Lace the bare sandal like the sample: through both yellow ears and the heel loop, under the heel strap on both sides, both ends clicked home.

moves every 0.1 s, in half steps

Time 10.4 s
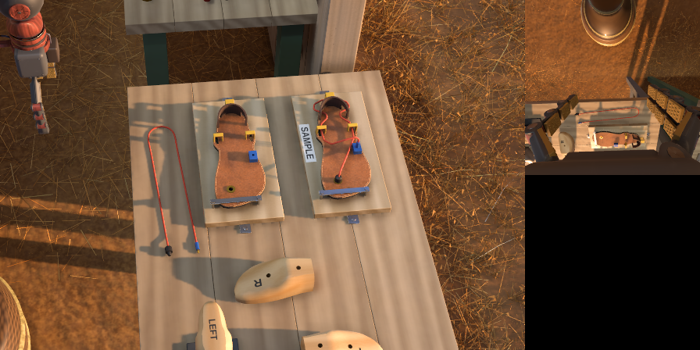C554 R406826531501600500486500599132e345673520

R498498498
B502500500
B506501500
B512503500
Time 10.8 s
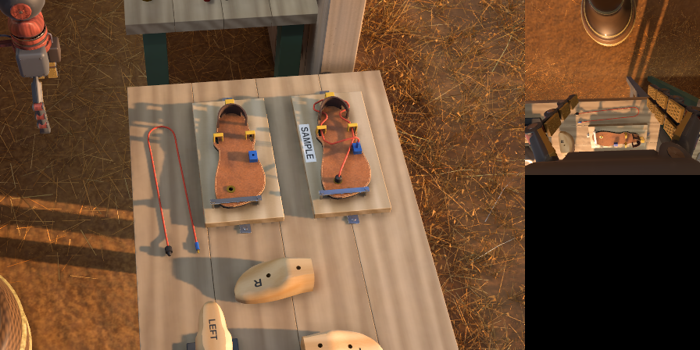C554 R407826531501600500486500599132e346673520

B518504500
B524505500
B529506500
B534507500
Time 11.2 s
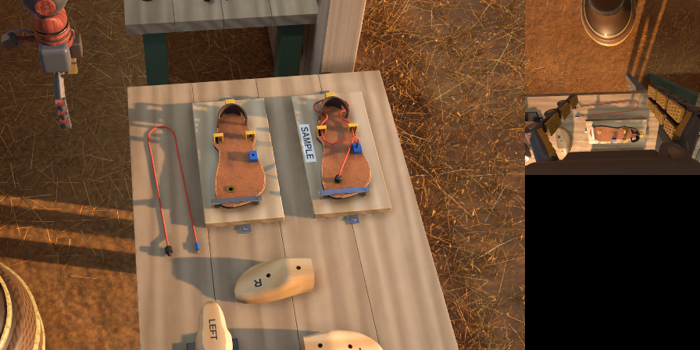C554 R416826535501600500486500599132e355673524

R496496498 B537508500
B540509500
B541509500
B542509500
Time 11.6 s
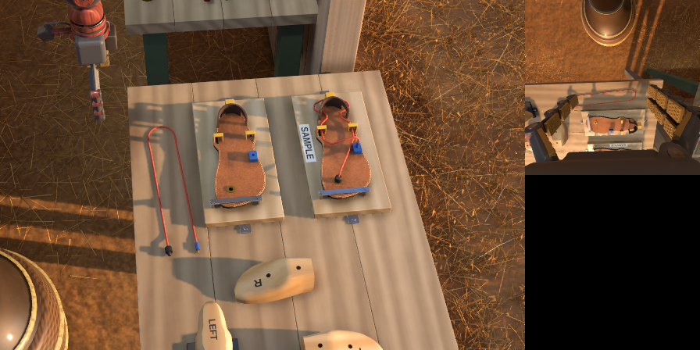C554 R432826540501600500486500599132e370673529

B542509500
B541509500
B539508501
B536507501
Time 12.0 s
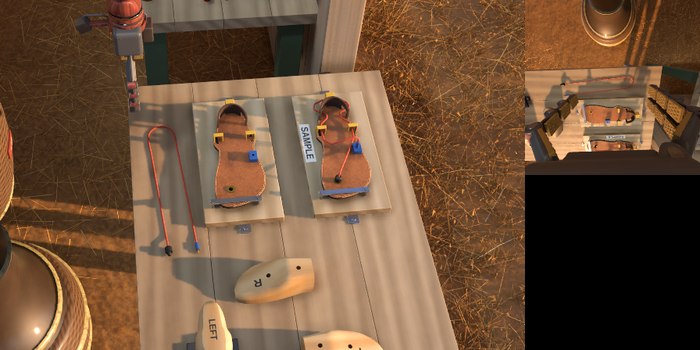C554 R450826547500600500486500599132e386673535

B532507500
B527506500
B521505500
B515503500
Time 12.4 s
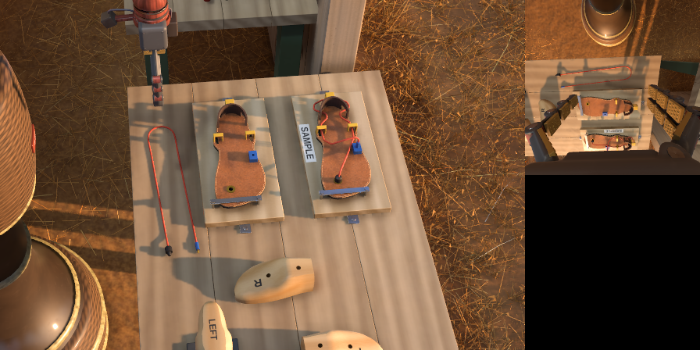C554 R460826551500600500486500599132e397673539

B509502500
hold
hold
hold
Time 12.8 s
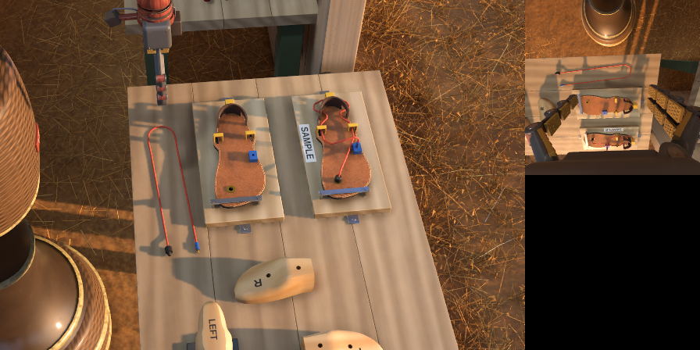C554 R461826551501600500486500599132e399673540

hold
hold
R507514479500514500460
R511530457500528502460
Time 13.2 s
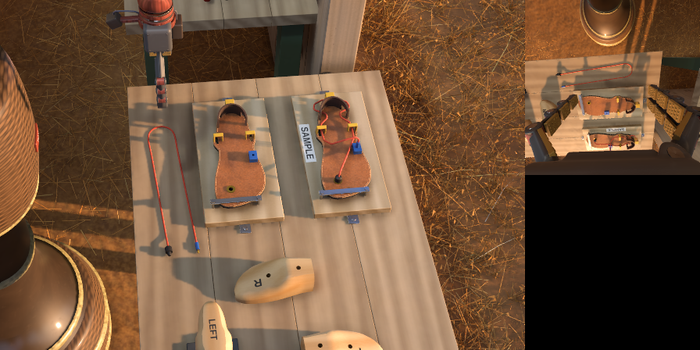C554 R462828549500600500493500600132e401673539

R516548433502544502460
R523558422500554500500
R524564414498558498500
R522566412498560498460
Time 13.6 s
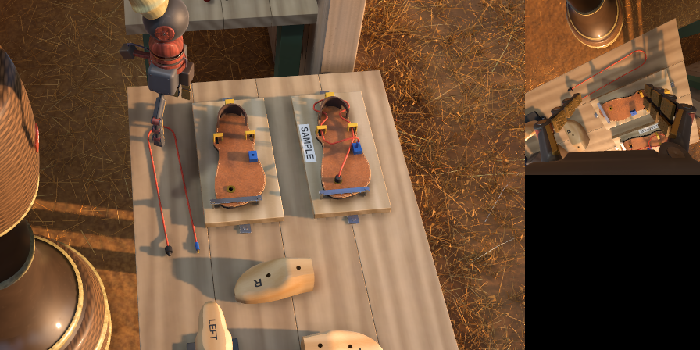C554 R468841533499600501531500595117e412681533

R522564412498560498460
R524564412498560498460
R524564414498560500460
R524566414498560500460
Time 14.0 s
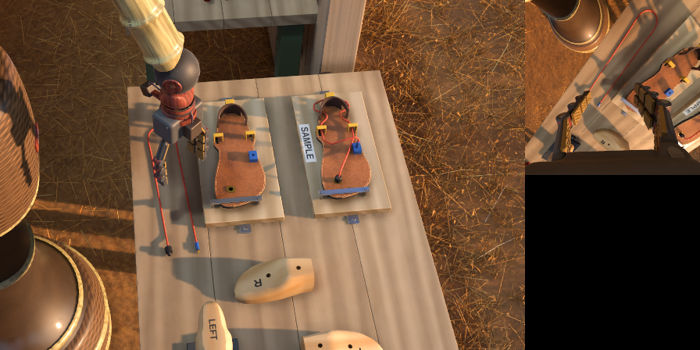C554 R473855515499600501568500573085e424692522

R526566414496560498460
R526566414496560498460
R524562416498558498461
R523560420498556498500
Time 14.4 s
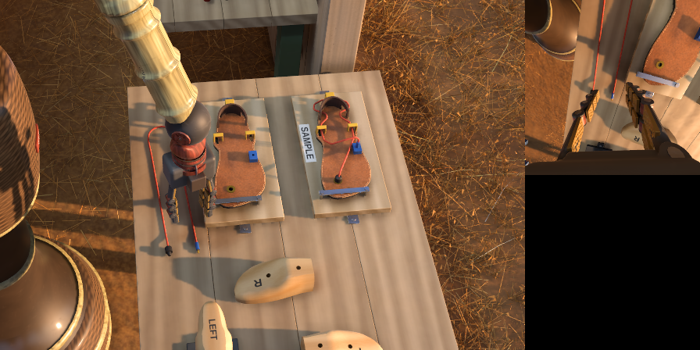C554 R479869497499600501592500538051e433705510

R520548436498546498500
R513532457498532500500
R507512479498516500500
hold
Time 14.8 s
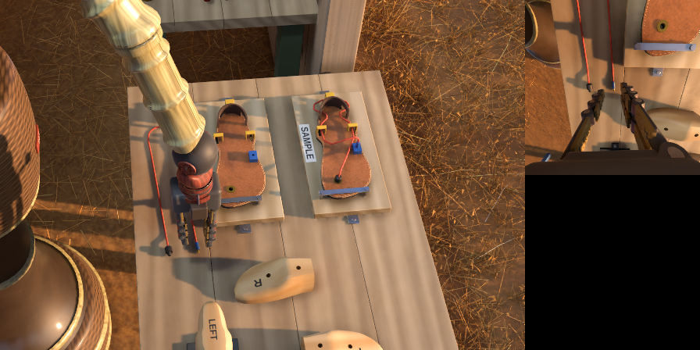C554 R482875489499600501598501519034e437713503

R498496502498500498500
hold
hold
hold
hold
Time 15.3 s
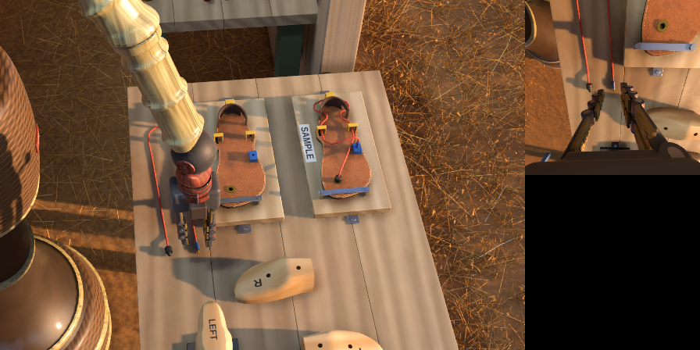C554 R482875489500600500598500519034e437713503

hold
R498492502
hold
R498494502
hold
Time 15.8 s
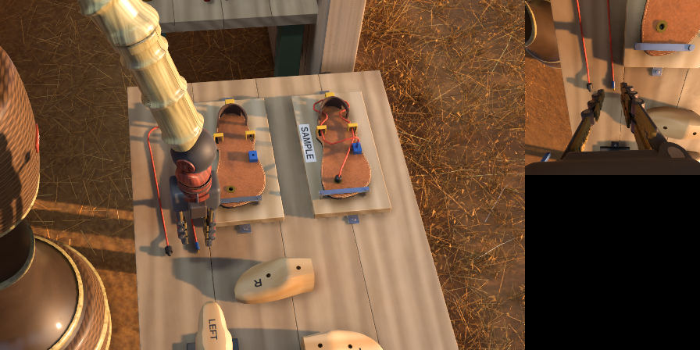C554 R481875489500600500598500519034e437712503

hold
R498520514500498500486
R497544522500496500500
R495550522
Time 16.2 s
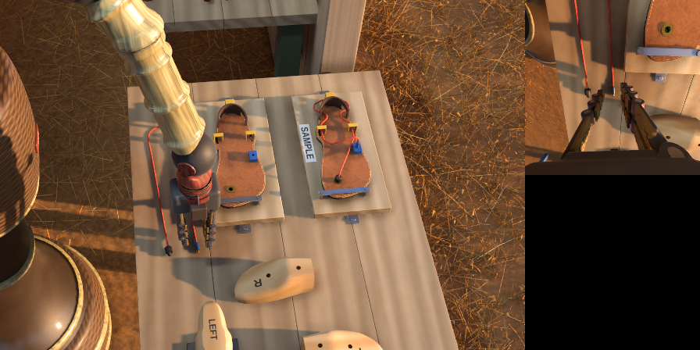C554 R481881492499600500598500521034e439716504

R498536514
R497524508
R494516503
R496508502500500498467
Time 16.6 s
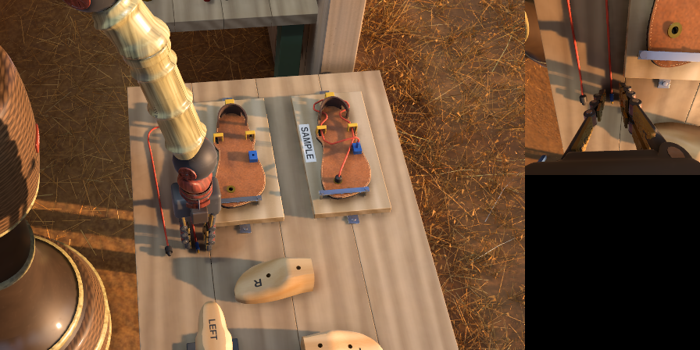C554 R482886493501600500598499521024e441721504

R494508501500500500500
hold
hold
hold
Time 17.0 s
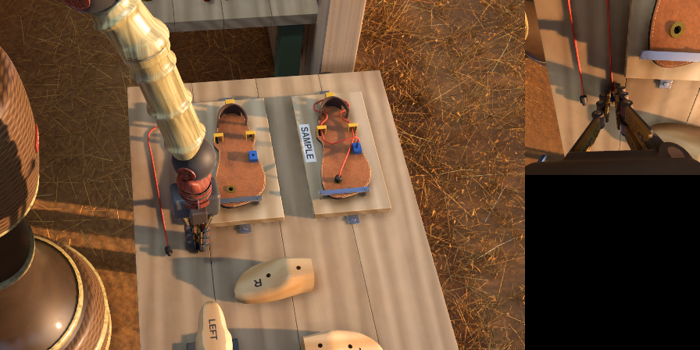C554 R482886493500600500598500522007e441721505

R500488498500476500500
R502472496500450500500
R508456497500432500500
R506454499502426500500
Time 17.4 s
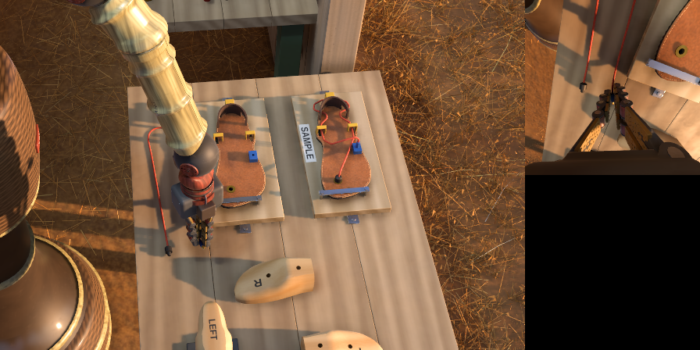C554 R483882492500600500587500549006e440718505

R505462505502422500500
R507472507500422500500
R509478511500422500500
R511480513500422500500
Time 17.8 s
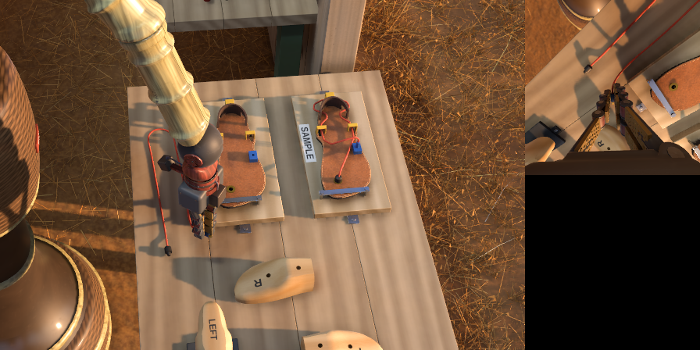C554 R485876494500600500541500591006e438714506

R509478513500422500500
R507478513500420500500
R507480513500420500500
R507482513500422500500
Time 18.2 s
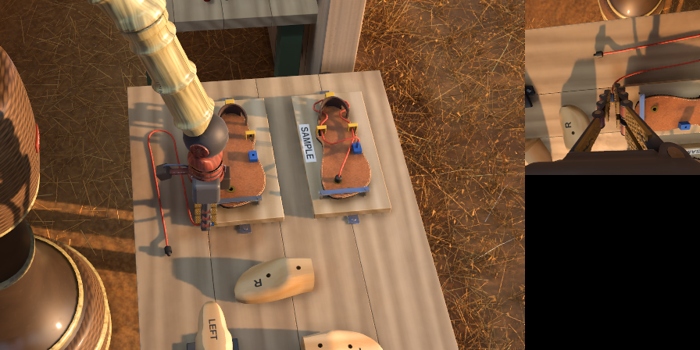C554 R486872496499600500485500599006e438711509

R505482513502422498500
R502482514502422498500
R496486516500422500500
R492488515500422500500
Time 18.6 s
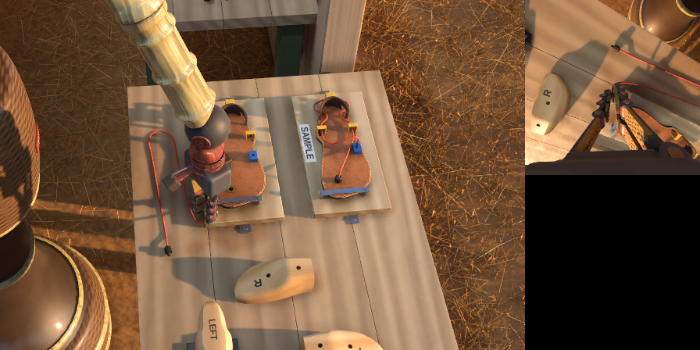C554 R487869499500600500440500580006e437709510

R490492517500422500500
R490490519500422500500
R489490525500420500500
R490492535502424500500
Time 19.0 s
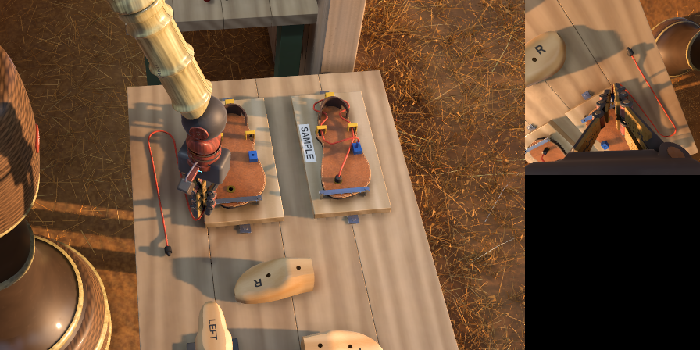C554 R485868503500600500404500529006e436707513

R490496555502440500500
R493500576500460500500
R496502586500486498500
R500506589500506498500
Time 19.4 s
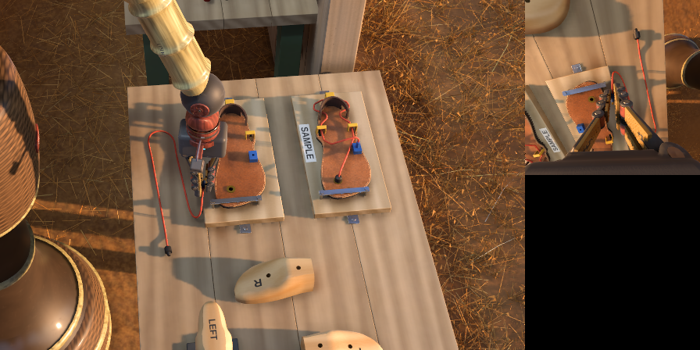C554 R484869519500600500400500507006e436707522

R508510584502516500500
R523514577502518500500
R540518567502520500500
R548522558500518500500
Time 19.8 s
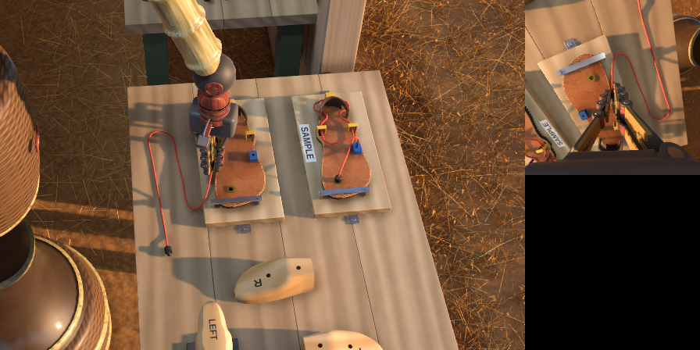C554 R489872533499600500402499518006e440711532

R544522552500514498500
R533518548500510498500
R519512541
R510510533
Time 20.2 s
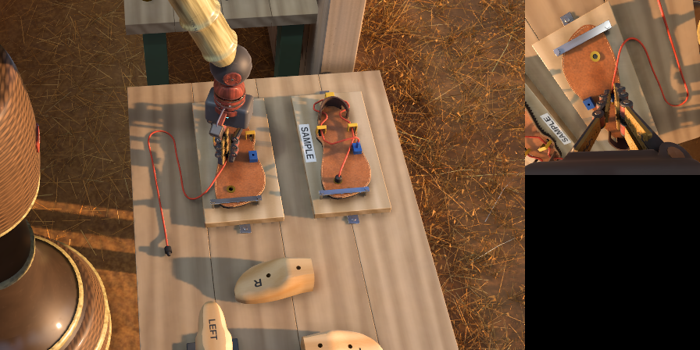C554 R496877543499600499403500525006e444717539

R506510521
R501514510
R502508504
hold
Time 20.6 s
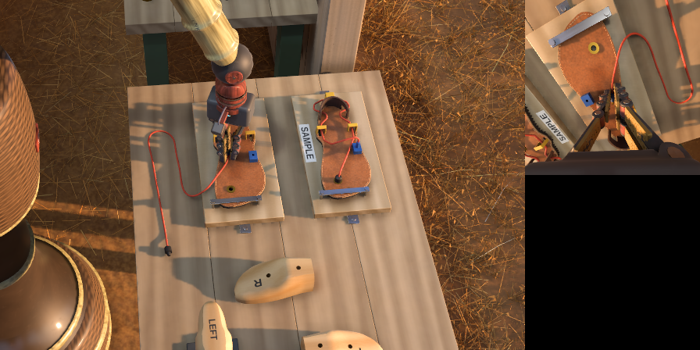C554 R497879547500600500403500525006e445719541

hold
hold
R498498498
R496494498500500500514
hold
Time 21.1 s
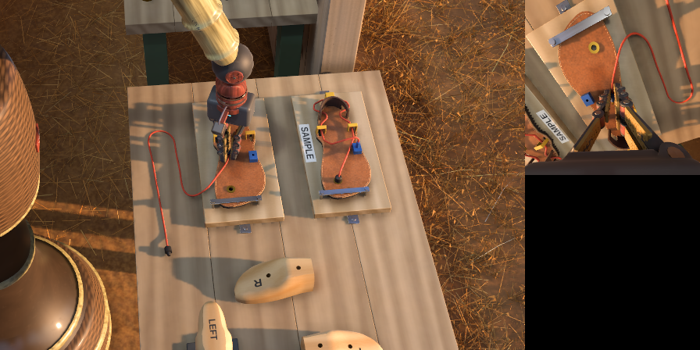C554 R497879547500600500403500525006e445719541

hold
hold
hold
hold
hold
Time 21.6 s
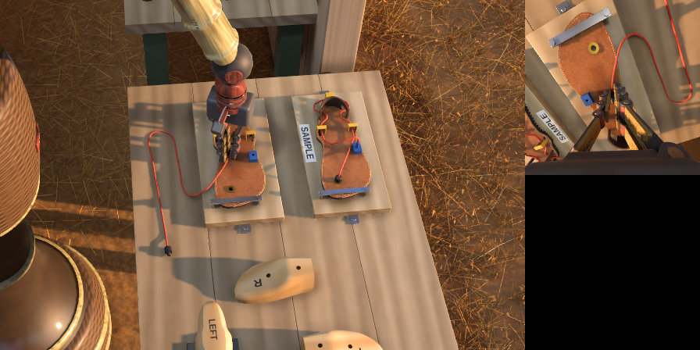C554 R497878547500600500403500525007e445719541

hold
hold
hold
hold
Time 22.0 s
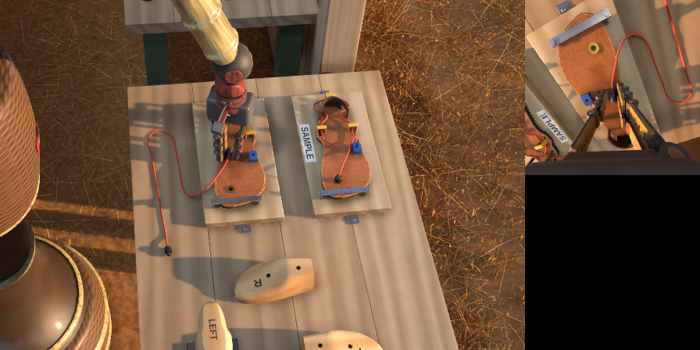C554 R497878547500600500403500525020e445719541

hold
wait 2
R498498496
hold
hold
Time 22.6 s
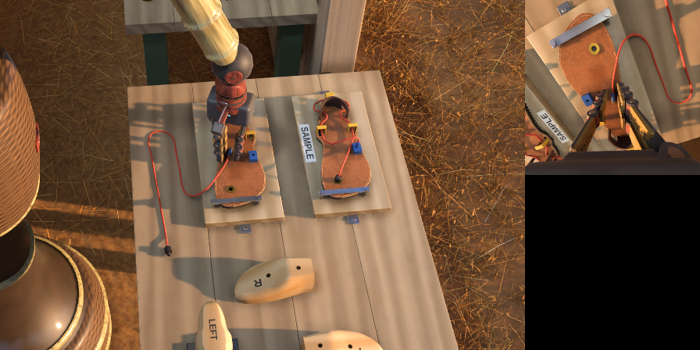C554 R497878546500600500403500525020e445719541

R498498498
hold
R498496498500502500500
R498486498500508500500
R498476498500520500504
R498476496500552500500
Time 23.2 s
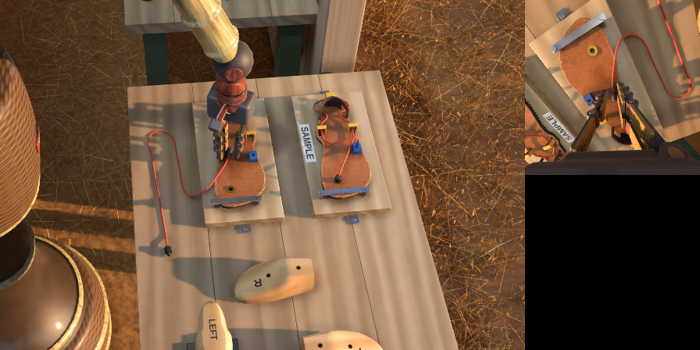C554 R497876546500600500405500531020e444717541

R496484496500584500500
R496490496500604500500
R499490494500610500500
R497490494500614500500
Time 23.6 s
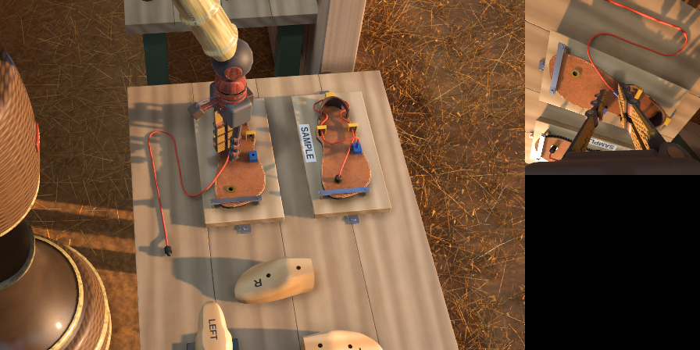C554 R497874545500600500455500589024e443715540

R497490494500614500500
R496490496500614500500
R497490494500612500500
R497490494500612502500
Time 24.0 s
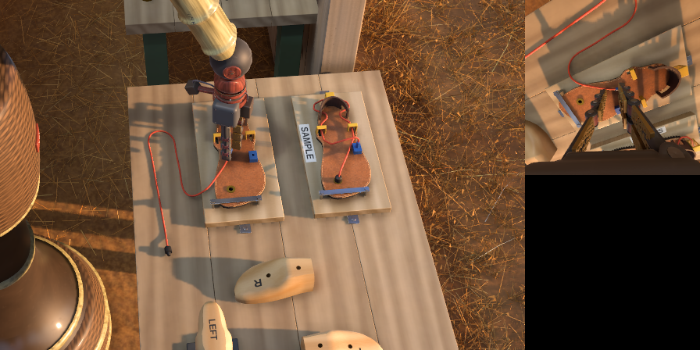C554 R497872544500600500534500594024e442714539

R497490494500612502500
R499488494498614500500
R497488494498614500500
R496490496500614500500
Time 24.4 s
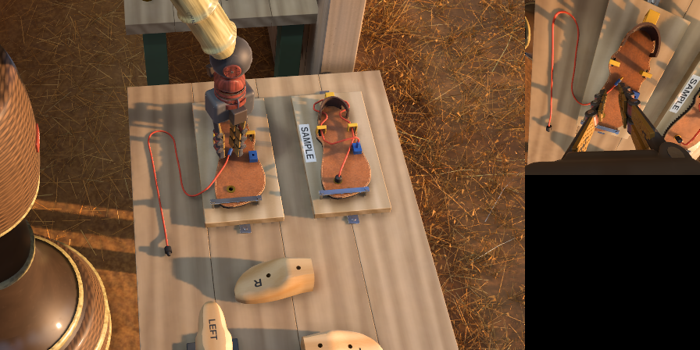C554 R497871544500600500587500549024e442713539

R496490496500610500500
R498490496498596500500
R498492496498578500500
R498496498500546500500
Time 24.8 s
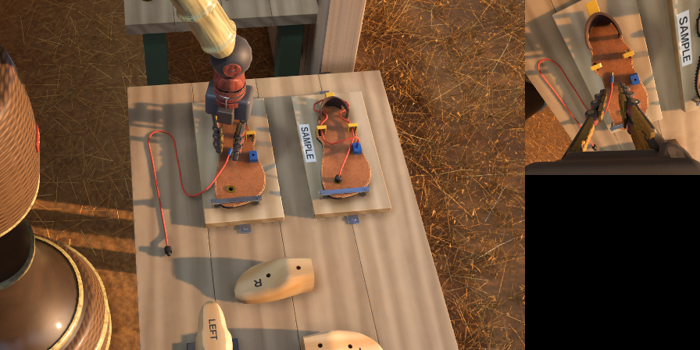C554 R496870543500600500597500477024e441712538

R498496498
hold
hold
hold
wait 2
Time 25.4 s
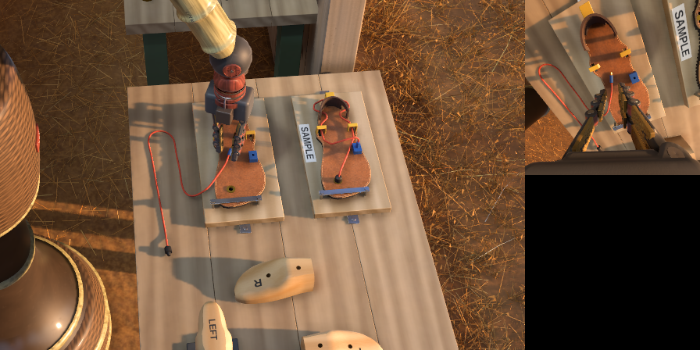C554 R497870543500600500597500475024e441712538

R494516497500504500496
R492534497500506500500
R492540497
R498530498500502498500
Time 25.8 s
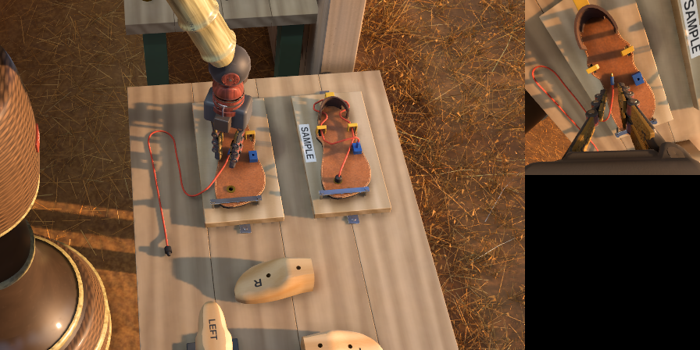C554 R496876543499600500596501472020e443716538

R498518498
R498508498500500498480
R498502498500500500500
R496504500
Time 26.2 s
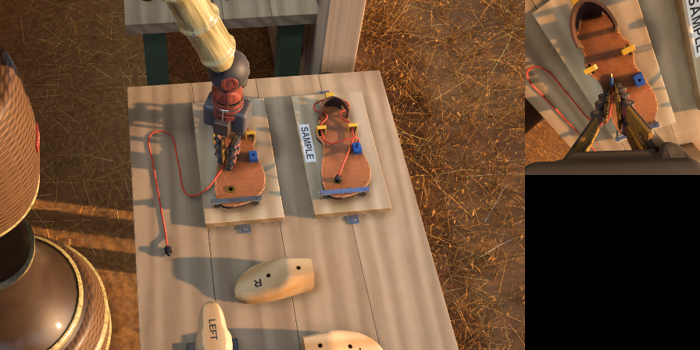C554 R496879542500600500596500472006e444718538

hold
hold
hold
hold
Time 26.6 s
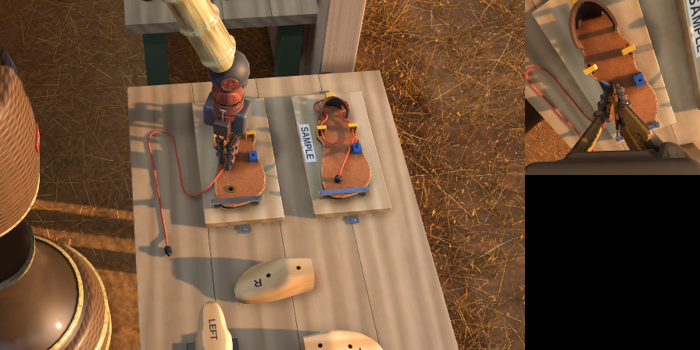C554 R496879542500600500596500472003e444718538

R498496502500506500500
R500492502500516500500
R505490507500538500500
R509492509500556500500
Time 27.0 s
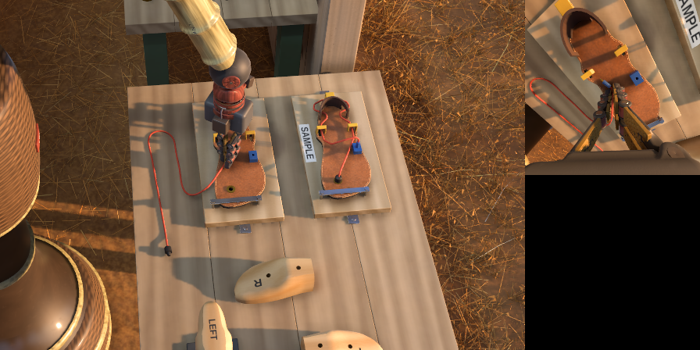C554 R497878544500600500589500454003e444718539

R509496513500566500500
R511496513500566500500
R509496511500560500500
R507496507500550500500
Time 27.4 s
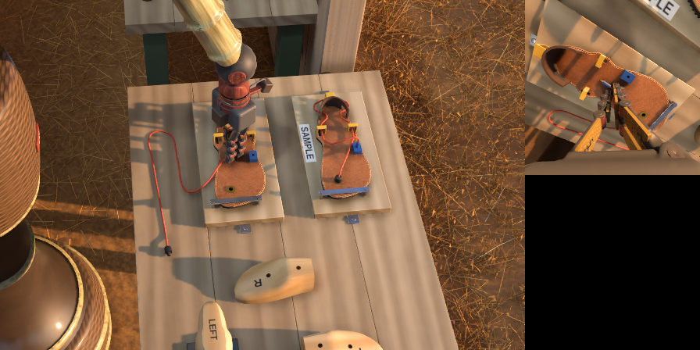C554 R499878546499600500560500420003e445719540

R502498504500530498500
hold
hold
hold
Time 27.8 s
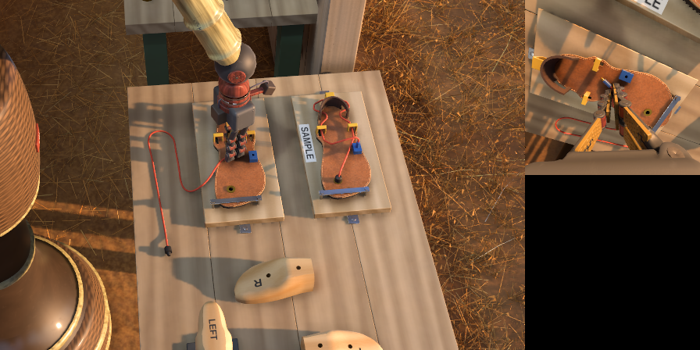C554 R499878547500600500553500415003e445719541

hold
hold
hold
R501496506500518500500
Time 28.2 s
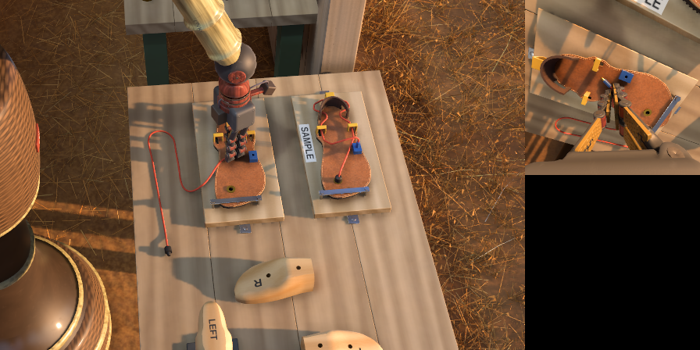C554 R499878547500600500553500415003e445719541

R505494513500536500500
R508496515500528500500
R510496515500512500500
R513498514500502500500
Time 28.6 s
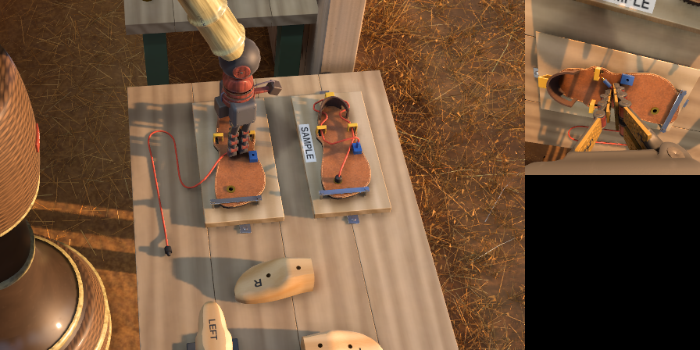C554 R501878550500600500538500407003e445720543

R515496512500496500500
R515496508500480500500
R517496508500462500500
R513498510502450500500
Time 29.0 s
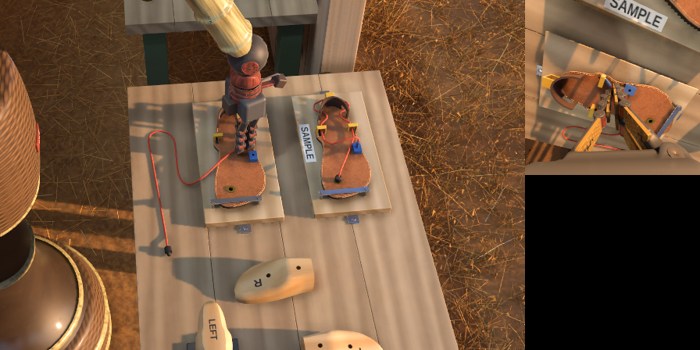C554 R505878553500600499554500416003e446722544

R511498511502446500500
R507498511502458498500
R501498508500474498510
R498498504500488500507
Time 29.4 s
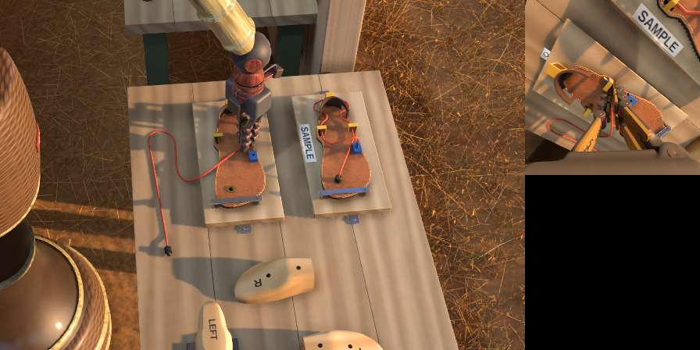C554 R506878555500600500573500432003e447723545

hold
hold
hold
hold
hold
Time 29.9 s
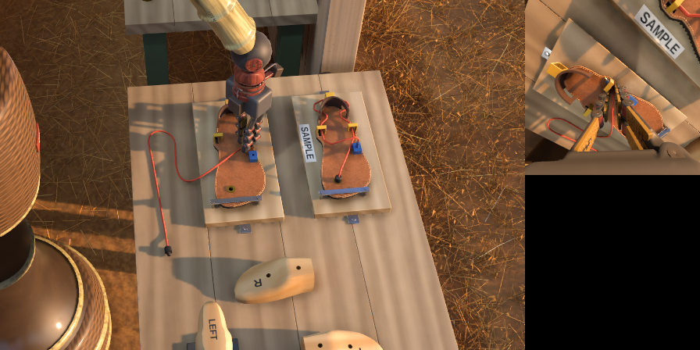C554 R506878555500600500575500433010e447723546

hold
hold
R497490494
R493484489500498500490
R488486482500496498500
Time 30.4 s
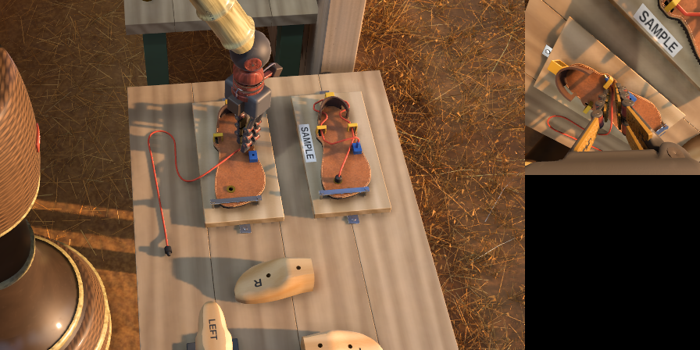C554 R506877554500600500575500434010e446722545

R484494480500494500500
R488500484
R495498493500498500500
hold
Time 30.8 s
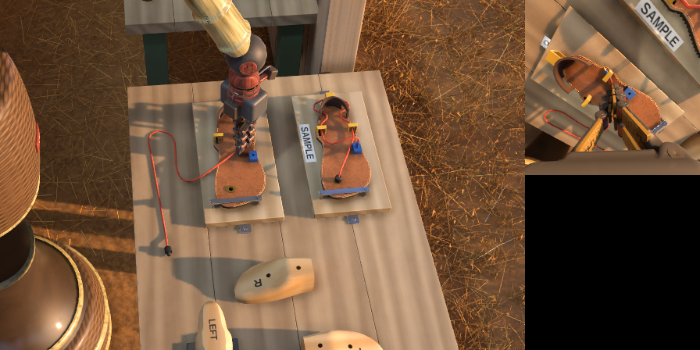C554 R504877552500600500577500436000e446720544

R498498500
R498504498
R500508500
R504506504500498500500
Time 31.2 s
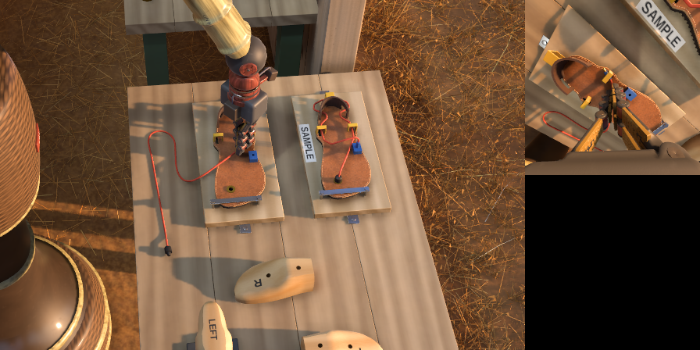C554 R504878552500600500577500436000e446721544

R509500509500496500500
R511500513500494500500
R511498511
R507498507
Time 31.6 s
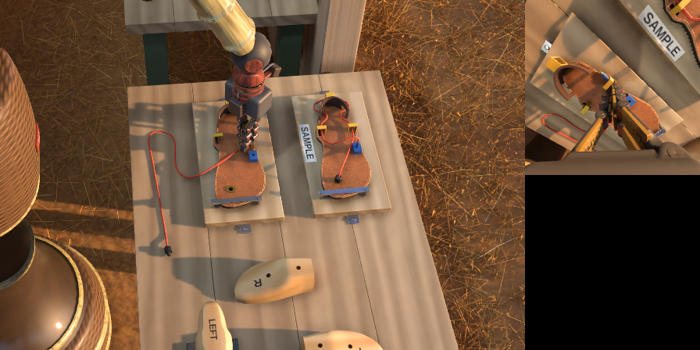C554 R506878554500600499579500438000e447723545

hold
hold
hold
R498480498
R498462498502498500500
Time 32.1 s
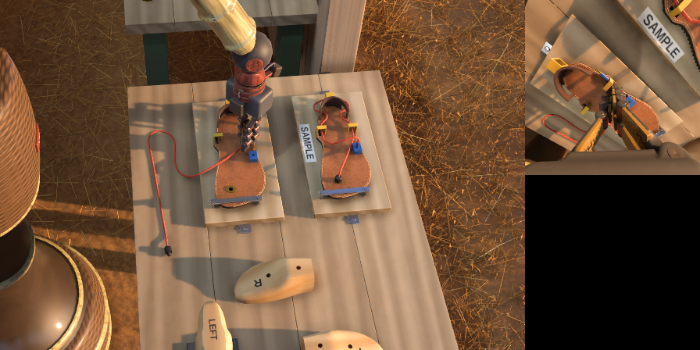C554 R507877555500600500579500438000e447722545

R500458502502490498500
R501468506500480500524
R506480517500458500500
R513486528500440500500
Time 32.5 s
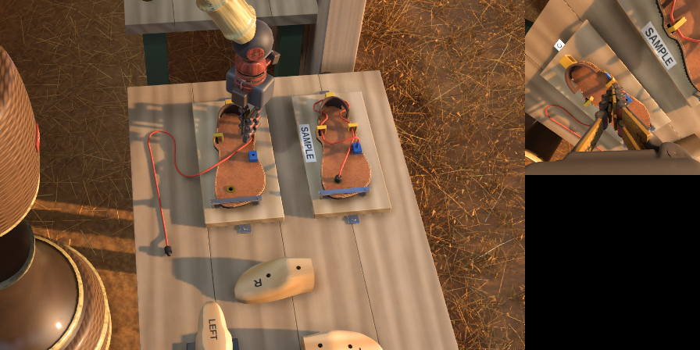C554 R507871556500600500588500452000e445718546

R512492534500428500500
R512490534500428500500
R509490527502436500500
R506492521502448500500
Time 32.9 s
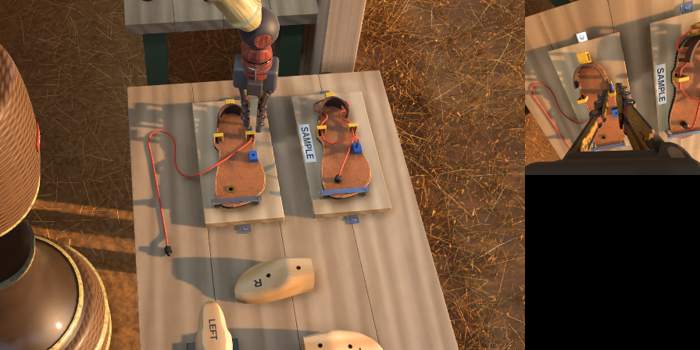C554 R510870563500600499600500494014e445719550

R503494510502470500500
hold
hold
hold
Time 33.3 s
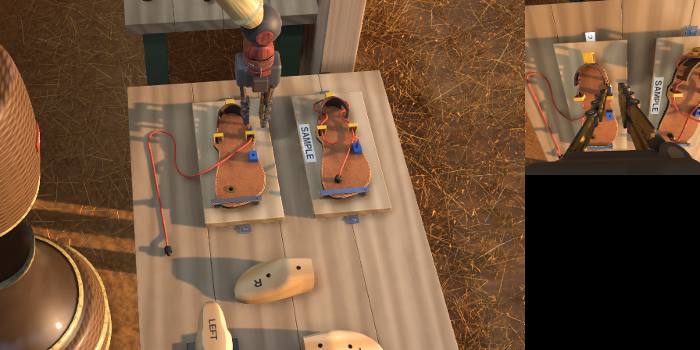C554 R511869565500600500599500512024e445719551

hold
hold
hold
R496514500500492500506
R494532499500486500500
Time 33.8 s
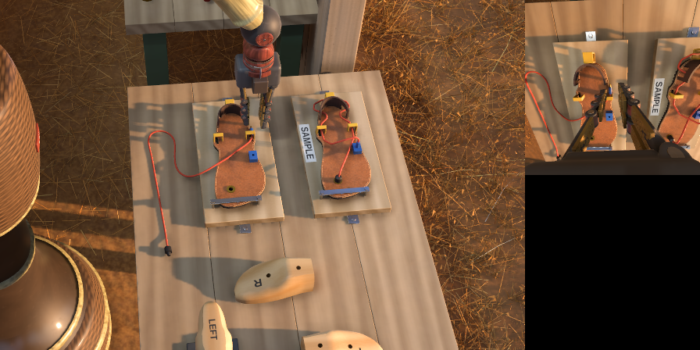C554 R510872565500600500599500516024e446720551

R492540499500488500500
R498530500500494498500
R496518500
R496506498500500498475
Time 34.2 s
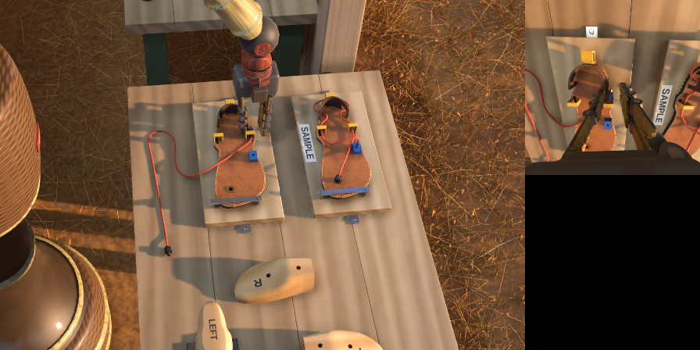C554 R510878565500600500598500520030e447725552

R496502498500500500500
R498502498
hold
hold
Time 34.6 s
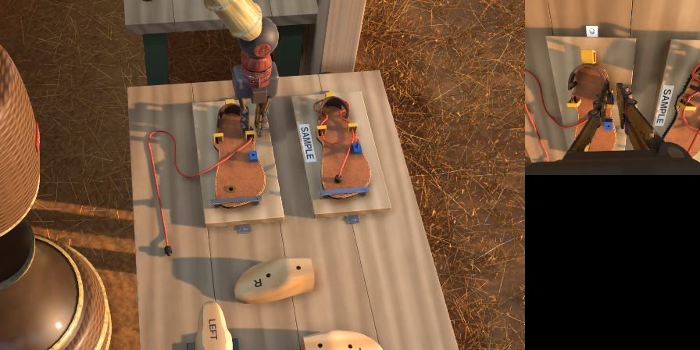C554 R510878565500600500598500520013e448726552

hold
hold
hold
hold
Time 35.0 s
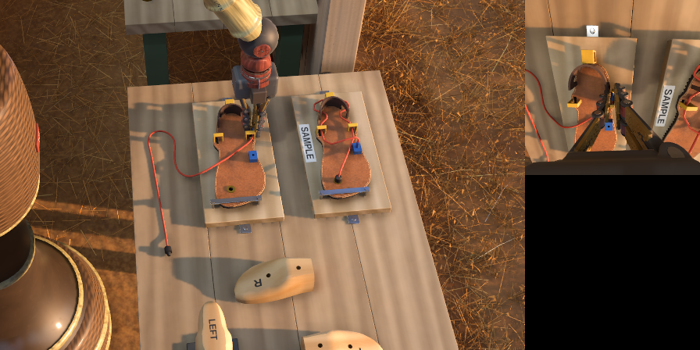C554 R510879565499600500598501520006e448726552

R514494502
R523494507500504498500
R528494521500514498500
R528496539501522494500
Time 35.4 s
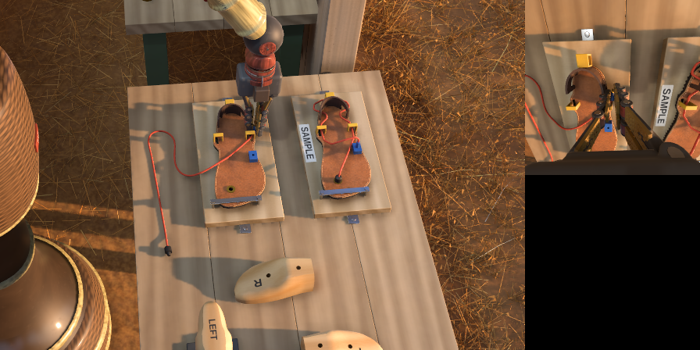C554 R513878568499600500599501513006e449728553

R522498557503522494500
R493506562500520500500
R488504567500516498500
R488502569500510498500
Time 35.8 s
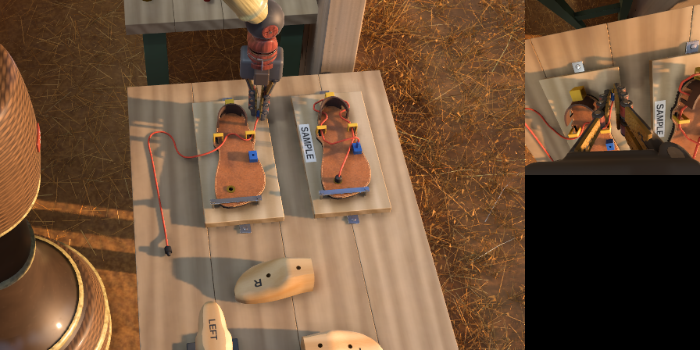C554 R513880580500600499600500501006e448730560

R493504558
R497504540502502500511
R500502520
hold
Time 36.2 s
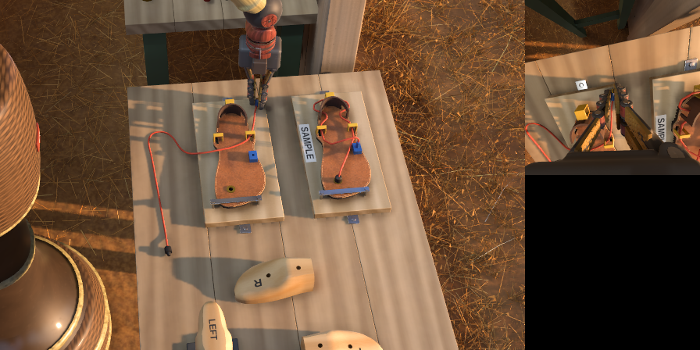C554 R512881589500600500600500498007e448732565

hold
hold
R498498498
hold
hold
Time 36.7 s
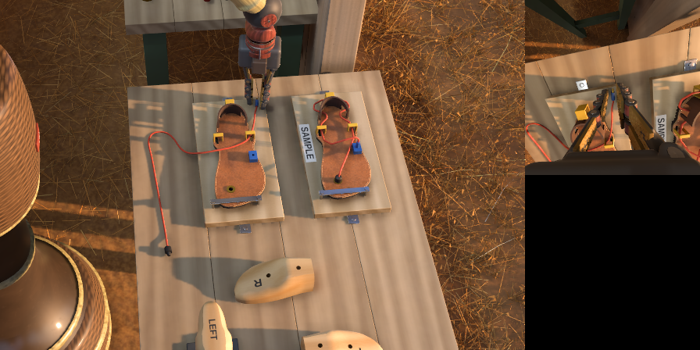C554 R512881589500600500600500498017e448732565

R498486498500492500500
R498476496500480500507
R499472494500448500500
R497480492502414500500
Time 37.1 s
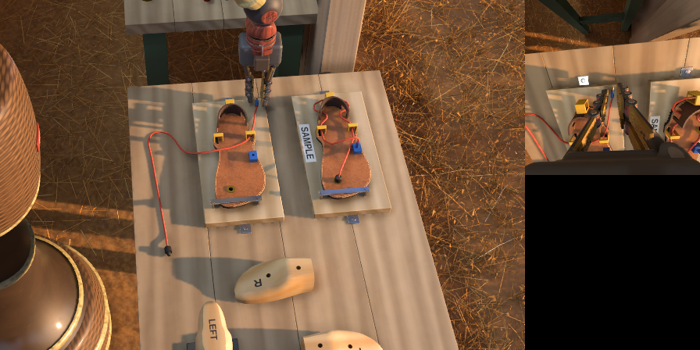C554 R512879589500600500600500509017e447730565

R497484490502394500500
R499486488500390500500
R499486488500388500500
R499486490502386500500
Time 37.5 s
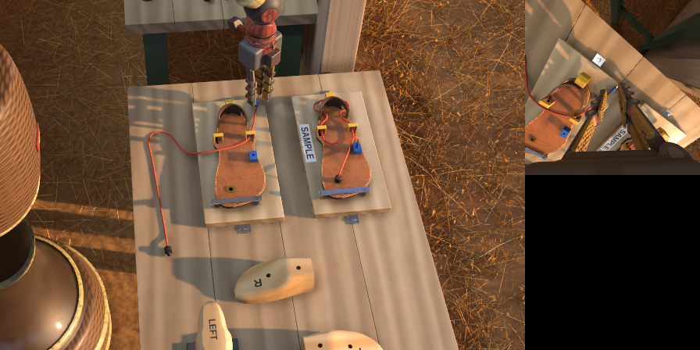C554 R512876587500600500567500574024e446728564

R499484490502386500500
R499484490500386500500
R499484490500388500500
R499486490500388500500
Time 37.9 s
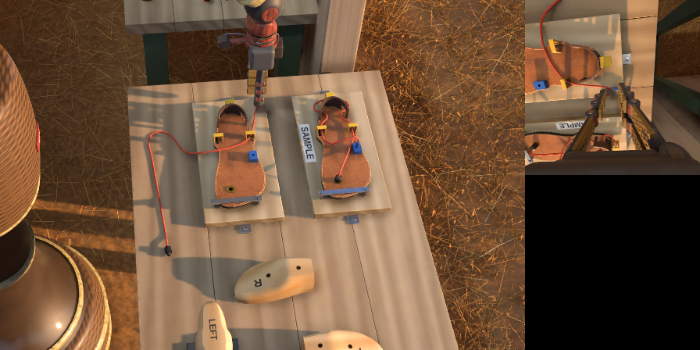C554 R512873585500600500482500598024e446726562

R501486490502386500500
R499486490502386500500
R499484490500388500500
R499484490500390500500
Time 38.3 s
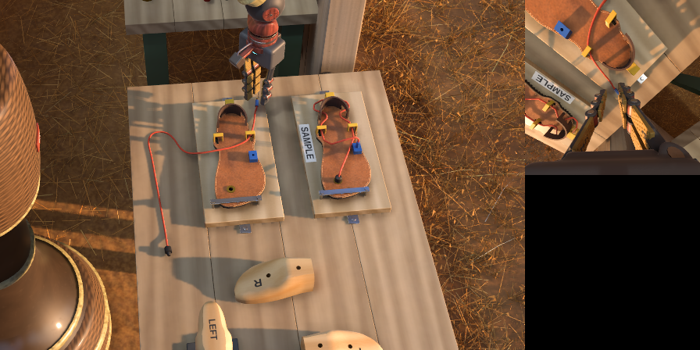C554 R513871584500600500416500555024e445724561

R501486492500402500500
R501490494500422500500
R498492496500456500500
R498496498500484500500
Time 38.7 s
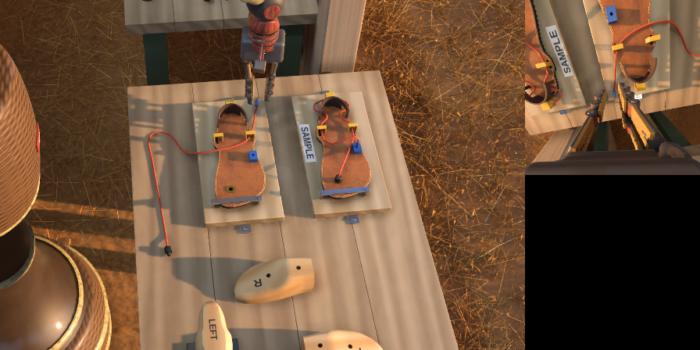C554 R513869583500600499400500503024e445723561

R498496498
hold
hold
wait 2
R495522495502510500496
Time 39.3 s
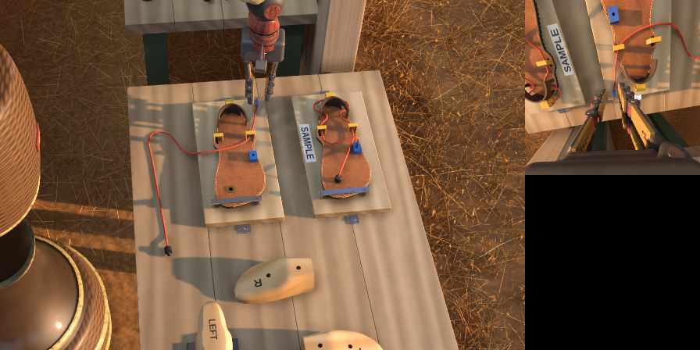C554 R513869583500600499400500502024e445723561

R491548493502518500500
R489558493500516500500
R496544496500508498500
R496526498500504498500
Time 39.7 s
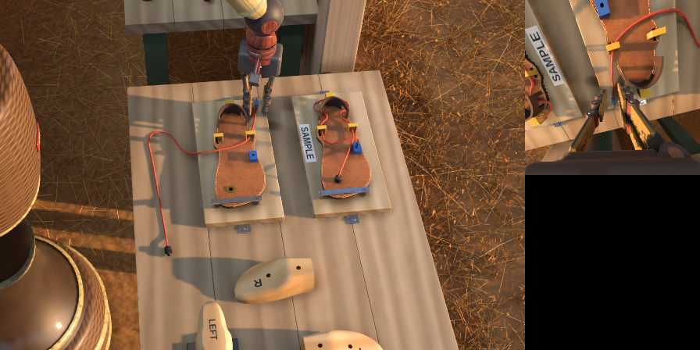C554 R512880582500600500401500511020e448730561

R496510498500502500480
R496502498
R496504498
hold
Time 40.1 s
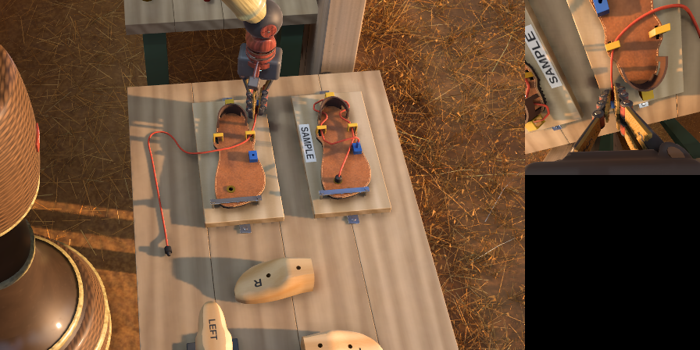C554 R512881582500600500401500512006e448731561

hold
hold
hold
R497482494500494500500
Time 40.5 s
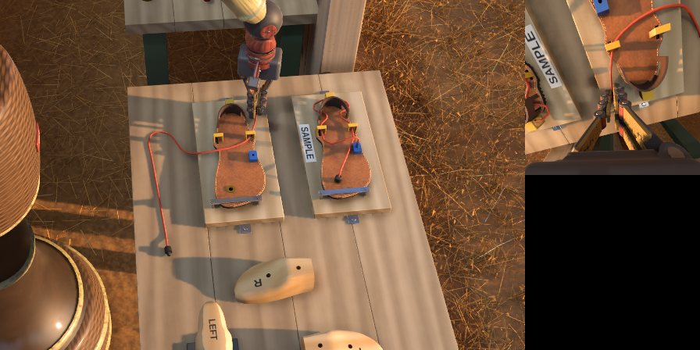C554 R512881582500600500401500512003e448731561

R497462488500488500500
R501448478
R500450470500500500500
R497456459500508500500
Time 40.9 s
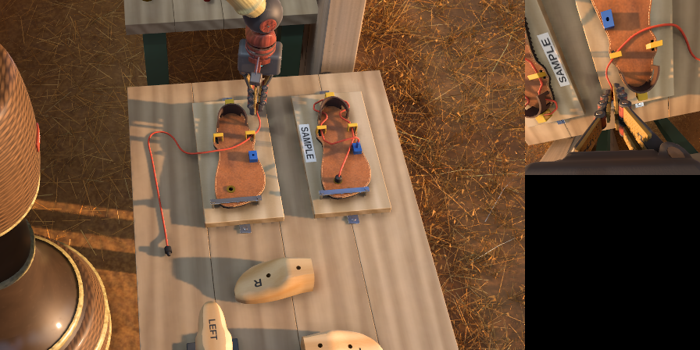C554 R512874578500600500400500508003e446725558

R495460455500512500500
R488470450500514502500
R480482451500518500500
R467492458500520500500
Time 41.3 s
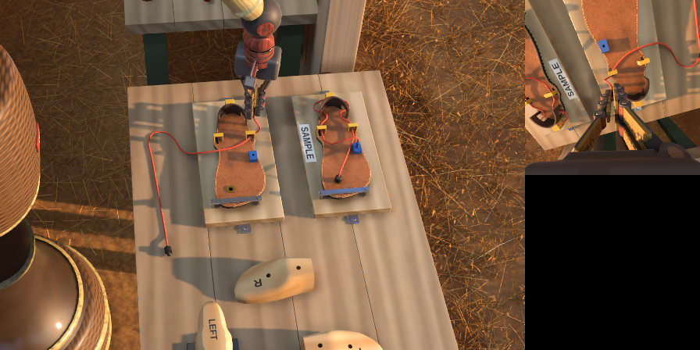C554 R511868570500600500401500516003e444718552

R455498469500522500500
R446498480498522500500
R441500487498522502500
R448504494500518502500
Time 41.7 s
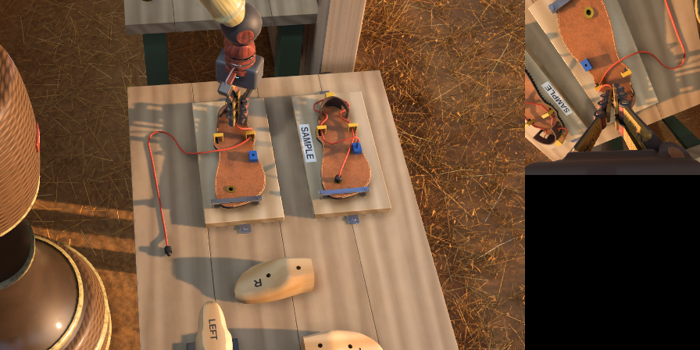C554 R501868564500600500405500531003e440713550

R468510498500514500500
R486522502
R497532506
R501536506
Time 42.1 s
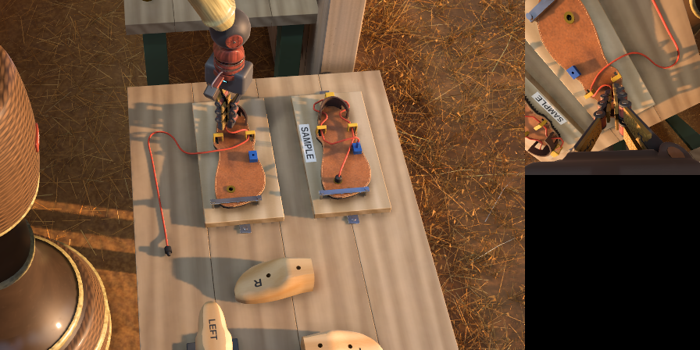C554 R496873564500600499408500539003e441716551

R500532502
R498516498
R496504498
R498496498
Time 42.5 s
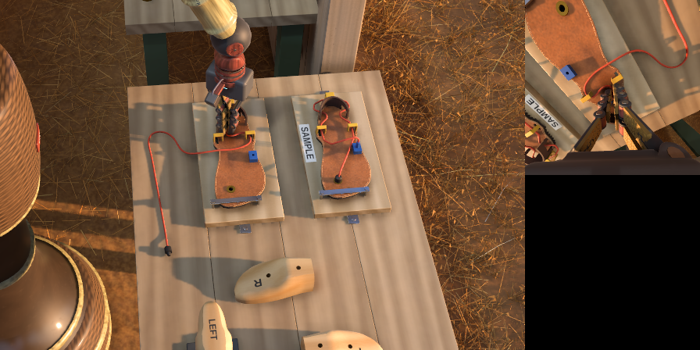C554 R496878565500600500408500539003e442719552

hold
hold
hold
hold
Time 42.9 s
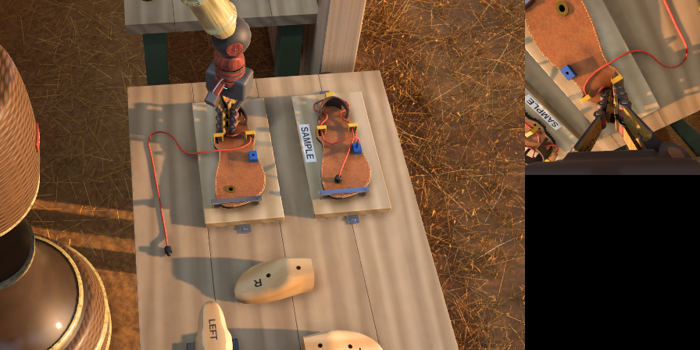C554 R496878565500600500408500539003e443719552

hold
hold
hold
R504496502
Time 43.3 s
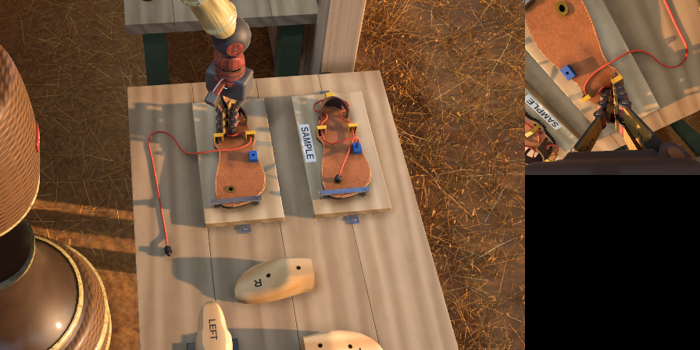C554 R496878565500600500408500539003e443719552

R511496509500502500500
R513496514500510500500
R511496513500520500500
R507496513502526500500
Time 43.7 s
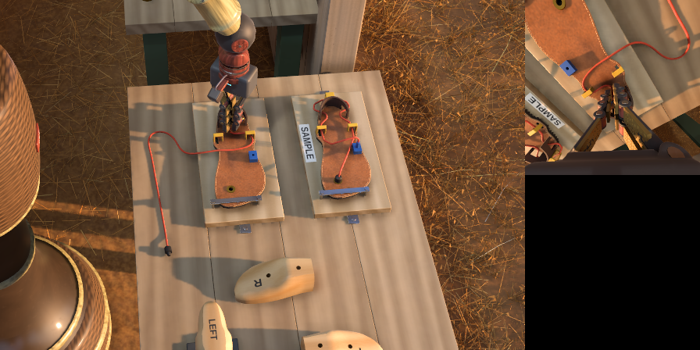C554 R499878567500600499411500545003e443721554

R505496511502528500500
R505500507500520500500
R504502502500508500510
hold
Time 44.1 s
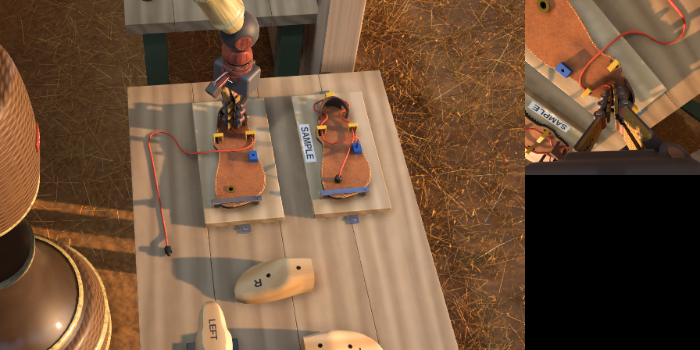C554 R500878569499600500418500557003e444722555

hold
hold
hold
hold
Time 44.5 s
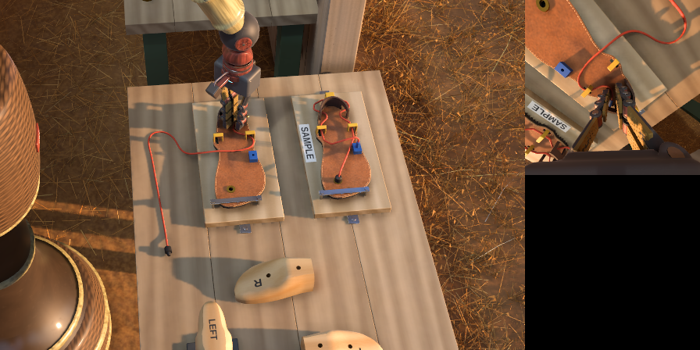C554 R500878569499600500418500557013e444722555

hold
hold
R498490496
R497482492500496500487
R494484485500486498500
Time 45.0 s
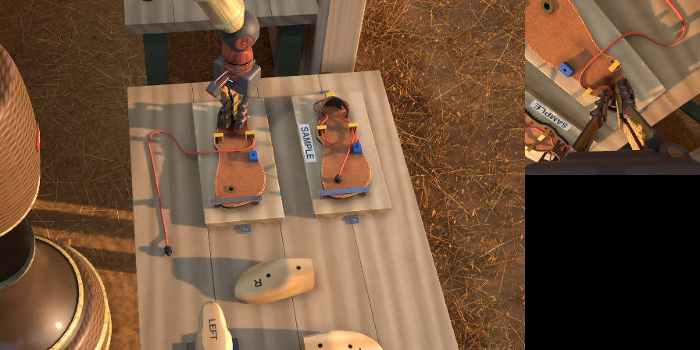C554 R500877569500600500416500555013e443721554

R490492479500478498500
R487500474500474500500
R491500475500476502500
R494498485500484500500
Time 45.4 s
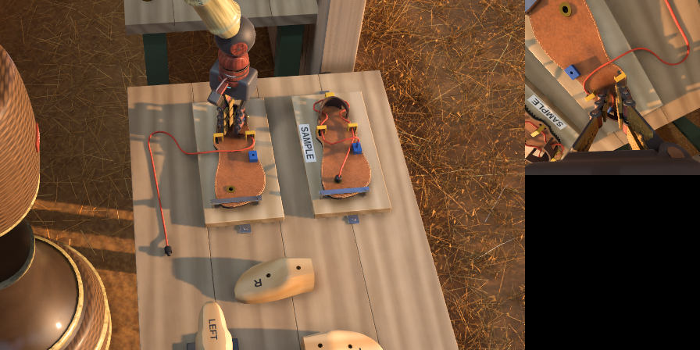C554 R498877564500600500408500540012e443720552

R497496494
Re516504502
hold
R498504498
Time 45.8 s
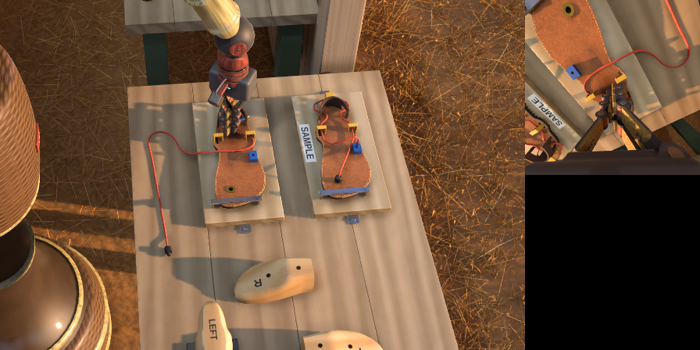C554 R498877564500600500408500539000e443719551

R498508498
R498506498
hold
hold
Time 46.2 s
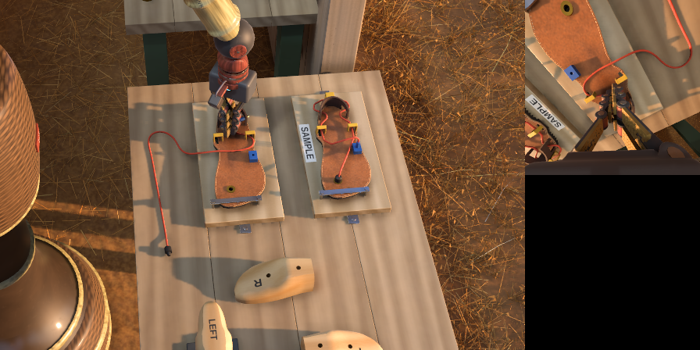C554 R498878564500600500408500539000e444720551

hold
hold
R501498506500508500500
R502498514500514500500
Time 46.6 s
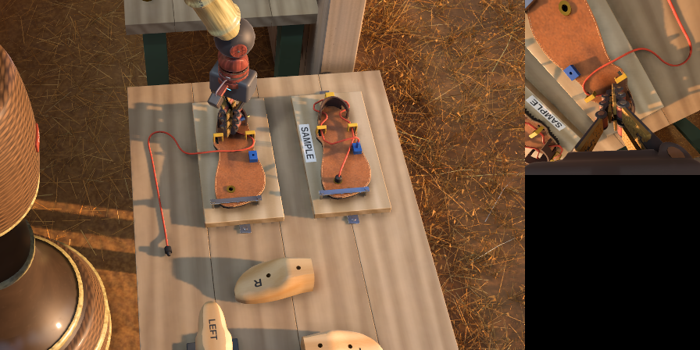C554 R498878565500600500409500542000e444720552

R504500519500518500500
R506498519500520500500
R506498517500520500500
R506500515500518500500
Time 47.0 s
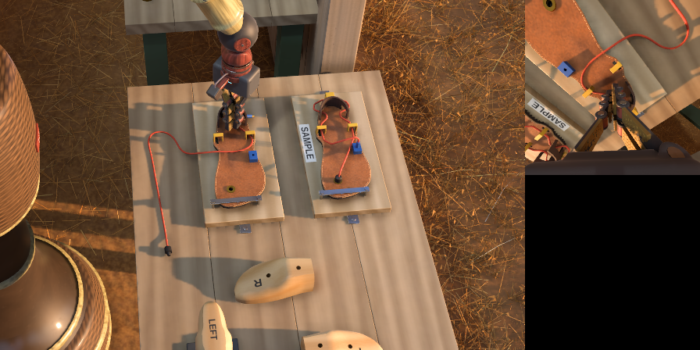C554 R500878568500600500415500553000e444721554

R503498508500512500500
hold
R498500498
hold
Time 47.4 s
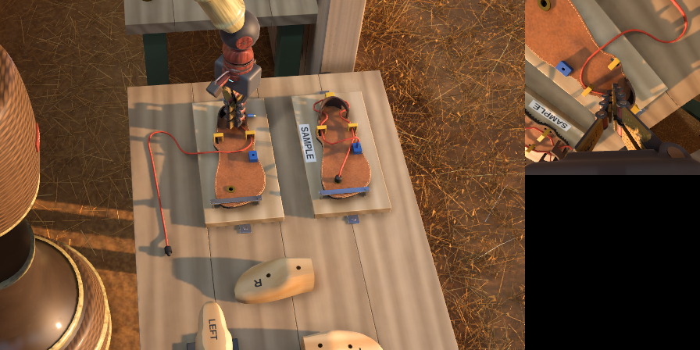C554 R500878570500600500418500557000e444722555

hold
R496480496
R497460494
R500450496
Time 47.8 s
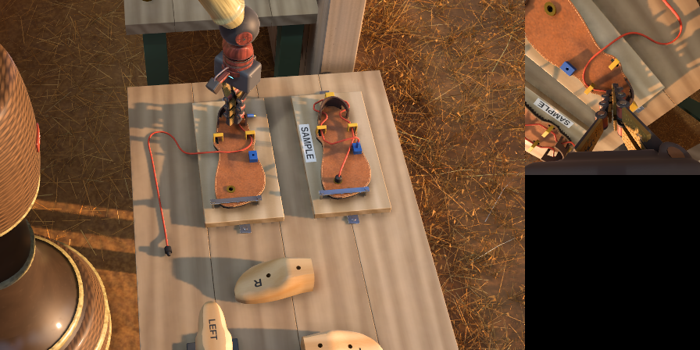C554 R500875569500600500418500557000e443719554

R504454500500504500534
R513468508500520500500
R526482515500540500500
R539494525500566500500
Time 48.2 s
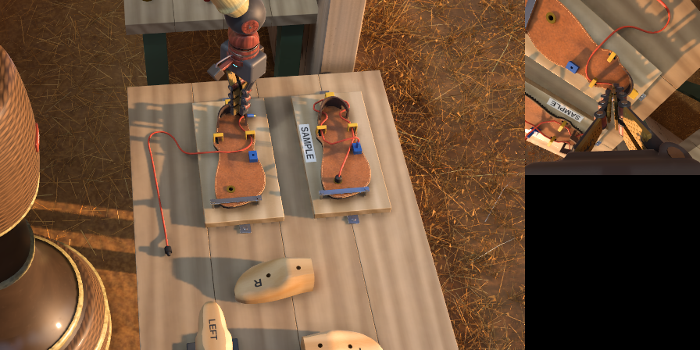C554 R504868572500600500431500572005e442716555

R549498532500582500500
R543498529500576500500
R532496520500556500500
R515494508502530498500
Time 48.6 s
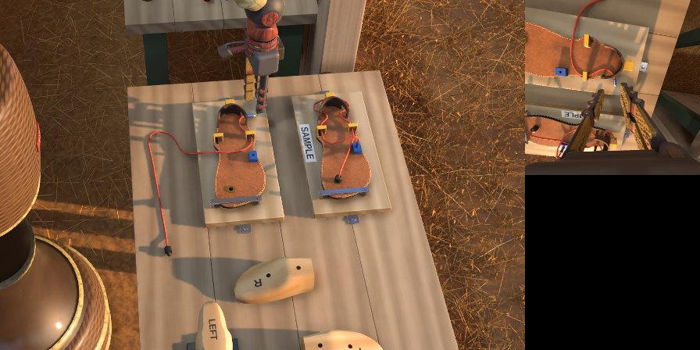C554 R513869577499600499472500596034e445721558

R502494500502512498500
hold
hold
hold
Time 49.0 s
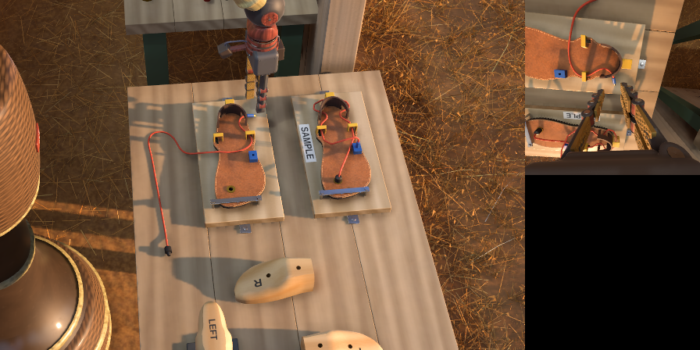C554 R513868577500600500474500597034e445721557

R492514501500504500496
R484528502500510500500
R477540503500512500500
R481538504500512500500
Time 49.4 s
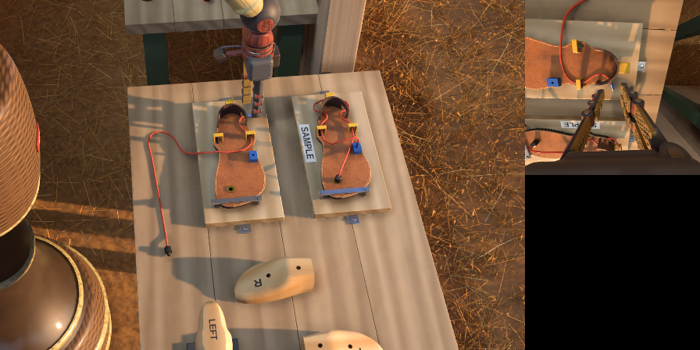C554 R510874578500600500480500598034e446724559

R486536500500508500500
R494528499
R496516498
R496506498500500500470
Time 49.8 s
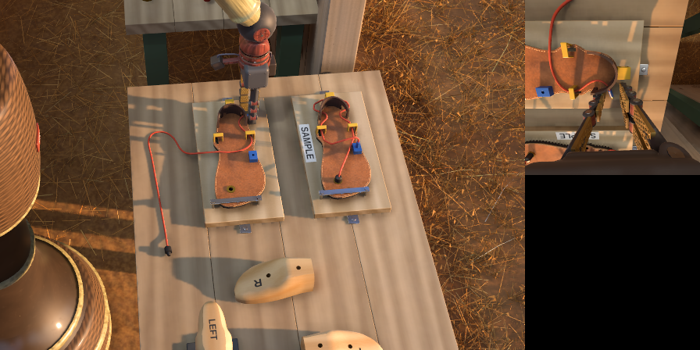C554 R509881578500600500483500599029e447728559

R498500498
R498502498
hold
hold
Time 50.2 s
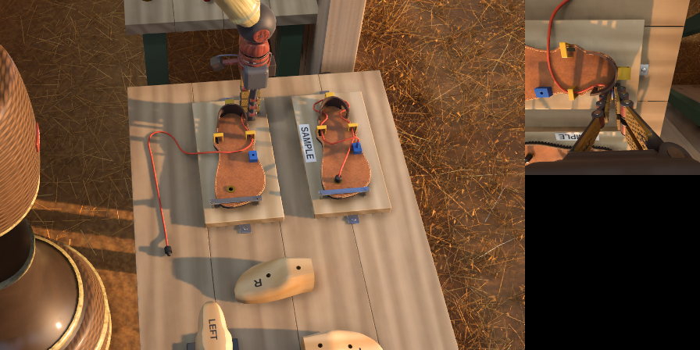C554 R509881578500600500483500599007e448729560

hold
R507494505500494500500
R515492512500484500500
R516492518500462500500
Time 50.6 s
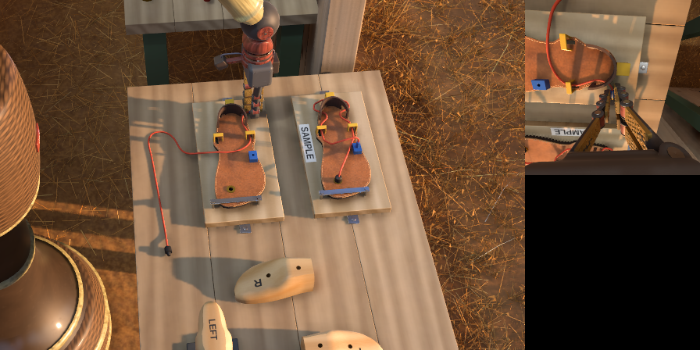C554 R511881580499600500475500597007e448730560

R510496517500440500500
R508498517502428498500
R508498515502426498500
R507498513502432500500
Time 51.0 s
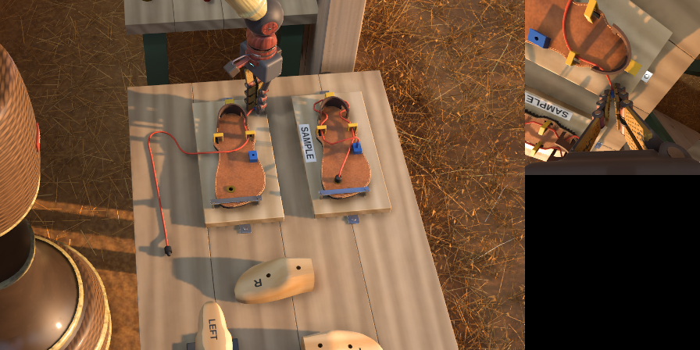C554 R513881584500600500436500577006e448731562

R505498511500444500511
R501498506500466500500
hold
R498496500
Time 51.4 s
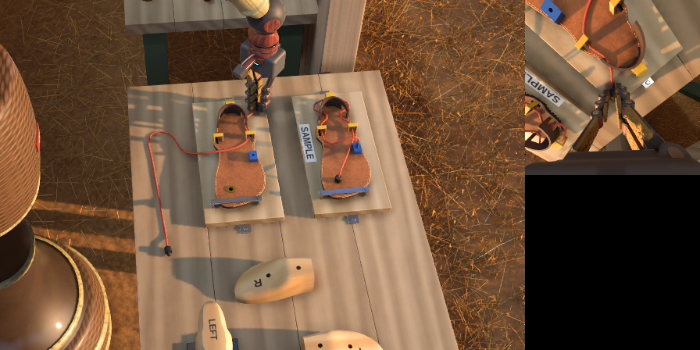C554 R514881585500600500418500557011e448732563

hold
hold
hold
hold
R498486498500508500500
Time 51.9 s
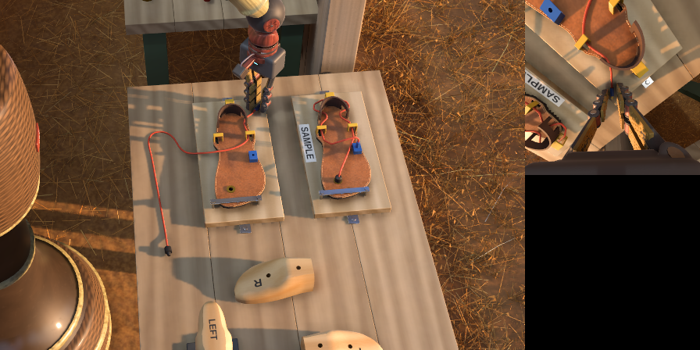C554 R513881586500600500418500557018e448732563

R498476498500520500506
R498472496500552498500
R493480493500586500500
R493484493500606500500
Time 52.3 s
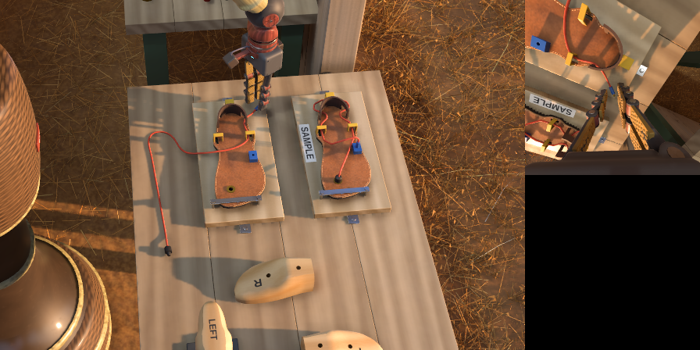C554 R513877585500600500443500582021e447729563

R495486495500610500500
R495486495500612500500
R495486495500614500500
R495484495500614500500
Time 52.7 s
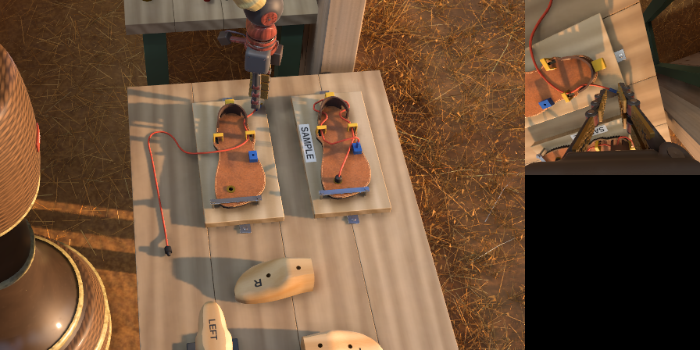C554 R512875584500600500529500596023e446727562

R495484495500612500500
R495484493498612500500
R497486494498614500500
R496486496500614500500
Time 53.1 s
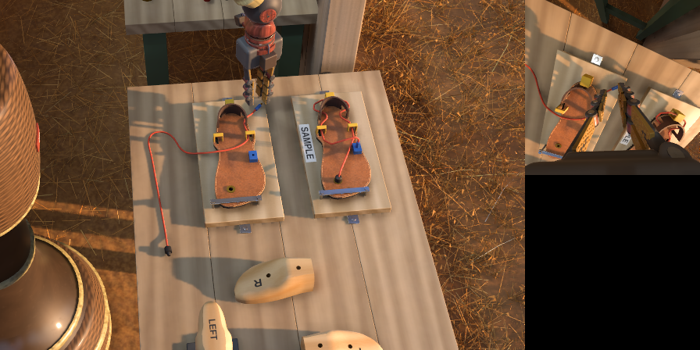C554 R512872584500600500590500545024e445724562

R496484496500612500500
R497484494500612500500
R497486494500610500500
R495488493500598500500
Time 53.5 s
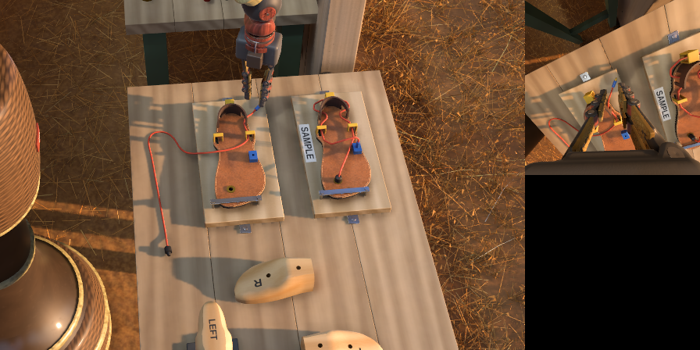C554 R511870583500600500595500468023e445722561

R497488494500578500500
R498492496500546500500
hold
hold
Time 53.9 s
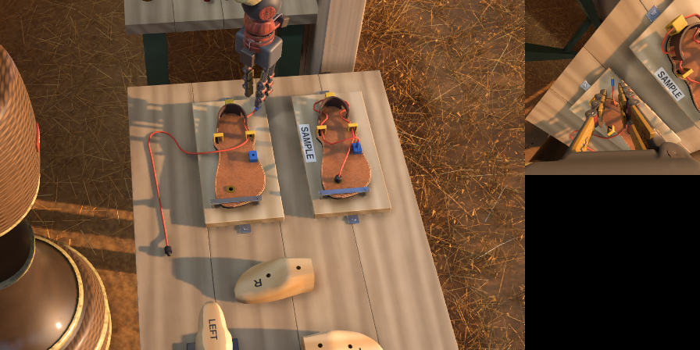C554 R511869582500600500582500442024e444722560

hold
hold
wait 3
R493522491500502500496
R490546485
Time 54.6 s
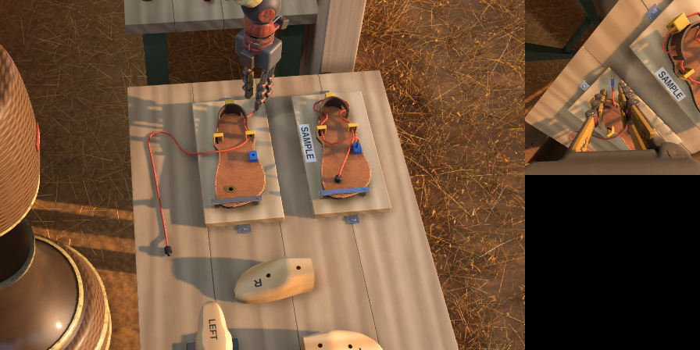C554 R511872582500600500582500442024e445722560

R488558484500502500500
R495546491
R496526496
R496508498500500500478
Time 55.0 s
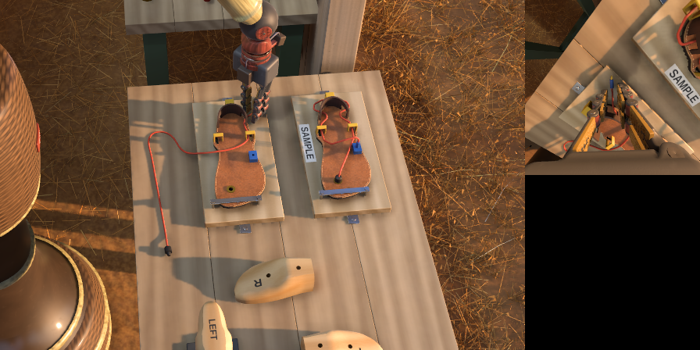C554 R510881580500600500581500442019e447729560

R496500498
R498502498
hold
R498500498
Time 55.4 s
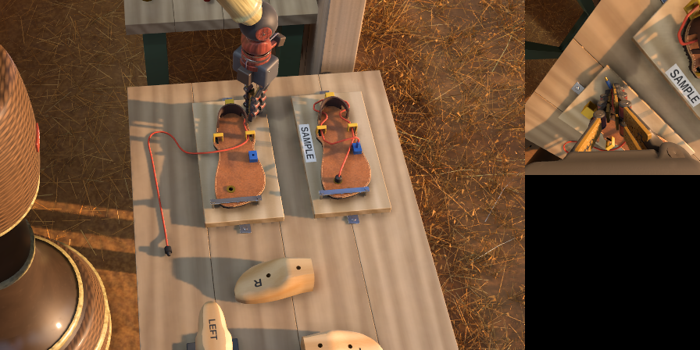C554 R510881580500600500581500442003e448730560

hold
hold
hold
hold
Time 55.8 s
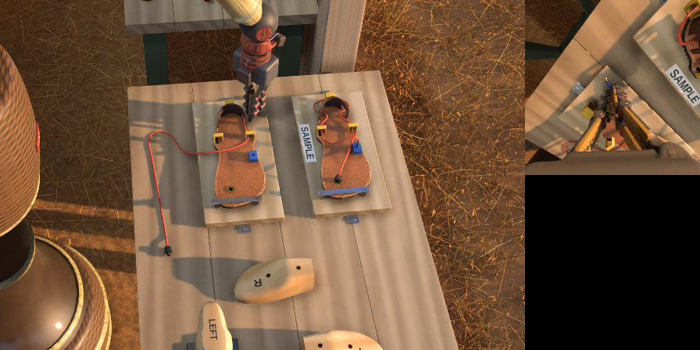C554 R510882580500600500581500442002e448730560

R507486511
R519474524
R535468542500498500500
R542472551500496500500
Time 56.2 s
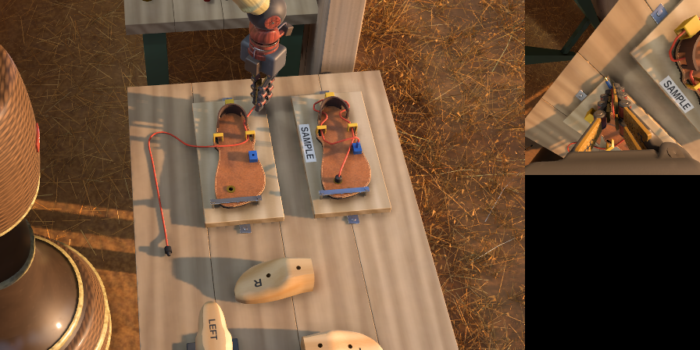C554 R515878587499600500582500443002e448730563

R553470563500496498500
R557470563500494498500
R550472552502486498500
R536480536502476498500
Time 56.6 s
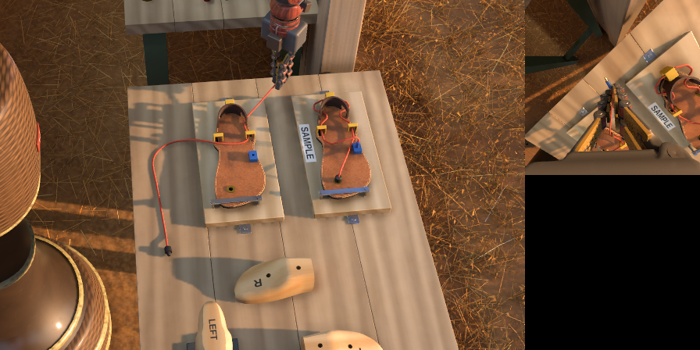C554 R526872599500600500586500449002e450736569

R517488512502456498500
R503492492502434500500
R496496481502424500500
R492498479502422500500
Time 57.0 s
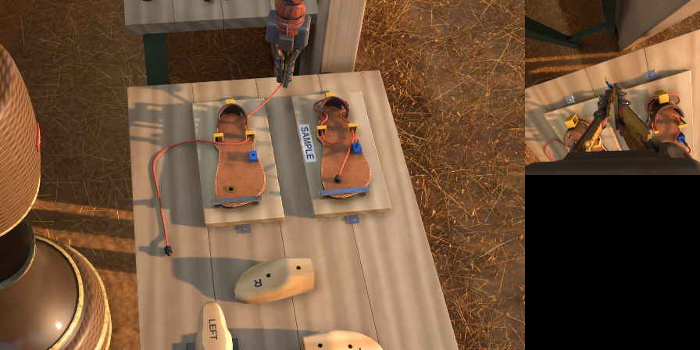C554 R527872598500600500599500486002e450737568

R491500477500422500500
R493500477500422500500
R490500479500422500500
R488500479500422500500
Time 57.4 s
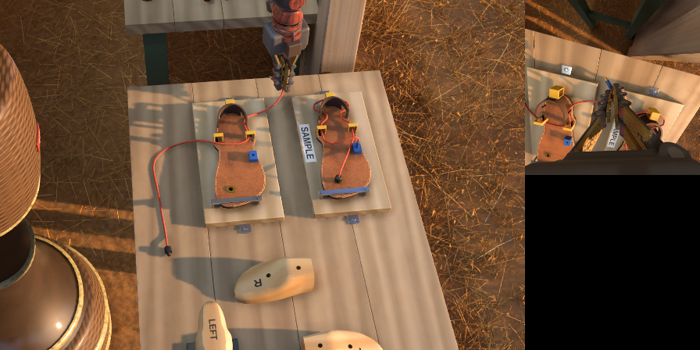C554 R526873594500600500591500541002e450735566

R483502474500420500500
R477506471500420500500
R469510468502422500500
R464512468502424500500
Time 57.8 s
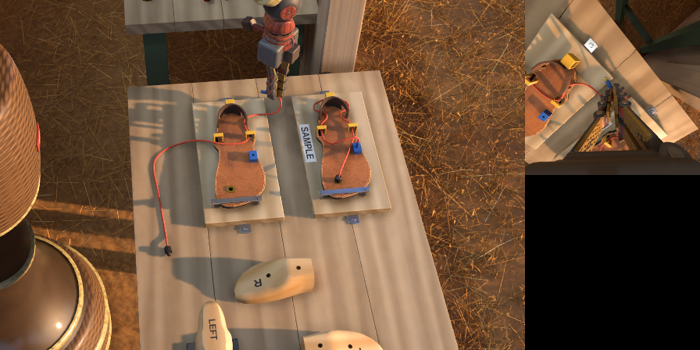C554 R522875589500600500555500584002e449733564

R463510470500434500500
R460508477500448500500
R459506487500468500500
R461504493
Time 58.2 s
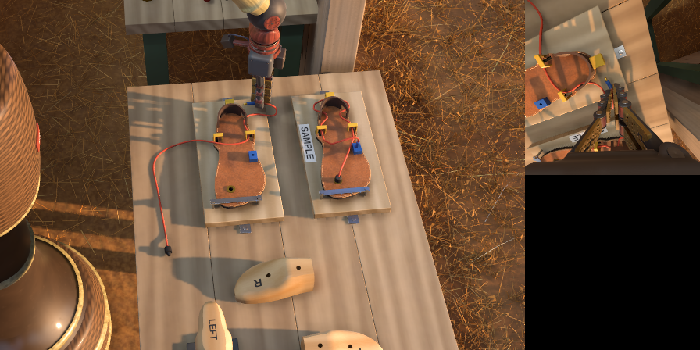C554 R513877584500600500519500598002e447729562

R476500497
R490498499
hold
hold
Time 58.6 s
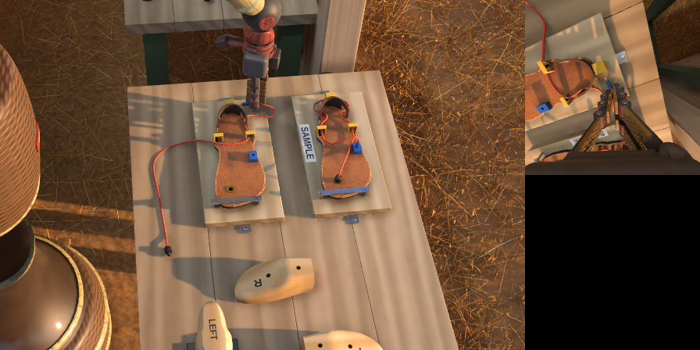C554 R511878584500600500519500598002e447728562

hold
hold
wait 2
R496496498
hold
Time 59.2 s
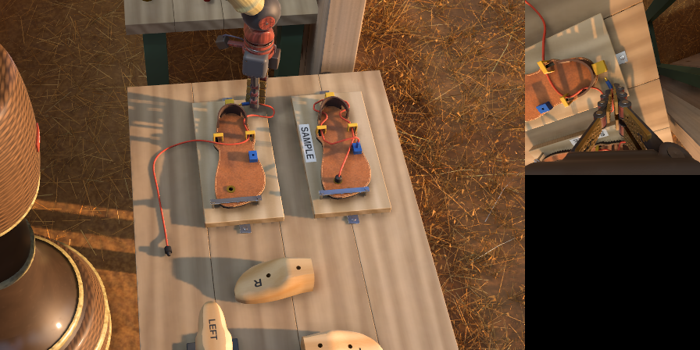C554 R511878584500600500519500598002e447728562

hold
hold
R491496495500504500500
R481496492500508500500
R477496491
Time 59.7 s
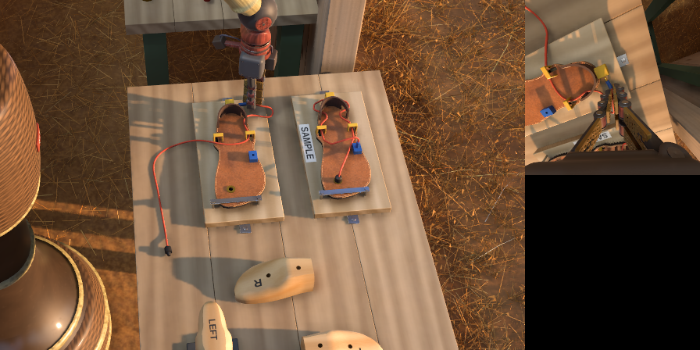C554 R509878583500600500522500598002e446727562

R477496493500504500500
R480496496500504500500
R480498498500506500500
R482498498500510500500
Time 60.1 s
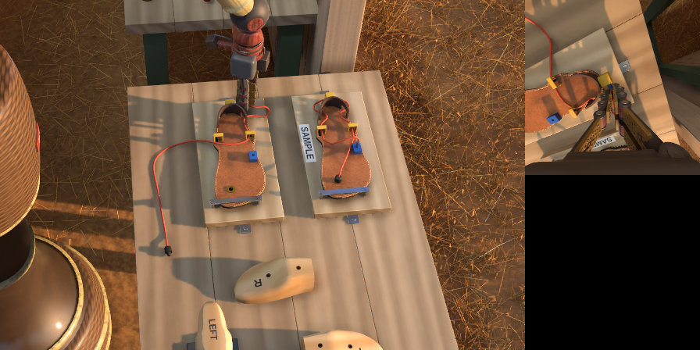C554 R505878583500600500526500597002e445725562

R484498498500512500510
R488496499500508500507
hold
hold
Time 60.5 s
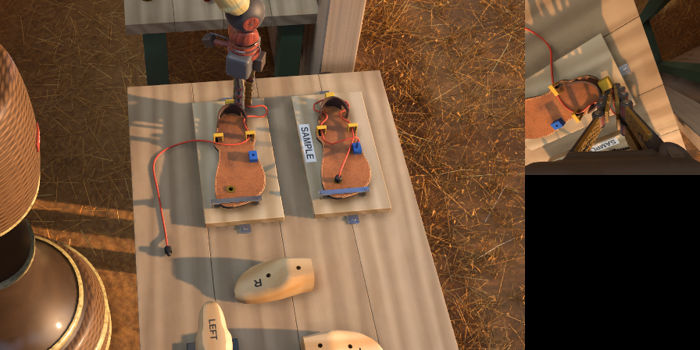C554 R503878583500600500530500595009e444724562

hold
R496498498
R494496497
R492496497
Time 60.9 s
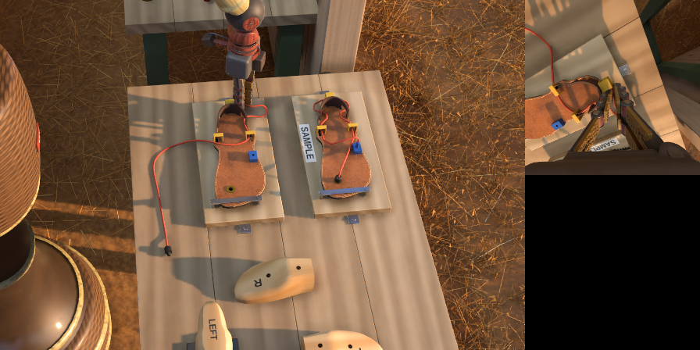C554 R503878583500600500530500595008e444724562

R494496497
hold
hold
hold
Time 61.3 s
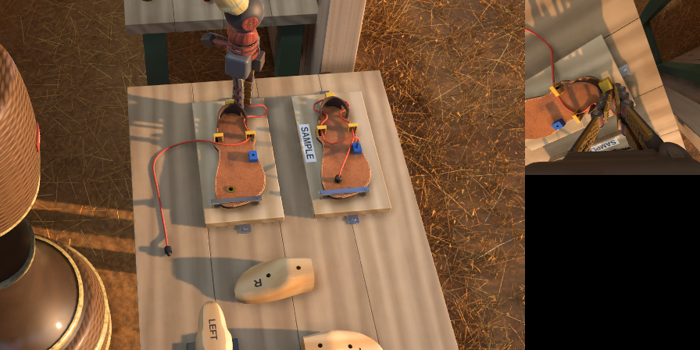C554 R503878583500600500530500595008e443724562

R498486498
R502476498500498500517
R512476501500488500500
R520484504500474500500
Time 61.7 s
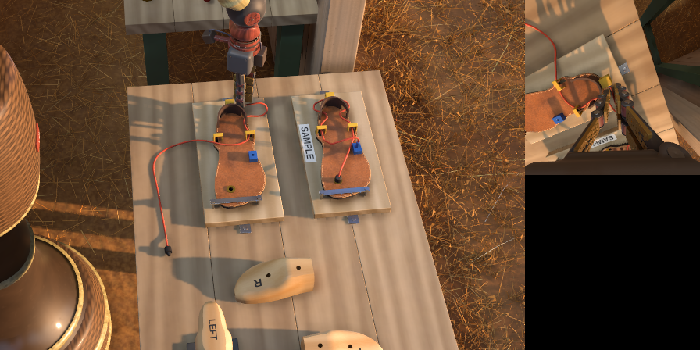C554 R504874583500600500525500597009e443722562

R533492508502458500500
R539496509502446500500
R535496508500448500500
R527494507500460500500
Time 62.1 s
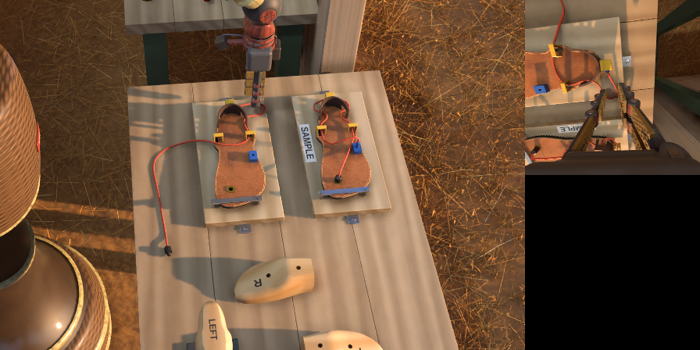C554 R511874585499600500494500600024e446726563

R514494504500478498500
hold
Re514506502
hold
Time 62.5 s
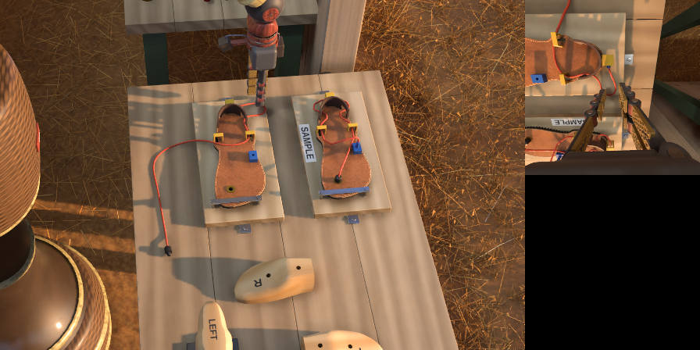C554 R513874586500600500484500599026e446726563

hold
hold
hold
R498508504500518500495
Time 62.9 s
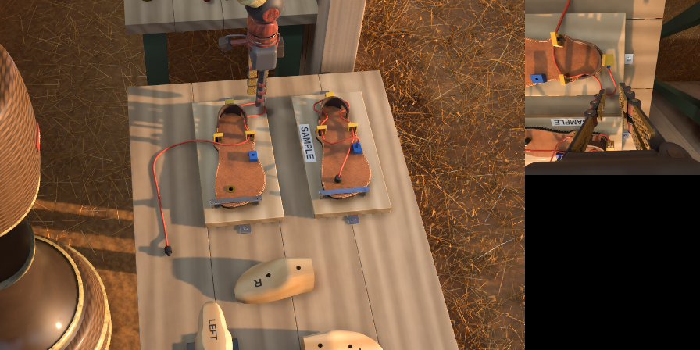C554 R513874586500600500485500599026e446726563

R497522510500534500500
R497530510500530500500
R500528504500516500500
R500516498
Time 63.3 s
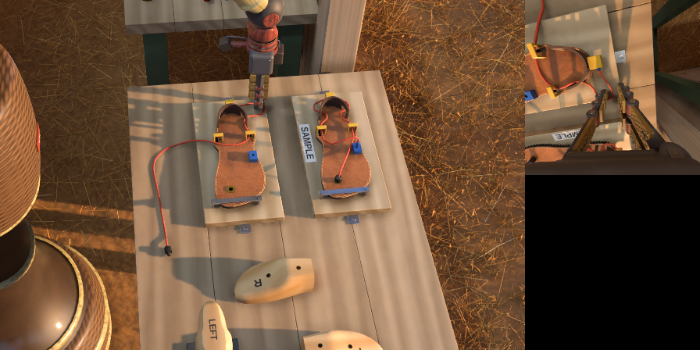C554 R513880588500600499502501600021e448731565

R496508496502500500479
R498502498
R498504498
R498502498
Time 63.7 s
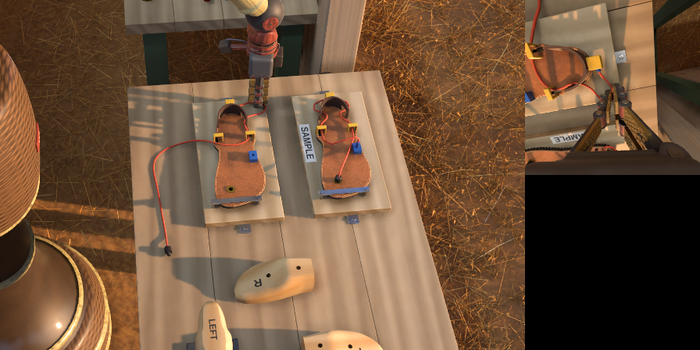C554 R513881588500600500502500600003e448733564

hold
hold
hold
R498490486500490500500
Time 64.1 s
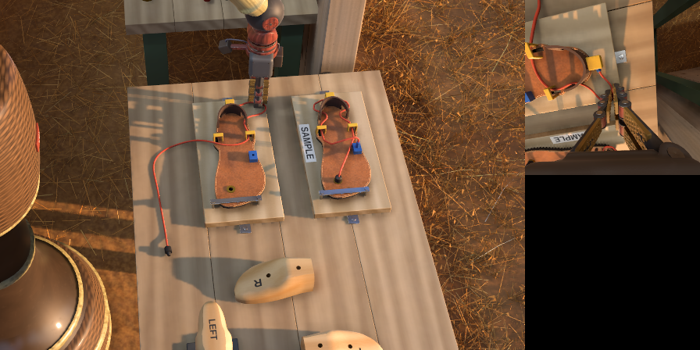C554 R513881588500600500502500600002e448733564

R497482475500482500500
R493478477500486500500
R482482486
R473490491498502500500
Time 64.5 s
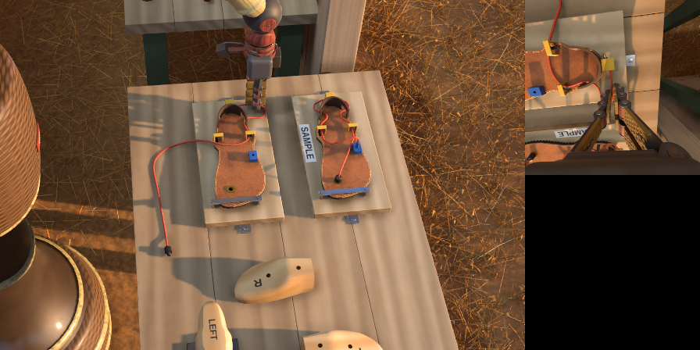C554 R511878584500600500494500600002e447729562

R470492495500508500500
R472494499500516500500
R474494499500524500500
R474496501500530500500
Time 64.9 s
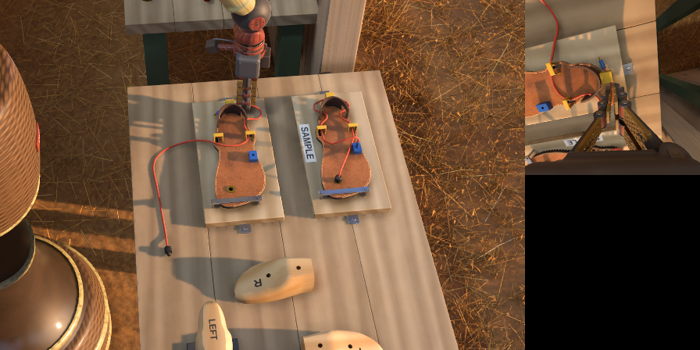C554 R505878584500600500507500600002e445726563

R478496501500530500510
R486494500500520500500
hold
R498498498
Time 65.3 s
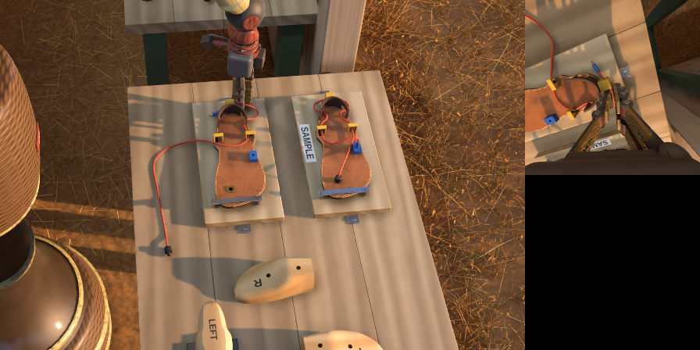C554 R503878584500600500519500598010e444724563

hold
hold
hold
hold
R500480504
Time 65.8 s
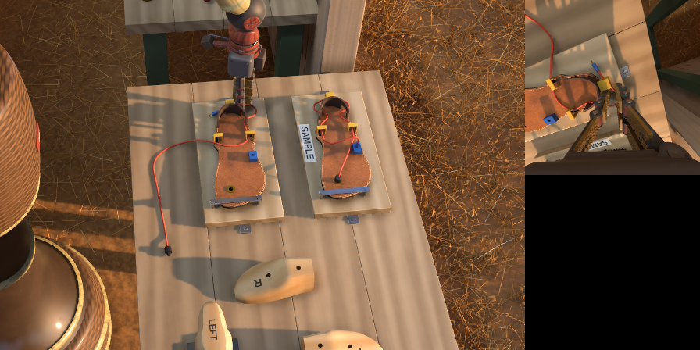C554 R503878584500600500519500598013e444724563

R503466508500498500500
R501454510500492500500
R493456505500488500511
R482466498500486500500
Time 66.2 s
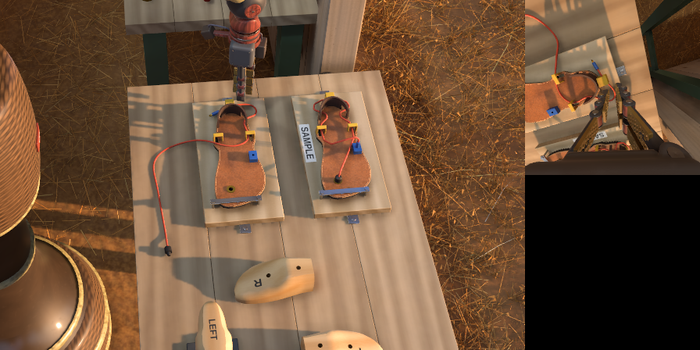C554 R503871586500600500514500599013e442719563

R471478491500484500500
R452488482500480500500
R442492479502476500500
R440496477502476500500
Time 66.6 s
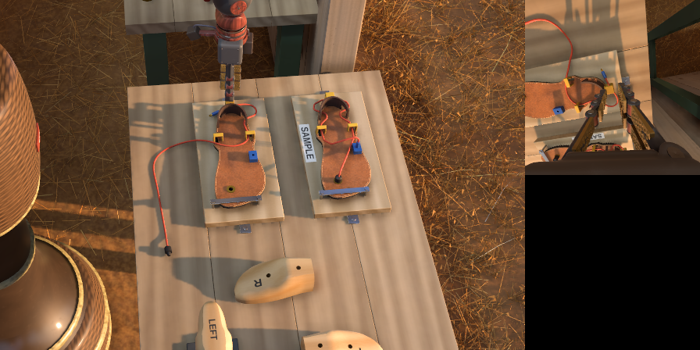C554 R495868583500600500500500600024e438713562

R454496481500480500500
R473496489
hold
hold
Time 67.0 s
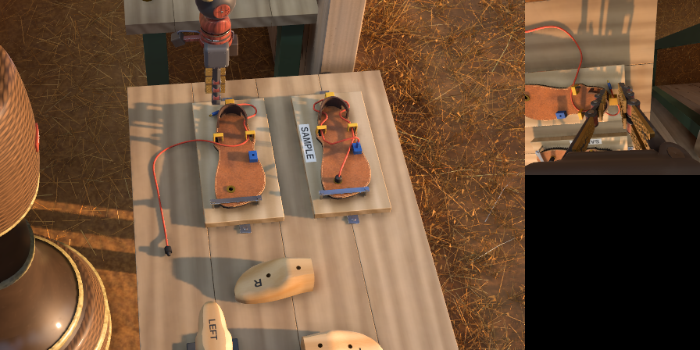C554 R489868581500600500491500600024e435711561

hold
hold
hold
R491500491500514500500
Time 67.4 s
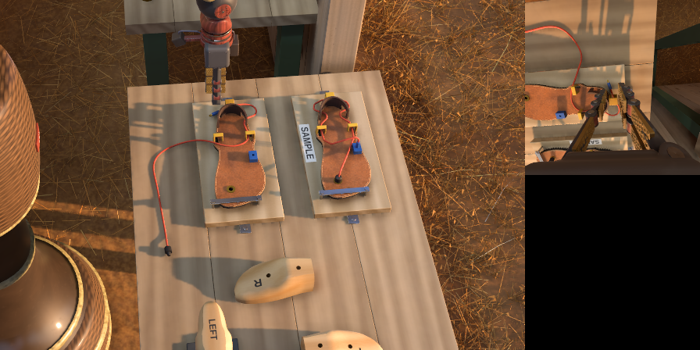C554 R489868581500600500491500600024e435711561

R484508486500526500500
R484516486500524500500
R491524491500514500500
R496532496
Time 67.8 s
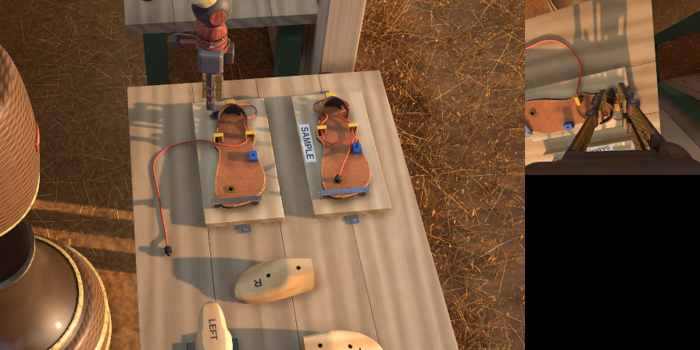C554 R486872579500600500506500600024e436712561

R498536498
R498534498
R498528498
R498516498
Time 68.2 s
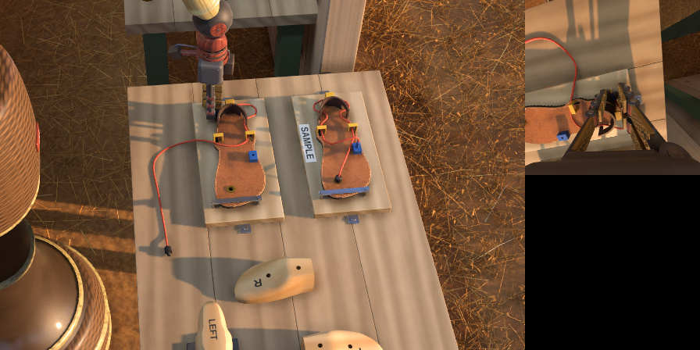C554 R486879579499600500506500600024e439718562

R498506498500500498476
R498502498
R498502498
hold
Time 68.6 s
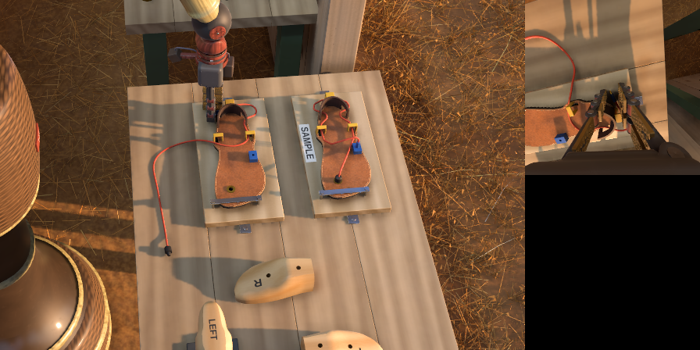C554 R486881579500600500506500600023e440719562

hold
hold
hold
hold
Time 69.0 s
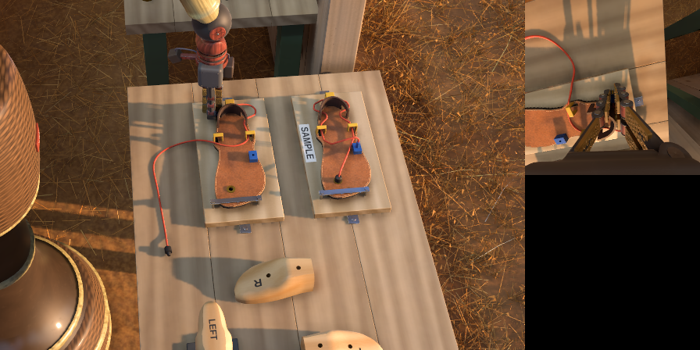C554 R486881579500600500506500600007e440720562

hold
hold
R488494501502502500500
R477492505502504500500
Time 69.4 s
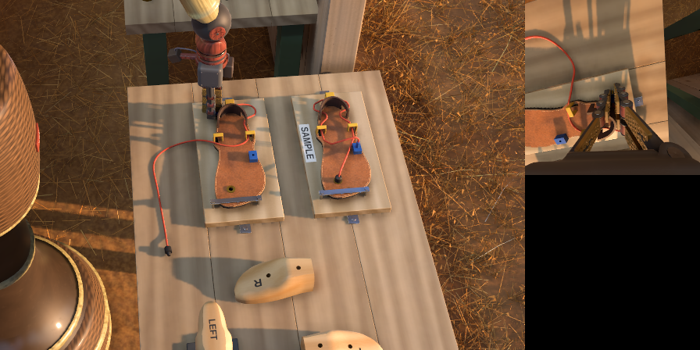C554 R486881579500600500507500600006e439719562

R475492511500510500500
R478496516500514500500
R482498518500516500500
R482498516500516500500
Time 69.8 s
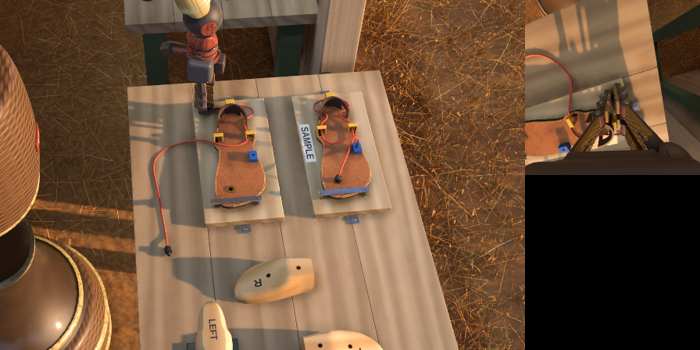C554 R481881582500600500516500599006e437718564

R482498516500516500500
R482498514500516500512
R487498509
hold
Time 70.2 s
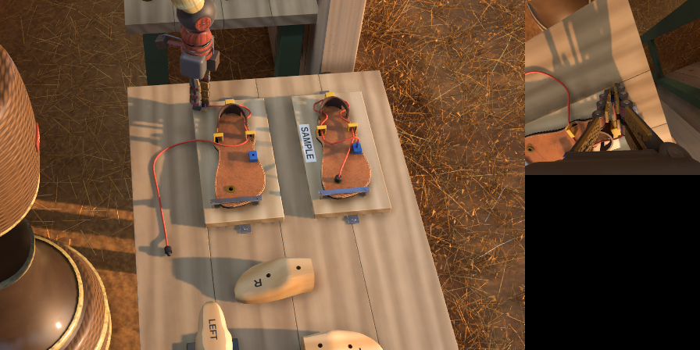C554 R478881585500600500526500597006e436718567

hold
R500496498
hold
hold
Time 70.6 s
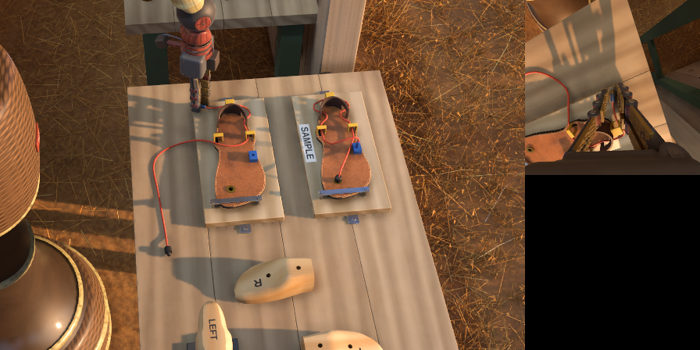C554 R478881585500600500525500597018e436718567

hold
hold
R500486498
R502474496
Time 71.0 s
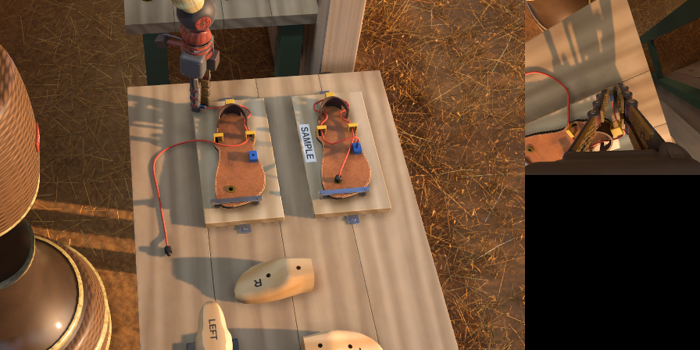C554 R478881585500600500525500597018e436717567

R515472494
R523480491
R533486490
R533488490
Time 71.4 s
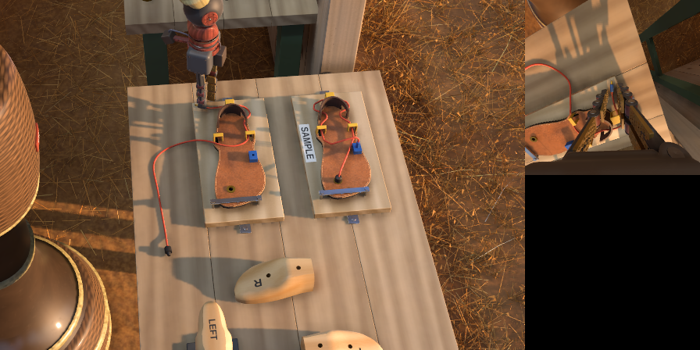C554 R482877584500600500525500597018e436715565

R521490492
hold
hold
hold
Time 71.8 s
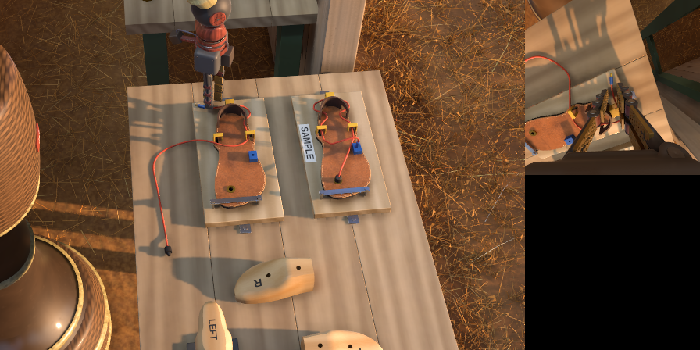C554 R486876583500600500525500597018e437716564

hold
hold
hold
R496508496500496500500
R496518496500494500500
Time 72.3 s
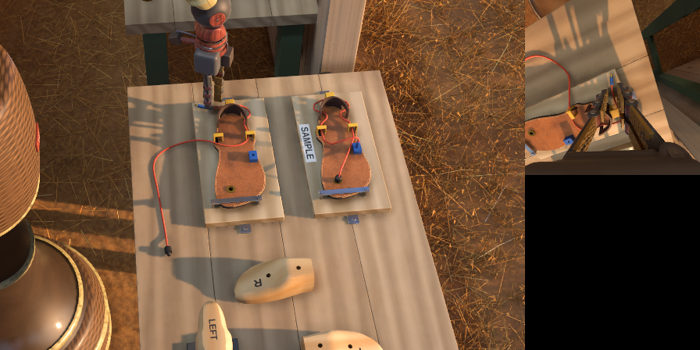C554 R486877583500600500524500597018e437716564

R496522496
R498518498502498500500
R496512498
R498506498500500500482
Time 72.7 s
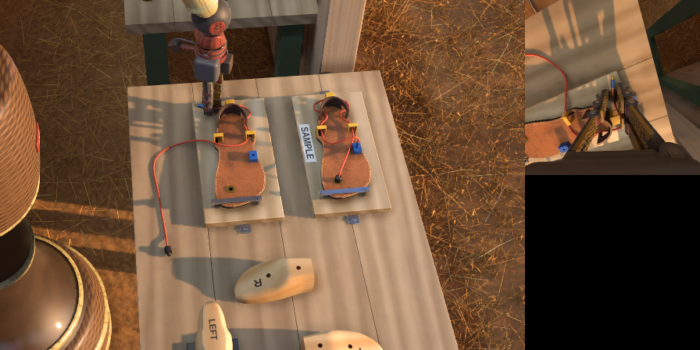C554 R485881583499600500522500597018e439720564

R500500498
R498502498
hold
R498502498
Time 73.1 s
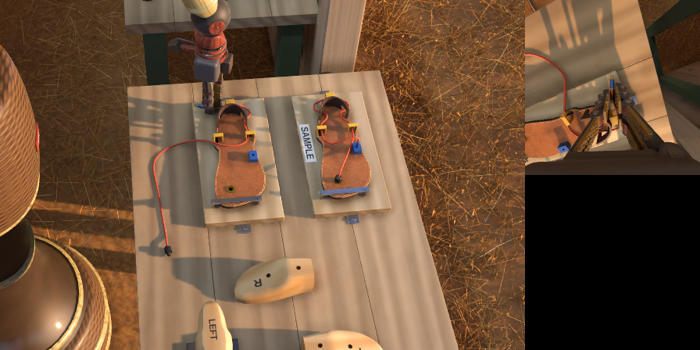C554 R486881583500600500522500597011e439720565

hold
hold
hold
hold
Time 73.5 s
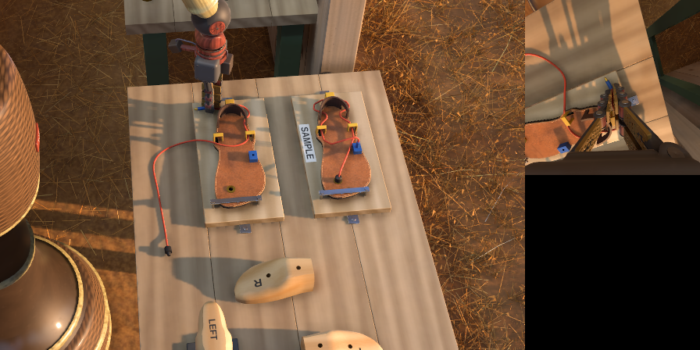C554 R486882583500600500522500597002e439720565

hold
R483488504
R467478510
R451478520500502498500
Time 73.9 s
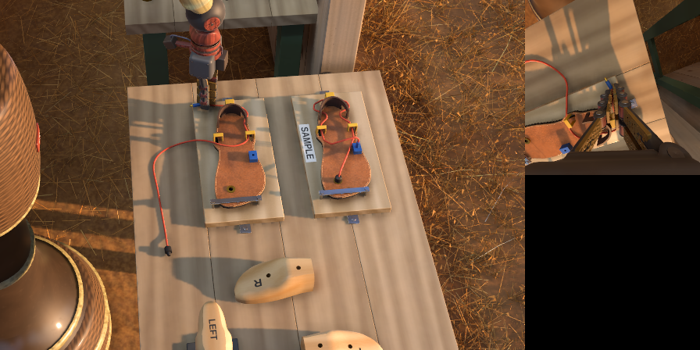C554 R482879585500600500523500597002e437718565

R438486529500504500500
R425492540500506500500
R416492547500508502500
R410494548500508502500
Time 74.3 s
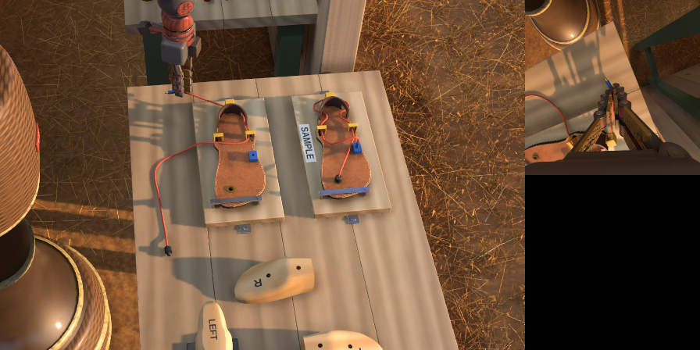C554 R466878594500600499527501596002e430714572

R410494548502508500500
R408494548502508500500
R410494548502508502500
R420492543502508502500
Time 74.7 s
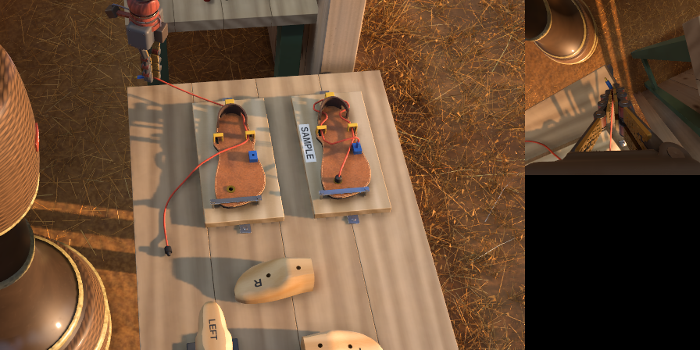C554 R449878603500600500532500595002e420710581

R434494535502502502500
R456496517500482500500
R478496501500460500500
R496496485502438502500
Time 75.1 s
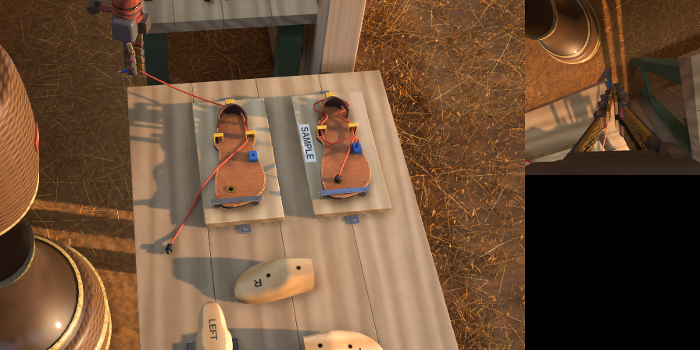C554 R439877607500600500515500599002e415709586

R505494476502426502500
R509494475502420500500
R509496475500420500500
R509496475500418500500
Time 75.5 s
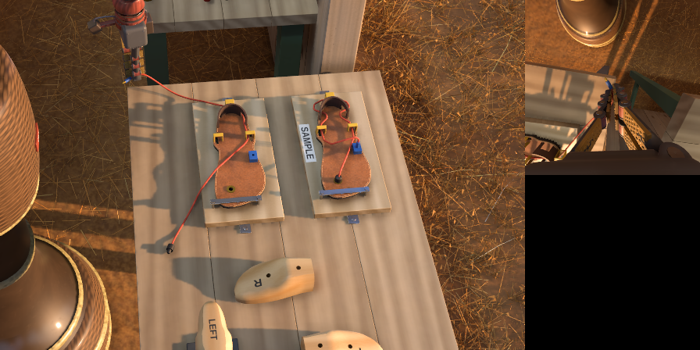C554 R441877602499600500460500591002e417708582

R511496475500418500500
R515496476500418500500
R521496474500418500500
R530496471500418500500
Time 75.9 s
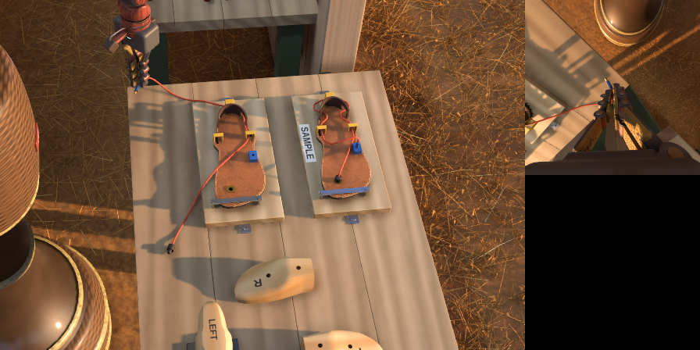C554 R445877597499600500415500553002e419708579

R534496472500420498500
R536496472500420500500
R536494472500418500500
R536494472500418500500
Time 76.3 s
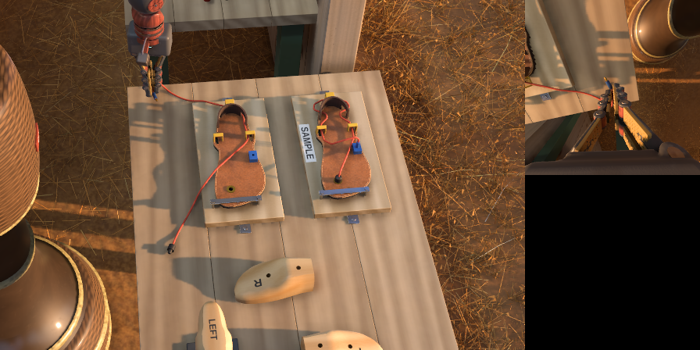C554 R453877591499600500400499498002e423709574

R536496472502418498500
R540496470502420500500
R544496469500424500500
R554498468500444500500
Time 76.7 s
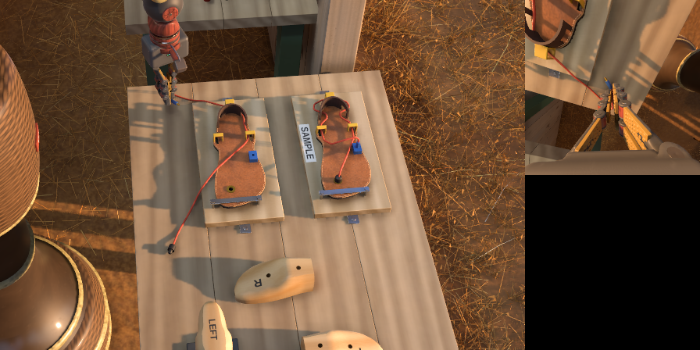C554 R462876586499600500416499446002e428710569

R562502469500466498500
R566502469500484498500
R564502471
R551500474
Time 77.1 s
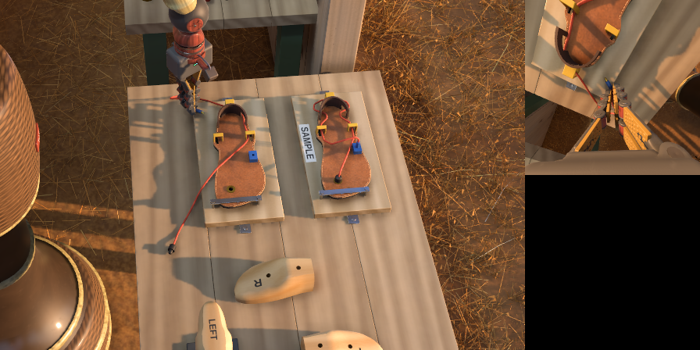C554 R476878580500600500422500437002e434713564

R539500476
R520498484
hold
hold
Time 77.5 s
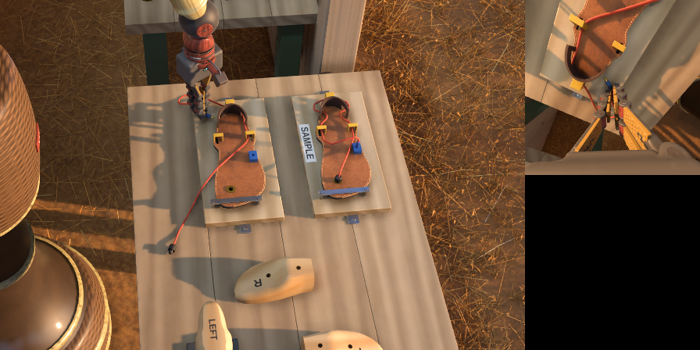C554 R480878577500600500422500438002e436715561

hold
hold
hold
hold
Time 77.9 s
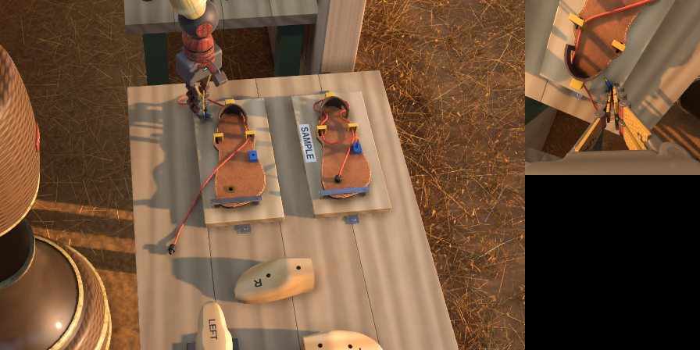C554 R480878577500600500422500438002e436715561

hold
hold
hold
hold
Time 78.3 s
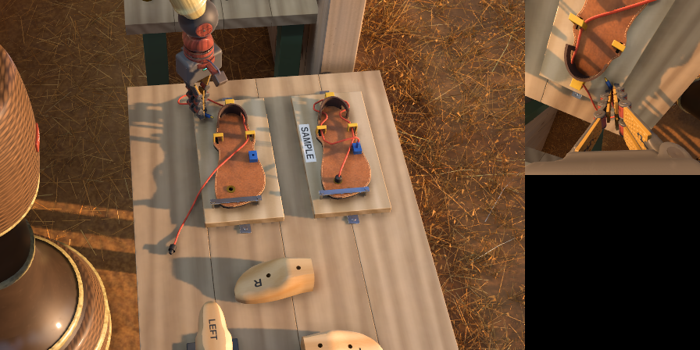C554 R480878577500600500422500438002e436715561

hold
hold
hold
R507496495500496500500
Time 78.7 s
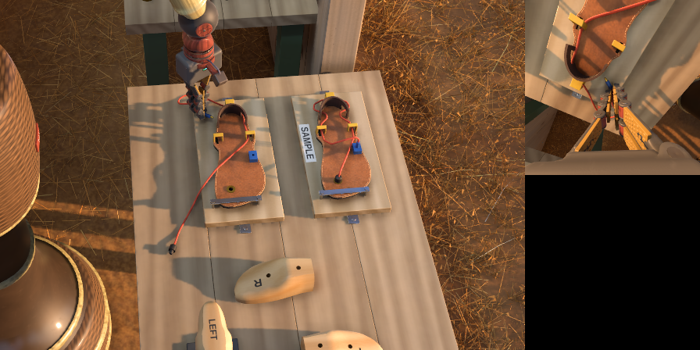C554 R480878577500600500422500437002e436715561

R513496491500494500500
R515496490
R515498490
R515496490
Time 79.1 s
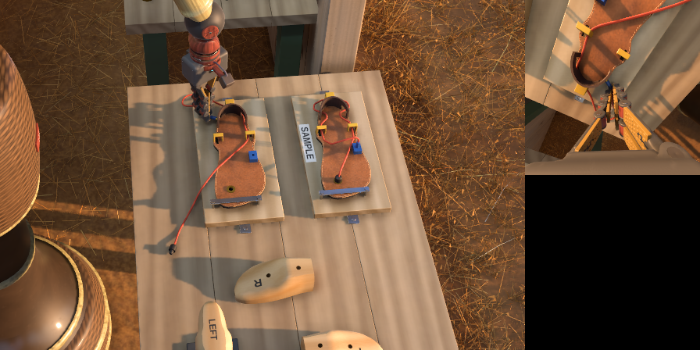C554 R483878576500600500424500436002e437716560

R515496492
R515496494
R513498495500500500510
R507498495500500500507
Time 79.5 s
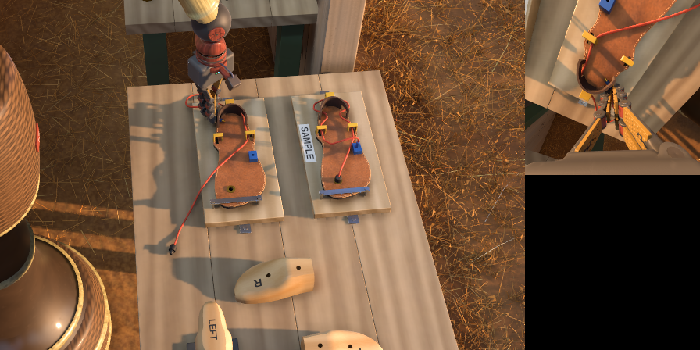C554 R486878575500600500424500436002e439717559

hold
R498496498
hold
hold
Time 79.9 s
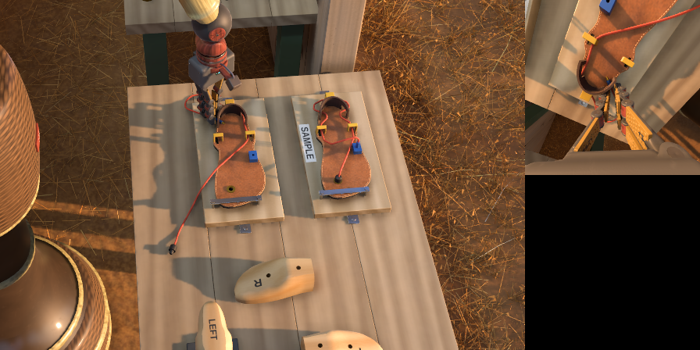C554 R486878575500600500423500436009e439717559

hold
hold
R498484500
R494472501500498500521
R483472510500492500500
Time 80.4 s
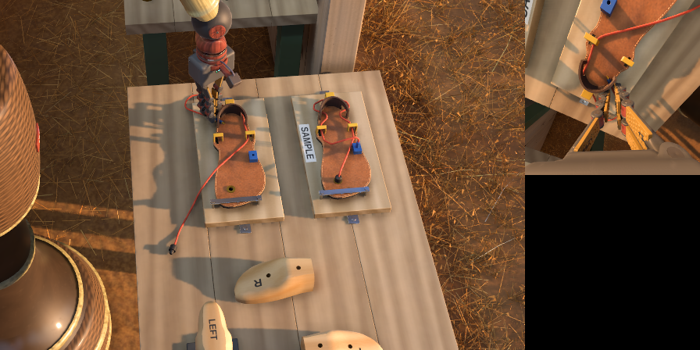C554 R486876575500600500424500435009e438715559

R470484517500488500500
R461494522500484500500
R463496522502484500500
R474496515502490500500
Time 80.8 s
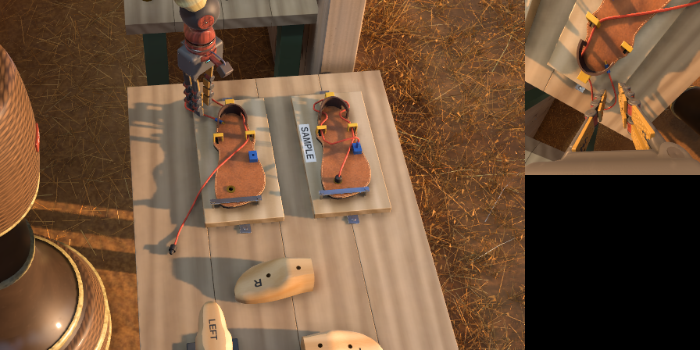C554 R479874579500600500431500428029e434712562

hold
hold
hold
hold
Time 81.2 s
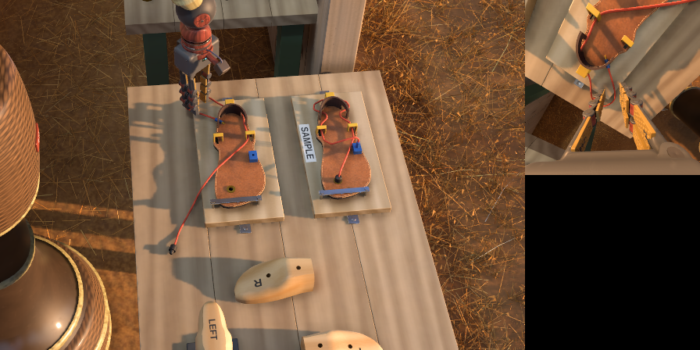C554 R478874580500600500432500427030e434712562

hold
R499510494500482500484
R501522490500468500500
R501532490500474500500
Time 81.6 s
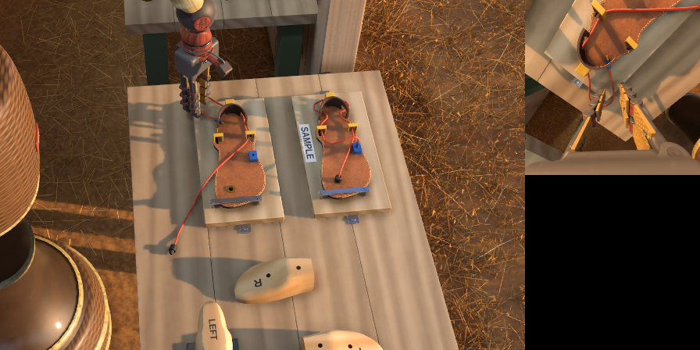C554 R478877579500600500441500420030e435714562

R501528494500486500500
R496518496
R498506498
R498500498500500500476
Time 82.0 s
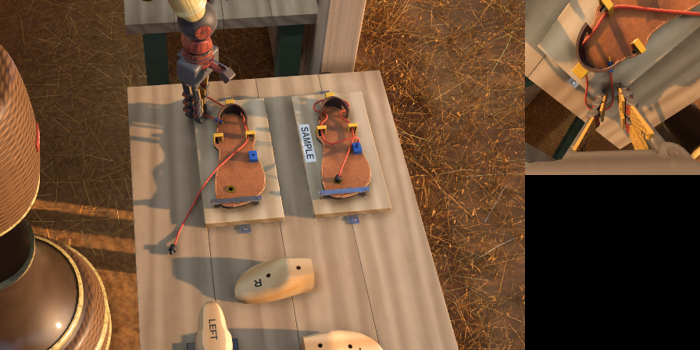C554 R479881579500600500446500416016e437717563

R498502498
hold
hold
hold
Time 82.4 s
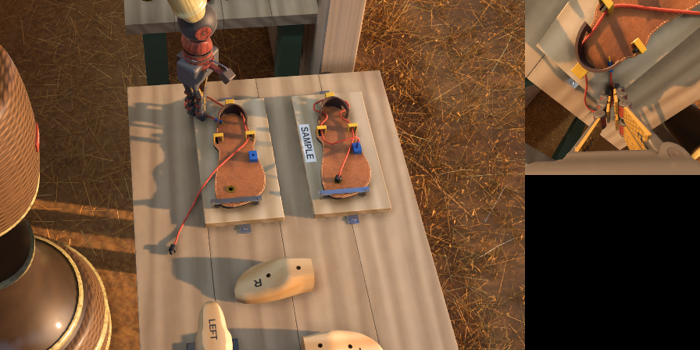C554 R479882579500600500446500416002e437718563

R502486496500502498500
R507476495500504498500
R513476491500510500500
R518486488500516502500
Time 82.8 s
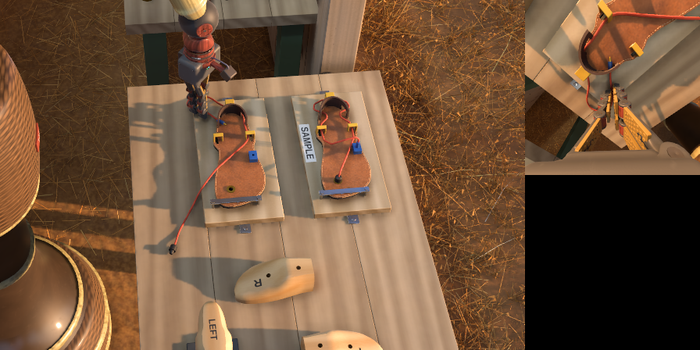C554 R480879578500600500443500418002e436716562

R520494486500520500500
R522496486500522500500
R520496486500524500500
R518496488500524500510
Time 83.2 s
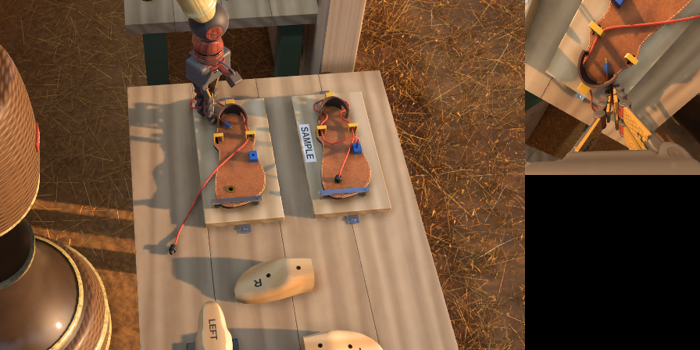C554 R484878576499600500433499426002e438717560

R511498493500516498500
hold
hold
hold
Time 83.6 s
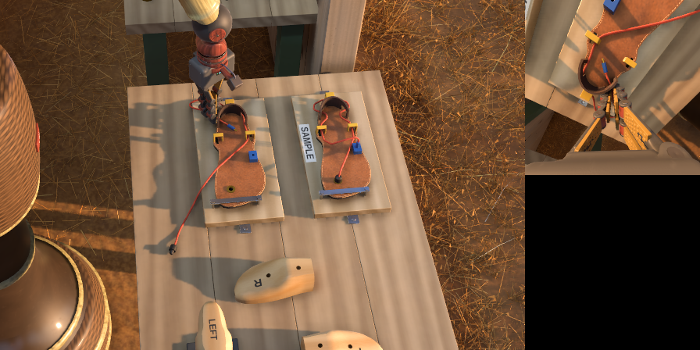C554 R487878575500600500426500433003e439717559

R498496498
hold
hold
hold
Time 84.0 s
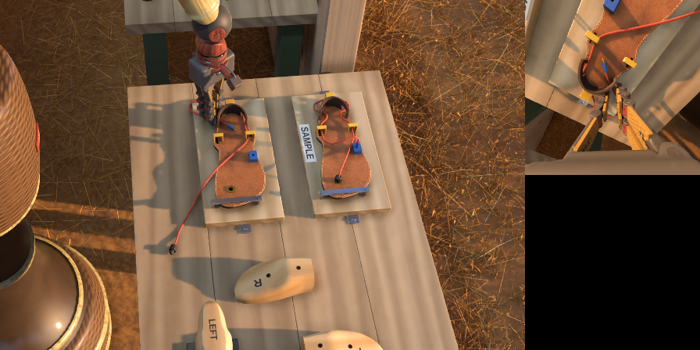C554 R487878575500600500426500433012e439717559

hold
hold
R496480500
R494462501
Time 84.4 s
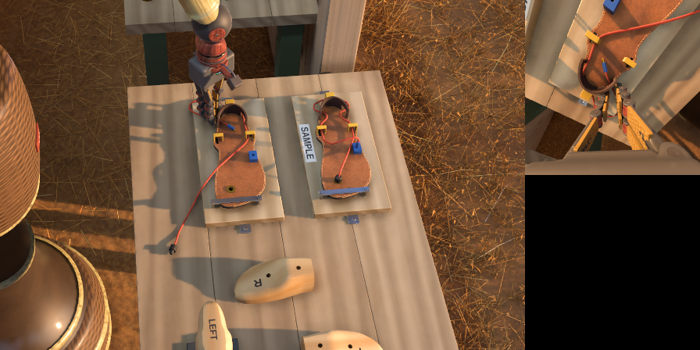C554 R486878575500600500426500433012e438716559

R496452502
R498454498500500500512
R505466493500504502500
R516478488500508502500
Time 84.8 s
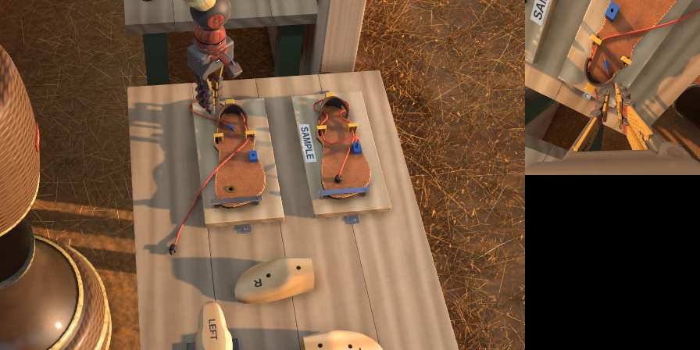C554 R486869575500600500425500434012e435710558

R530492481500514500500
R545496475500520500500
R545496473500520500500
R537496478500516500500
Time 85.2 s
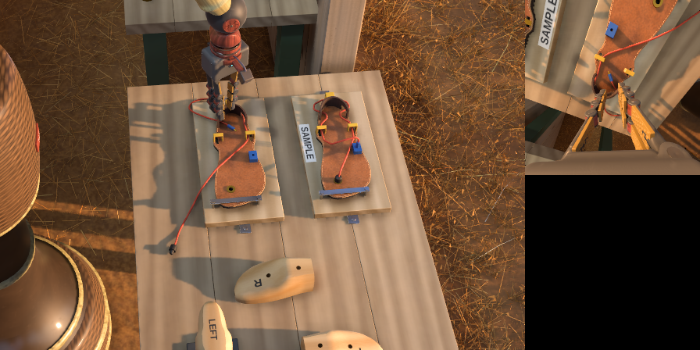C554 R495868571500600500418500443024e438712555

R518496488500510500500
hold
hold
R498498498
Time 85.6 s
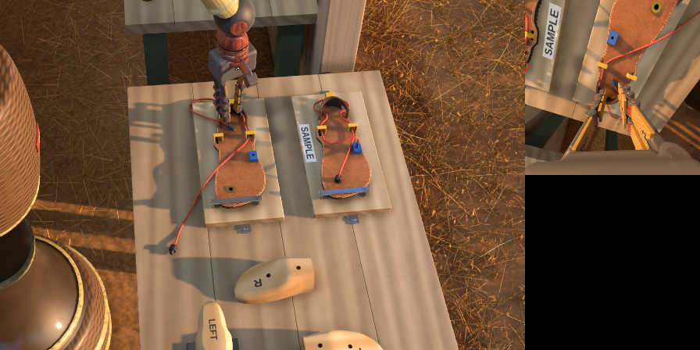C554 R497868570499600500415499447024e439713554

Re512502501
hold
R498496498
hold
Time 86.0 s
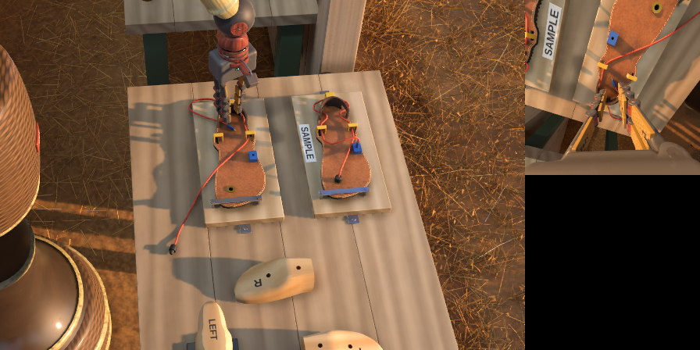C554 R497868569499600500415499447024e440713554

R498496498500496498500
R501498492500476498500
R504500486500452500500
R504504482500440500500
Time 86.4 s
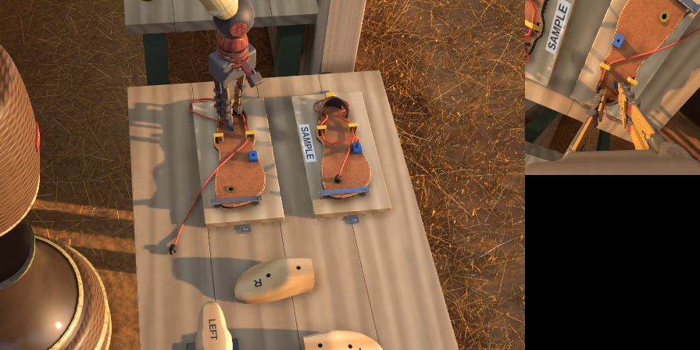C554 R498868568500600500425500433024e440713553

R504508482502440500500
R502518486502460500500
R501528492500482500500
R496534498
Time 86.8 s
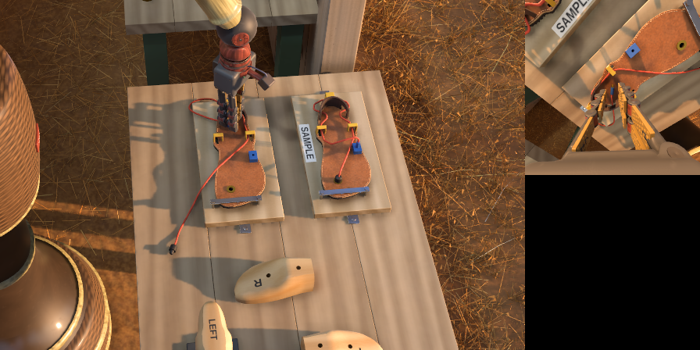C554 R499873566500600500448500414024e442716552

R498532500
R498520500
R496508498500500498476
R498500498
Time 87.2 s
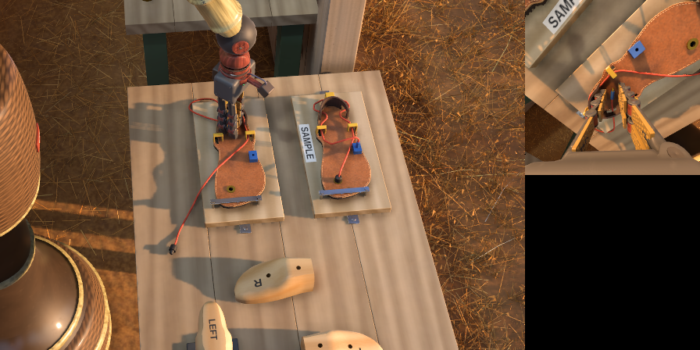C554 R499878566500600500449499414024e444720553

R498500498
hold
hold
R498498498
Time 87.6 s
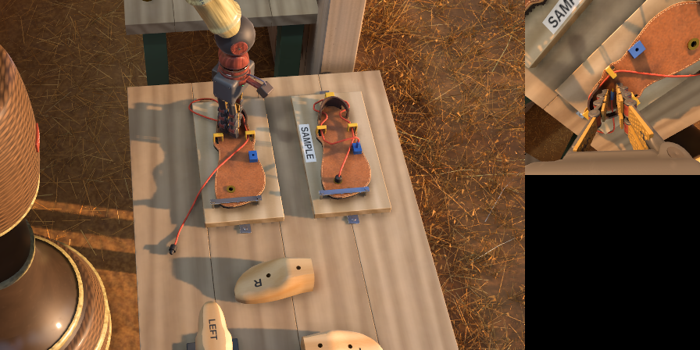C554 R499878566500600500449500414012e444720553

hold
hold
hold
hold
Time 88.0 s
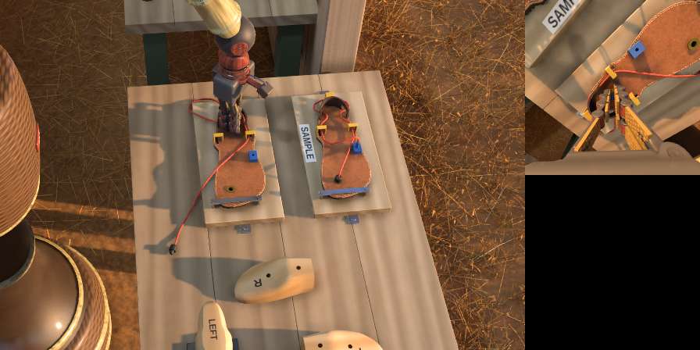C554 R499879566500600500449500414007e444720553

R503494490500514500500
R506490485500530500500
R504490482500552500500
R500494484500568500500
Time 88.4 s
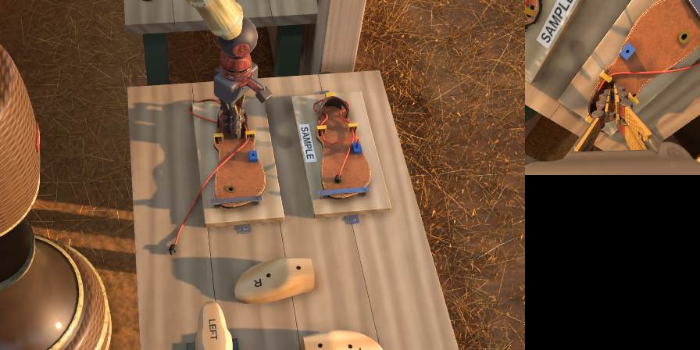C554 R500878564500600500432500426006e444720551

R498496486500578500500
R498496486500578500500
R498496484500572500500
R499498478500558500500
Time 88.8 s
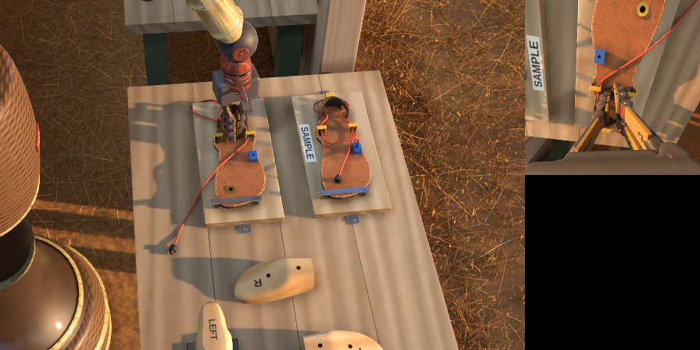C554 R500877561500600500406500466006e444720549

R499500474500534500500
R499502472500514500510
R500502480500504500507
R499498492500500500500
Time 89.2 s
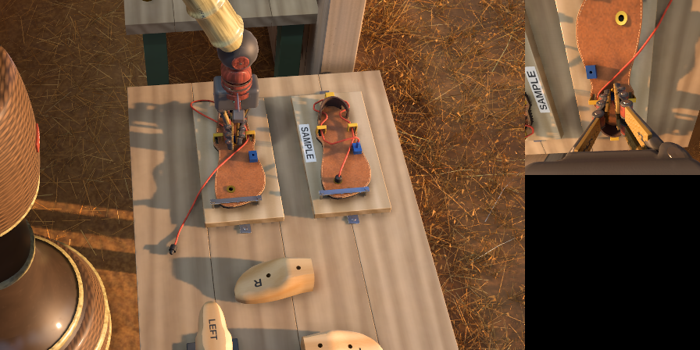C554 R500878556500600500401500488006e445720546

hold
hold
hold
hold
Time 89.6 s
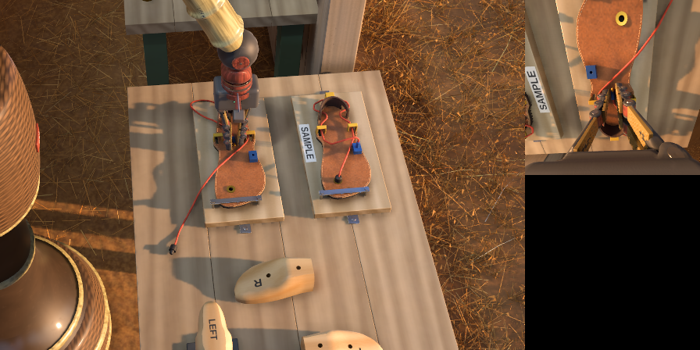C554 R500878556500600500401500488013e445720547

hold
R499496512500498500500
R497496524500496500500
R494496532500494500500
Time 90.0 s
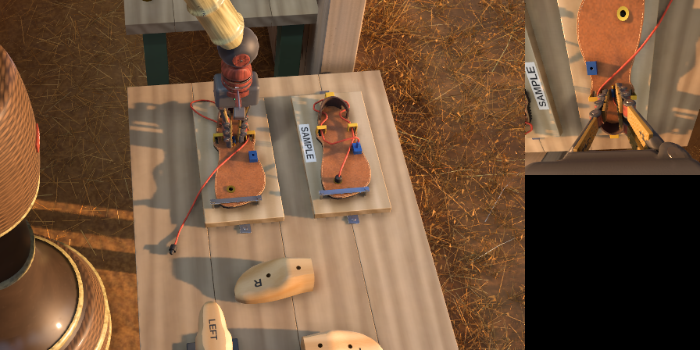C554 R500878559500600500401500486013e445720548

R495496530500492500500
R495494528500488500500
R495496522500484500500
R495496511502488500500
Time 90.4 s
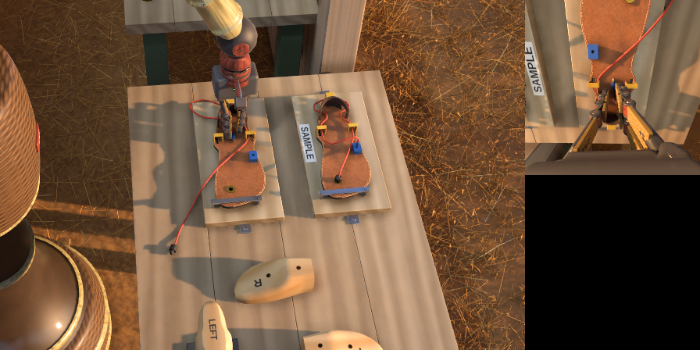C554 R499878565500600499402499478013e444720552

R496496502502494500500
R498496498
hold
hold
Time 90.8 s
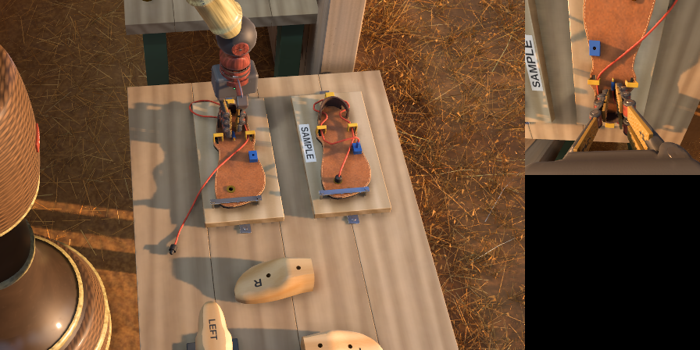C554 R499878565499600500403499476013e444720552

hold
R497496506500522498500
R497496512500542498500
R497496510500534500500
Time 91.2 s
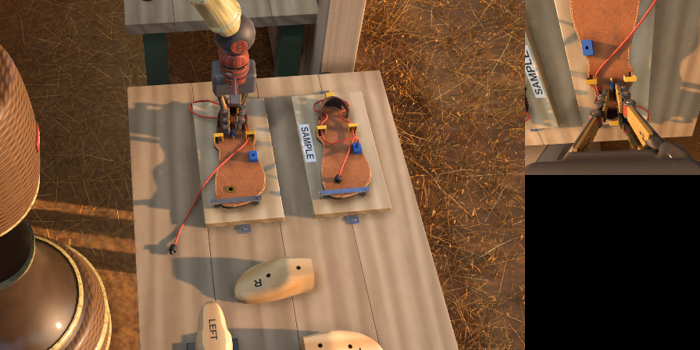C554 R498878567500600500400500493013e444720553

hold
R500498498500502500500
hold
hold
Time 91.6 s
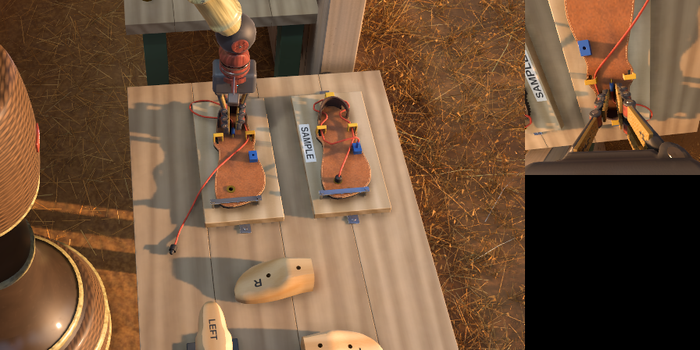C554 R499878567500600500400500496013e444720554

hold
hold
hold
hold
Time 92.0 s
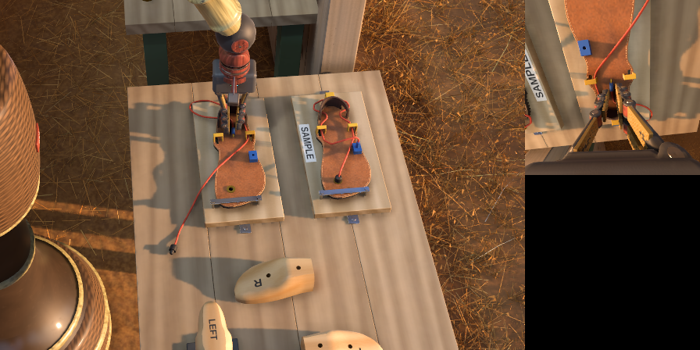C554 R499878567500600500400500496013e444720554

R499496506500508500500
R502496514500514500500
R503496512
hold
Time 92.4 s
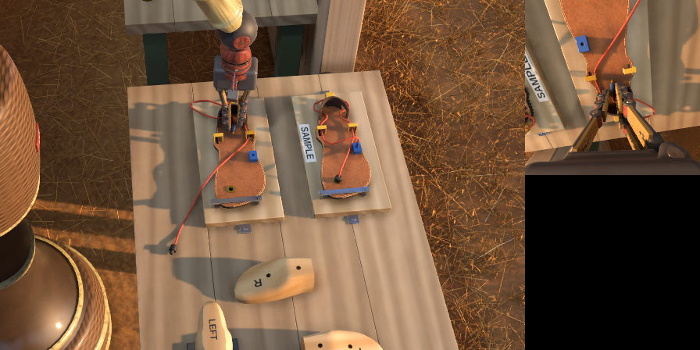C554 R499878570500600500400500502013e444721555

hold
hold
hold
hold
R497498492
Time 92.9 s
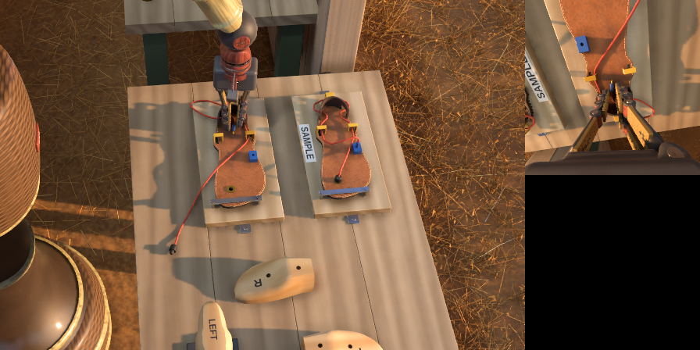C554 R499878570500600500400500502013e444721555

R498498484500500500487
R498500486
hold
hold
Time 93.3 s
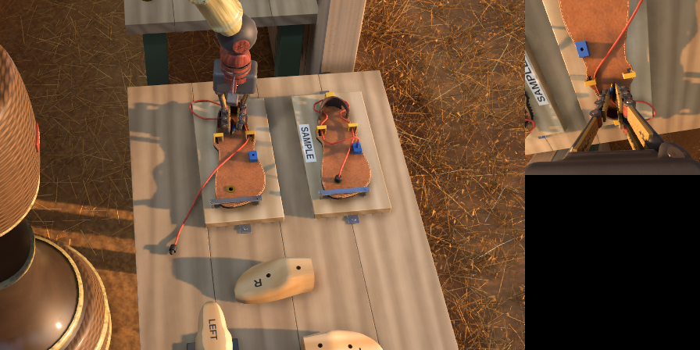C554 R499878568500600500400500502013e444721554

hold
hold
hold
hold
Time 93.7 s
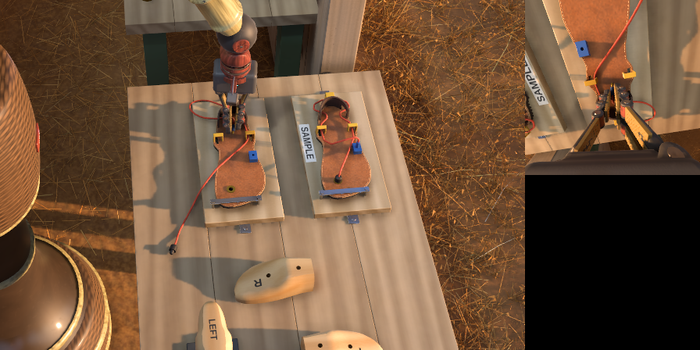C554 R499879568500600500400500502007e444721554

hold
R500494484500490500500
R500490468500482500500
R501490458502480500500
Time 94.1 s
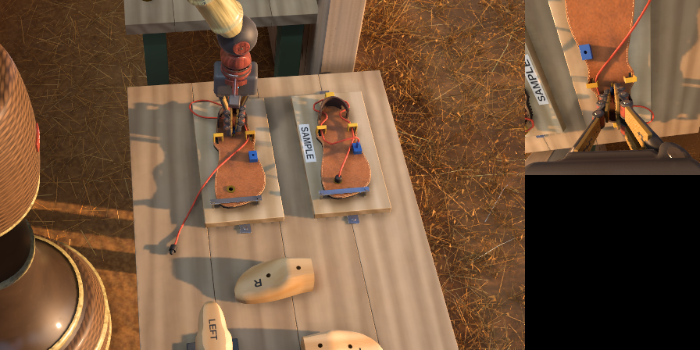C554 R499878565500600500400500495006e444720552

R501494458500484500500
R500500462500490500500
R500502470500496500510
R498500482500500500507
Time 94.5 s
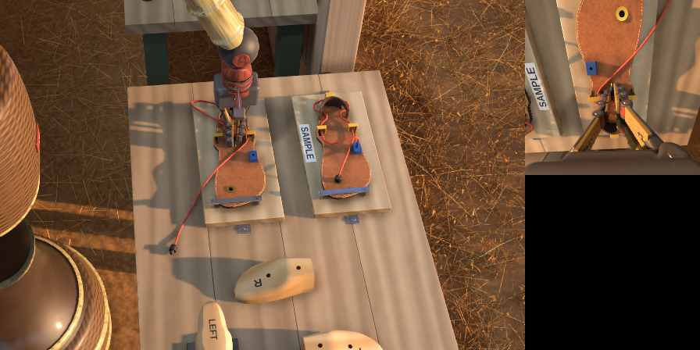C554 R500878558499600500401499488006e445720547

R499498492
hold
hold
hold
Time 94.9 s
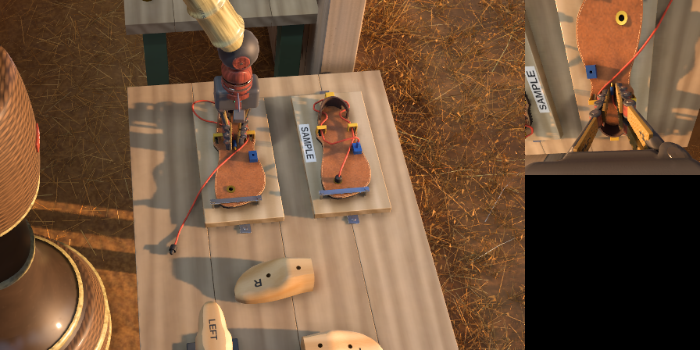C554 R500878556499600500401499488013e445720547

hold
hold
R497494510500498498500
R496494520500494498500
R495494524500490500500
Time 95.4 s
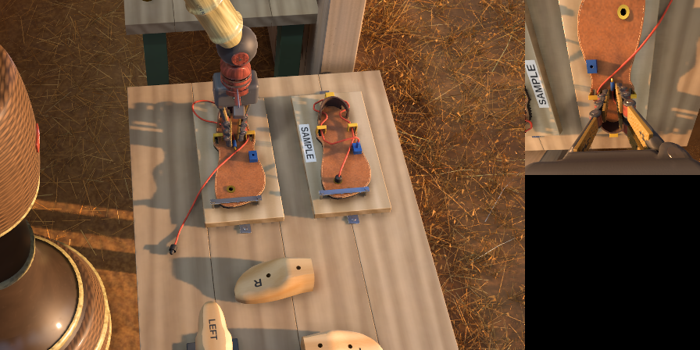C554 R499878559500600500401500485014e445720548

R496496520500490500500
R499498512500492500500
R498498504
hold
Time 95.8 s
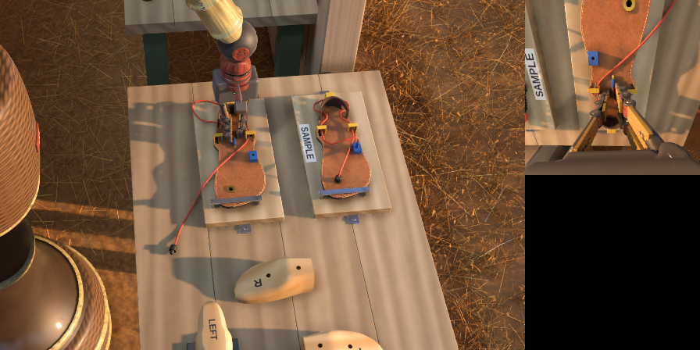C554 R499878562500600500402500480013e444720550

hold
hold
R498498498500506500500
R498498498500510500500
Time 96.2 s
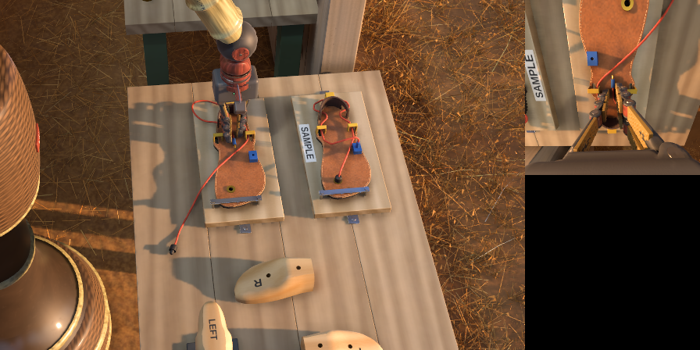C554 R499878562500600500401500483014e444720550

hold
R500500498500502500486
R500502498
R498502498
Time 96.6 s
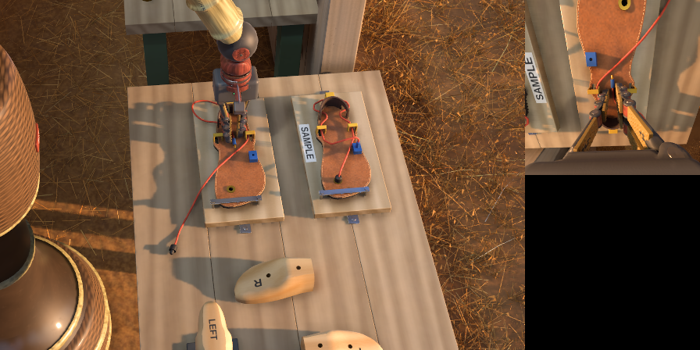C554 R499878562499600500401499485014e445721550

hold
hold
R500502498
hold
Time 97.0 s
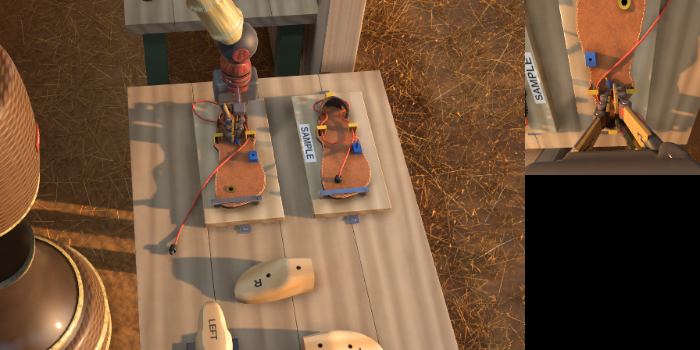C554 R499878562499600500401499485003e445721550

hold
hold
hold
hold
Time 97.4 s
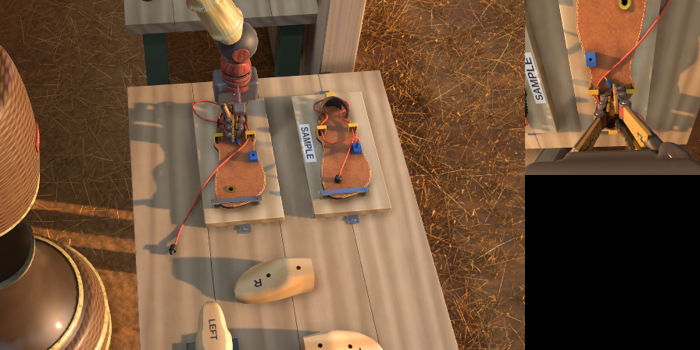C554 R499879562499600500401499485003e445721550

R502488486500504498500
R505476472500506498500
R505472460500508500500
R501476458500510500500
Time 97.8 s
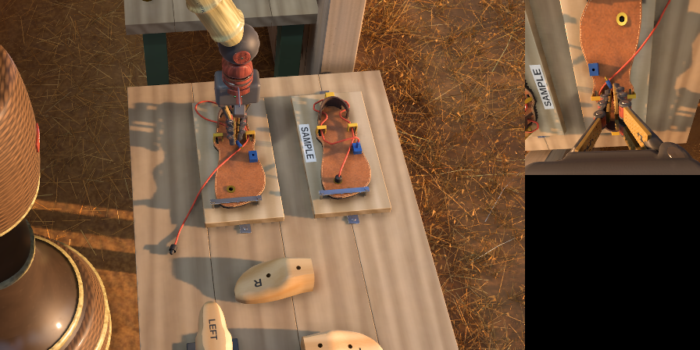C554 R500875556500600500401500489003e444718547

R499482472500524500500
R501486492500540500500
R499488512498558500500
R497488524498570500500
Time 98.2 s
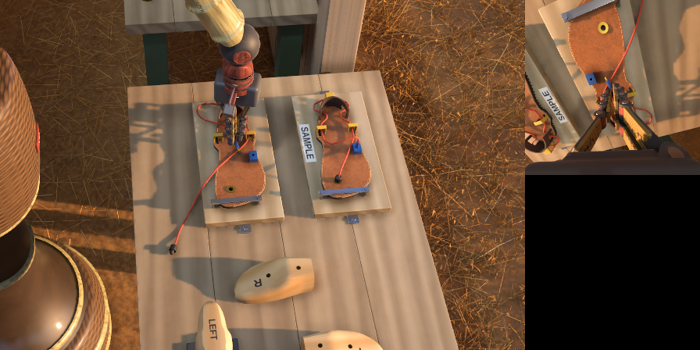C554 R501873555500600500401500515003e443716545

R497488528500574500500
R495490526500576500500
R495492522500578500500
R495496522500578500500
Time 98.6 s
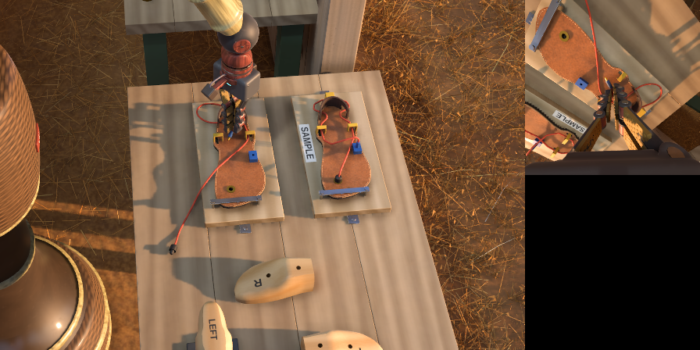C554 R500871560500600499424500565003e442715549

R495498524502576500500
R495500522502574500500
R496504516500562500500
R497512512500544500500
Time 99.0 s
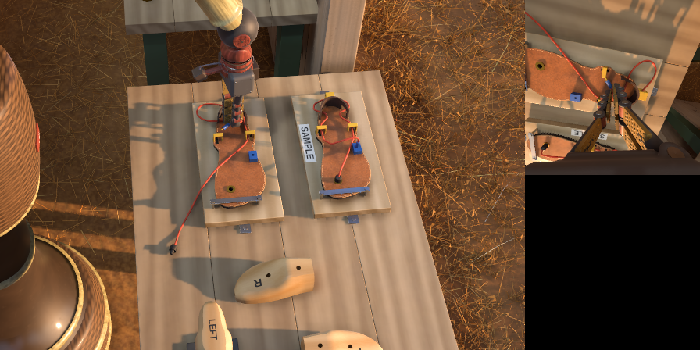C554 R499872565500600500465500594003e442716551

R495522505500524500500
R496528502
R498518498
hold
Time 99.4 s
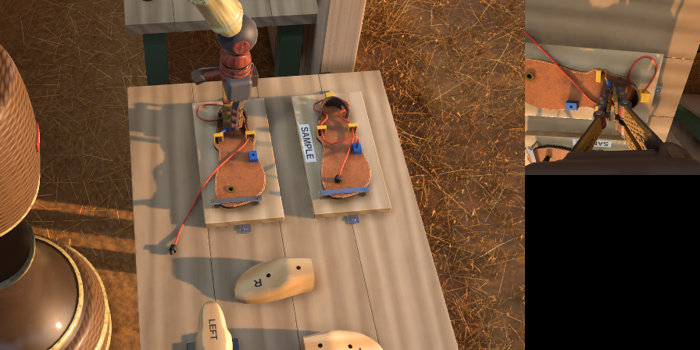C554 R499878566500600500475500597003e444720553

hold
hold
hold
hold
R495498493500504500500
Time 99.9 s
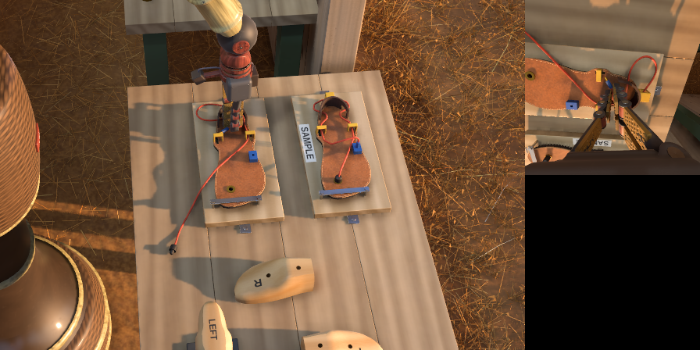C554 R499877566500600500475500597003e444720553

R491498489500508500500
R489498487500512500500
R491498487500510500500
R489498489500490500500
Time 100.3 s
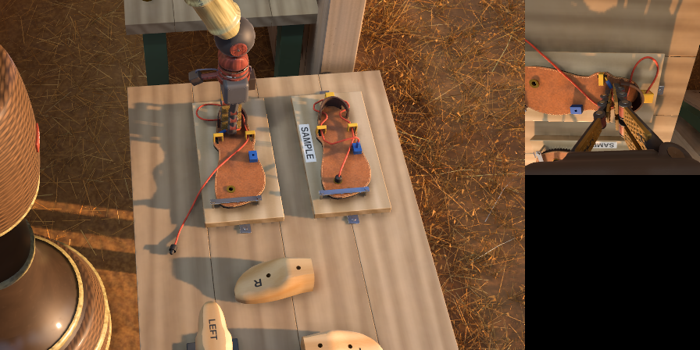C554 R498877564500600500482500598003e443719551

R487496492500468500500
R484496496500452500500
R484496496502444500500
R485498494502448500500
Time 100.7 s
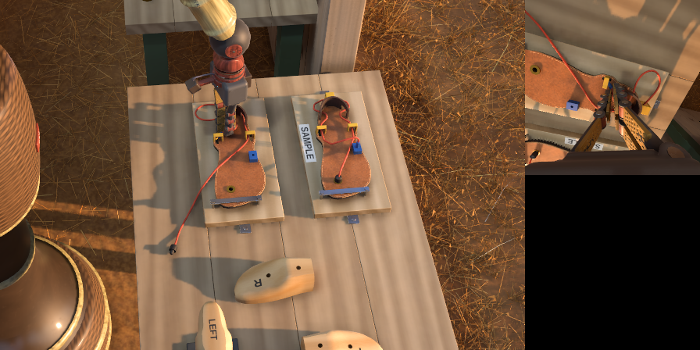C554 R495877563500600500453500588003e443718551

R487500490500458500510
R491500491500476500509
hold
hold
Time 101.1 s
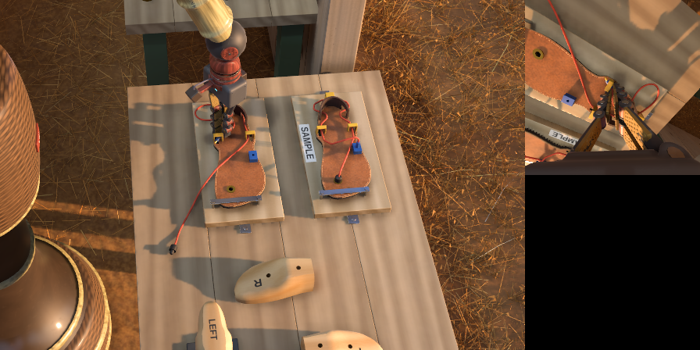C554 R494878562500600500436500577005e442718550

hold
hold
hold
hold
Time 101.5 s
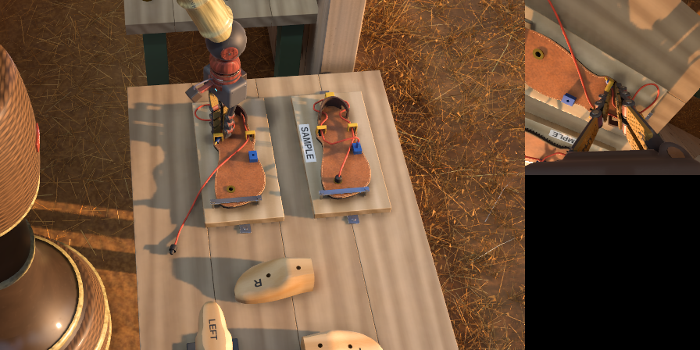C554 R494878562500600500436500577011e442718550

hold
R498490498500504500500
R500484500500504500488
R502484500500504500500
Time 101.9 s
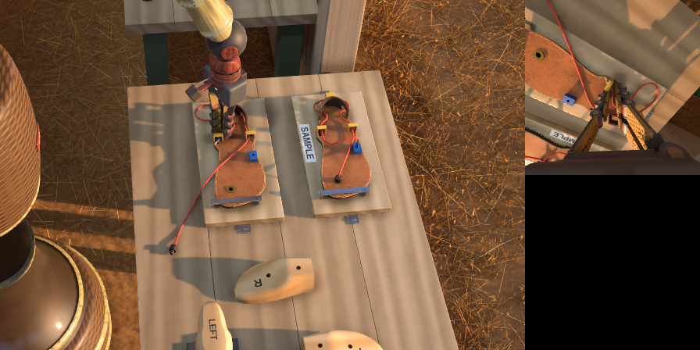C554 R494877562500600500437500578012e442717550

hold
hold
hold
R498496498
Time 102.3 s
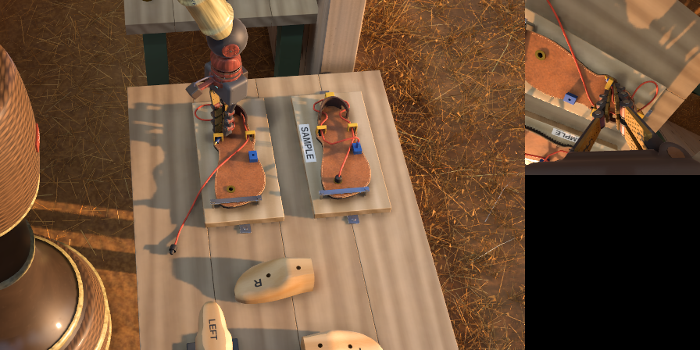C554 R494876562500600500438500579002e442717550

hold
hold
R500496500500502500500
R507498505500514500500
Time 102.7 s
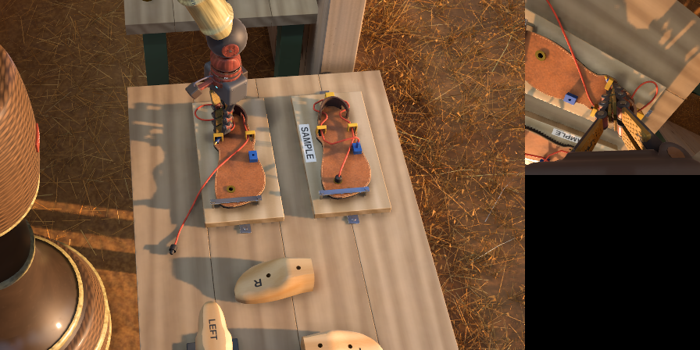C554 R494876562500600500439500579000e442717551

R515500512500528500500
R516504516500536500500
R512504516500536500500
R507506509500524498500
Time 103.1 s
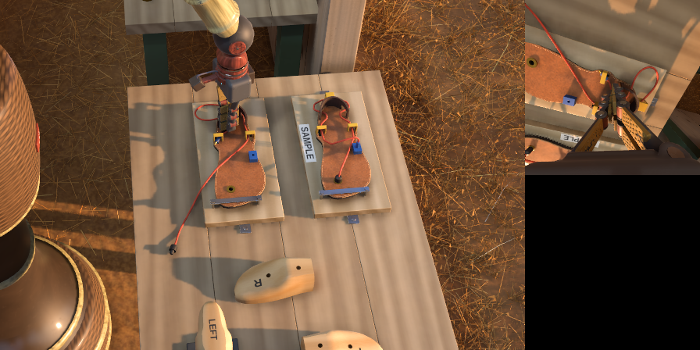C554 R498877566499600500458500591000e443719552

R500506502500510498500
R496506498500502500500
hold
hold
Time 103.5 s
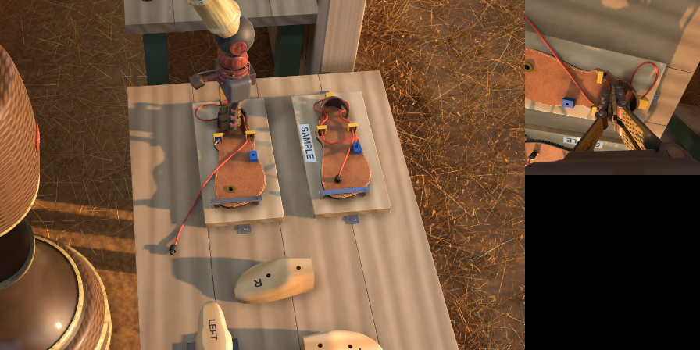C554 R498878566500600500462500593000e444720553

R495500489500492500500
R492500481500484500500
R487500476500478500500
R484500480500478500500
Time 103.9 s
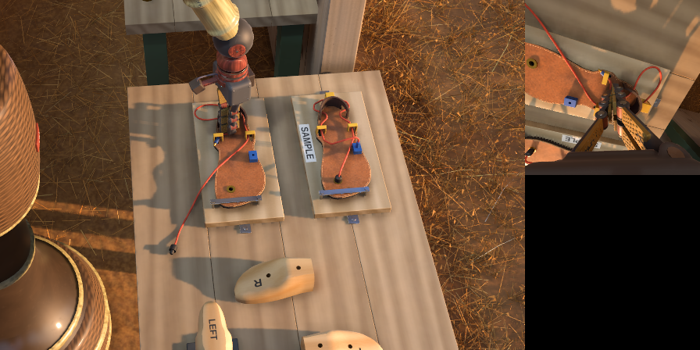C554 R497878564500600500454500589000e443720551

R487500486500486500500
hold
hold
hold
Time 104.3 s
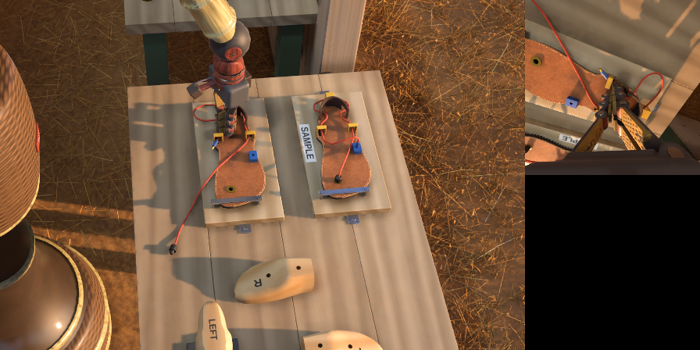C554 R496878562500600500449500586000e443719551

R496478498
R496456498
R498448496500510500500
R493460493500526500530
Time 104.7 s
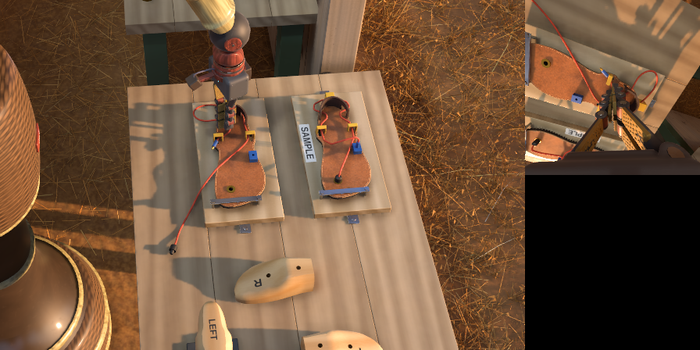C554 R496872562500600500451500587000e440714550

R491476489500556500500
R489490487500584502500
R488498484500598502500
R488500484500602500500
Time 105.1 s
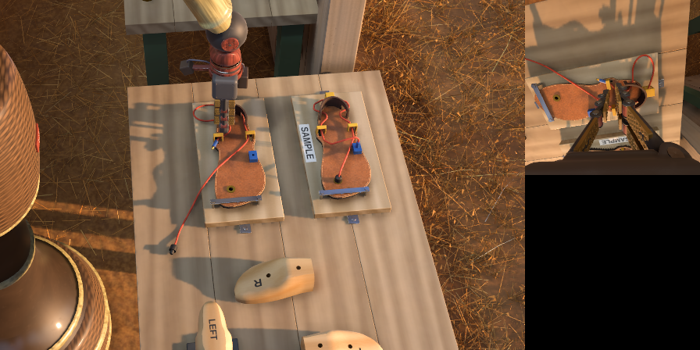C554 R494869560500600500501500600012e439712548

R488498484500602500500
R487496486500602500500
R488496484498602500500
R488498484498602500500
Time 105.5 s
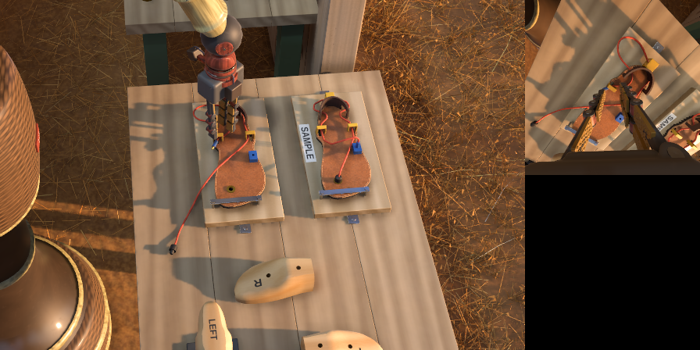C554 R491870557500600500574500567030e438711547

R490498485500602500500
R490498485500602500500
R488498482500602500500
R488498484498598500500
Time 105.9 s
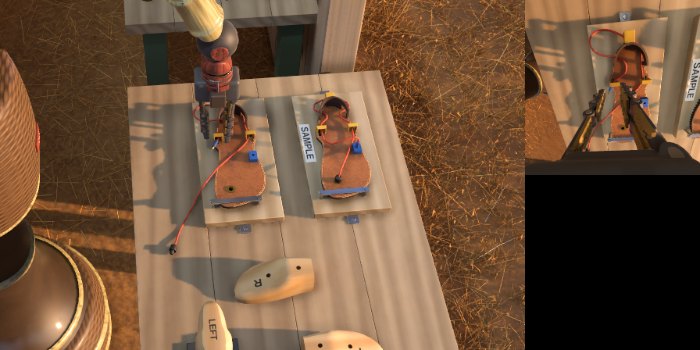C554 R490870554500600500600500509030e438710545

R489498487500584500500
R493496489500566500500
R495496491500538500500
R498496496500514500500
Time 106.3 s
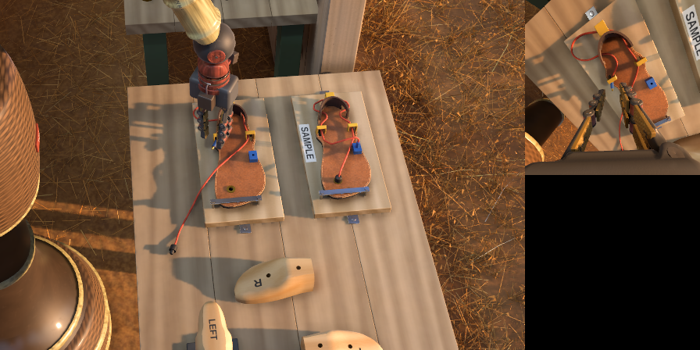C554 R488870552500600500592500461030e438709544

hold
hold
hold
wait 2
R498510500500524500500
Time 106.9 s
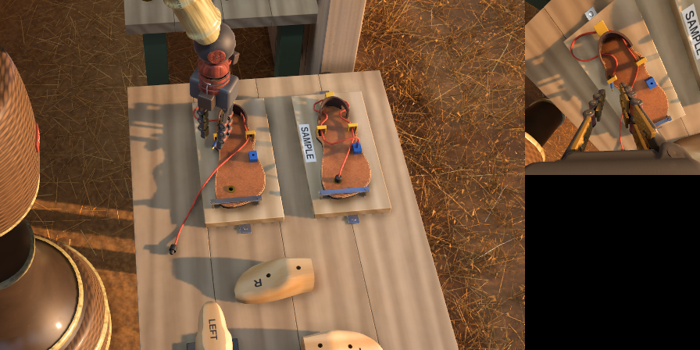C554 R488870552500600500592500461030e438710544

R498526500500544500500
R498536500500538500500
R500532500500520500500
R498520500
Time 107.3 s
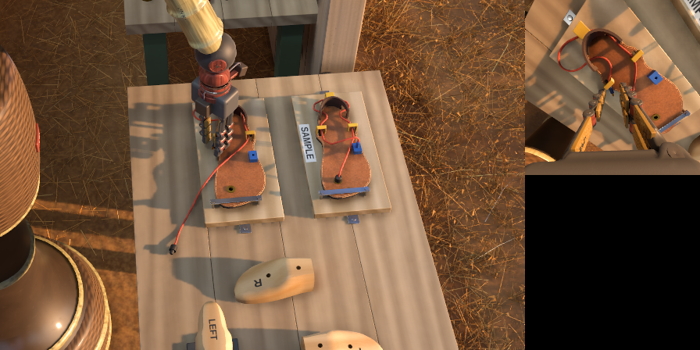C554 R489877553499600500580501440030e441715545

R496508498500502498470
R496500498
R498500498
R500500498500500500500
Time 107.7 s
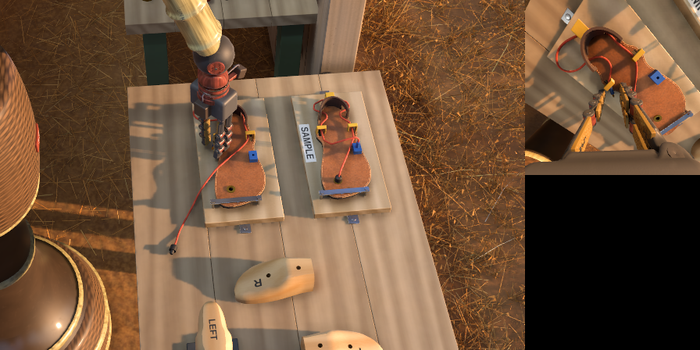C554 R488878553500600500580500440030e441716545

hold
hold
hold
hold
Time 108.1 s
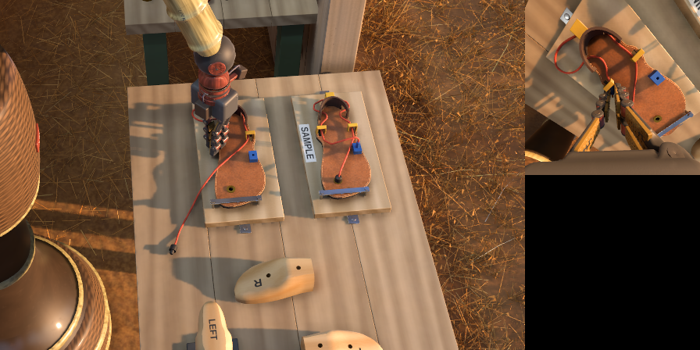C554 R489879552500600500580500440007e441716545

hold
hold
hold
hold
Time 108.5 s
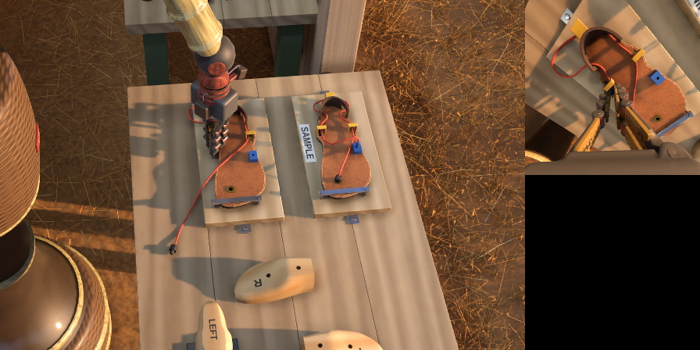C554 R489879552500600500580500440006e441716545

R486492484
R473488469
R459490451
R449496440
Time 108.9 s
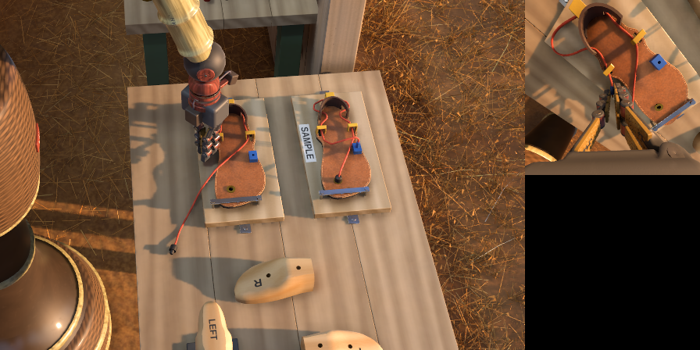C554 R484877547500600500580500440006e439714541

R443500435
R443504435
R449512440
R454520444
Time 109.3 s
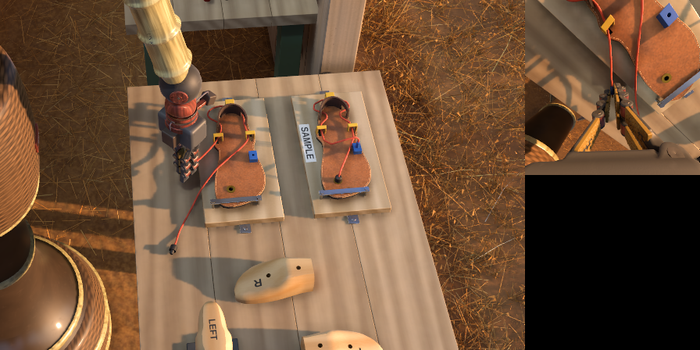C554 R472880532500600501580500440006e437712532

R460526449
R465528456
R472522464
R479512475498500500510
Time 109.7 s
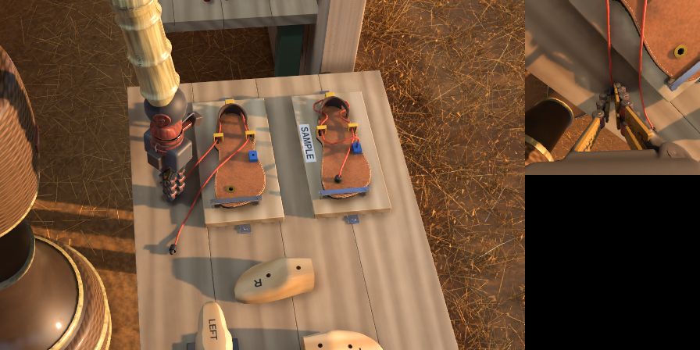C554 R466885524500600500580500440006e438715525

R487502486
hold
hold
Re516504498
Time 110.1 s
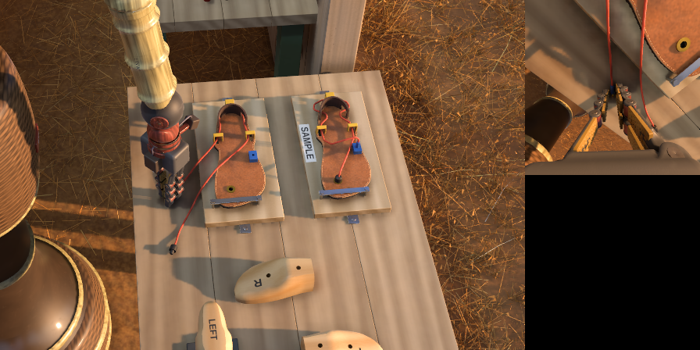C554 R465886523500600500580500440017e438716524

hold
R498498500
hold
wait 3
R500498500
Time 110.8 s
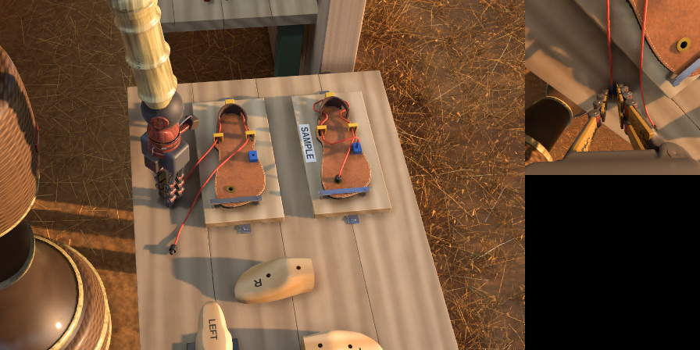C554 R465886523500600500580500440017e439716524

hold
hold
hold
R505496509
R512496520
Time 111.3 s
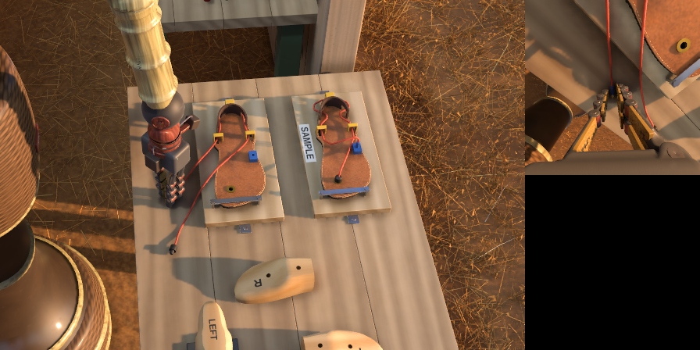C554 R465886523500600500580500440017e439716525

R515494524
R514494520
R509494511
R502496504
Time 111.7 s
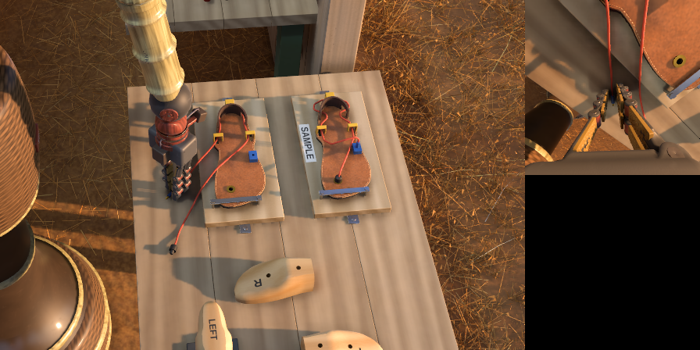C554 R468885527500600499580500440017e440716528

hold
hold
hold
R498498498500502500500
R498500498500504500500
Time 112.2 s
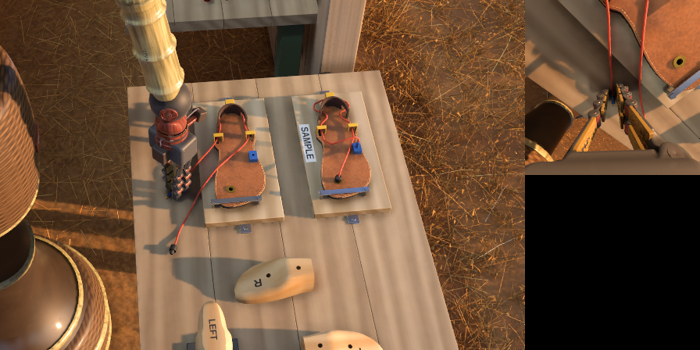C554 R468885527500600500580500439017e440716528

hold
R498500500500502500483
R500500500
R498500500
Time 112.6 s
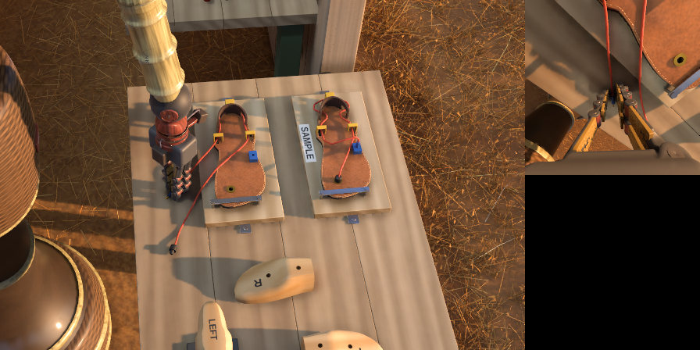C554 R468886527500600500578500438016e440716528

hold
R498500500
hold
hold
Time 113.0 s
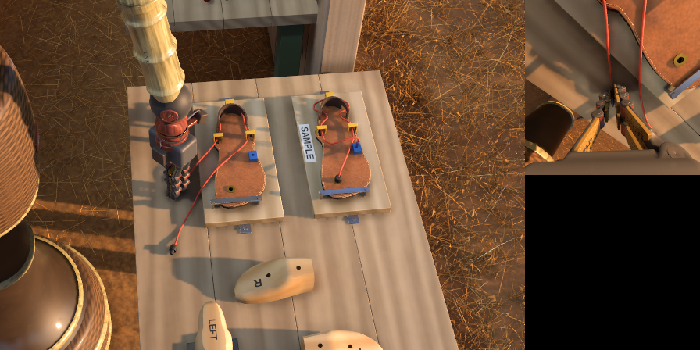C554 R468886527500600500578500438007e440717528

hold
hold
R507474507507502495500
R518450514513504489500
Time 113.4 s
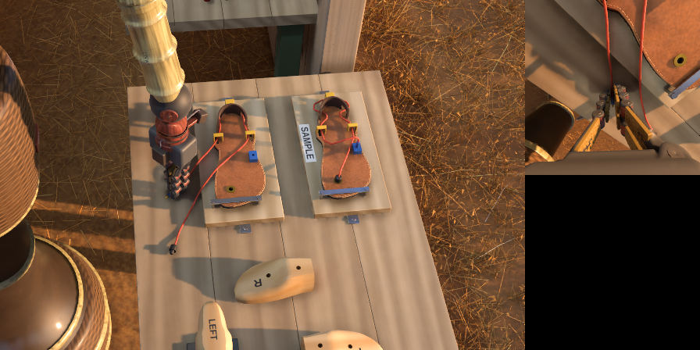C554 R468886527500600500579500438006e439715528

R526436515518506486500
R522440515520506484500
R526444515522508480500
R526444515525510477500
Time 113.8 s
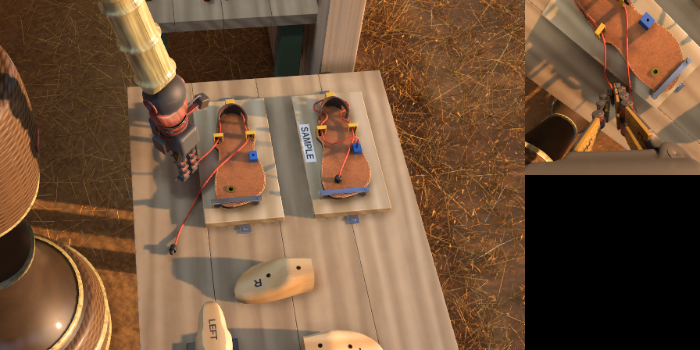C554 R474873531512598514575500434006e425709525

R527444513529512473500e426496477
R529446509534514470500
R532452506534516466500
R531456508535516462500
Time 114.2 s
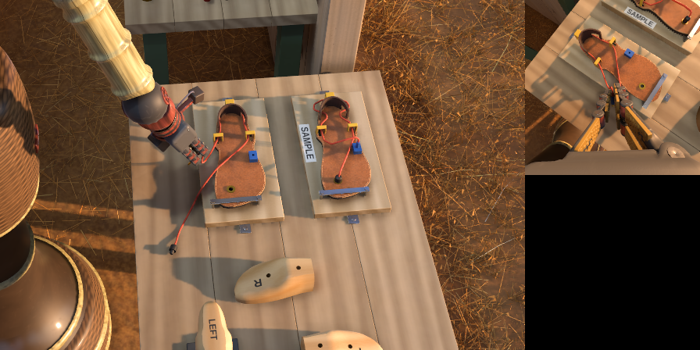C554 R481862533534588532569500427006e407710520

R529464509533518460500e453538484
R533476512533520460500
R541488513529522461500e508552487
R547496516527522461500e529556491
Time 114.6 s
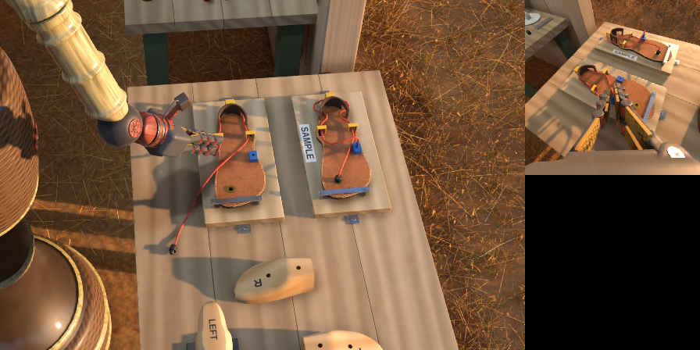C554 R488857536560566544559500419006e400719518

R548502518525526459500
R550506520523526458500
R550506522521524458500
R546512521521518458500
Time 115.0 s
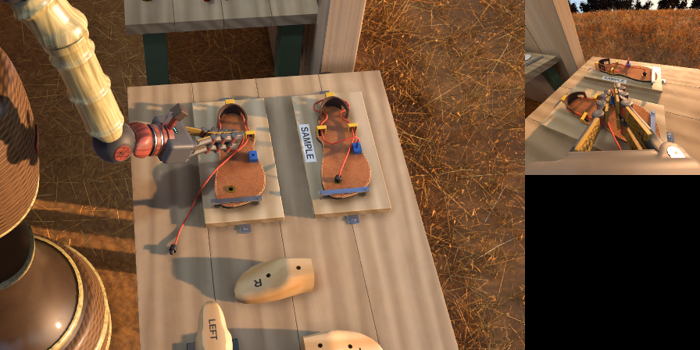C554 R499858540583539541544500410006e409733519

R538520519519510460500
R532526516517504462500
R523526513514502467500
R511526511513502475500
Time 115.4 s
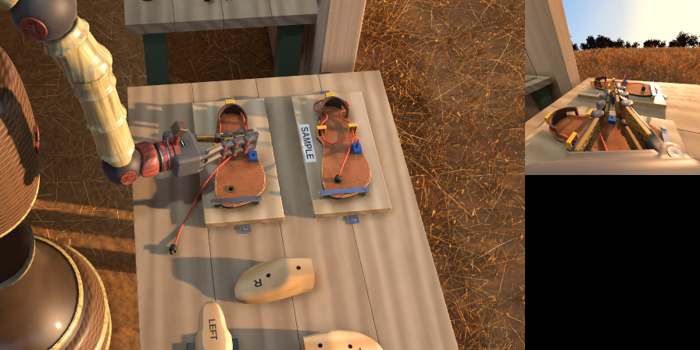C554 R507863543591510539539499408006e418755520

R503516506508500487500e540554499
Re535520496
hold
R496500502
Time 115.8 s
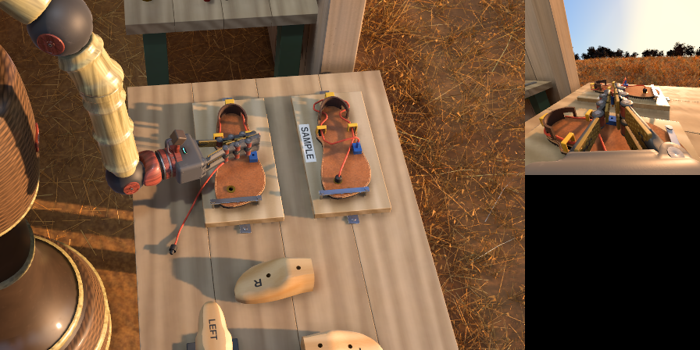C554 R508865544592504539539500408006e422761520

hold
hold
hold
R498508502
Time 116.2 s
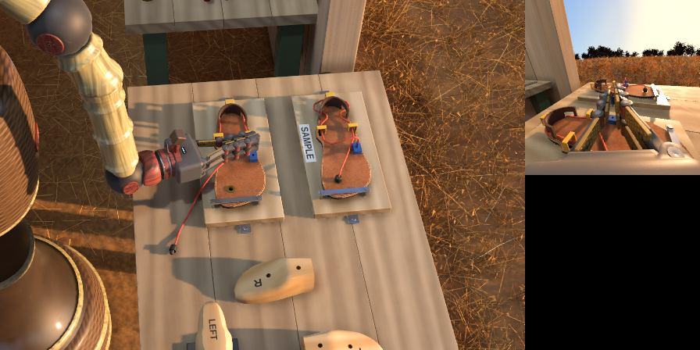C554 R508865544592504539539500408006e423761520

R496520502e518524500
R494526501e526528499
R494524501
R496516502e518520500
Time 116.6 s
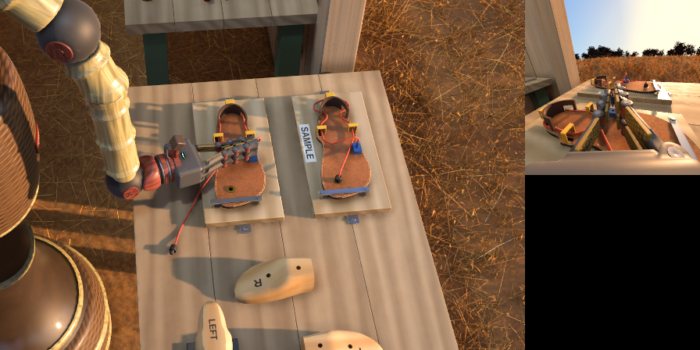C554 R507871544592504539539500408006e426765519

R496510502e518516500
R498508500
R498504500e516510500
R498502500
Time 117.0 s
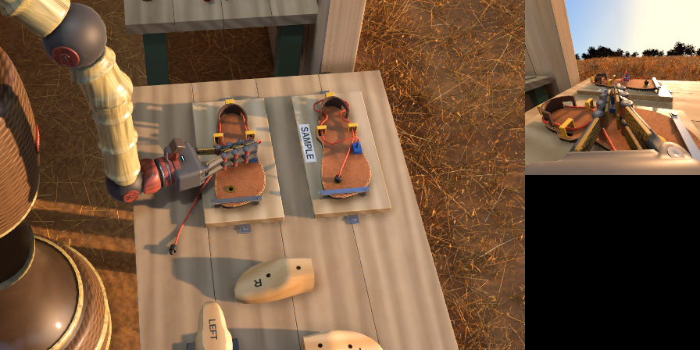C554 R507873544592503540540500408006e429767519

hold
R498500500
hold
hold
R496504500
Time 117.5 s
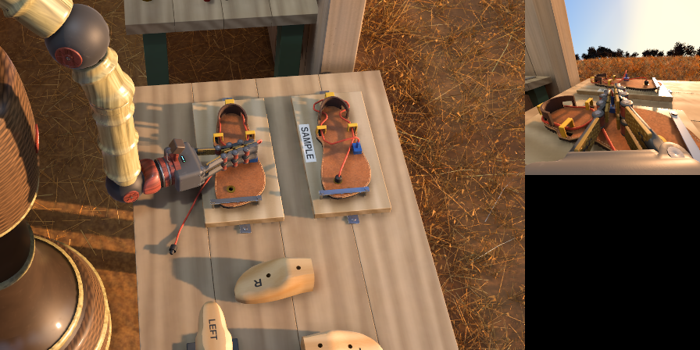C554 R507873544592503539539500408006e429768519

R496508500
R494512499
R494514499
R494512499
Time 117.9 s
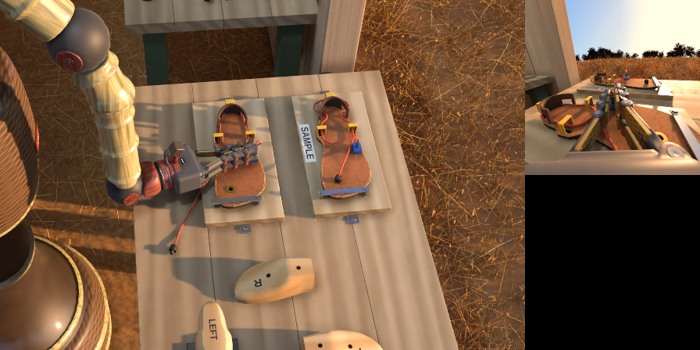C554 R507874544592502540540500408006e430770519

hold
hold
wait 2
R496502500
R498498500
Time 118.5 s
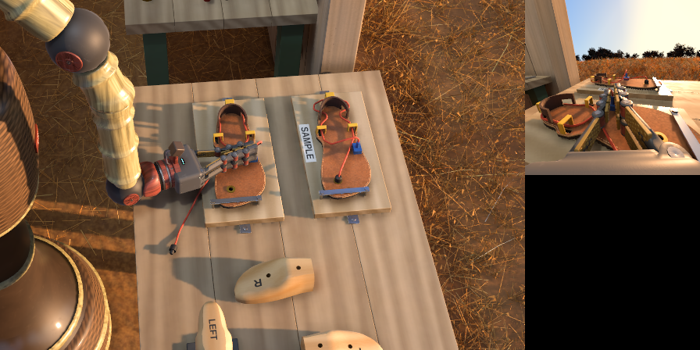C554 R507874544592502540540500408006e430770519

R498496500
hold
hold
hold
hold
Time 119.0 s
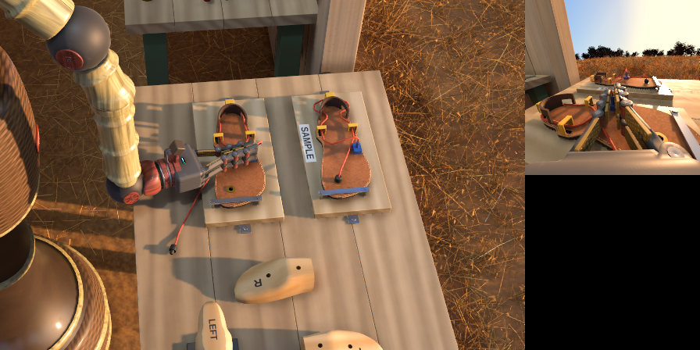C554 R507874544592504540540500408006e429768519

R498498500
R498498500500500500513
hold
hold
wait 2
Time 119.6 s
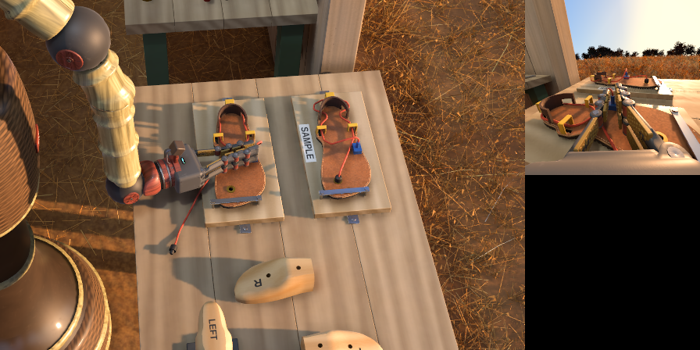C554 R507874544592504540540500408012e429769519

hold
hold
hold
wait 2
R477484491498500504503
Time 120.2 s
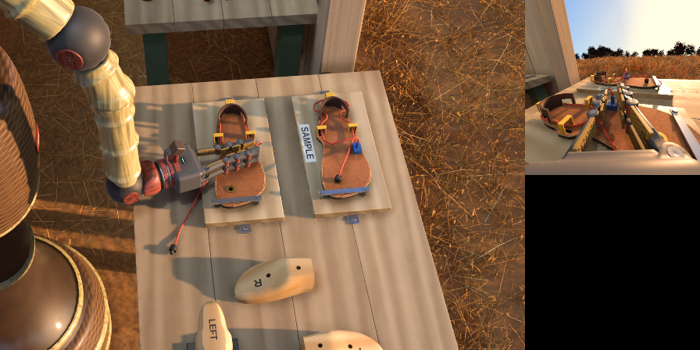C554 R507874544592504540540500408020e429769519

R460470483495500511500
R464452482489498525500
R480442486483496538500
R496440483476486550500
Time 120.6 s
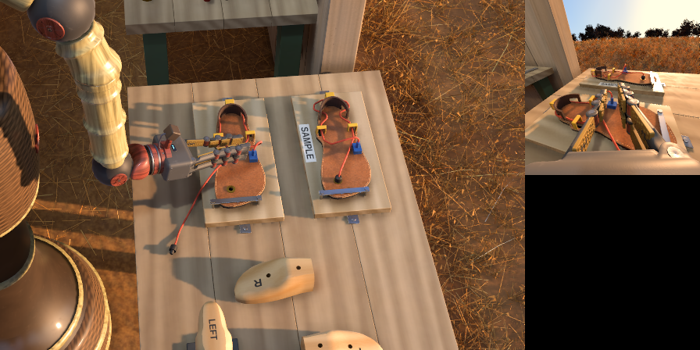C554 R501865541588527540541500409023e425748516

R501456478471470559500
R506468466467460561500
R507480459464456552500
R507484459465456542500
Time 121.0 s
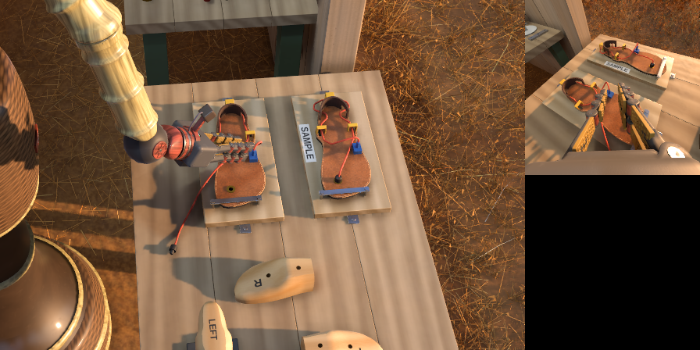C554 R502860534558566548564500423023e423720512

R501490460468456536500
R489492458466454530500
R479496457464450528500
R469498454461444524500
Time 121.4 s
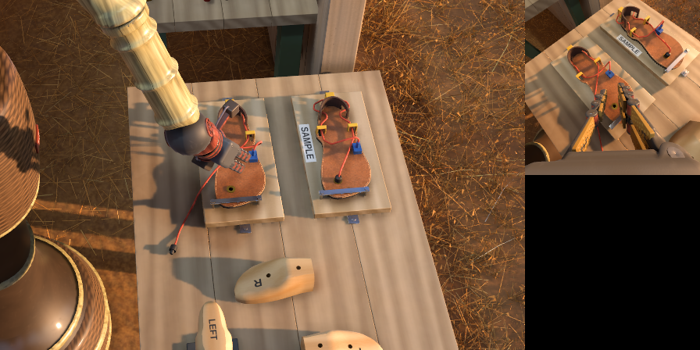C554 R499859525526586544586500449023e430709509

R458502447459438519500
R444506443458430515500
R436508442459424509500
R436510444461418504500
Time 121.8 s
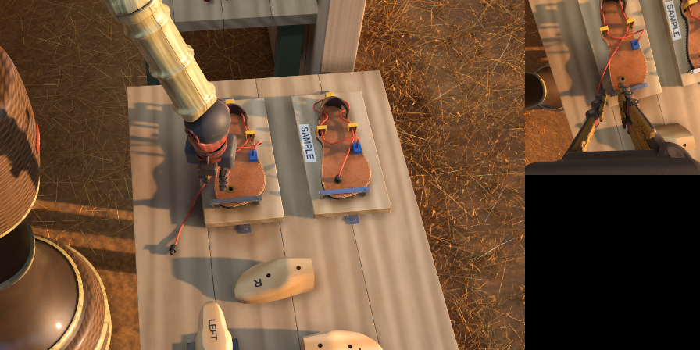C554 R488861514502597524600499496023e434705510

R443512451468412498500
R454512460476406495500
R465512470484404496500
R471512474490404497500
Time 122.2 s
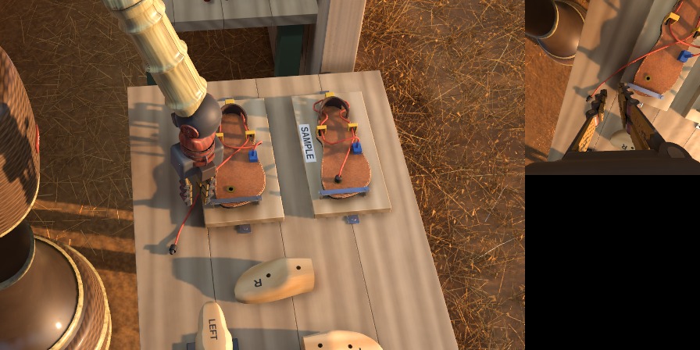C554 R480864506495600507581499559023e433704512

R475514477495404495500
R477514477497406494500
R480512480497408494500
R480510484496408496500
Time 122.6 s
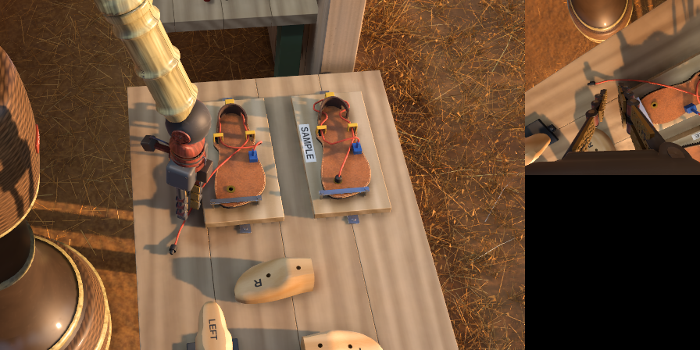C554 R476868501496600502526499596023e432705511

R484510486498408496500
R486512486500408496500
R486514486500408496500
R487514488500408496500
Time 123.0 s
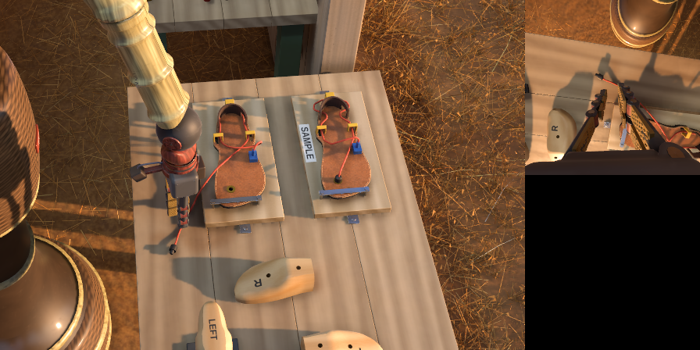C554 R473871498498600500461499592023e432706509

R489512491500408498500
R493512493500408498500
R495512495502406498500
R496512498502410498500
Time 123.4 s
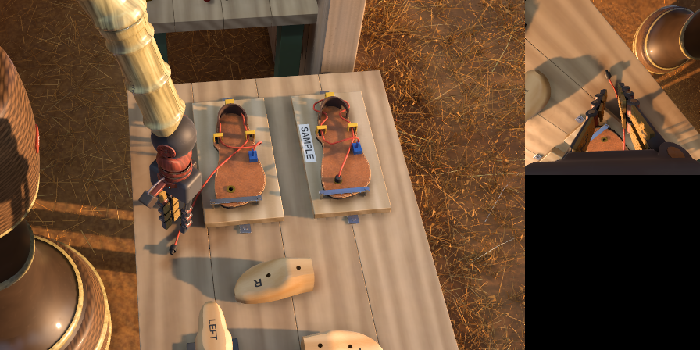C554 R472874496500600500413499548023e433708507

R498508498500434498500
R498504500500460500500
R498500502500482500500
hold
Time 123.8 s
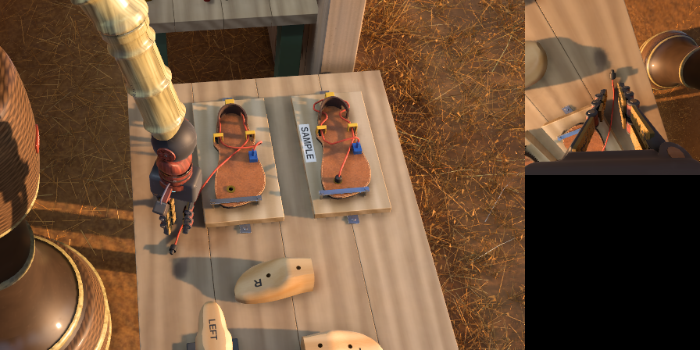C554 R472876496500600500403500524023e434710507

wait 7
R498496502
R498496504
hold
hold
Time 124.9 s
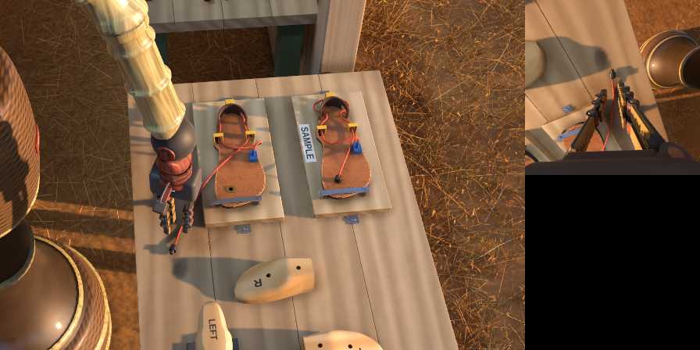C554 R472875496500600500403500524023e434710507

hold
R494518501500490500503
R492538501500484500500
R492548501500486500500
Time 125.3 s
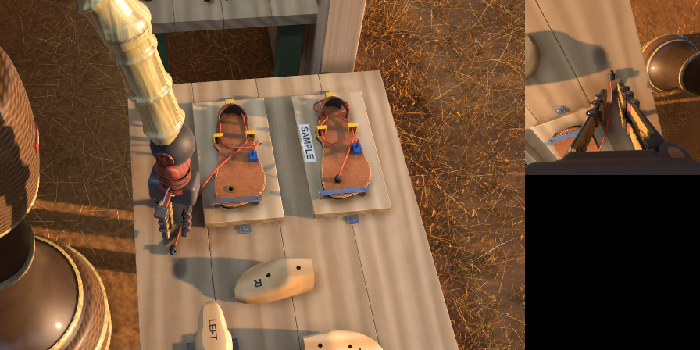C554 R471881496499600500402499518023e435713507

R498538500
R498522500
R498508502498498498474
R498502502
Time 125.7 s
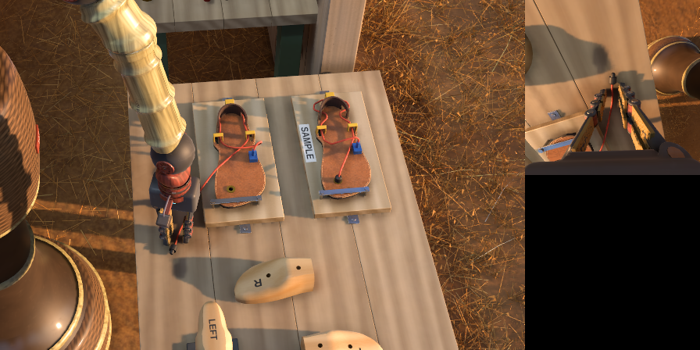C554 R471886496500600500401500515025e438718506

R496504502500500500500
hold
hold
hold
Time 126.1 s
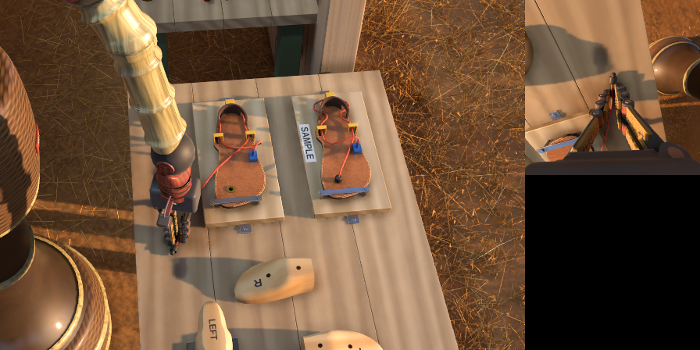C554 R472886496500600500401500515005e438718506

hold
hold
hold
hold
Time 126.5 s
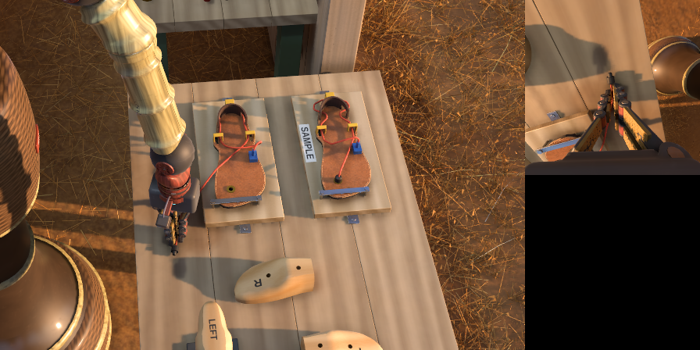C554 R471886496500600500401500515002e438719506

hold
R498476504
R498454504
R507442509500498500500
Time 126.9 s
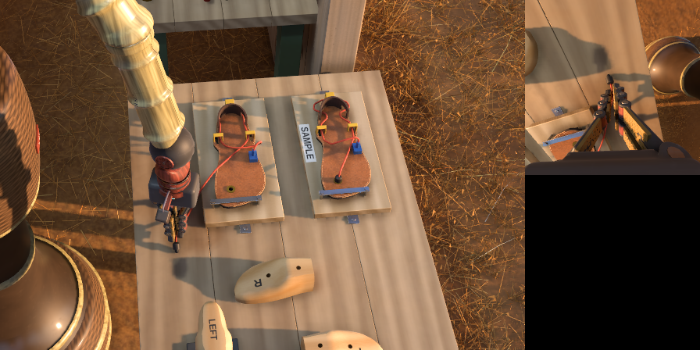C554 R471881496500600500401500515002e436715506

R514448520500496500500
R528450536500492500500
R540452551500488500500
R547454564500486500500
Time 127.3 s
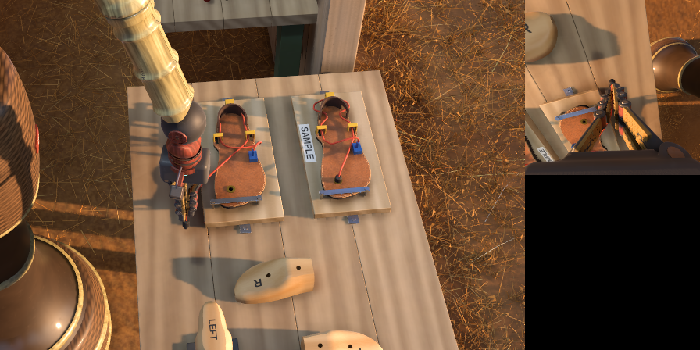C554 R477871505500600500400500509002e434708513

R550462570500484500500
R556476575502480500500
R557492577502478500500
R556502575502480500500
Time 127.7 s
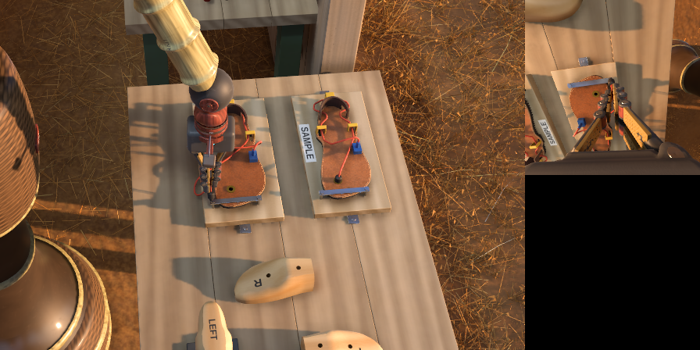C554 R489867520499600499400499495002e437707523

R550504568502482498500
R540504551502488498500
R528502536
R514500518
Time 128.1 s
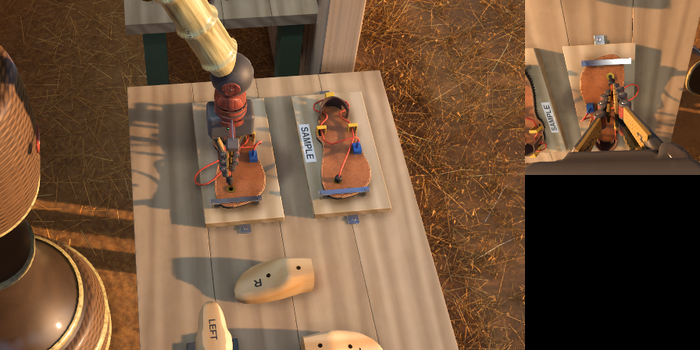C554 R497869531499600500401499488002e441711530

hold
hold
hold
hold
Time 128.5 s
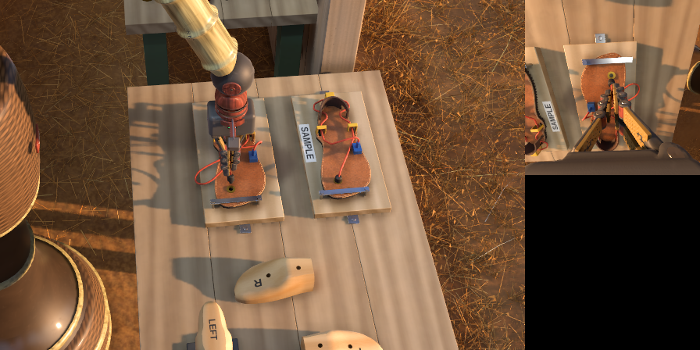C554 R498869531500600500401500488002e441711531

hold
R498498500
hold
R498498498
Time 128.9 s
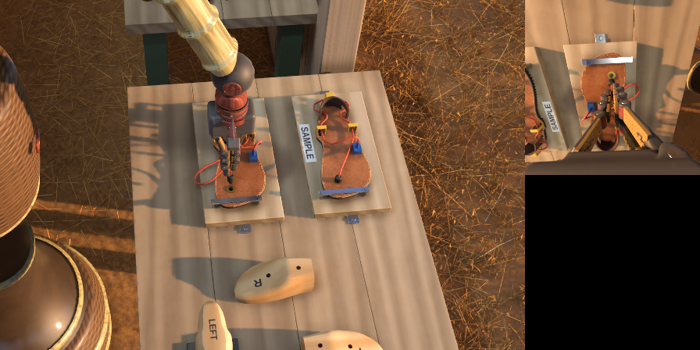C554 R498869531500600500401500488002e441712531

hold
hold
hold
hold
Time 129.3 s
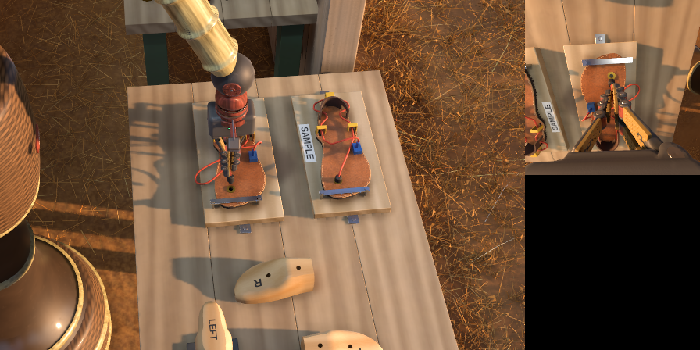C554 R498869531500600500401500488002e441712530

R497506494
R497514488
R497518488
R499514494
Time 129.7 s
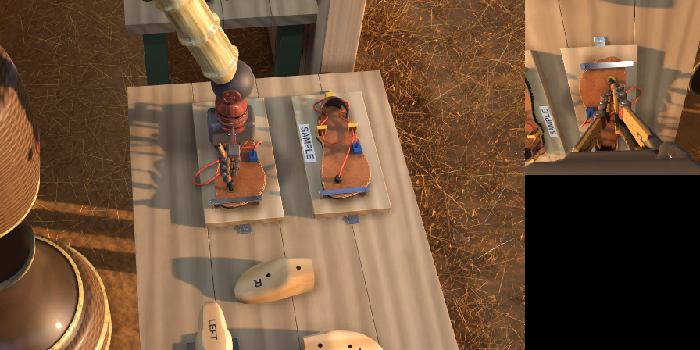C554 R498872529500600500401500488002e442714529

R498508496
R499506494
R499504492
R499506494
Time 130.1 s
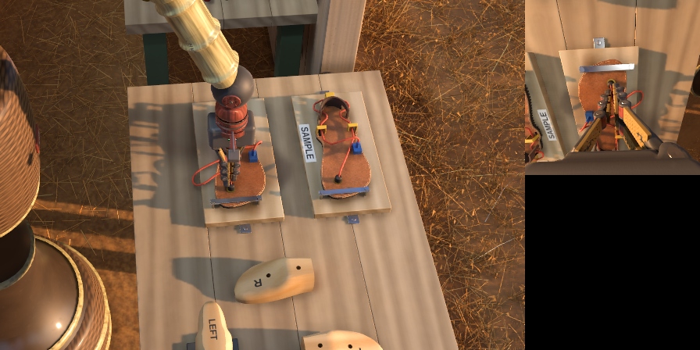C554 R498874528500600500401500488002e443716529

hold
hold
hold
R498508500
R498516498
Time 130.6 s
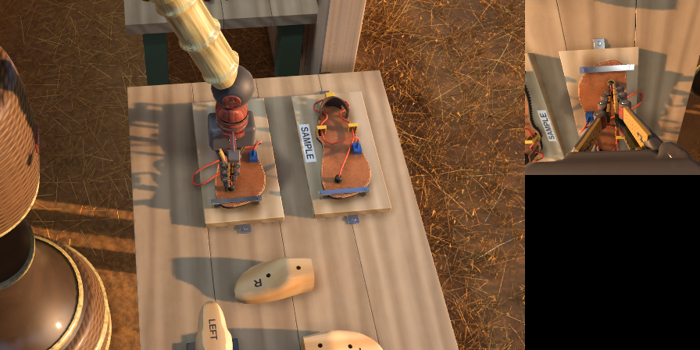C554 R498874527500600500401500488002e443716529

R498522498
R500526498
R500526498
R500526498
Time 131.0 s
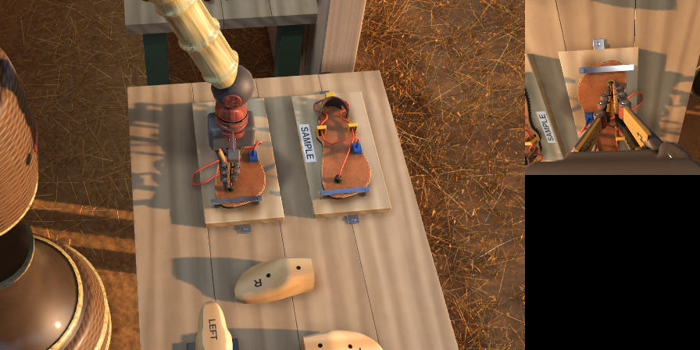C554 R498875527499600499401499488002e444717529

hold
hold
R498516498
R498504500
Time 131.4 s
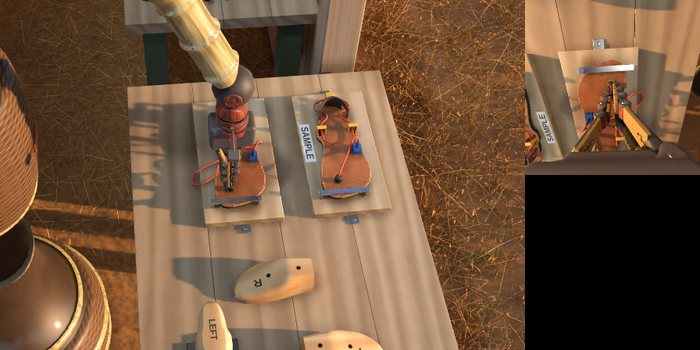C554 R498875527499600499401499488002e444717529

R498494500
R498486500
R498486500e510484501
R496488500
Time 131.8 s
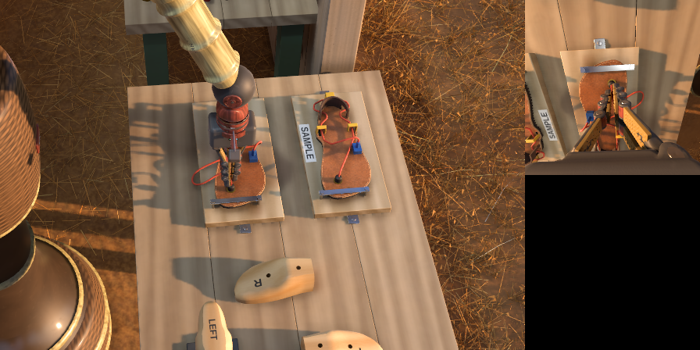C554 R498874527499600500401499488002e443715528

R494494499
hold
hold
hold
R498494500
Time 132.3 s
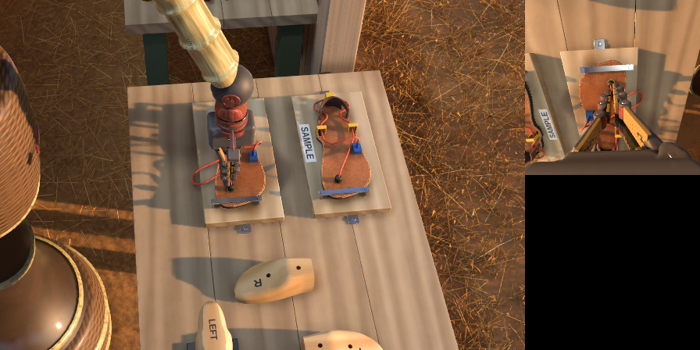C554 R498873527500600500401500488002e444714528

hold
hold
R498494502
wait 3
R498492500
R498488500
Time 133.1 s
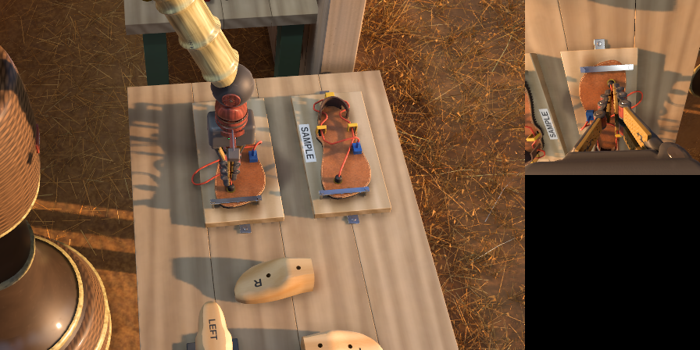C554 R498873527500600500401500488002e443714528

hold
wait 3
R498494502
R498496502500500500514
hold
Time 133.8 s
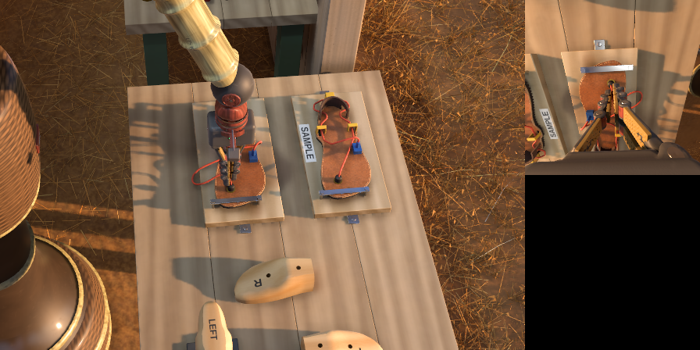C554 R498872527500600500401500488002e443714528

hold
hold
hold
hold
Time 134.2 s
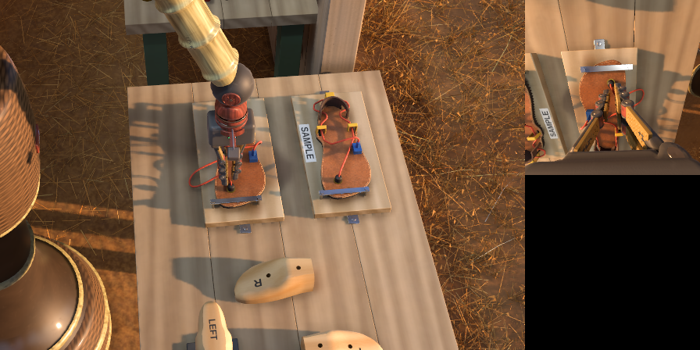C554 R498872527500600500401500488013e443713528

hold
Re512502503
R498494500
R498470502
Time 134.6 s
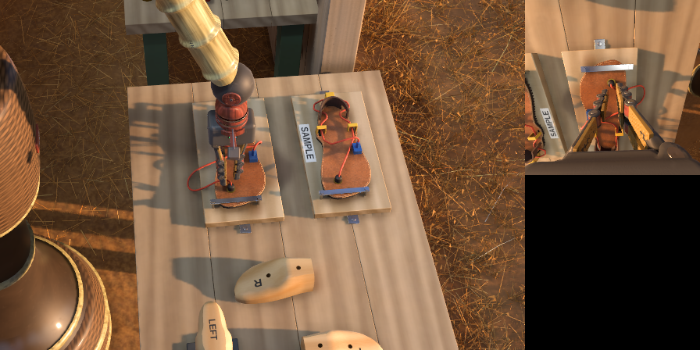C554 R498872527500600500401500488016e444713528

R500440504500500500540
R509408513500500500540
R514396522500500500540
R515406524500500500540
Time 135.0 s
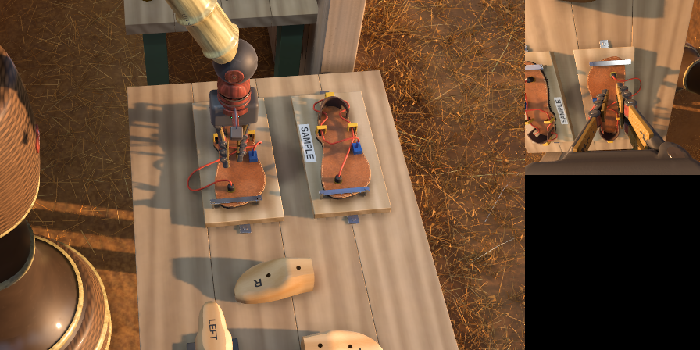C554 R499856530500600500401500488017e437702530

R510432517500500500540
R507464509500500502540
R502486502500500502540
hold
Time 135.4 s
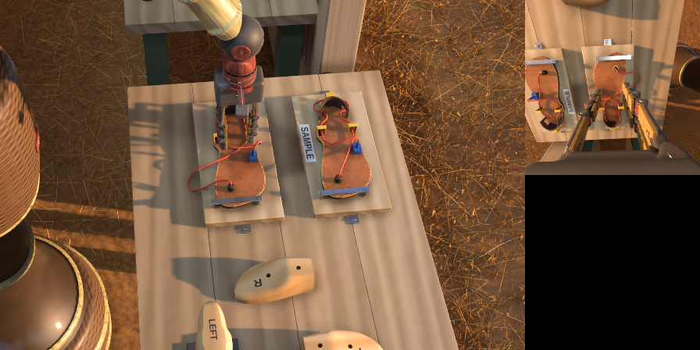C554 R501847532500600500401500488047e434698532

hold
hold
hold
hold
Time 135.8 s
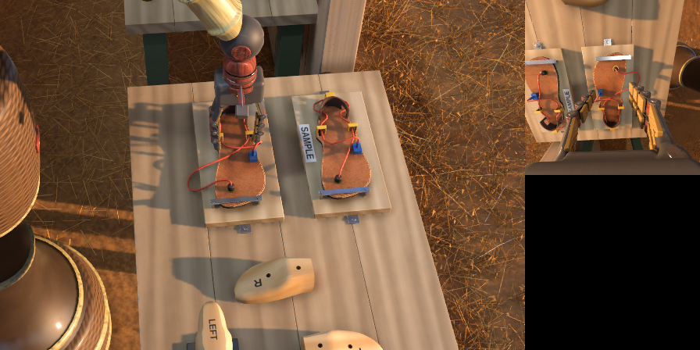C554 R501847532500600500401500488070e434697532

hold
hold
hold
hold
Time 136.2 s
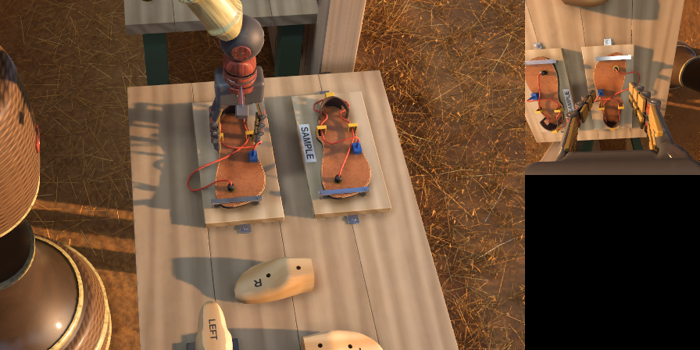C554 R501847532499600500401499488070e434698532

hold
hold
hold
hold
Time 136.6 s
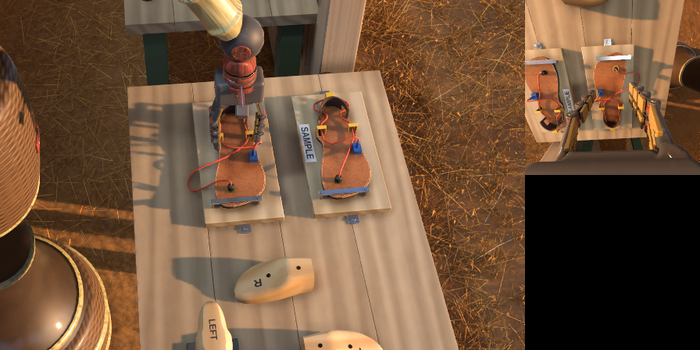C554 R501847532500600500401499488070e434697532

done
